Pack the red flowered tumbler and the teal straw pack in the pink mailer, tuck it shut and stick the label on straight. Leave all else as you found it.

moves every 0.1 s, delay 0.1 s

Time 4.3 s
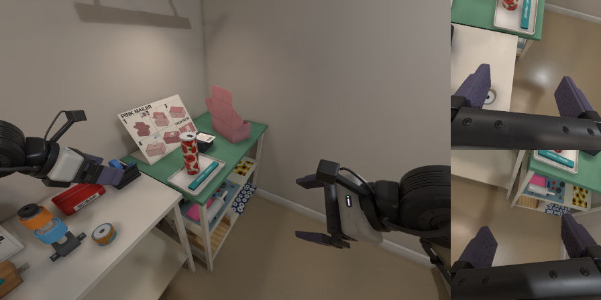C534 R539570303445569546522458588094e603594236 L426567328539574555585494448094e349539246 E531535

hold
R500499500 L500499500
R500496500e500496500 L500496500e500496500
R500491500e500491500 L500492500e500491500
R500487500e500487500 L500487500e500486500
R500484500e500484500 L500484500e500483500
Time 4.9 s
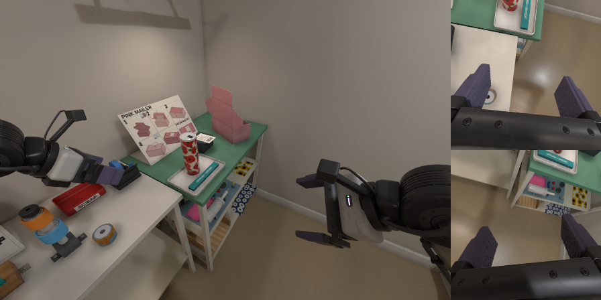C534 R539570303445569546522458588094e603593236 L426567328539574555585494448094e349538246 E531535

R500480500e500480500 L500480500e500480500
R500477500e500477501 L500477500e500478500
R500473500e500474501 L500473500e500478500
R500474500e500475501 L500474500e500478500
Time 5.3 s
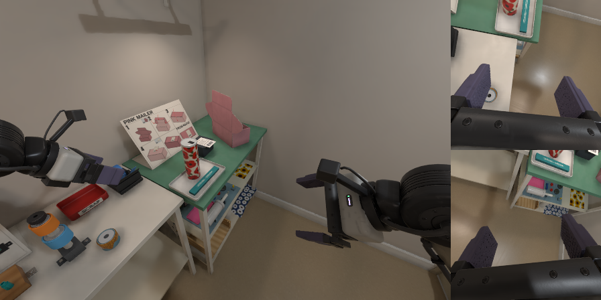C534 R539570303445569546522458588094e603592236 L426566328539574555585494448094e349537246 E531535

R500476500e500477501 L500476500e500478500
R500479500e500479500 L500479500e500479500
R500481500e500480500 L500481500e500479500
R500480500e500480500 L500480500e500479500
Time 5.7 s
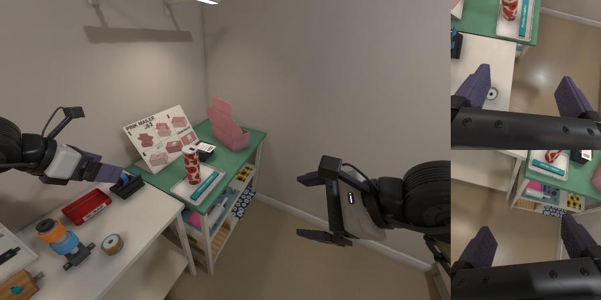C534 R539568303445569546522458588094e603592236 L426565328539574555585494448094e349537246 E531535

R500479500e500479500 L500478500e500479500
R500479500e500479500 L500479500e500479500
R500479500e500479500 L500479500e500479500
R500479500e500479500 L500479500e500479500
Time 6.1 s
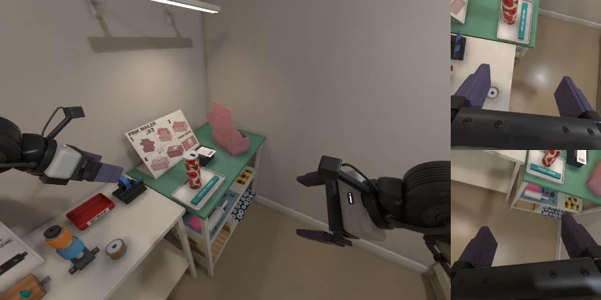C534 R539569303445569546522458588094e603592236 L426565328539574555585494448094e349537246 E531535

R500479500e500479500 L500480500e500479500
R500479500e500479500 L500479500e500479500
R500479500e500479500 L500479500e500479500
R500480500e500480500 L500480500e500479500
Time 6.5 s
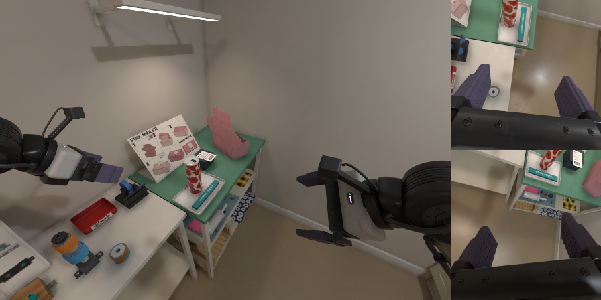C534 R539569303445569546522458588094e603591236 L426565328539574555585494448094e349537246 E531535

R500479500e500479500 L500479500e500479500
R500479500e500479500 L500479500e500479500
R500478500e500478500 L500478500e500479500
R500480500e500480500 L500480500e500479500
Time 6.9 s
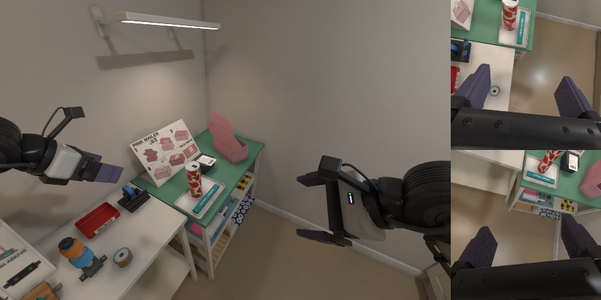C534 R539569303445569546522458588094e603591236 L426565328539574555585494448094e349537246 E531535

R500480500e500479500 L500480500e500479500
R500480500e500479500 L500480500e500479500
R500479500e500479500 L500479500e500479500
R500478500e500479500 L500478500e500479500
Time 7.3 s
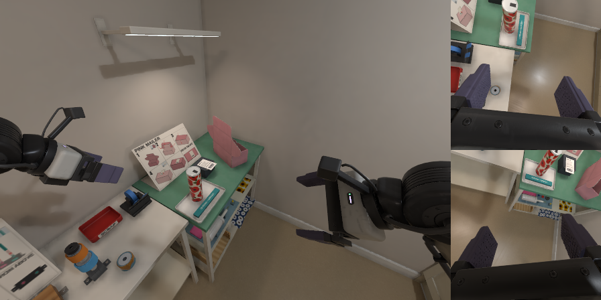C534 R539569303445569546522458588094e603592236 L426565328539574555585494448094e349537246 E531535

R500478500e500479500 L500478500e500479500
R500479500e500479500 L500479500e500479500
R500480500e500480500 L500480500e500479500
R500480500e500480500 L500480500e500479500
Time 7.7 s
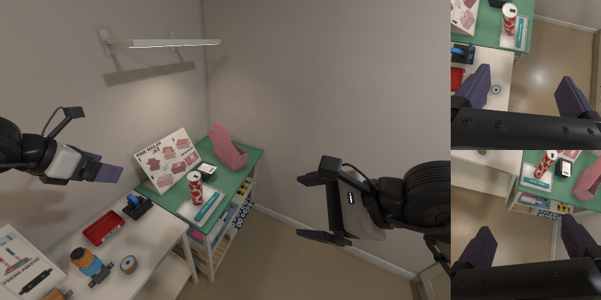C534 R539569303445569546522458588094e603592236 L426565328539574555585494448094e349537246 E531535

R500480500e500480500 L500480500e500479500
R500482500e500481499 L500483500e500480500
R500486500e501484498 L500486500e500481500
R500490500e500489499 L500490500e500486500
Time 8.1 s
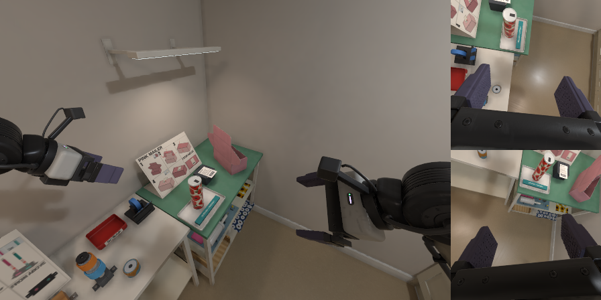C534 R539569303445569546522458588094e603593236 L426566328539574555585494448094e349537246 E531535

R500495500e500493500 L500494500
R500498500e500498500
hold
hold
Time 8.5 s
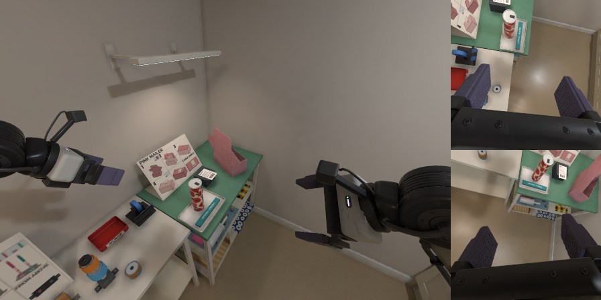C534 R539571303445569546522458588094e603594236 L426567328539574555585494448094e349538246 E531535

hold
hold
L503500500500501499500
L508500501499503496500
L514500501499504492500e499507509
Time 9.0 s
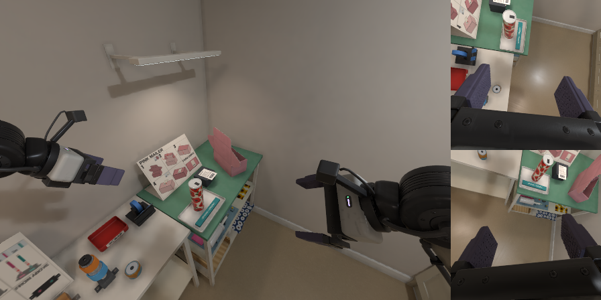C534 R539570303445569546522458588094e603594236 L427567328541574554584493447094e349540247 E531535

L519499502498506489500e498509511
L525499501498508486500e499511515
L530497502498509483500e498516519
L534493502498509480500e499519523
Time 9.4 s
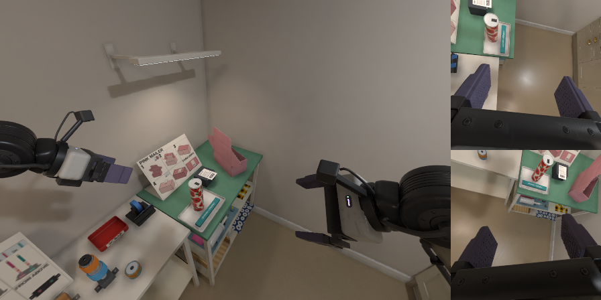C534 R539570303445569546522458588094e603594236 L436567328558566548576477440094e348544253 E531535

L536490503497510476500e500522526
L537486504497510473500e501526529
L538483506497508471500e504527532
L537480509495506470500e507529535
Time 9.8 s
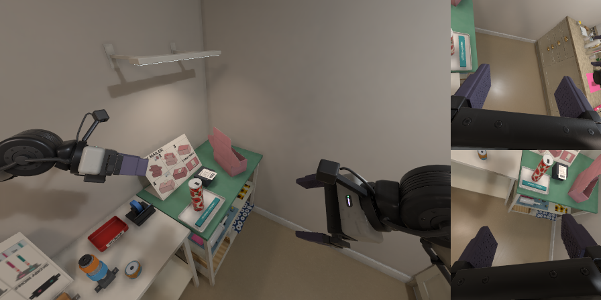C534 R539570303445569546522458588094e603594236 L451562330583542535554451432094e349555265 E531535

L534478512494504468500e510531536
L532477516492501467500e513533537
L530480521490498468500e517534538
L527484527488496469500
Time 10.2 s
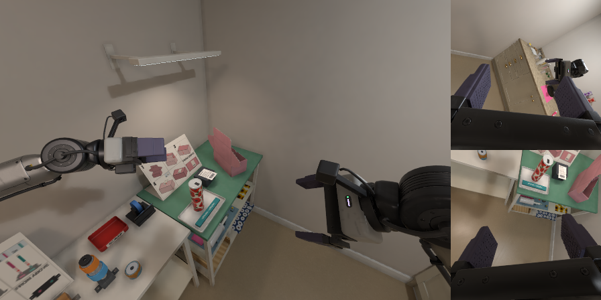C534 R539571303445569546522458588094e603594236 L465553336595503530522426436094e354568281 E531535

L526490531485493471500
L527499534481491475500e530535538
L529509535478490479500e535535537
L532521535475489484500e539535535
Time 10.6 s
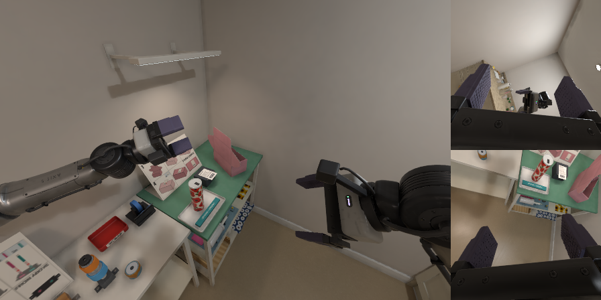C534 R539570303445569546522458588094e603594236 L477551349587475542495410457094e367583297 E531535

L537531530472490490500e541534532
L543542523470491496500e546532530
L548550514470493502500e548529527
L549557505471495508500e550527523
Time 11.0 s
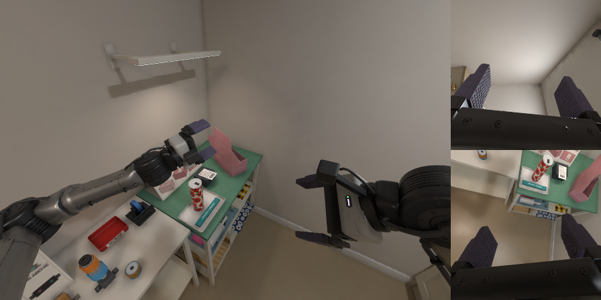C534 R539570303445569546522458588094e603594236 L493565361577486563486401495094e386597310 E531535

L544560498473496514500e548524518
L534558494477496519500e542520513
L523554493481496522500e536517509
L513549492485496523500e531515506
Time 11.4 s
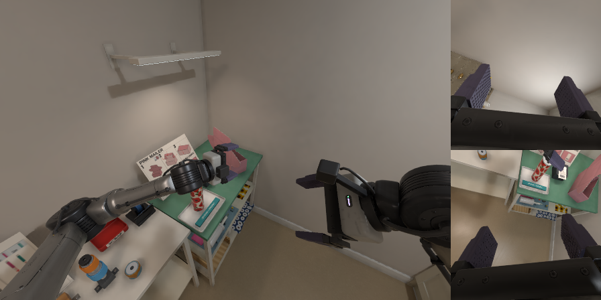C534 R539570303445569546522458588094e603594236 L510590360571527565507405531094e403606316 E531535

L507546490487497524500e527513504
L503543488488499524500e524512502
L500541487488501523500e522513500
L497538487489503522500e519512499
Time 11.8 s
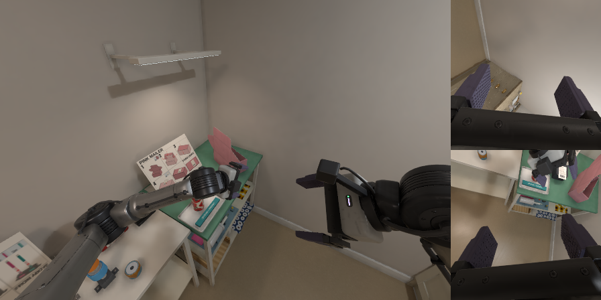C534 R539570303445569546522458588094e603594236 L513609356554560559536420549094e414611317 E531535

L495535487490504521500e517510499
L494530487491505520500e515509499
L494526487492505517500e513510498
L494522489493504515500e511508498
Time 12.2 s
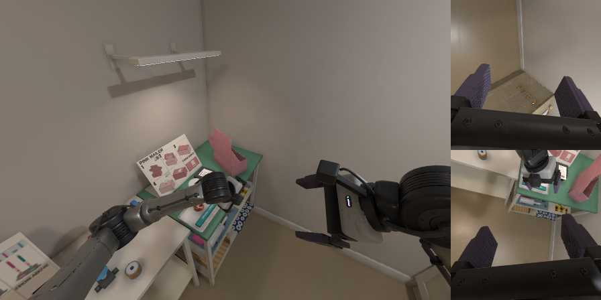C534 R539570303445569546522458588094e603594236 L511623350536582545560443555094e420616316 E531535

L495518491494504512500e509505499
L496512493495503509500e506504499
L497508494496502506500e504503499
L498504497498501503500e502502499
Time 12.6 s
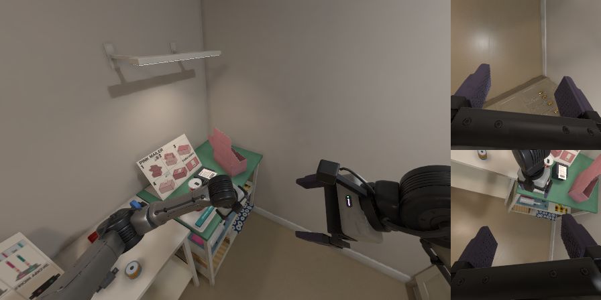C534 R539570303445569546522458588094e603594236 L509630346524590537571458556094e423618316 E531535

hold
hold
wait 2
R499499500500500501500
R496498499500499502500
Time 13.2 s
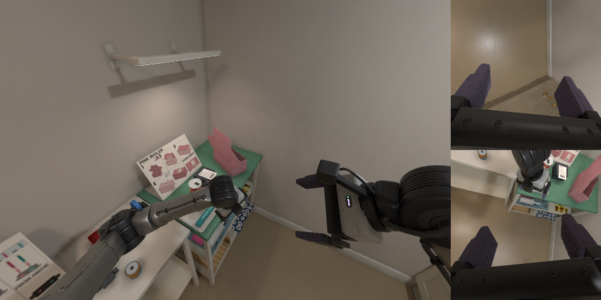C534 R539570303445569546522458588094e603594236 L508631346523591535572460556094e423618316 E531535

R493497499500498504500e501500499
R490496498500497507500e503496498
R487493497500497509500e504496497
R484491496500497511500e502499498
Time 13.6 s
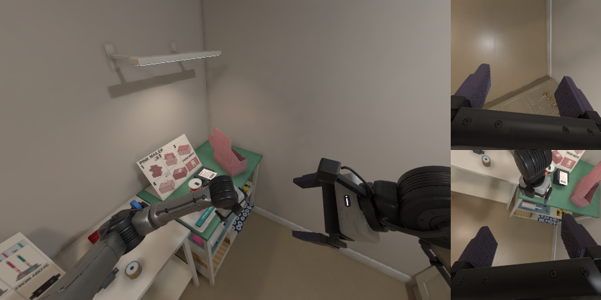C534 R536569302438565544522460589094e604593235 L508630346523591535572460556094e423618316 E531535

R482487495499497514500e502499498
R481485493498497518500e503499497
R481480491496497522500e504499496
R482475489493497526500e504501495
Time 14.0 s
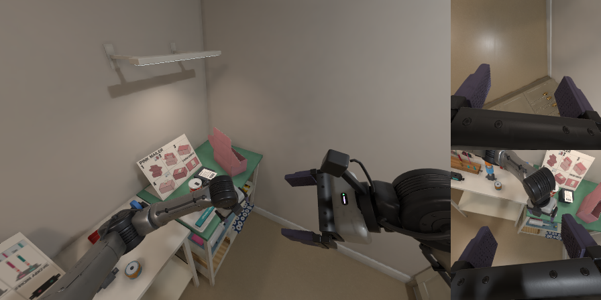C534 R528563300423550540527468591094e605592234 L508630346523591535572460556094e423618316 E531535

R484469488490498530500e503504495
R488464487486498534500e503504495
R493459486482498537500e504505494
R500455487478497540500e504506493
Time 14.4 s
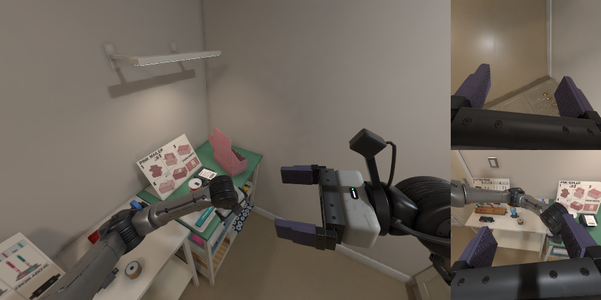C534 R522549295407517532532498595094e607593232 L508630346523591535572460556094e423618316 E531535

R507453489475497542500e504508492
R515452492472496543500e504508492
R523454496470494544500e504508492
R530458501468493545500e504507492
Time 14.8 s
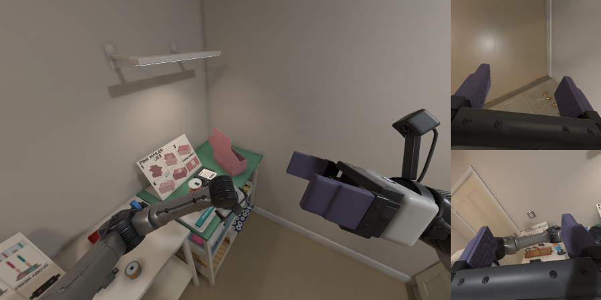C534 R526530290409472530513549586094e609596229 L508631346523591535572460556094e423618316 E531535

R536464507466492546500e504508492
R542472513464491547500e503509492
R545482517463490547500
R546493521463490546500
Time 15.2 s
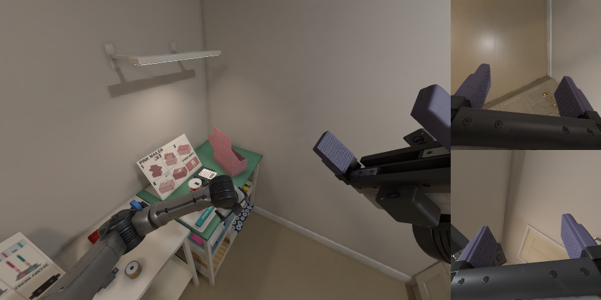C534 R542516294436437545460577550094e610599225 L508631346523591535572460556094e423618316 E531535

R546505524462490546500
R544515525462490545500e503507492
R539526524462491544500e502508493
R533537522462492542500e503506492 L500500500
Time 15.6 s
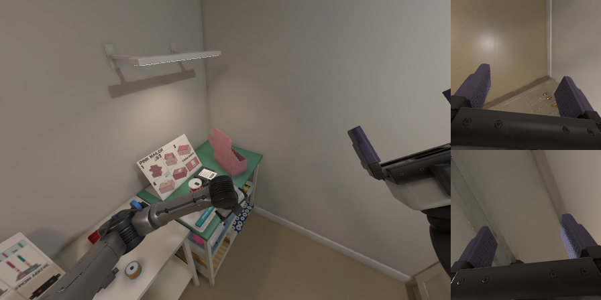C534 R560519304470440574412547503094e612601221 L508631346523591535572460556094e423618316 E531535

R526544518462494540500
R518551515462496536500
R509559513462499530500
R501568511462501521500
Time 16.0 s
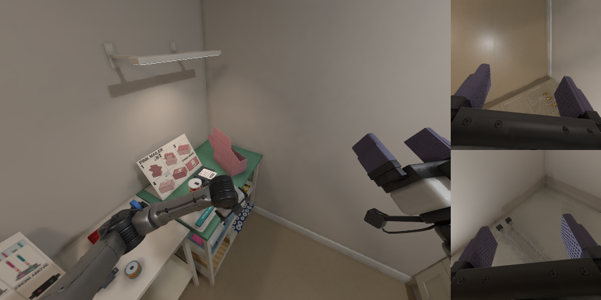C534 R570538312488478597402488485094e613603218 L509630346523591535572460556094e423618316 E531535

R492575509462501509500
R485580507462500498500
R482582503463499490500
R483580497465497485500
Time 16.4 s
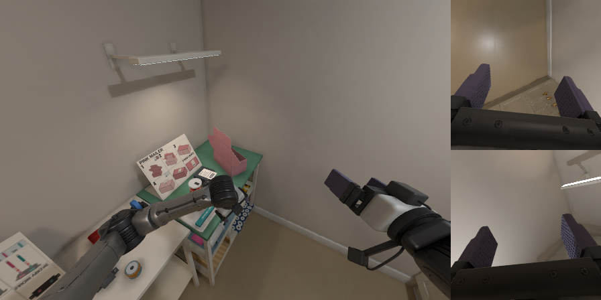C534 R566571315490531595403474498094e613603219 L509630346523591535572460556094e423618316 E531535

R486575491468495484500
R489566486471495484500
R492557483473495485500
R495547482476494487500
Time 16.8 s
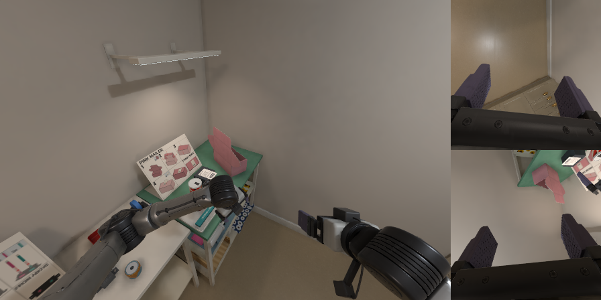C534 R560601311497570571400497498094e611602223 L509630346523591535572460556094e423618316 E531535

R497539483479495489500
R498531484483496491500
R499523486486496493500
R500516489490497495500
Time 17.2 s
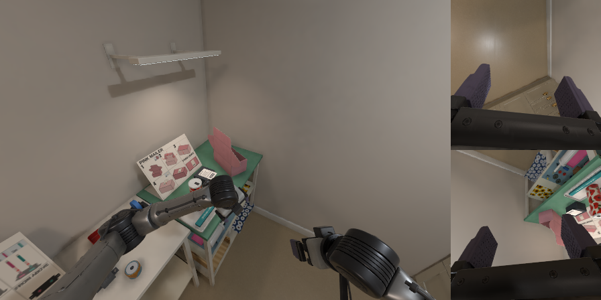C534 R559617304505587548401511490094e610602224 L508630346523591535572460556094e423618316 E531535

R500509494494498496500
R500505497
R500501499499500500500
hold
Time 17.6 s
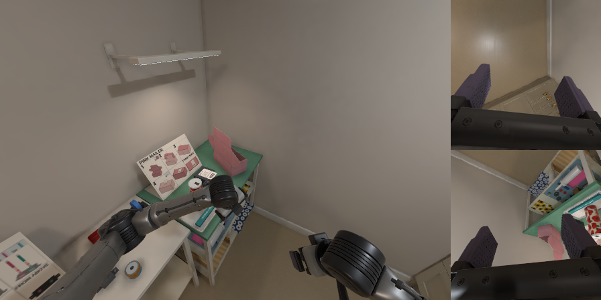C534 R559620301508590542402515487094e609602225 L508630346523591535572460556094e423618316 E531535

hold
hold
B502500502
B506500506
B512500513
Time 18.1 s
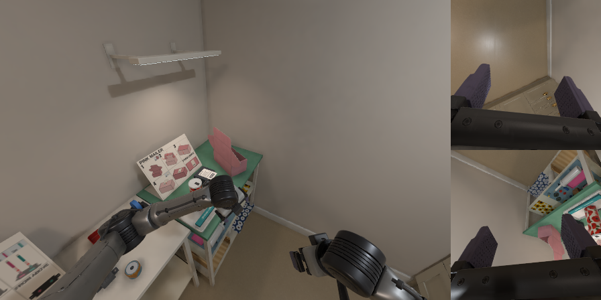C534 R559620301508591541402514487094e610602226 L508630346523591535572460556094e423618316 E531535

B519500520
B525500527
B532499533
B538498539
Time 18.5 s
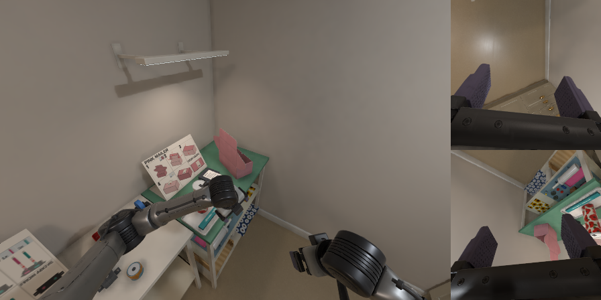C534 R559620301508591541402514487094e610602228 L508630346523591536572459556094e422618317 E531535

B544497544
B549495550
B554493554
B558490558
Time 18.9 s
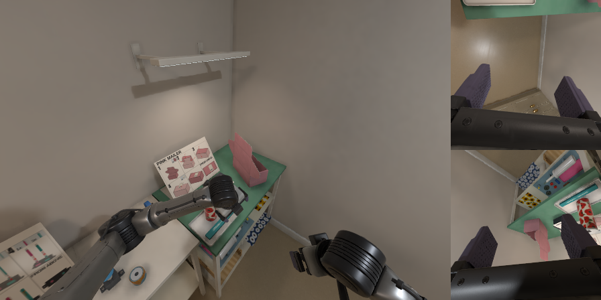C534 R559620301508591541402514487094e611602230 L508630346523591536572459556094e422618317 E531535

B562486562
B566483565
B568479567
B568475568
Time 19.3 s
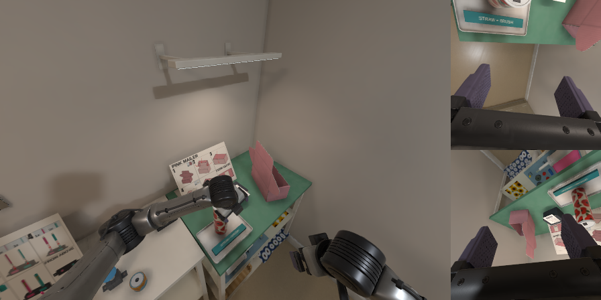C534 R559620301508591541402514487094e612602231 L508630346523591535572459556094e423618317 E531535

R501500500 B568471569
B567467570
B565464570
B561462568
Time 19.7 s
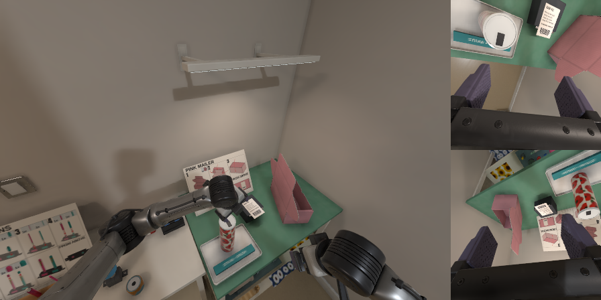C534 R559620301508591541402514487094e612602230 L509630346523591536572459556094e423618316 E531535

B558460566
B553459564
B548458562
B543459558
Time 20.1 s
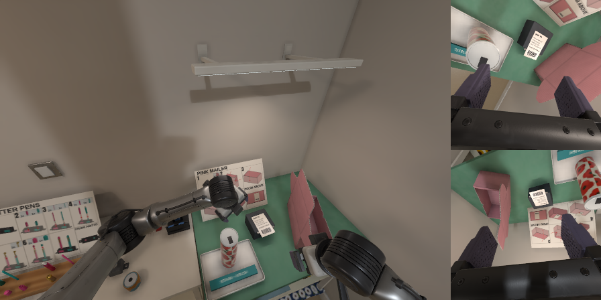C534 R559620302508591541402514487094e612602229 L509630346523590536572459556094e423618315 E531535

B538462553
B533464549
B527467544
B522470538
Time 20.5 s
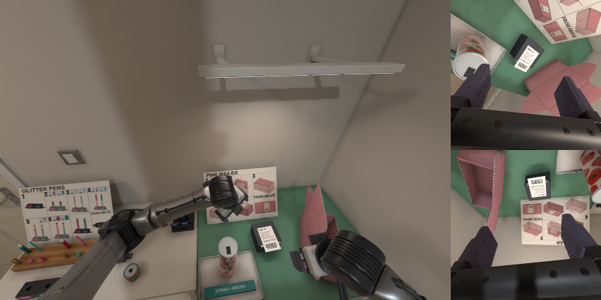C534 R559620302508591541402514487094e611602227 L508630346523591536572459556094e423618315 E531535

B518475532
B514480526
B510485519
B506490512
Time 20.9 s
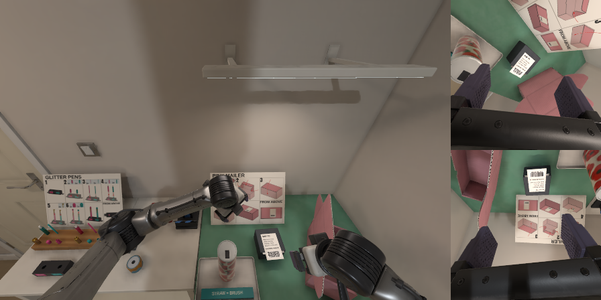C534 R559620301508591541402514487094e610602226 L509630346523591536572459556094e423618316 E531535

B503495506
hold
hold
hold
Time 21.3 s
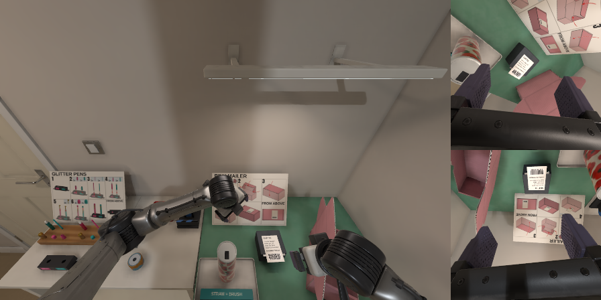C534 R559620301508591541402514487094e609602225 L508630346523591535572460556094e423618316 E531535

hold
hold
E494504
E473521
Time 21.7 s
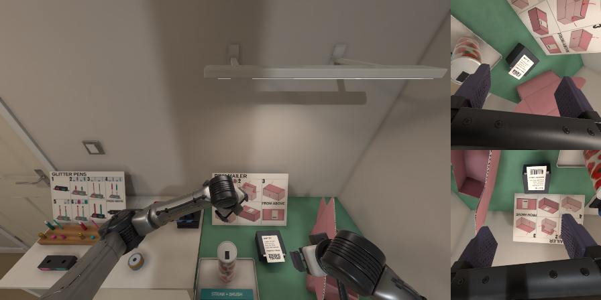C534 R559620302507591542402514486094e609602225 L508630346523591536572460557094e422618316 E531535

E443547
E414570
E400581
E408574
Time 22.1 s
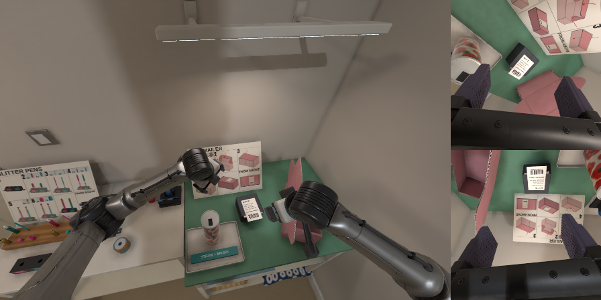C548 R536616318495591542410514459094e606597260 L474626346512591541552460575094e401613292 E514548

E436552
hold
hold
hold
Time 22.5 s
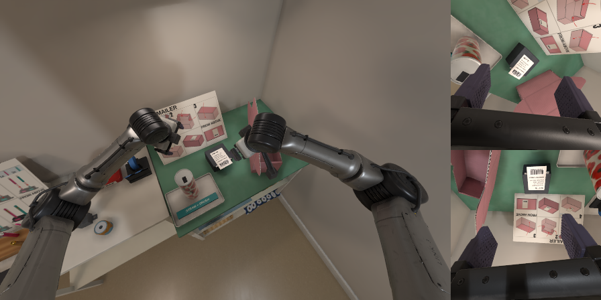C558 R516613327486591540421514440094e597594285 L450623341503591542535460585094e390610272 E501559

hold
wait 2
R505499503500496498460 L500490494503502503500
R511499507501491496460 L501478487506505506500
R517498511501487494460 L502469481508507509500
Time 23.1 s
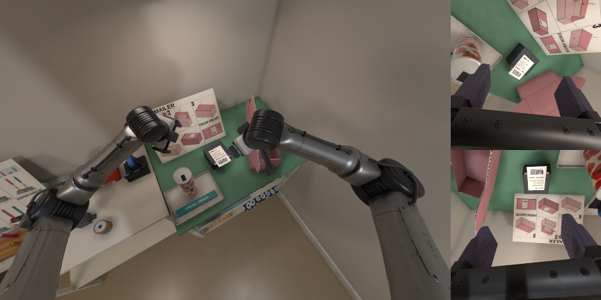C558 R517612328486591539424516437094e599593285 L449620339501589545537458583094e389608272 E501559

R520498512501484493460 L502467478509508511500
R521498512502484492460 L502475476510508512500
R519500511502484493466 L502488476510509512500
R518503511501485493500 L502504475510509513500
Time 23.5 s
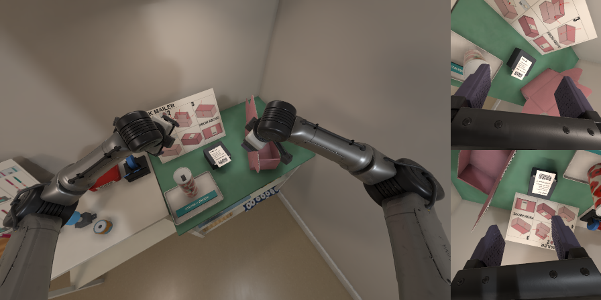C558 R525612333487591539442525422060e604589283 L450608329493582557553455571094e385604272 E501559

R518505511501485493500 L503516475511509513500
R518507511502484492500 L504529475511509512500
R518509511502483492500 L503537475511509512500
R518511511501483492500 L502541477511509513500
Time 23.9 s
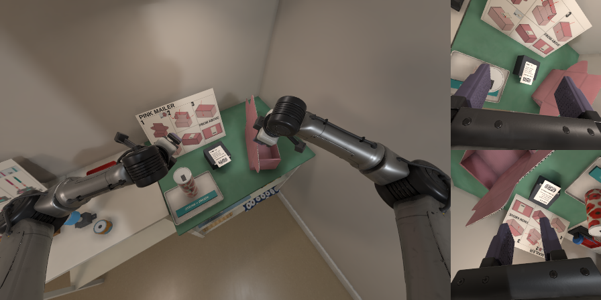C558 R533614338488592538465531412040e609588281 L452617319488570571570456556094e381608265 E501559

R517513510501483492500 L502541480511509513500
R517515510502482492500 L503543484510509512500
R517517510502482492500 L502544486510509512500
R516517510502483492500 L502545488511509512500
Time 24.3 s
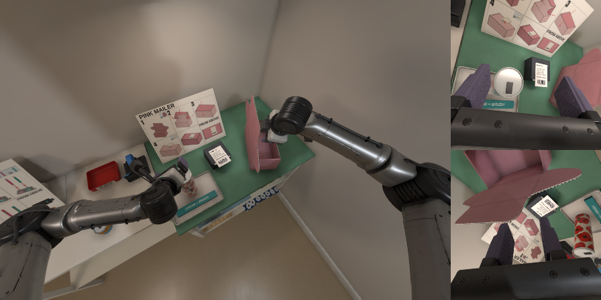C558 R540620342489592537493536407040e612588279 L453634311486555582584463539094e379615257 E501559

R516517510502483492500 L502545489511509512500
R516518509502483492500 L502546490511509513500
R515518509501483492500 L502546491511509513500
R514519509501483492500 L502545491511510512500
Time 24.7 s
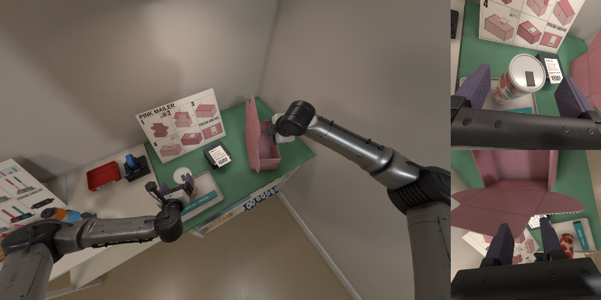C558 R547628346491593536520537410040e614589277 L453654306489539592594475522094e379623250 E501559

R514519509502483492500 L502545490511510512500e507514491
R514519508502483492500 L502546490510509512500e510515494
R514519508502483492500 L503545490510508512500e513517494
R513520508502483492500 L502538492509507510500e512515495
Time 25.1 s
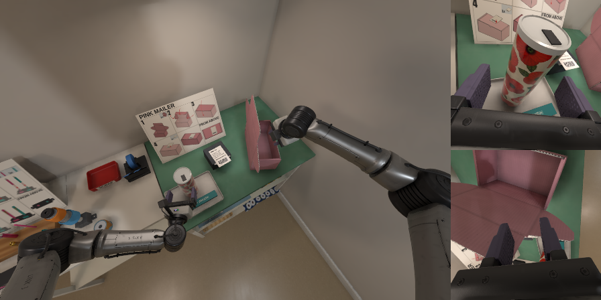C558 R552635350493593536547535419040e614590276 L454673302496522597599490506094e384629247 E501559

R512521508502483492500 L502529493507506508500
R511521507502483492500 L500516496504504504500
R511521507501483492500 L500506499
R511522506501483492500
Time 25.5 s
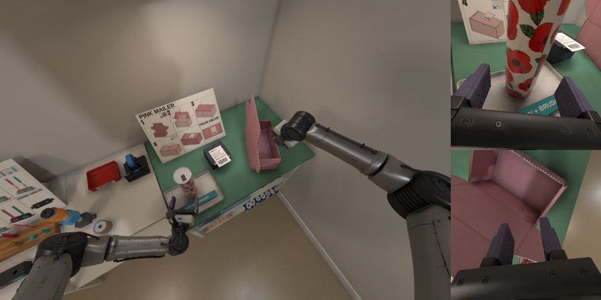C558 R558644353494593537569530435040e614592276 L455683300502513599600500498094e386632246 E501559

R510522506502483492500e498502501
R510522506502483492500
R510522507502483492500
R510523506502483492500 L500500500
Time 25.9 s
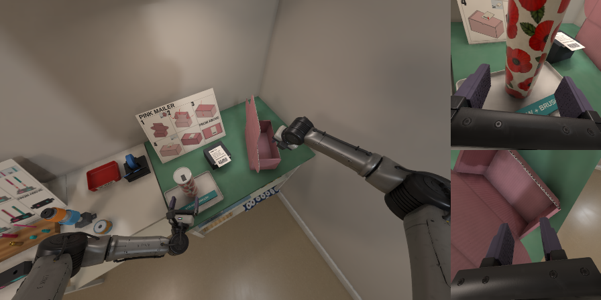C558 R562654356496593538587522455040e613593276 L455684300502514599600500498094e386632246 E501559

R509523505502483492500
R510523506501483492500
R510522507501483492500
R510522506502483492500
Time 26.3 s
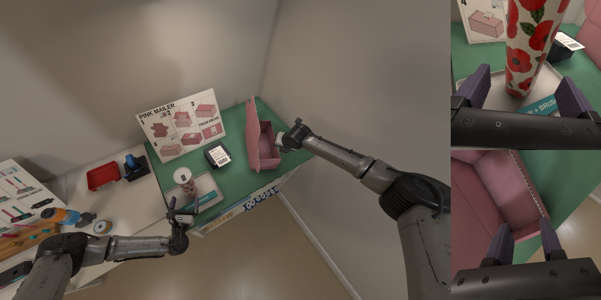C558 R566664359497592539597512479040e611596277 L455684300502514599600500498094e386632246 E501559

R509522505502483492500
R508519505501485493500
R506514504501489495500
R504507503501494497500
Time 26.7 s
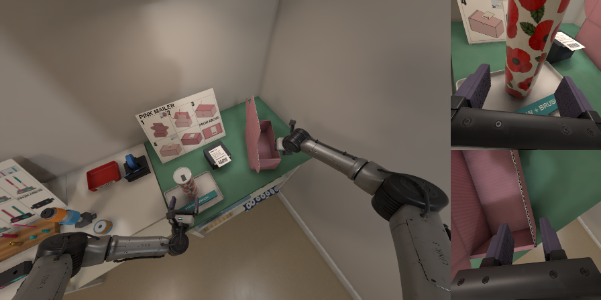C558 R570672361498592540600501502040e608599277 L455684300502514599600500498094e386632246 E501559

hold
R500500500
hold
R500501500 L500500502
R499508503 L500502512
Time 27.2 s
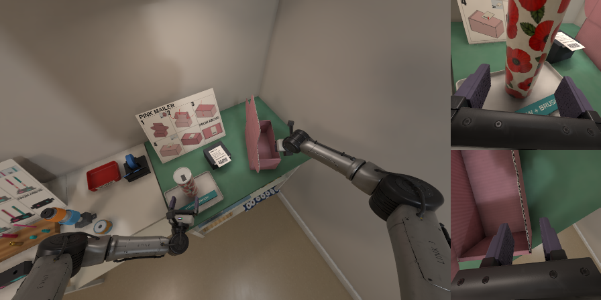C558 R570674361498591541600500506040e608599277 L455684300502514599600500498094e386632246 E501559

R498516506 L500504524
R497522508 L500506531
R499523509 L501506532
R500522510 L501506531
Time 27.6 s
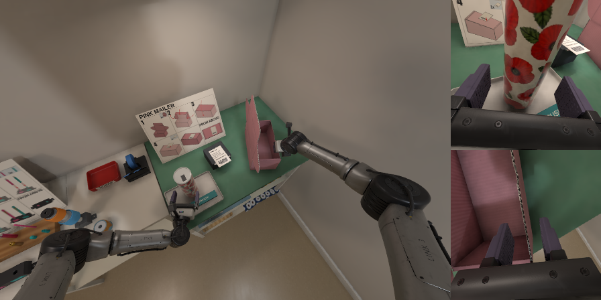C558 R570681364498591540600500506040e602604279 L455686310502513599600500498094e390632250 E501559

R500520509 L500505527e509498513
R499512506 L500503517
hold
hold
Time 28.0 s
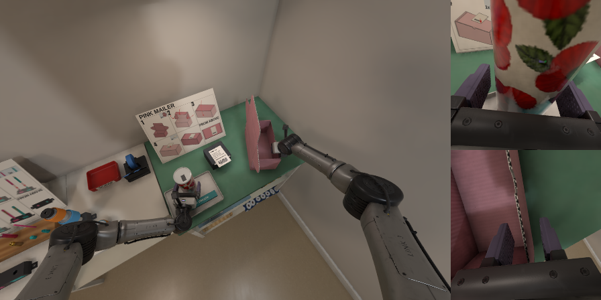C558 R569687367498591540600500506040e596607280 L455687320502513599600500498094e392632254 E501559

hold
R500500500500500500460 L500500500500500501460
L500500500500500501460
L500500500500500500460
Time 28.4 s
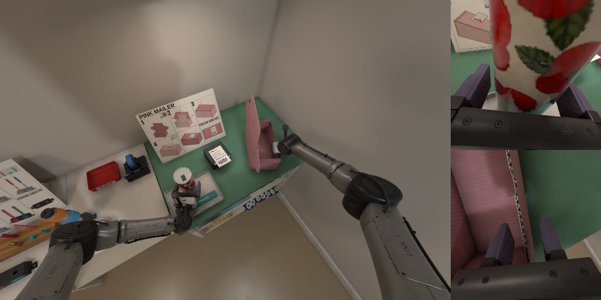C558 R570687367498591540600500506040e596607280 L455687319502514599600500498094e392632254 E501559

L500500500500500500460
L500500500500500500460
L500500500500500500460
L500500500500500500490
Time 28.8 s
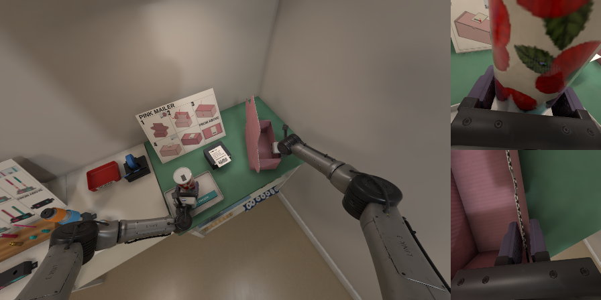C558 R570687367498591540600500506006e596607280 L455687319502514599600500498074e392632254 E501559

L500500500500500500490
L500498500500500500490
L500487500
L500475500
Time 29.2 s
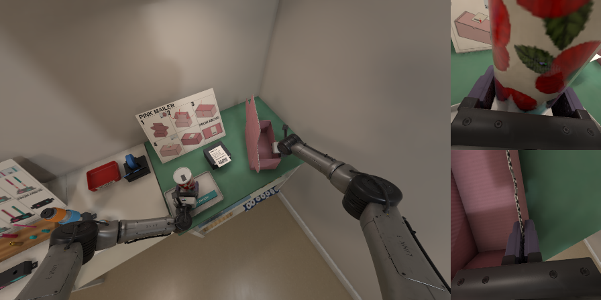C558 R570687367498591540600500506003e596607280 L455687319502514599600500498074e391631254 E501559

L496472502499498498500
R499500500500501500500 L492476502498497496500
R498499496500505500500 L485481503496494494500
R496499492500509500500 L480485504493492491500
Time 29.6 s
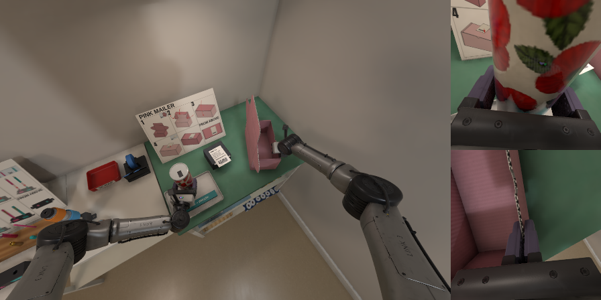C558 R569687367498591540600500504003e597607280 L453676320499517599600496501074e385626253 E501559

R494499489501513500500 L476489505492491489500e485486497
R492499487501516500500 L473492505492490488500e485486497
R491499485500517501500 L472494505492489488500
R490500485500518501500e502499500 L473495504491489488500
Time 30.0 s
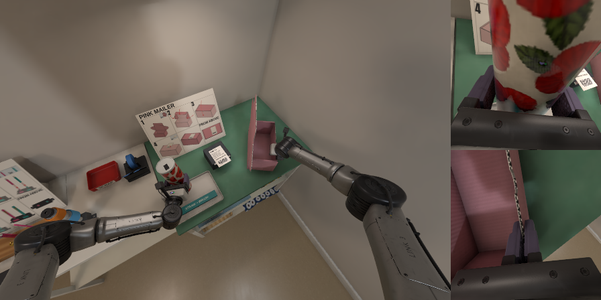C558 R567687362507591540599499484003e599607279 L442673321489529595597481517074e379621251 E501559

R490499487500518500500e498500501 L474494504491489488500
R489499488500518500500e496502501 L474494504491489488500
R488500488500517500500 L473494504491489488500
R488500489500517500500 L473495504491489488500
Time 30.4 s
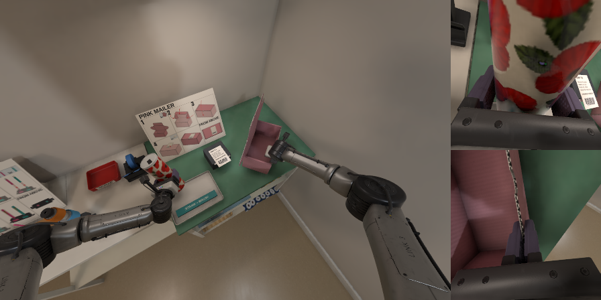C558 R563687356517591537591500458003e597608280 L431670323481545587588468536074e373615249 E501559

R488500490500518500500 L473494505491490488500
R488500491500518500500 L474494505492490489500
R487500492500517500500 L479494503493491490500
R488500492500517500500 L484496501494493492500
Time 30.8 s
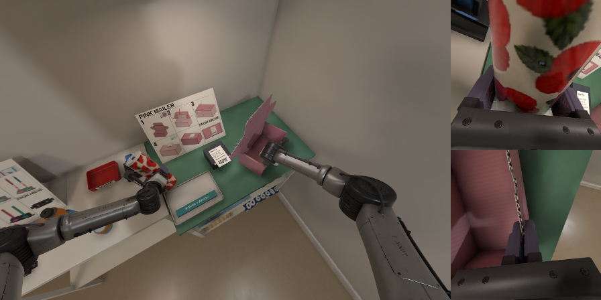C558 R558687351526591531577500436003e593610281 L420668325477559578574459553074e367609246 E501559

R488499493500518500500 L491497501497496496500
R487500495500518500500
R487500496500518500500
R488500496500517500500
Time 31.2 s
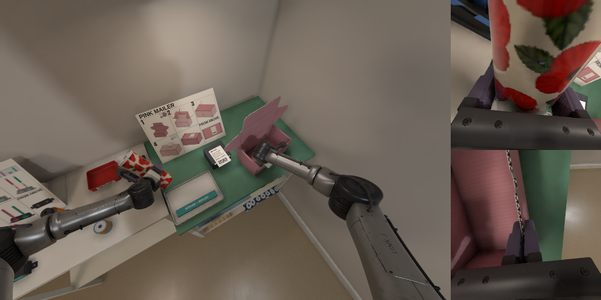C558 R552687348533591523557500418003e586613282 L417668325477563574569457558074e366608246 E501559

R488500497500517500500
R488500499500518500500 L500499500500500500500
R488500499500518500500
R488500500500517500500
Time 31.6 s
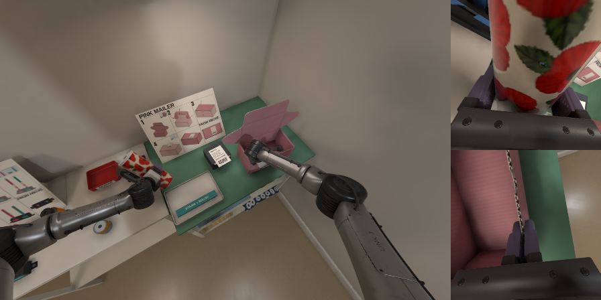C558 R547687347538591513534500406003e577614283 L417668325477563574569457558074e366608246 E501559

R491500500500514500500
R493501501500511500500
R496501501500506500500
R498500500500502500500
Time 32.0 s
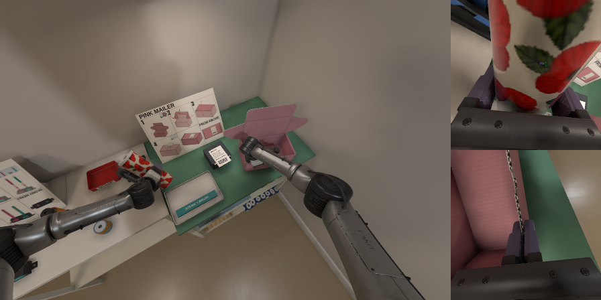C558 R544687347540591506515500401003e571615284 L417668325477563574569457558074e366608246 E501559

hold
hold
R500500501500500500540
R500500501500500500540
R500500501500500500540
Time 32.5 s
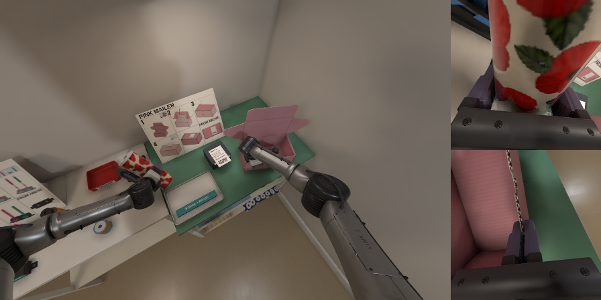C558 R544687347540591506514500401003e571615284 L417668325477563574569457558074e366608246 E501559

R500500500500500500540
R500500500500500500540
R500500500500500500539
hold
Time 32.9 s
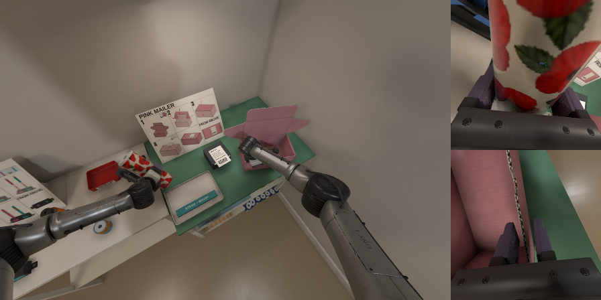C558 R544687347540591506514500401033e571615284 L417668325477563574569457558074e366608246 E501559

hold
hold
hold
R499498500
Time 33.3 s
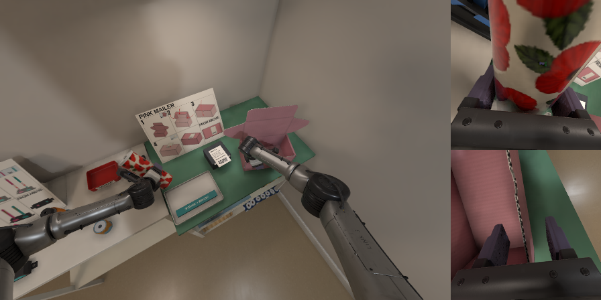C558 R544687347540591506514500401054e571615284 L417668325477563574569457558074e366608246 E501559

R495487499
R489476498
R483469495500499501500
R476468490499498503500e507487505
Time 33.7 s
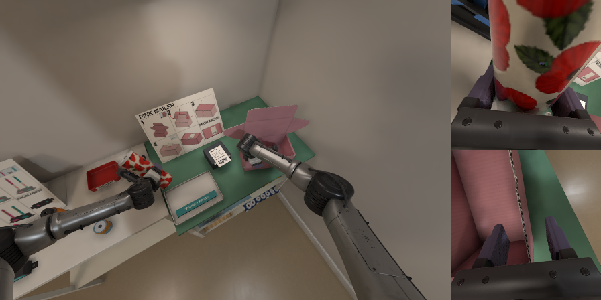C558 R539679346540592506515500401054e573612285 L417668325477563574569457558074e366608246 E501559

R468469483498497505500
R462473478497496507500
R458477475497495509500
R457481474497494509500
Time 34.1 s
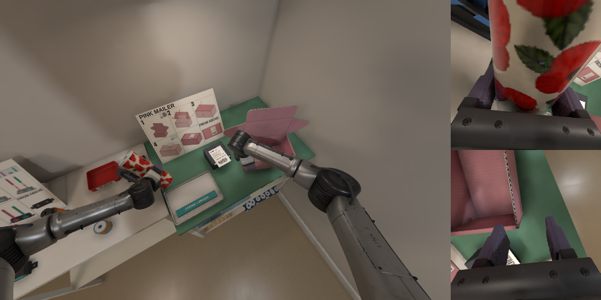C558 R524667337530595505521499402054e575610286 L417668325477563574569457558074e366608246 E501559

R456487473497494509500
R455493472496495509500
R454500471496495509500
R454506471497495508500
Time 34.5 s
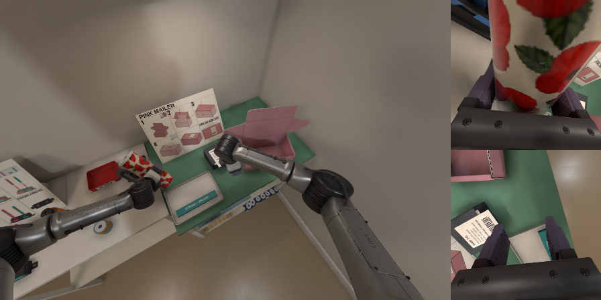C558 R506664325517598502529497404054e569613286 L417668325477563574569457558074e366608246 E501559

R454511472497494508500
R455514472497494509500
R457518473497495509500
R459522474497495509500e478514491
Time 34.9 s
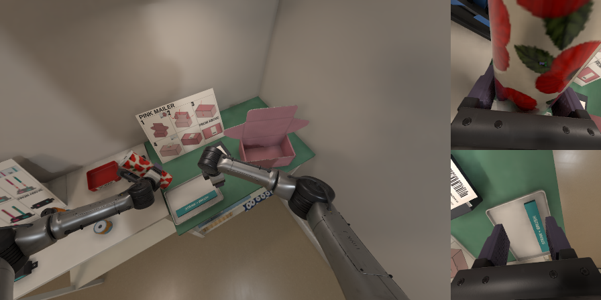C558 R487670314505600499537497407054e560620282 L417668325477563574569457558074e366608246 E501559

R460528476497495509500
R462532478497495509500
R464536477497494509500
R466535478498494509500
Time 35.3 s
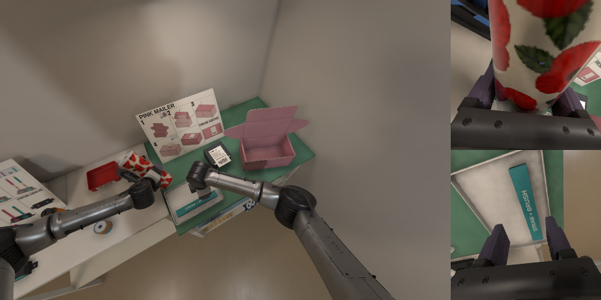C558 R471683303493600494545498410054e549627277 L417668325477563574569457558074e367608246 E501559

R471530482498496507500
R478523486498497506500
R488513493
hold
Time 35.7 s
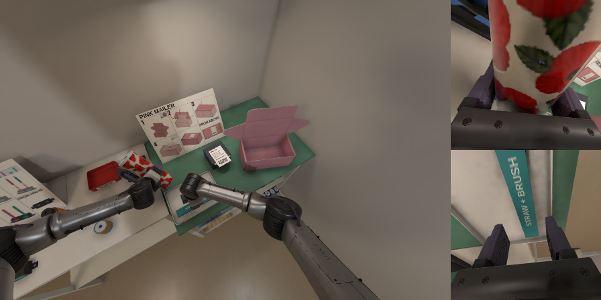C558 R461693297485598491549499413054e542631271 L417668325477563574569457558074e367608246 E501559

hold
hold
R498509499
R497519499
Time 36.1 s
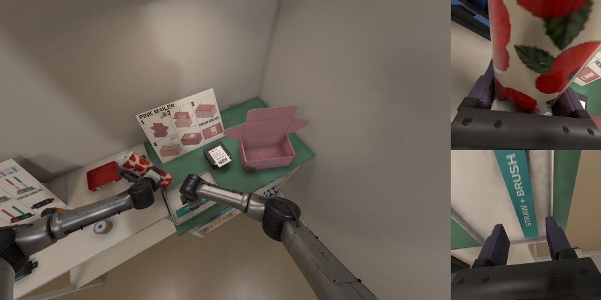C558 R461694297485598491549500413054e542632271 L417668325477563574569457558074e366608246 E501559

R496524498 L499499500
R497523498
R497522498
R497521499
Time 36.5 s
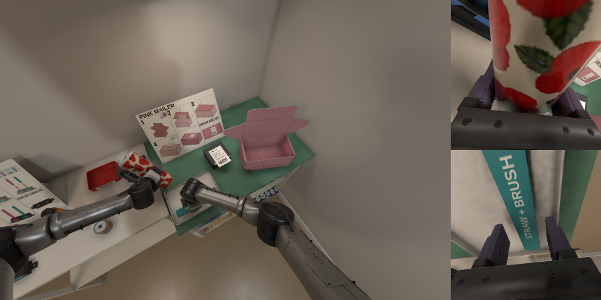C558 R460704296485598491549500413054e537634267 L417668325477563574569457558074e366608246 E501559

R497513499
R499504500
hold
hold
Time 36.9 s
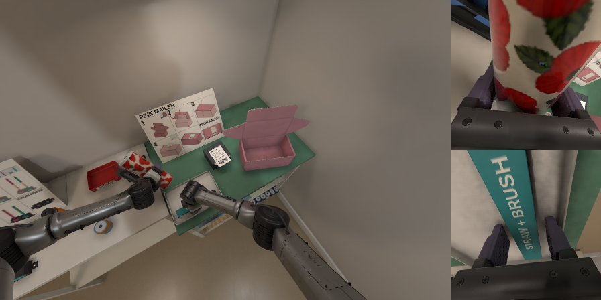C558 R459708296485598491549500413054e535634266 L417668325477563574569457558074e366608246 E501559

R500500501500499500460
R500500501500499500460
R500500500500500500460
hold
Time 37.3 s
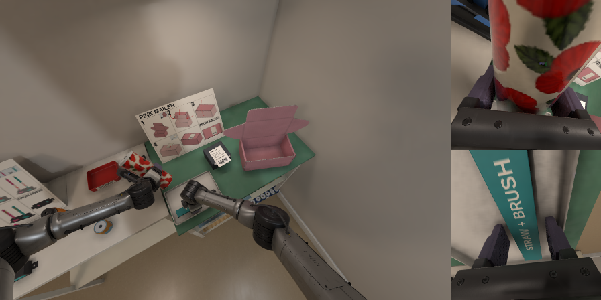C558 R459708296485598491549500413047e535634266 L417668325477563574569457558074e366608246 E501559

R500500500500500500460
R499500501500500500462
hold
hold
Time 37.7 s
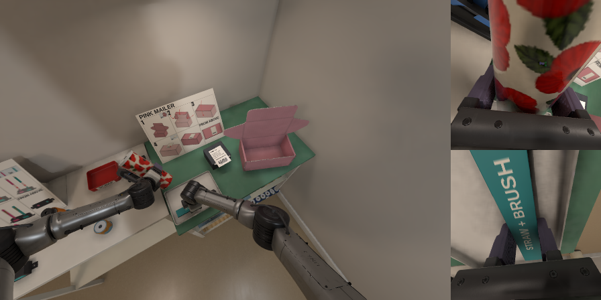C558 R459708296485598491549500413033e534634266 L417668325477563574569457558074e366608246 E501559

R500498500
R500489500
R500479500
R500470501
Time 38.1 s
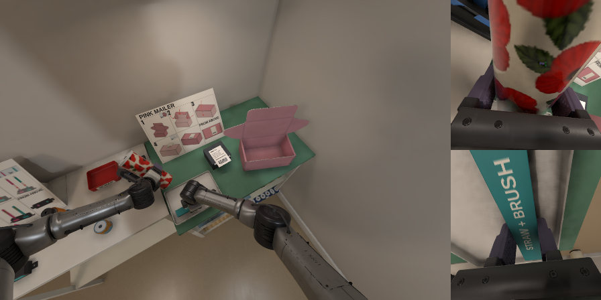C558 R459703296485598491549500413033e537634267 L417668325477563574569457558074e366608246 E501559

R500465501
R500461500e512490514
R500460500e511488515
R499459500
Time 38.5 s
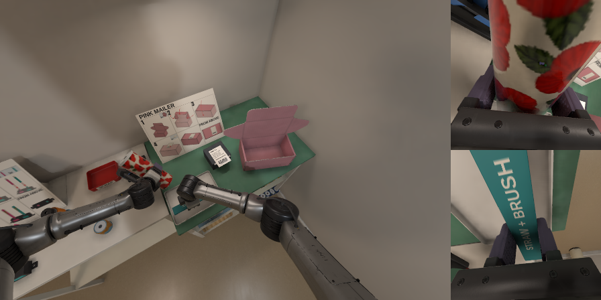C558 R459687296485598492549500413033e542630273 L417668325477563574569457558074e366608246 E501559

R499460501
R499465500
R500474500
R500486500
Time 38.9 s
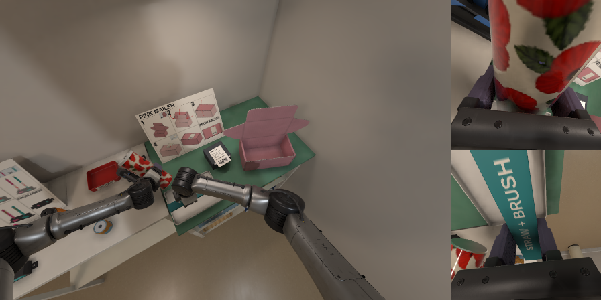C558 R459672296485598491549500413033e544625277 L417668325477563574569457558074e366608246 E501559

hold
hold
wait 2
B503494500
B510483500
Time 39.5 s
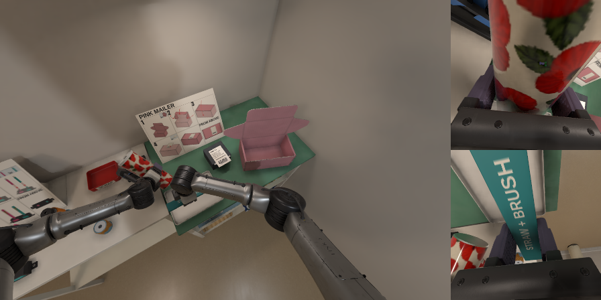C558 R459671296485598491549500413033e545625277 L417668325477563574569457558074e367608246 E501559

B518470500
B524459499
B529451499
B532447500
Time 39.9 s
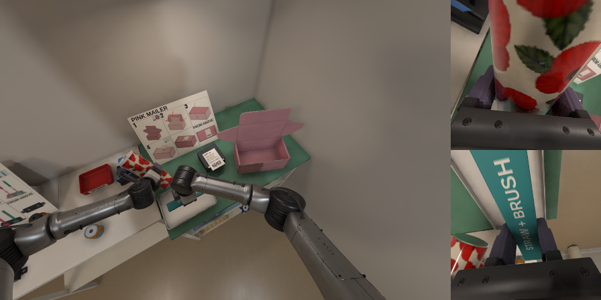C558 R459671296485598491549500413033e547625279 L417668325477563574569457558074e369608247 E501559

B532446500
B530449500
B526455499
B521464499
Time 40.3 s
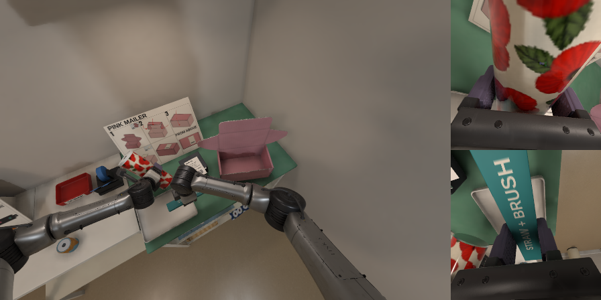C558 R459671296485598491549500413033e546625278 L417668325477563574569457558074e368608247 E501559

B515476500
B507488500
hold
hold
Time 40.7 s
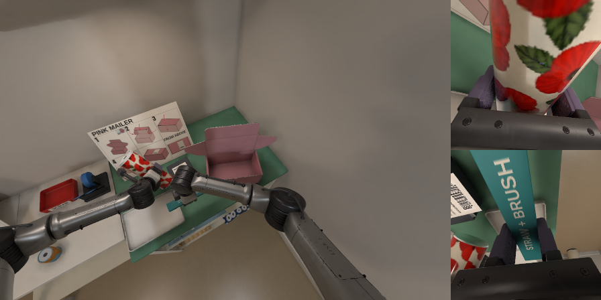C558 R459671296485598491549500413033e544625277 L417668325477563574569457558074e366608245 E501559

hold
hold
hold
hold
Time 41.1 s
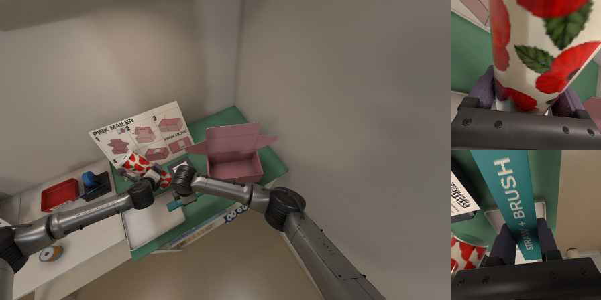C558 R459671296485598491549500413033e544625277 L417668325477563574569457558074e366608246 E501559

hold
R510500509499502500500
R521501519499505499500
R533502529498508499500
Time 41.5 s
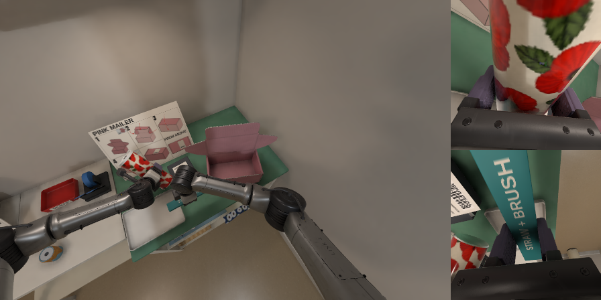C558 R462672298485598491548499412033e547625278 L417668325477563574569457558074e366608246 E501559

R538501534498509499500
R541501536498509499500
R541502537498509499500
R541503537497510499500
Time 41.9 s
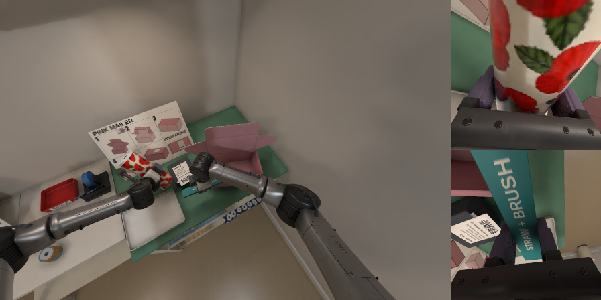C558 R477672313485598490536496407033e558623280 L417668325477563574569457558074e366608246 E501559

R541502537498510499500
R542501536498510499500
R540501535498509499500
R534501531498508499500
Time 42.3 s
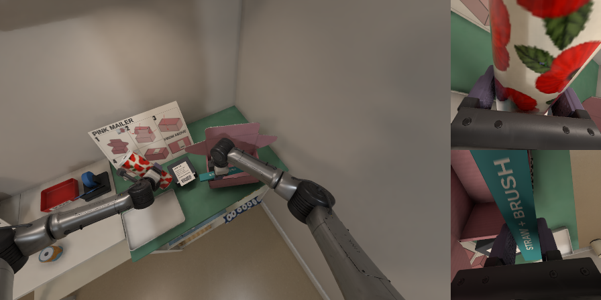C558 R495673328485598488522491403033e565620282 L417668325477563574569457558074e366608246 E501559

R526501524499506499500
R514501513
R505500504500501500500
hold
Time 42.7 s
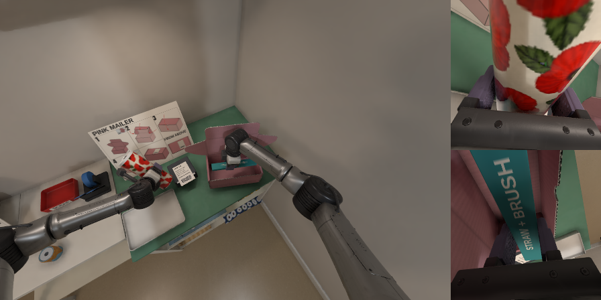C558 R504674336485598487515490402033e567618283 L417668325477563574569457558074e366608246 E501559

hold
hold
hold
R499500500
hold
R499500500
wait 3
R500513500
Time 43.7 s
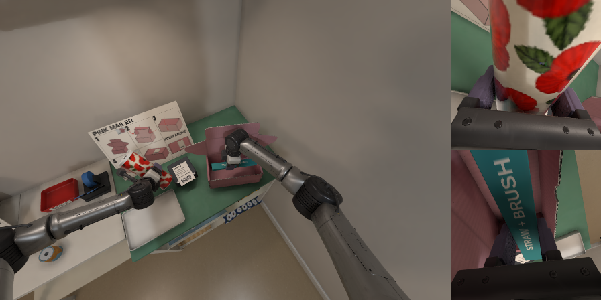C558 R504674336484598487515490402033e567618283 L417668325477563574569457558074e366608246 E501559

R500527499
R500537498
R500539498
R500539499
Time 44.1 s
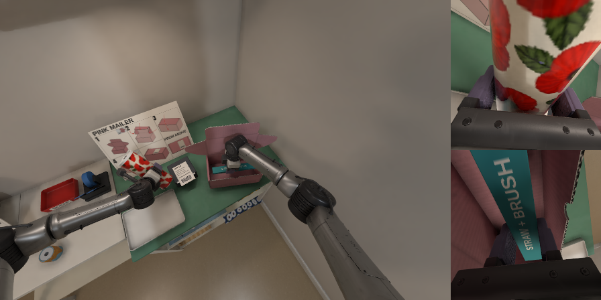C558 R504687336484598487515489402033e561623280 L417668325477563574569457558074e366608246 E501559

R500537499
R500533498
R500527498
R501522498
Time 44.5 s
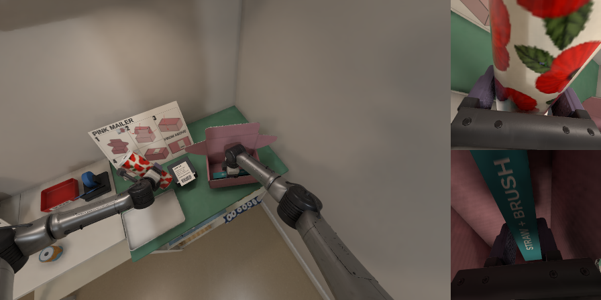C558 R504702335484598487515489402033e554626278 L417668325477563574569457558074e366608246 E501559

R500518498
R500511499
hold
hold
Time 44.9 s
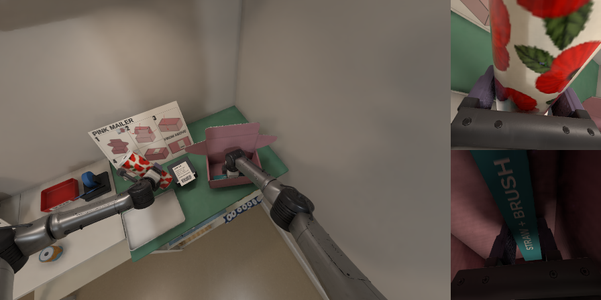C558 R504707334484598487515490402033e550626277 L417668325477563574569457558074e366608246 E501559

hold
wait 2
R500500500500500500510
hold
hold
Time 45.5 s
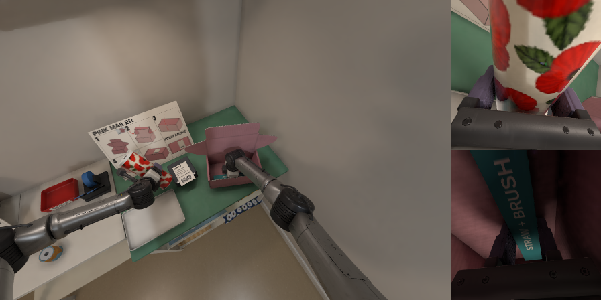C558 R504707334484598487515490402034e550627277 L417668325477563574569457558074e366608246 E501559

hold
hold
hold
R500492501 L505496501499499499500
R500479502 L514489502498497497500
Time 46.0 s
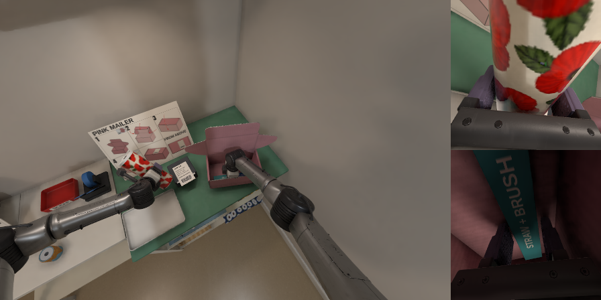C558 R504706334484598487515490402043e551626277 L417667325477564573569457559074e367608246 E501559

R500465504e525492508 L527481505496495494500
R500457505 L536475507494493491500
R501455504 L541473508494492490500
R501455500 L543472507494491490500
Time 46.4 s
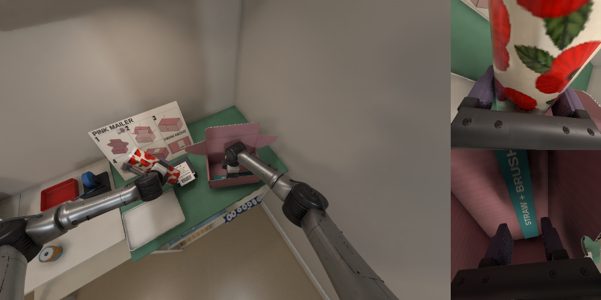C558 R504689335485598488515490402043e562623280 L431658327479572566557454568074e373610254 E501559

R505462493 L544475507493491491500
R512472484 L545479508493492490500
R519483472 L547484508493492490500
R525492460 L549489507493491490500
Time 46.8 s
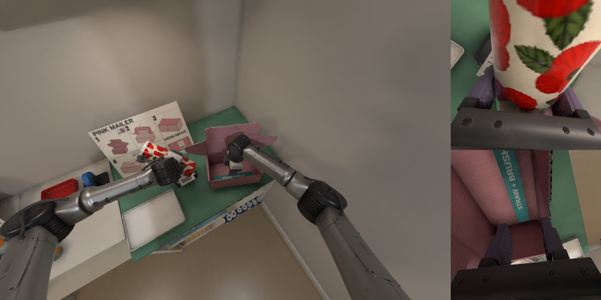C558 R509676329485598488515490402043e575622279 L450649331482581556541455579074e386613266 E501559

R529498454 L550494508494491490500
R530499452 L551497508494492490500
R530500452e546504474 L551499509494492490500e544507521
R530500452 L551502509493492490500
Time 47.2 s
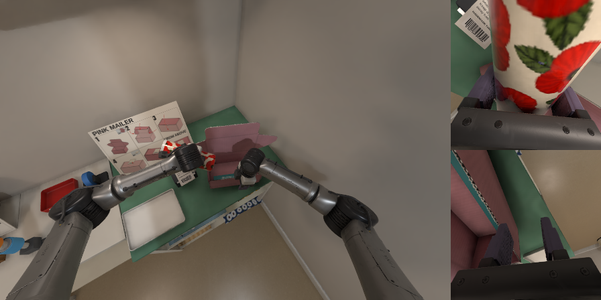C558 R521675309485598488515490402043e595625268 L471648334489588546524458587074e404617276 E501559

R528500456 L550506508493492490500
R523500463 L548511507494492490500
R515500475 L546516507494492490500
R507500489 L545521508494491490500
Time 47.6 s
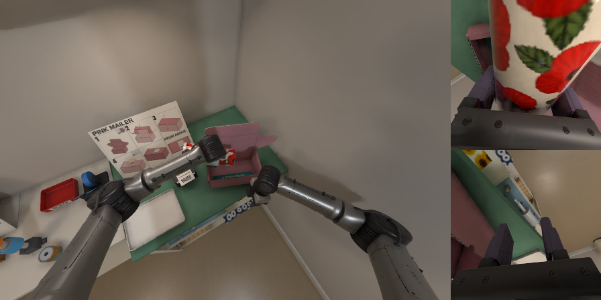C558 R531675294485598488515490402043e609625259 L492653338497593535507465593074e423621281 E501559

L545524508494491490500
L544526507494492490500
L539524506494493491500
L532521505495494493500
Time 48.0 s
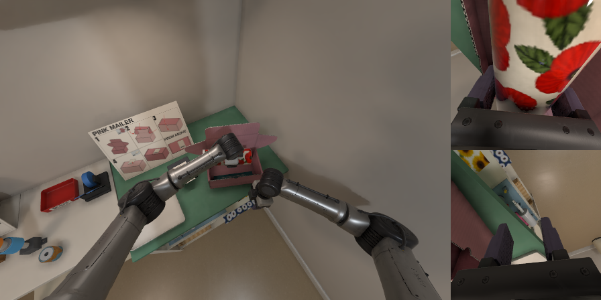C558 R532675294485598487515490402043e609625258 L510664341507596526490474596074e441625280 E501559

L521513504497496495500
hold
L500500501
hold
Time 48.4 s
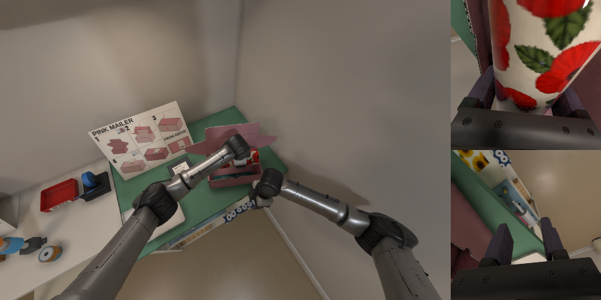C558 R531675294485598487515490402043e609625258 L516667342511597524486478596074e447625280 E501559

hold
hold
L499511502
L499523504
L499531504
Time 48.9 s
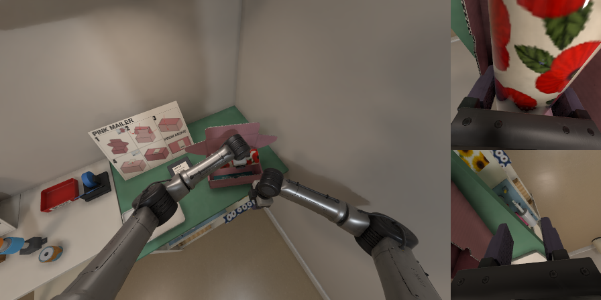C558 R531675294484598487515490402043e609625258 L516671342511597524486478596074e448626279 E501559

L500532504
R500500500 L499533504
L499532504
L499528504
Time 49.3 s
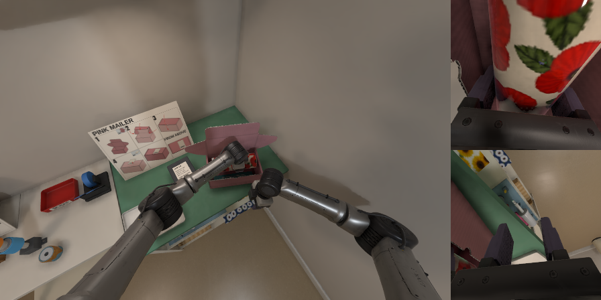C558 R532675294485598487515490402043e609625258 L515685344511597524486478596074e453628277 E501559

L499524503
L499521503
L500519504
L500517504
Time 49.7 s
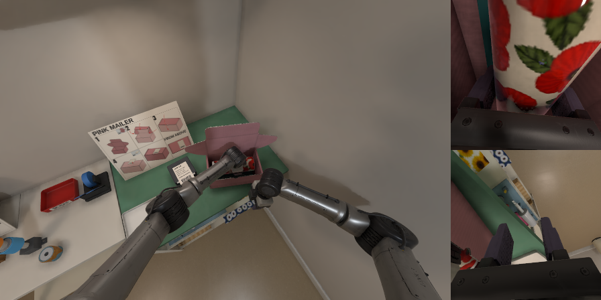C558 R531675293485598487515490402043e609625258 L515696345511596524486478596074e459628276 E501559

L500514503
L499508502
L500502501
hold
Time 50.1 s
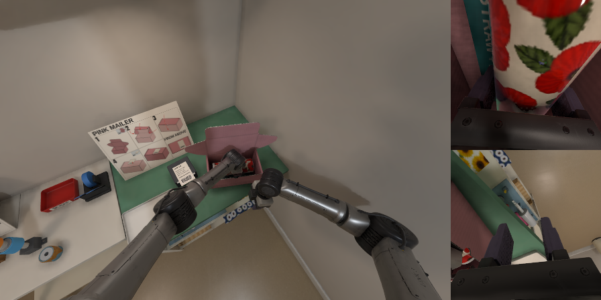C558 R532675293485598487515490402043e609625258 L515701346511596524486477596074e463627275 E501559

L500499500
R500500500500500500532 L500500500500500500510
L499500500500500500509
hold
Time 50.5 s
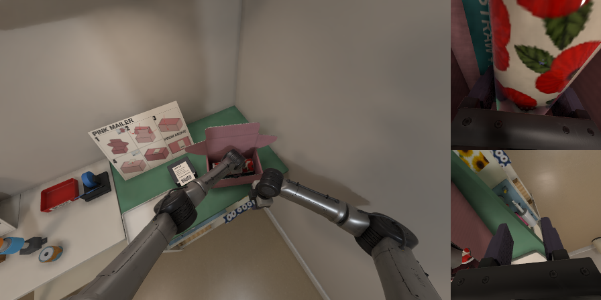C558 R531675294485598487515490402043e609625258 L515701346511596524486477596074e463627275 E501559

hold
hold
L500501500
hold
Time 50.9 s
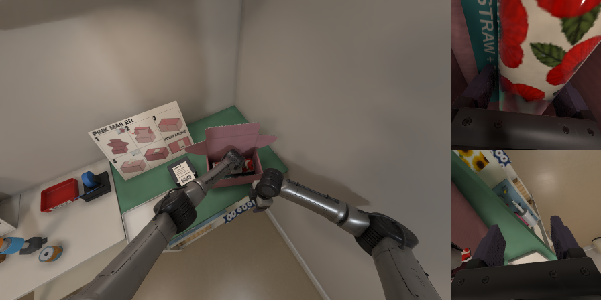C558 R531675293485598487515490402075e609625258 L515701346511596524486477596083e463627275 E501559

hold
L500498500
L501487498
L501474496
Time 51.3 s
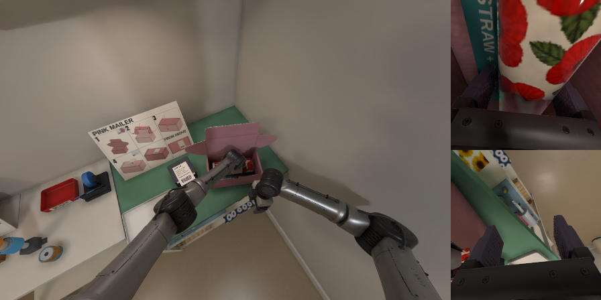C558 R532675293485598487515490402075e609625258 L515699346511596524486477596083e461627275 E501559

L500465495
R500498502 L500462494
R503490508500503499500 L501460494e480496507
R505479516501506498500 L501459494
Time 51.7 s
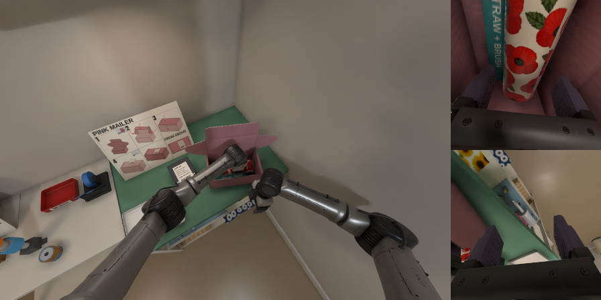C558 R532673295485598487513489401075e609624259 L515683344511596524486477596083e451628277 E501559

R507468525502509497500 L500457496499500499500
R509461530502510496500 L498455497499500497500
R510459534501511495500 L496452499499500495500
R510460535501512495500 L494450501499501494500
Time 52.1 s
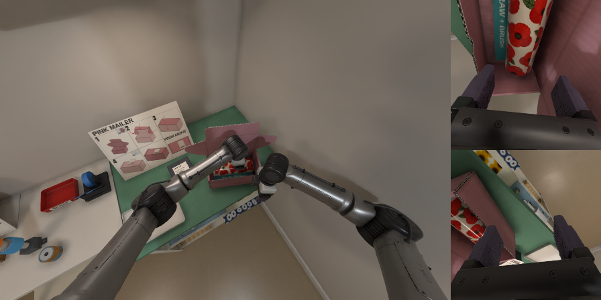C558 R535658307489599492499492400075e609618266 L515664342514596524485478596083e444625280 E501559

R510463537502512495500 L494447501498501494500
R512467539502511495500 L494447501498501493500
R513472542502511495500 L493447501498501493500
R514476545502512495500 L492447502498501493500
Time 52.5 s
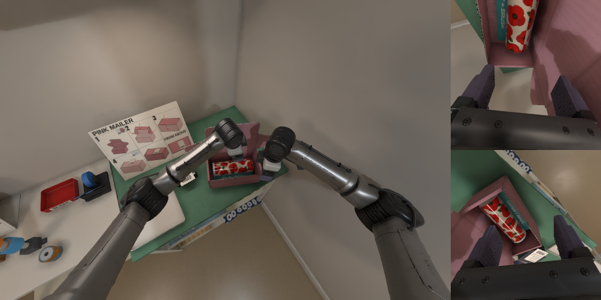C558 R540644323495600496481495402075e605610274 L512642342524595522484482597083e439620284 E501559

R514480548502512495500 L491449502498501493500
R515485550502512495500 L488454502499501493500
R514494549503511496500 L481462503499501493500
R514502547503511496500 L473471503498500493500
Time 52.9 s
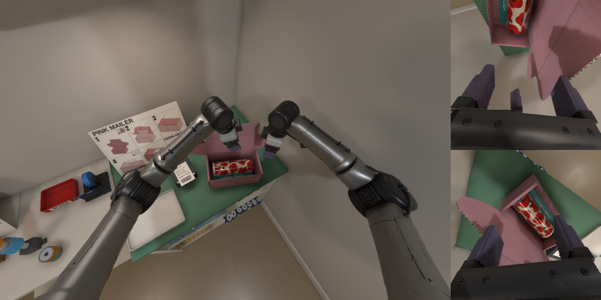C558 R546638344501600499464499407075e598602282 L506622343534592520484485598083e434614287 E501559

R514512545502511495500 L464482505498500493500
R513518544502511495500 L457490506499501493500
R511519538502509496500 L451496507499501493500
R509515529502507497500 L448499507498501493500
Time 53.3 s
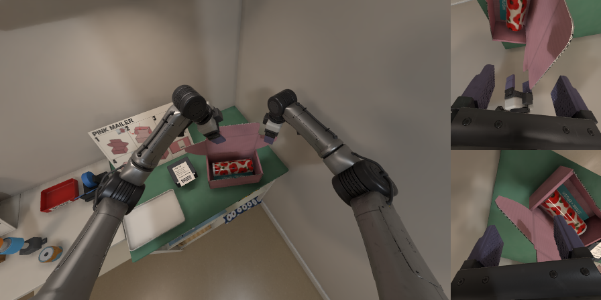C558 R552643362507600500450503413075e585599289 L489617345543588517483489598083e421615284 E501559

R505509516502504498500 L448500507498501493500
R502504506 L449501507499501493500
R501502501501500499500 L452504507499501493500
L456510506499501493500
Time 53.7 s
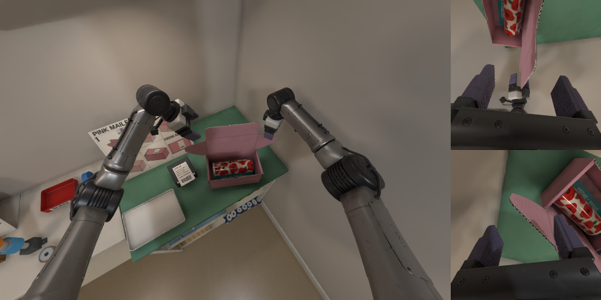C558 R553646366508600501447505415075e581598290 L467617348553584515484493598083e407616278 E501559

L464519505499500493500
L471528504498500494500
R500501499 L479538503498501494500
L484545503499501493500
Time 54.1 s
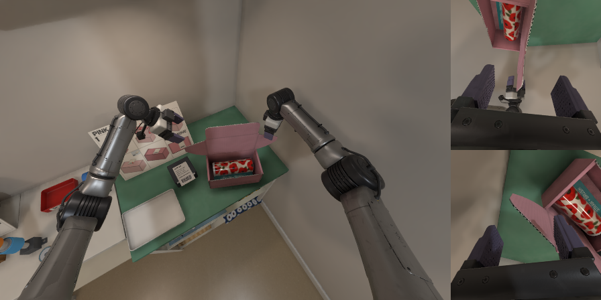C558 R553646366509600501447506415075e581598290 L454628350561578513485496599083e401621272 E501559

L488550501499500493500
L489550501499500493500
L491542501499501494500
L493532501499501496500
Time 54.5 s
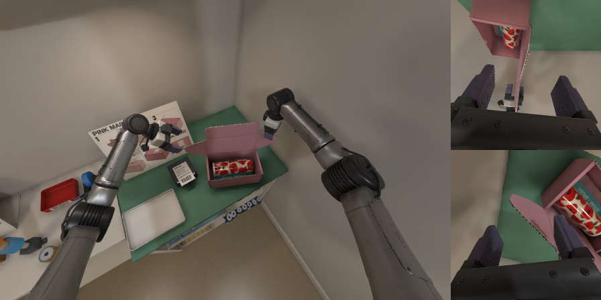C558 R553646366509600501447506415075e581598290 L449648351569572511485499599083e402627267 E501559

L497518501
L499507500
hold
hold
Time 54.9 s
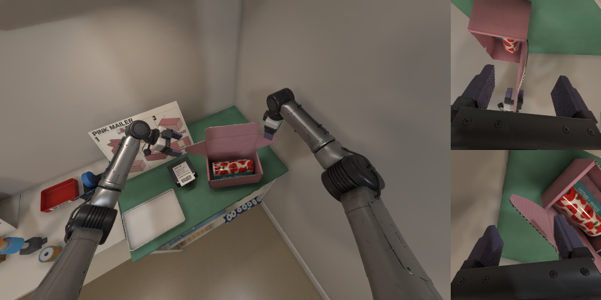C558 R553646366509600501447506415075e581598290 L448653351570571510486500599083e403628266 E501559

hold
R501509500 L506506501500500500460
R501519500 L512512501500500500460
R502525499 L516516501500500500460
R503524500 L516516501
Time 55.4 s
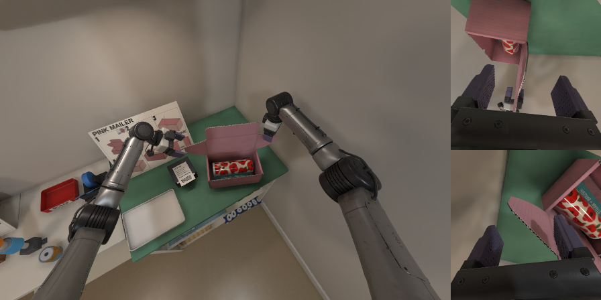C558 R554652366509600501447506415075e580600290 L452657351570571510486500599077e406630266 E501559

R502523500 L515515502500499500460
R501521500 L513514502500499500462
R501514500 L509509501
hold
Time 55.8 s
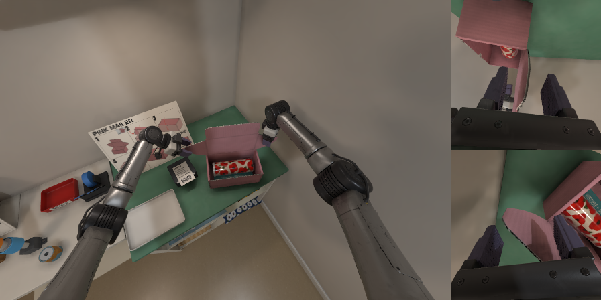C558 R554661366509600501447506415075e577603289 L458663352570571510485500599043e410631267 E501559

R500500500
hold
hold
hold
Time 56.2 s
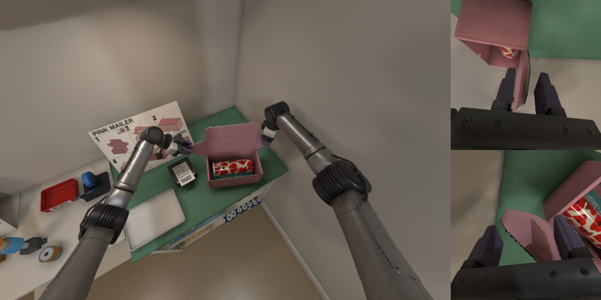C558 R554661366509600501447506415075e577604289 L458663352570571511485500599030e410632267 E501559

hold
R500500500500500500463 L500500500500500500470
hold
hold
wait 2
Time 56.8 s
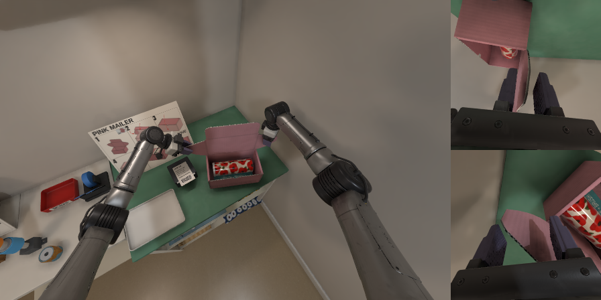C558 R554661366509600501447506415055e577604289 L458663352570571511485500599018e410632267 E501559

hold
hold
hold
R500500499500502501500 L500499498500498500500
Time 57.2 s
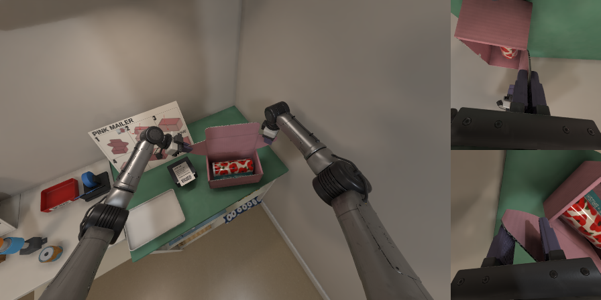C558 R554661366509600501447506415038e577604289 L458663352570571510485500599002e410632267 E501559

R500500496500507501500 L501499495500493500500
R501500493500512502500e510501497 L502500492500488500500
R500500491500515503500 L503501489500485500500
R499500490500517504500 L504500488500483500500
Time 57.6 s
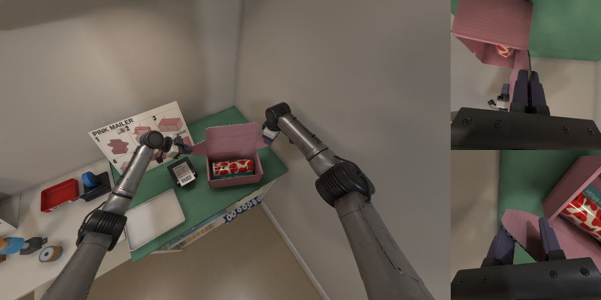C558 R554661363506600501435504424038e581605287 L459663349567571521470500595002e407636260 E501559

R498500489500518504500 L505500488500482500500
R497500489500518504500 L506500489499482500500
R497501490500518504500 L507500489499482500500
R496501490501518504500 L507500490500482500500
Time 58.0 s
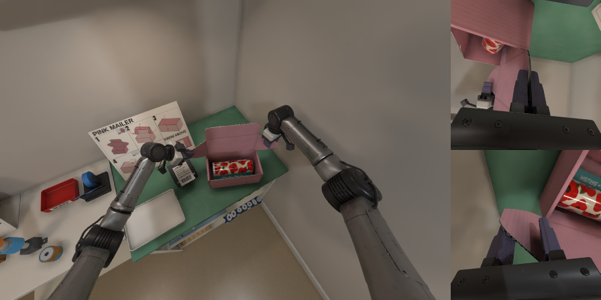C558 R553661359500600500417500444038e586608284 L461663344559571538446500584002e406642250 E501559

R495501490501518504500 L508500490500482500500
R495500490502519504500 L509500491499482500500
R494500491502519504500 L510500491499482500500
R494500492502518503500 L510501492500482500500
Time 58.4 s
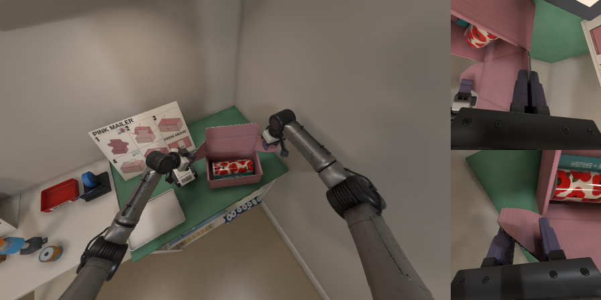C558 R551661355495600503405497468038e590613280 L464663340547571553425500566002e410648243 E501559

R493501493502518503500 L511501492500483500500
R492500493502518503500 L511500494500483500500
R492500493502518503500 L512500494500483500500
R492500494503518503500 L513500495500483500500
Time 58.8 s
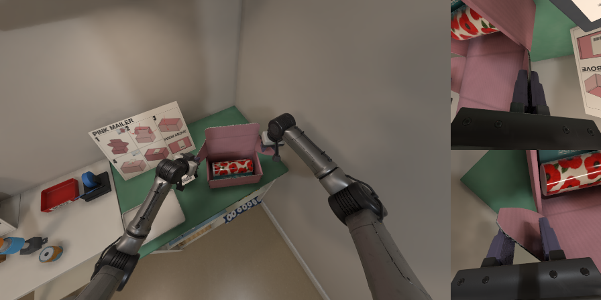C558 R548661352493599508400493494038e592617277 L468663337531571564410499544002e420653237 E501559

R491500495503518503500e504507494 L513500496500482500500
R491500495503517503500 L513500496499482500500
R491500495503517502500 L514500497499483500500
R490500496504516501500 L514500498500483500500
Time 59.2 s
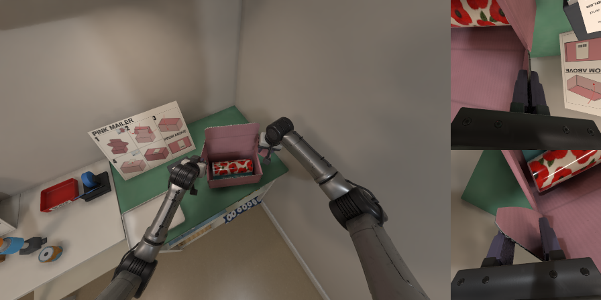C558 R545660350492599515402489519038e593619274 L473662335513571570402500518002e434657234 E501559

R488500497504514501500 L514501499500482500500
R488500498504513500500 L514500500500482500500
R489500499504513500500 L515500501499483500500
R489501498505512500500 L514500501500484500500
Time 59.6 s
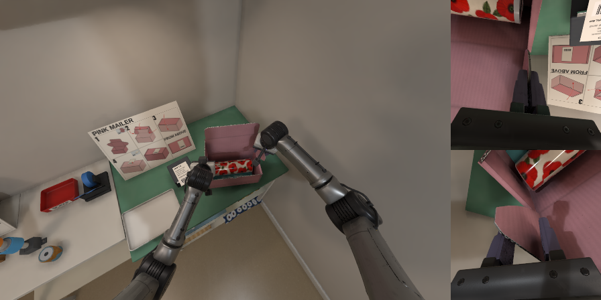C558 R540660349495597522408487538038e591623273 L478663335493570571400500491002e449657233 E501559

R490502497505511500500 L514501500502485500500
R493504495506508500500 L511505497507489501500
R498508491509504501500 L507510493513495502500
R501512488511501502500 L503514491517500502500
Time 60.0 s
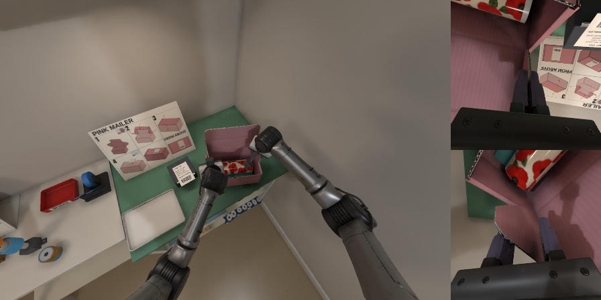C558 R537662347498595532414482547038e591627270 L482665334480563575404501473002e457657229 E501559

R502514486511500503500 L502515490518501503500
R501514488511499503500 L502516492517501503500
R501514490511499503500 L502517493517501503500
R501513492510500502500 L502516493515501503500
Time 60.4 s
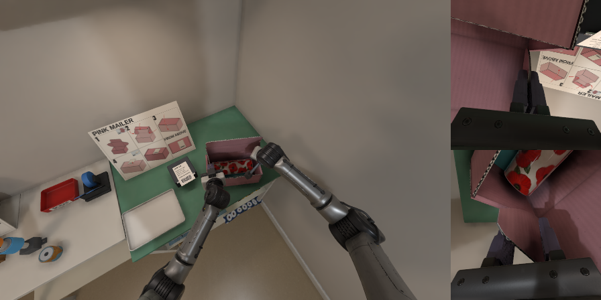C558 R538668342494588547414471543038e597632260 L483670331478538590403505475002e453660219 E501559

R501511493508500502500 L502514494512501503500
R501508496506500501500 L502511496508501502500
R501504498
hold
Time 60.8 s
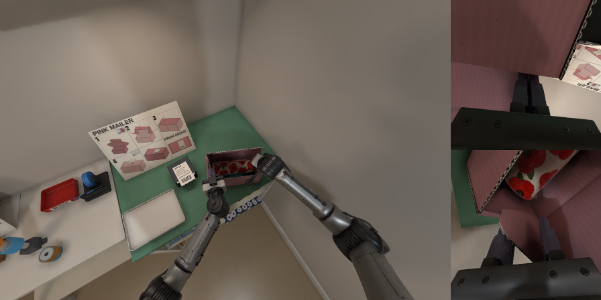C558 R538671340493584554415467540038e598635256 L483674329478524594403506476002e451661216 E501559

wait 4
L502503500
R501500499
hold
hold
hold
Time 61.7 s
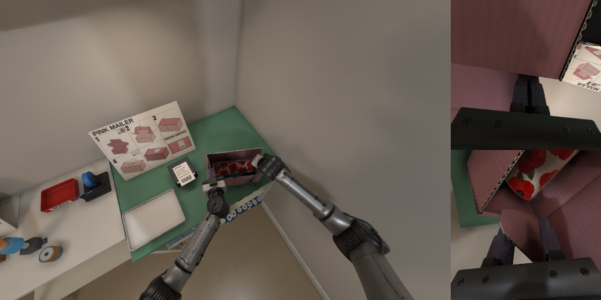C558 R538671339493584554415467540038e599635256 L483674329478525594403506476002e451661216 E501559

R501488493500500500538e507495500
R504477486
R514473485
R522477487
R525482491499498500500
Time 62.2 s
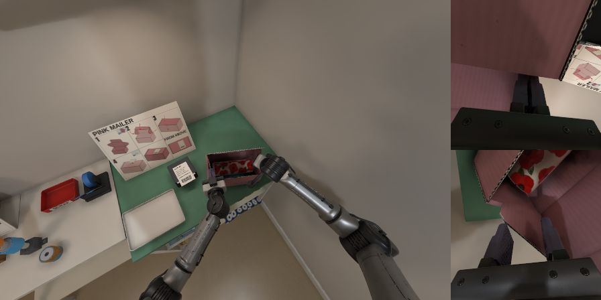C558 R542663334493584554415466540052e606632253 L483674329478525594403506476002e451661216 E501559

R521486493500494499500
R508488491500489497500
R493488487500485496500
R483487484500482495500
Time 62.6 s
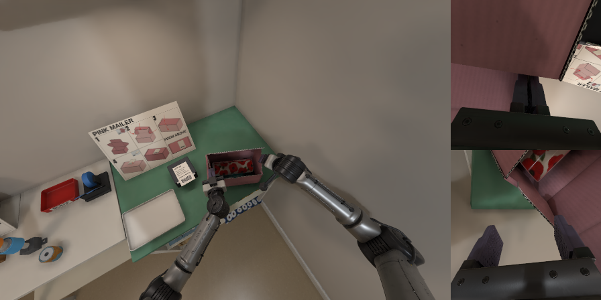C558 R548657331489584553410469530076e613628251 L483674329478525594403506476002e451661216 E501559

R480487484500481495500
R479487485501481496500e502491508
R479488484500482496500e501491509
R479487484500482495500
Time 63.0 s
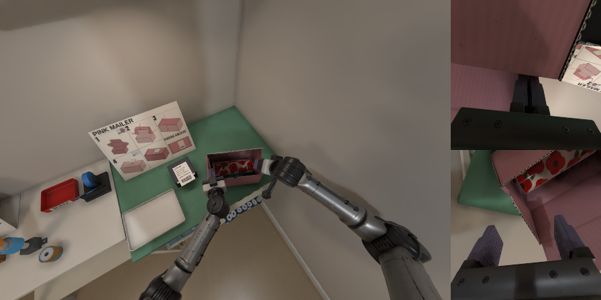C558 R539651324480584550403475504076e614624254 L483674329478525594403506476002e451661216 E501559

R479487484500482495500
R478487483500481496500
R479487484500481496500
R479487486500482496500
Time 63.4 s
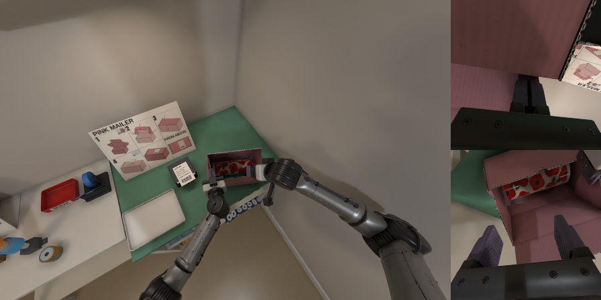C558 R530646317473586544404482477076e612622259 L483674329478525594403506476002e451661216 E501559

R480486489501482495500
R480486494500482495500
R480485500500482496500
R480484505500482496500
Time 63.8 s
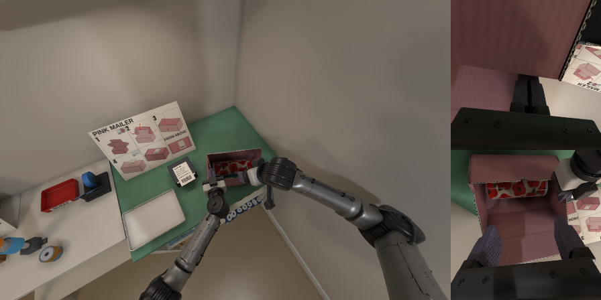C558 R521640313469588536413488453076e608618266 L483674329478525594403506476002e451661216 E501559

R480483508500481495500
R481482510500481495500
R482483511501482496500
R485485513501482496500
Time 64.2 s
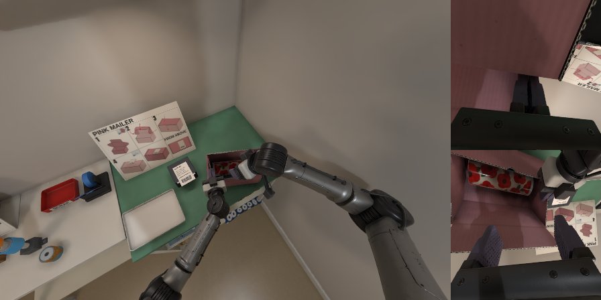C558 R513633316466590528428494431076e601612275 L483674329478525594403506476002e451661216 E501559

R489488516500482496500
R495491519500482495500
R499494522500482495500
R502496525501482496500
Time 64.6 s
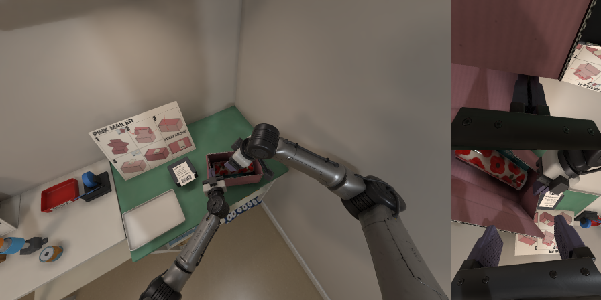C558 R509628324466592519449499414076e595606282 L483674329478525594403506476002e451661216 E501559

R504498526501482496500
R506498526501482495500
R506498527500481495500
R505498527500481495500
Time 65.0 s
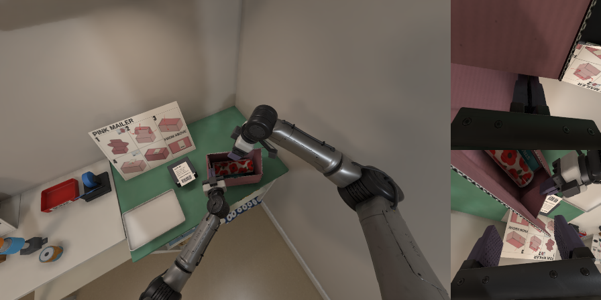C558 R510627335468594511474502404076e591600286 L483674329478525594403506476002e451661216 E501559

R505498527501482496500
R506498527501482496500
R506499526501483495500
R505504520501485496500
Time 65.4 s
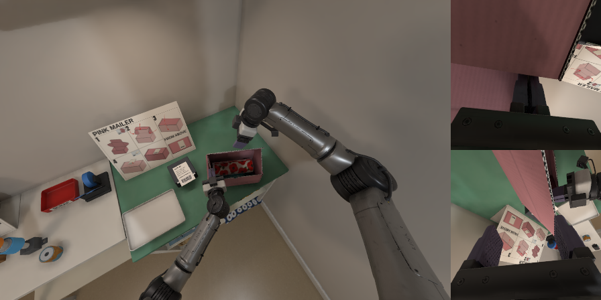C558 R512626347472596503501503400076e583594291 L483674329478525594403506476002e451661216 E501559

R504511510501488497500
R504521498501494498500
R503527488e509512494
R504528480
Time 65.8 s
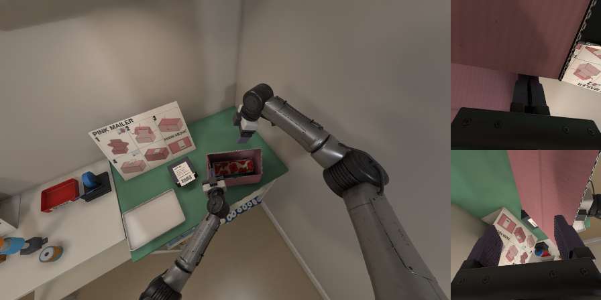C558 R514632349475597500515504401076e582596290 L483674329478525594403506476002e451661216 E501559

R504524477500500500500
R504526479
R504530483
R503533490499500500500
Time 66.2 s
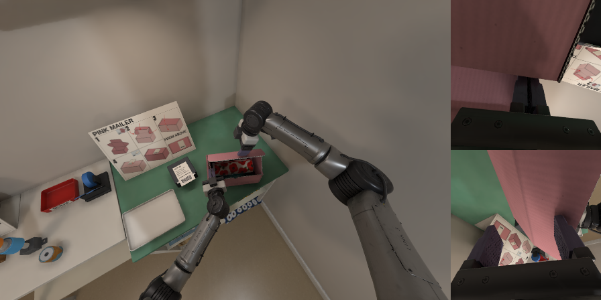C558 R515642341476597500515503401076e588603286 L483675329478524595403506476002e451661216 E501559

R502533497499500500500
R500531503497500499500
R500528507494500499500
R499523509491500499500
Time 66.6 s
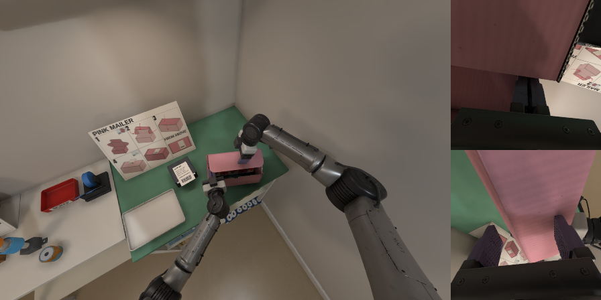C558 R515654340476597496515499401076e584607285 L483675329478525594403506476002e451661216 E501559

R499518508490500498500
R499511505
R500505502498500500500
hold
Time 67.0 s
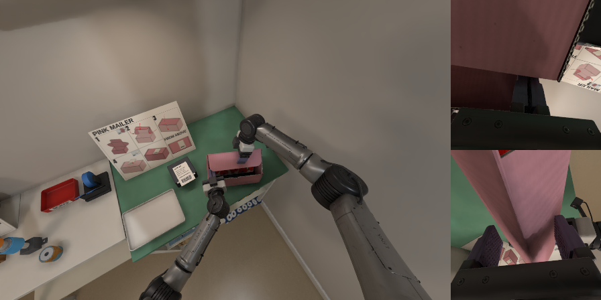C558 R515660343478596485515488402076e577608287 L483675329478525594403506476002e451661216 E501559

hold
L501501500499500500514
hold
hold
hold
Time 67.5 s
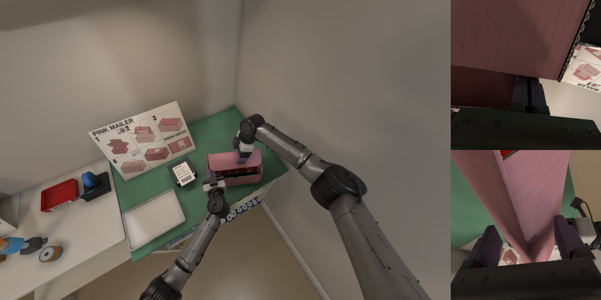C558 R515660343478596484515487402076e577608287 L483675329478525594403506476007e451660216 E501559

hold
hold
L500500498
L502497490
L504494480
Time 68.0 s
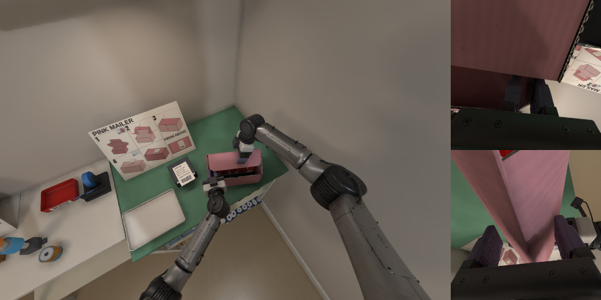C558 R515660343478596484515487402076e577608287 L483675329478526594403505476016e451661214 E501559

L506493473
L504492472e496501478
R500501501 L493490477
L479488483
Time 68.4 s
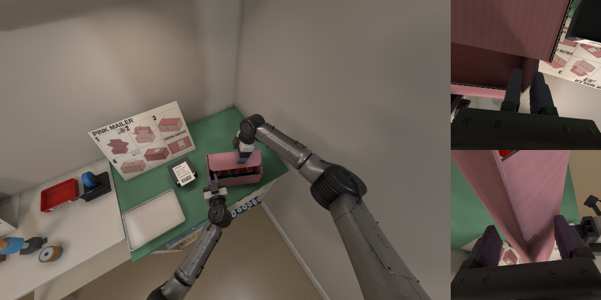C558 R515660343478596484515487402076e576608287 L485671318478526594403505476016e449661205 E501559

L469487487
L464486489
L466487492
L474490494
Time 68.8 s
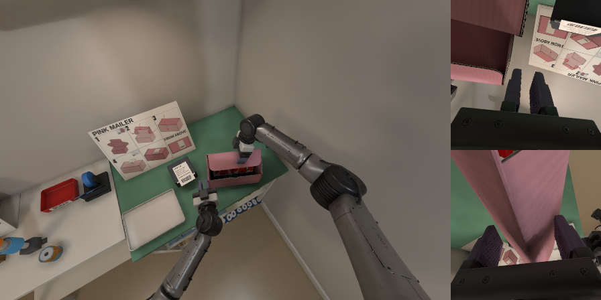C558 R515660343478596484515487402076e577608287 L472666312478526594403505476016e439661198 E501559

L486495496
hold
hold
L500500501
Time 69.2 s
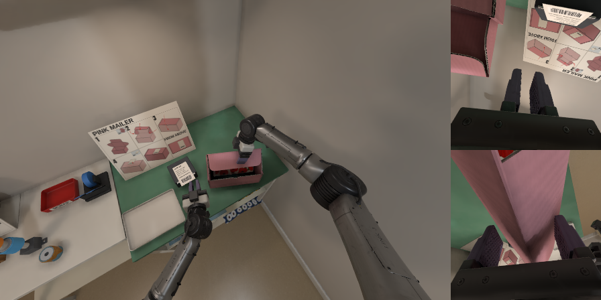C558 R515660343478596484515487402076e576608287 L467664311478526594403505476016e437661197 E501559

hold
hold
hold
L499500500
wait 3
R500501501501500500481
hold
hold
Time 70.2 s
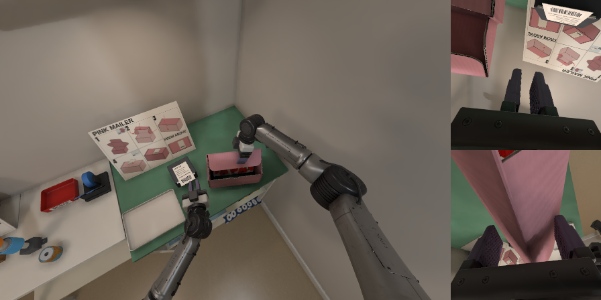C558 R515661343478596484515487402071e577608287 L467664311478526594403505476016e437661197 E501559

hold
hold
hold
R500502498502500500497
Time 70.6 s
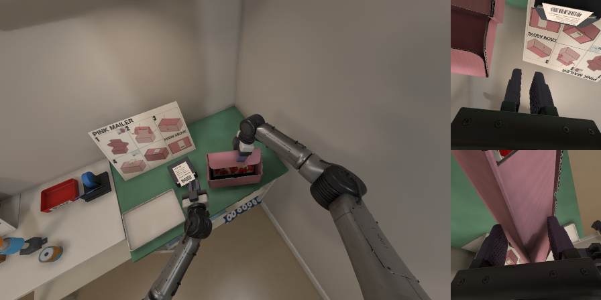C558 R515661343478596485515488402059e577608287 L467664311478526594403505476016e437661197 E501559

R499504497505500501500
R499508495510501501500
R499512493514501502500
R499514492516500503500
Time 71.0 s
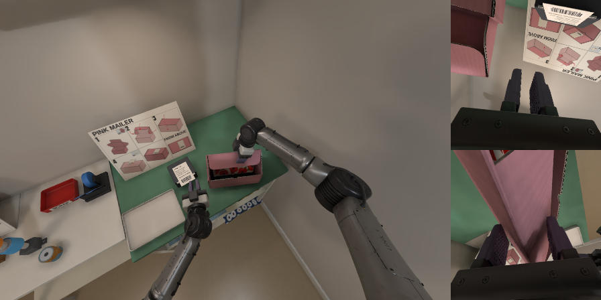C558 R515663342477597498514502401057e582610284 L467664311478526594403505476016e437661197 E501559

R499514491516500503500e523511486
R499512492513500502500e518508488
R499508495507500502500
R499504498
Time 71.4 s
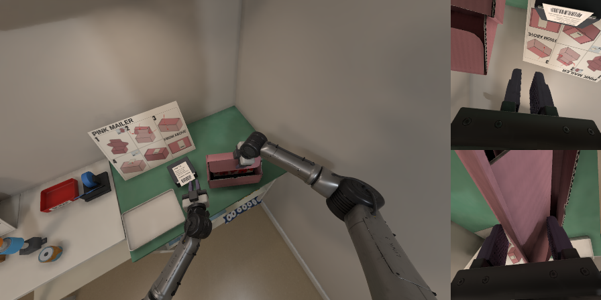C558 R515667339474595516514520403057e590614280 L467664311478526594403505476016e437661197 E501559

hold
R500500500500500500500
hold
hold
hold
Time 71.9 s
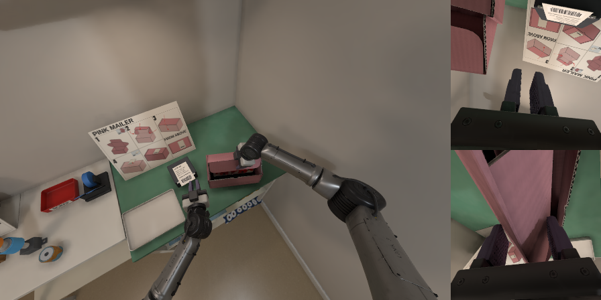C558 R515667339474595516514521403057e590614280 L467664311478526594403505476016e437661197 E501559

hold
R499505497504500501500
R499510495509500502500
R500516492514500502500
R500519492516500502500
R500518491510500502500
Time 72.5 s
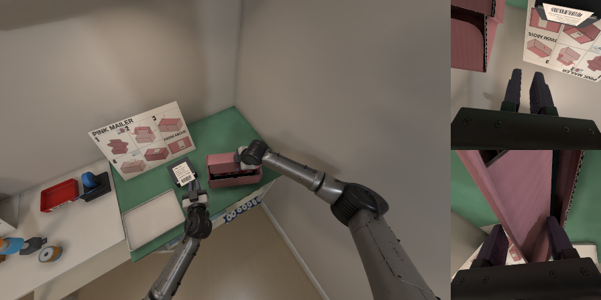C558 R515670337472591531513536408058e595618274 L467664311478526594403505476016e437661197 E501559

R500515492502500501496
R500510495
R499506498499499500508
hold
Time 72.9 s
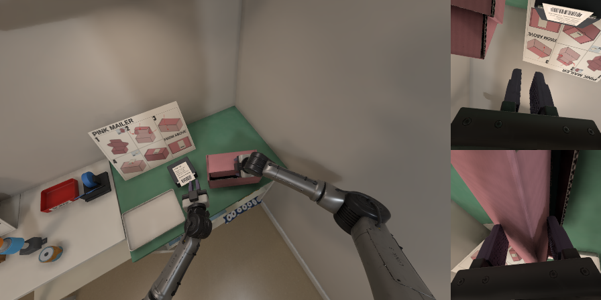C558 R515675335471588537513542410056e595621272 L467664311478526594403505476016e437661197 E501559

R499502499
hold
hold
R500500500500500500500
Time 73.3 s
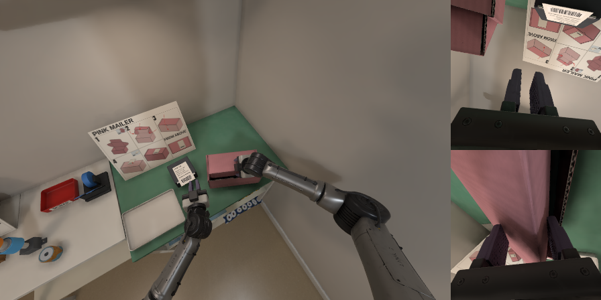C558 R516675335471588536513541410058e595621272 L467664311478526594403505476016e437661197 E501559

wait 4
R500501499497500500514 L499503500498500504514
R500502498493500499500 L498506501496501509500
R500504496488500499500 L497508502495501514500
R500506495485500498500 L496509502494501517500
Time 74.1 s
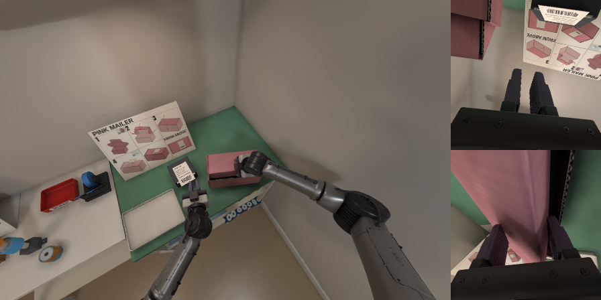C558 R516675334471591531514536408058e594619274 L466665311477527593403496477023e436661198 E501559

R500507495484500498500 L497510501493501518500
R500508495483500498500 L496511501493501517500
R500509496483500498500 L496510501493502517500
R500511497484500498500 L496510502493502518500
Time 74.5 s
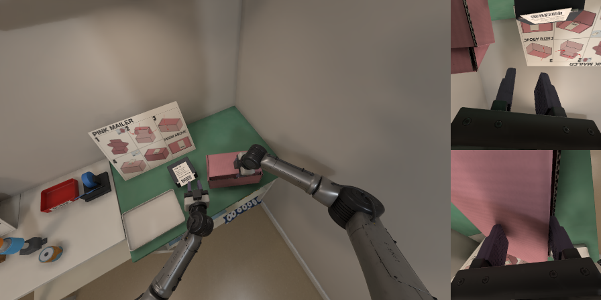C558 R516677333474596511514515402063e589618277 L465670312471530591407470480030e434661201 E501559

R499511499485500498500 L496510502493501518500e495500510
R499511499487500498500 L496510502493501518500
R499508500 L495510502493501517500
R500504499497500500500 L496510501493501517500
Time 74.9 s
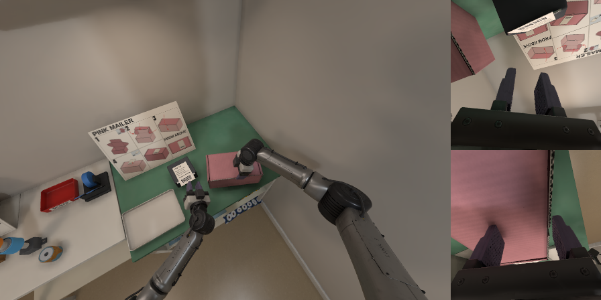C558 R516680332477597493514496401070e583618279 L463674313465530589418444487030e433661205 E501559

R500491499 L496510501493501518500
R500477501 L496509502493501518500
R498468505501499500500 L497509502493501517500
R498472507504497499500 L496509502493501517500
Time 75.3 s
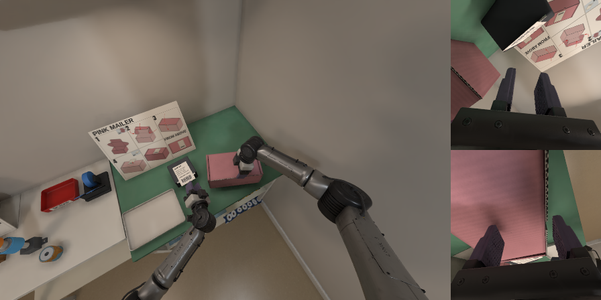C558 R516673333477597492514495401072e585615281 L461678314458529586435424495030e433661208 E501559

R495478512508495499500 L496510502493502517500
R494483518511493499500 L496510502493502518500
R492486523514492498500 L496509502493501518500
R491489524515491498500 L496509502493501517500
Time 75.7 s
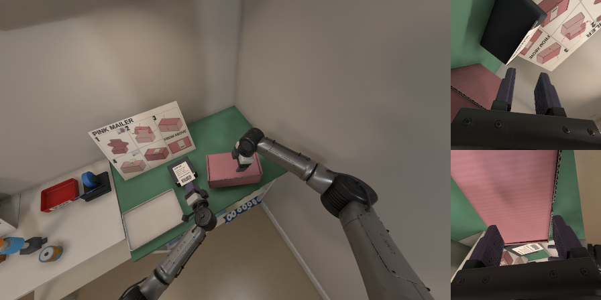C558 R514664339478598503522508403072e584611284 L460682314453527584457410505030e433661211 E501559

R490491524515491498500 L496510502493501517500
R491491524516492498500 L496510502493501517500
R491491525516492498500e493491506 L497508502494501515500
R491491524515491498500 L499506501496501511500
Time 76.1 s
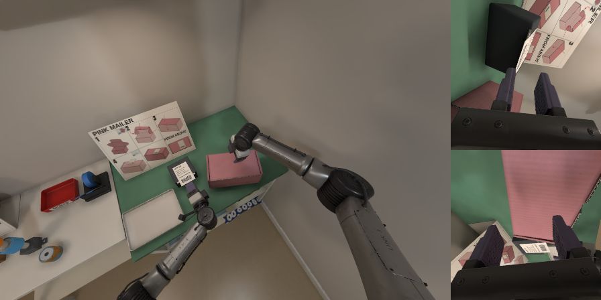C558 R509661349480595522535528411072e580607286 L458686315448523582481403515030e433661214 E501559

R492492520513492498500 L499503501498501506500
R494494515510494498500
R497497508506497499500
R499499503 L500500500500500500500
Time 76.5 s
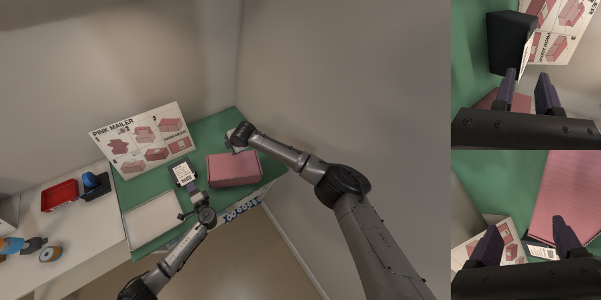C558 R506658357480591536545541421072e578606288 L458687316447521582489402518030e433661215 E501559

hold
hold
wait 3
L501500499
hold
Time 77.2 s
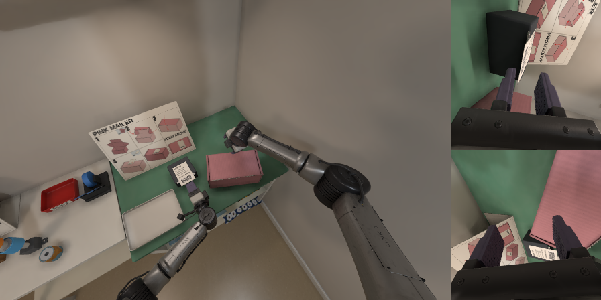C558 R506658357479591537545542421072e578606288 L458687315447521582489402517030e433661215 E501559

hold
hold
R500500500500500500460 L496502506
R500500500500500500460 L492504512
R500500501500500500460 L490504516e495498514
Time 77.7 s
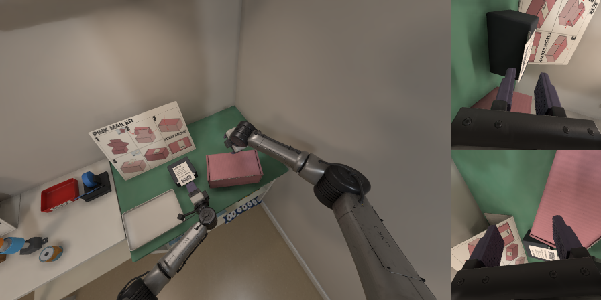C558 R506658357479591537545542421072e578606288 L457688317447521582489402518030e432661216 E501559

R500500500500500500460 L491505515
R500500500500500500460 L491504515
R500500500500500500460 L491505513
R500500500500500500460 L494503509
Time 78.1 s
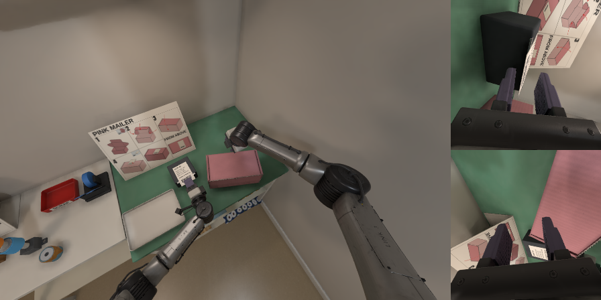C558 R507658357479591537545542421037e578606288 L453690323447521582489402517030e431660222 E501559

hold
L501500499
hold
hold
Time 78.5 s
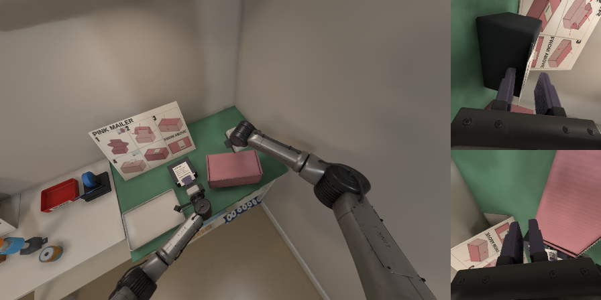C558 R506658357479591537545542421003e578606288 L452690325447521582489402518030e431660222 E501559

hold
L500500500500500500470
hold
hold
hold
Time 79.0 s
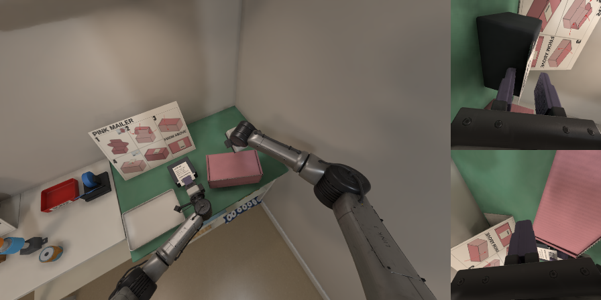C558 R506658357479591537545542421000e578606288 L452690325447521582489402517025e431660222 E501559

hold
hold
hold
hold
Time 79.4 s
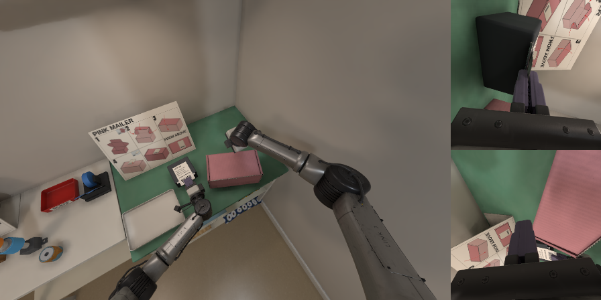C558 R506658357479591537545542421000e578606288 L452690325447520582489402517000e431660222 E501559

L500500499
L501489498
L502476497
L504467496
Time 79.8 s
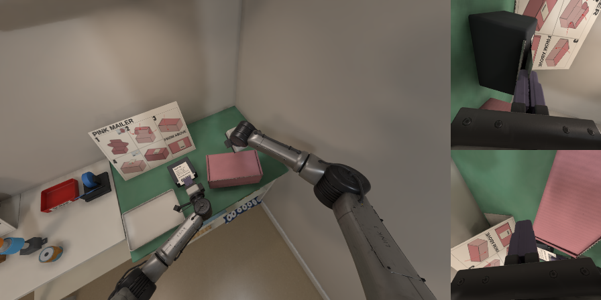C558 R506658357479591537545542421000e578606288 L452685324447521582489402517000e430660221 E501559

L505464497
L511466499500502500500
L519472501500504500500
L531481504500506500500
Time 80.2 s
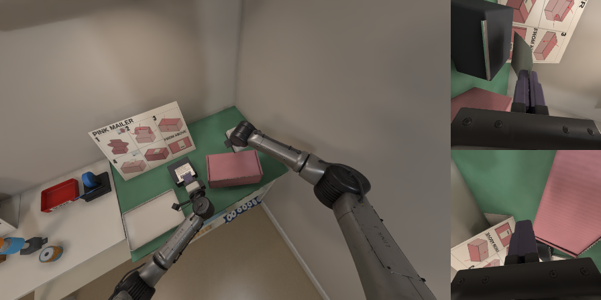C558 R506658357479591537545542421000e578606288 L457671323450521584489402518000e431660220 E501559

L541488507501508500500e515500512
L550493508501510500500e518499515
L554495509500512500500
L557496510500513500500
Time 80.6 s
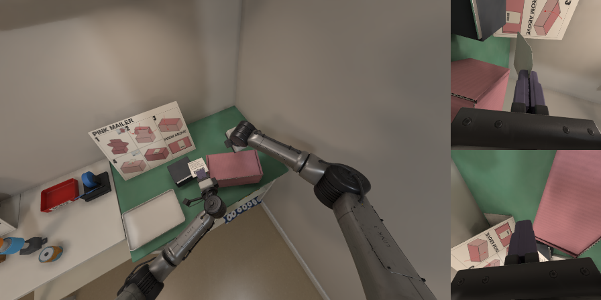C558 R506658357479591537545542421000e578606288 L477667327462521590492402519000e439659225 E501559

L558496510500513500500
L558497509500513500500
L556496509500512500500
L547497508500510500500
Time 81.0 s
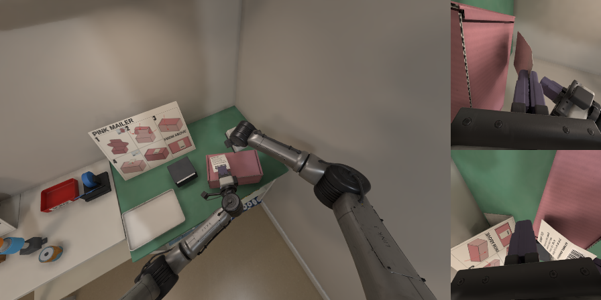C558 R506658357479591537545542421000e578606288 L501666331479521595496402520000e450657232 E501559

L536498506500508500500
L520499503500505500500
hold
hold
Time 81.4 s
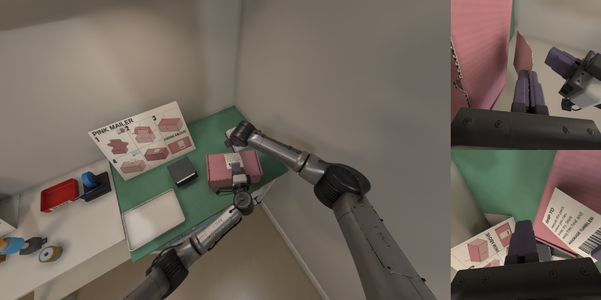C558 R506658357479591537545542421000e578606288 L511665333486520597497402520000e455656235 E501559

hold
L500500500
hold
L500504500
L500511500
R500507498 L500516500
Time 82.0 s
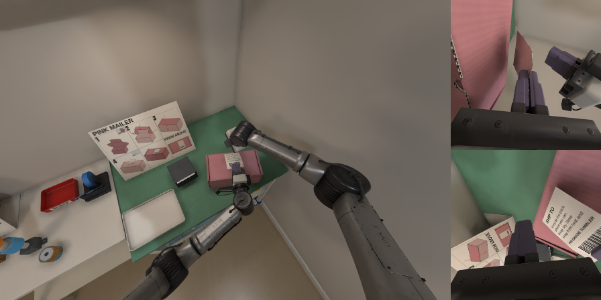C558 R506658357479591537545542421000e578606288 L511666333486520597497402520000e455656235 E501559

R501519495 L499518500
R501530491 L499518500
R501536490 L500518500
R501535491 L500513500
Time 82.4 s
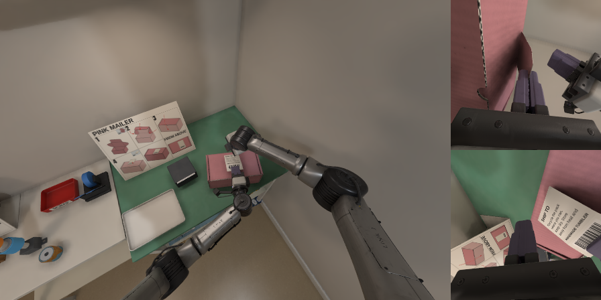C558 R507666354479591537545542421000e578611285 L511674333486520597497402520000e456656235 E501559

R501530495 L500506500
R500523498 L500501500499501500500
R500520499
R500514500 L500500500500500500500
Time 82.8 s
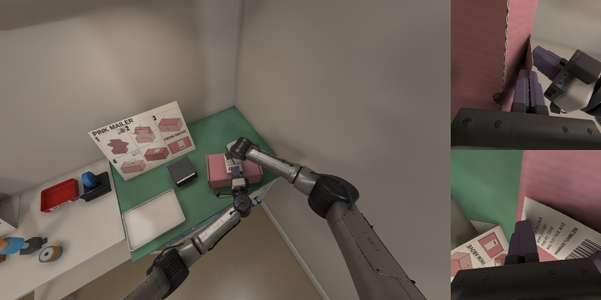C558 R507678352479591536545542421000e575616283 L511676333487521597497402521000e455656235 E501559

hold
hold
hold
L500500499500500500510
hold
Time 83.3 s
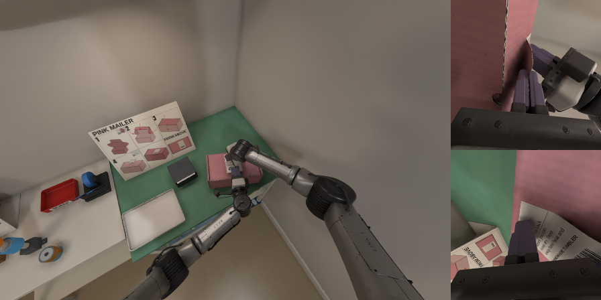C558 R507680352479591537545542421000e575616282 L511676333486521597497402520000e456656235 E501559

hold
hold
hold
hold
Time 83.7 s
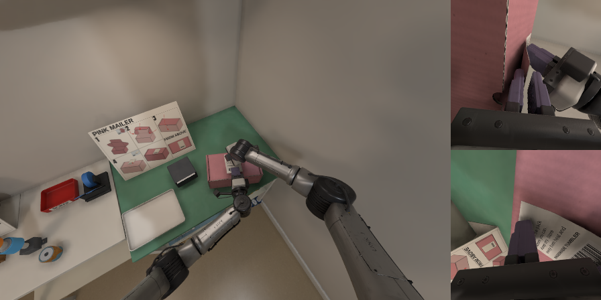C558 R507680352479591537545542421000e575616283 L511676333486521597497402520010e456656235 E501559

L500499495
L501497488
L503496480
L503495476e495505486
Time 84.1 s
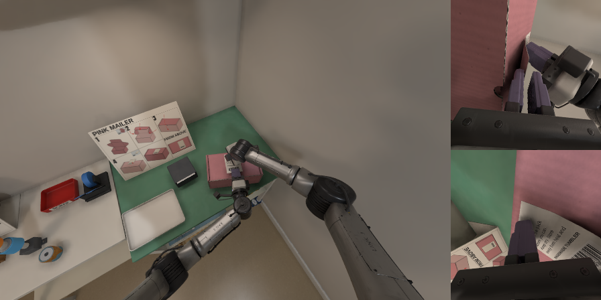C558 R507680352479591537545542421000e575616283 L512675328487521597497402521010e455657232 E501559

R501501497 L503491473
R501492493 L503488471
R502489485 L505485467
R504493479 L506483465
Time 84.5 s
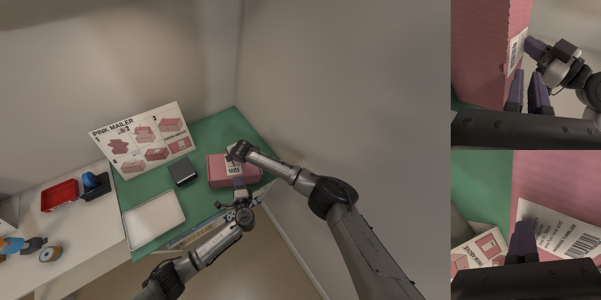C558 R507677349479591537545542421000e578616282 L513670316487521597497402521010e453659224 E501559

R504505480e515503494 L505483467
R502513487e506504495 L504485470
R500512495 L502489479
R499506499
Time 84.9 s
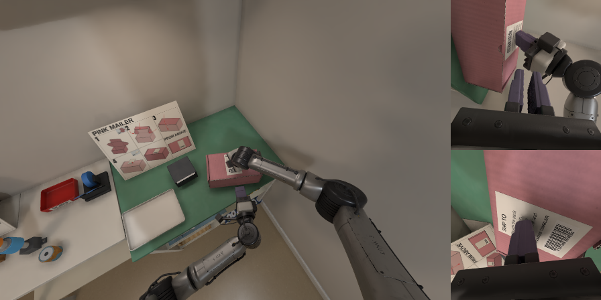C558 R508680344479591537545542421000e582618280 L515664303487521597497402521010e452660215 E501559

R500500497
R501492492
R502489485 L500500499
R503494480
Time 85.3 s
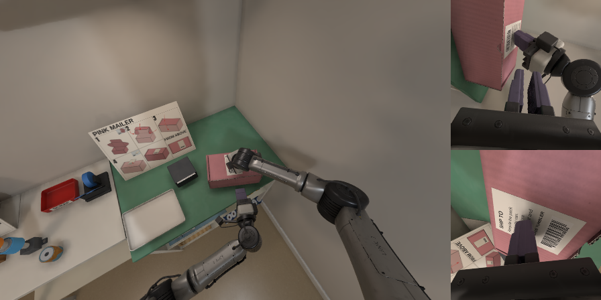C558 R509677340479591537545542421000e585617279 L515664303486521597497402521010e452660215 E501559

R503505480
R501514487
R500513495
hold
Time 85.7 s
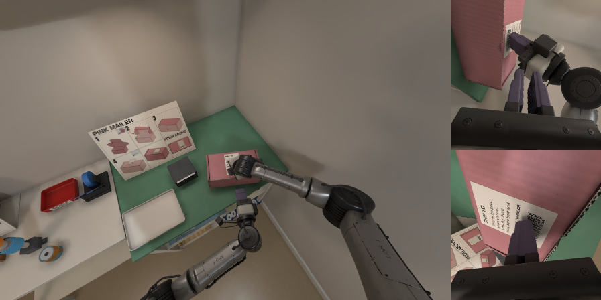C558 R510680335479591537545542421000e587620277 L515664303486521597497402521010e452660215 E501559

R500498499
R500487499
R500482500
R500488501
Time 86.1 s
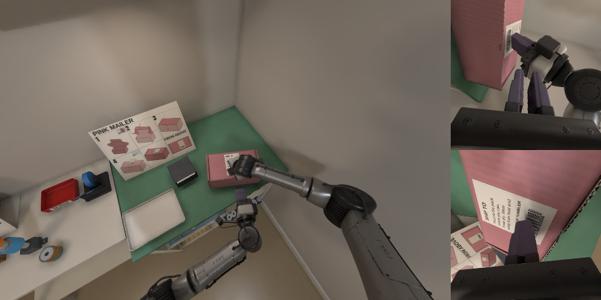C558 R510676334479591537545542421000e588618278 L515664303486521597497402520010e452660215 E501559

hold
hold
R500500500
R502494499500500500540 L500500501500500500540
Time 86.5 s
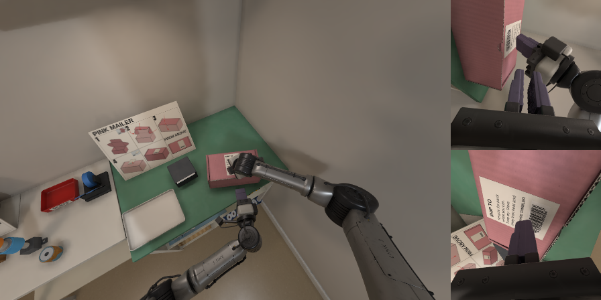C558 R509675334479591537545542421000e589618278 L515664303486521597497402520010e452660215 E501559

R504484495500500500540 L500500500500500500540
R505473491500500500540 L500500500500500500540
R506466489500500500540 L501500500500500500540
R507463488500500500540 L500500500500500500536
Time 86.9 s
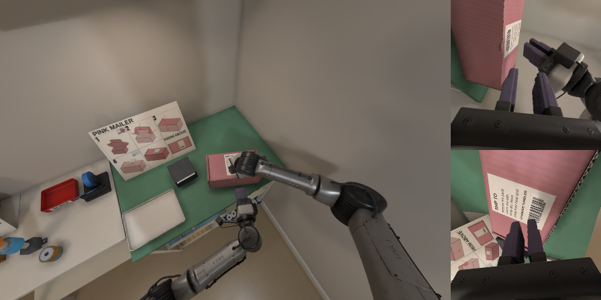C558 R511665331479591537545542421018e594614278 L515664303486521597497402521033e452660215 E501559

R507462487500500500540
R506464488500500500533
R506469490
R504479493
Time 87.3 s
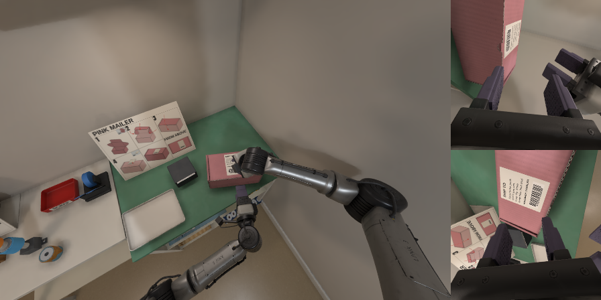C558 R514650326479590537544543421054e600608278 L515664303487521597497402520060e452661215 E501559

R502490497
hold
hold
hold
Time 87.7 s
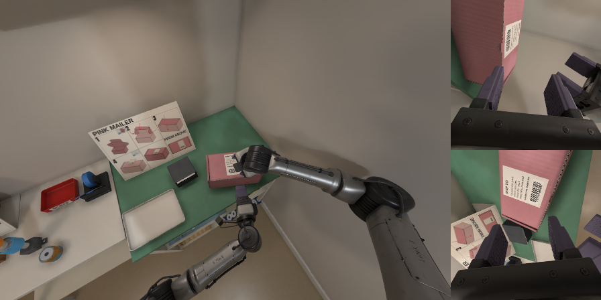C558 R515648325479591537544542421060e600607278 L515664303486521597497402520060e452661215 E501559

hold
hold
hold
hold
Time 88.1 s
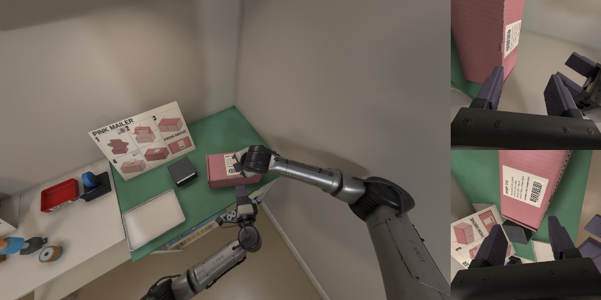C558 R515648325479591537544542421060e600607278 L515664303486521597497402520060e452661215 E501559

hold
hold
hold
hold
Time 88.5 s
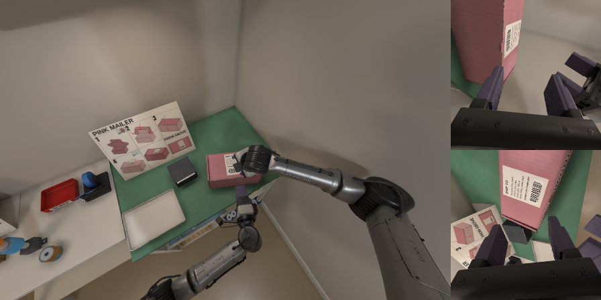C558 R515648325479591537544542421060e600607278 L515664303486521597497402520060e452661215 E501559

done
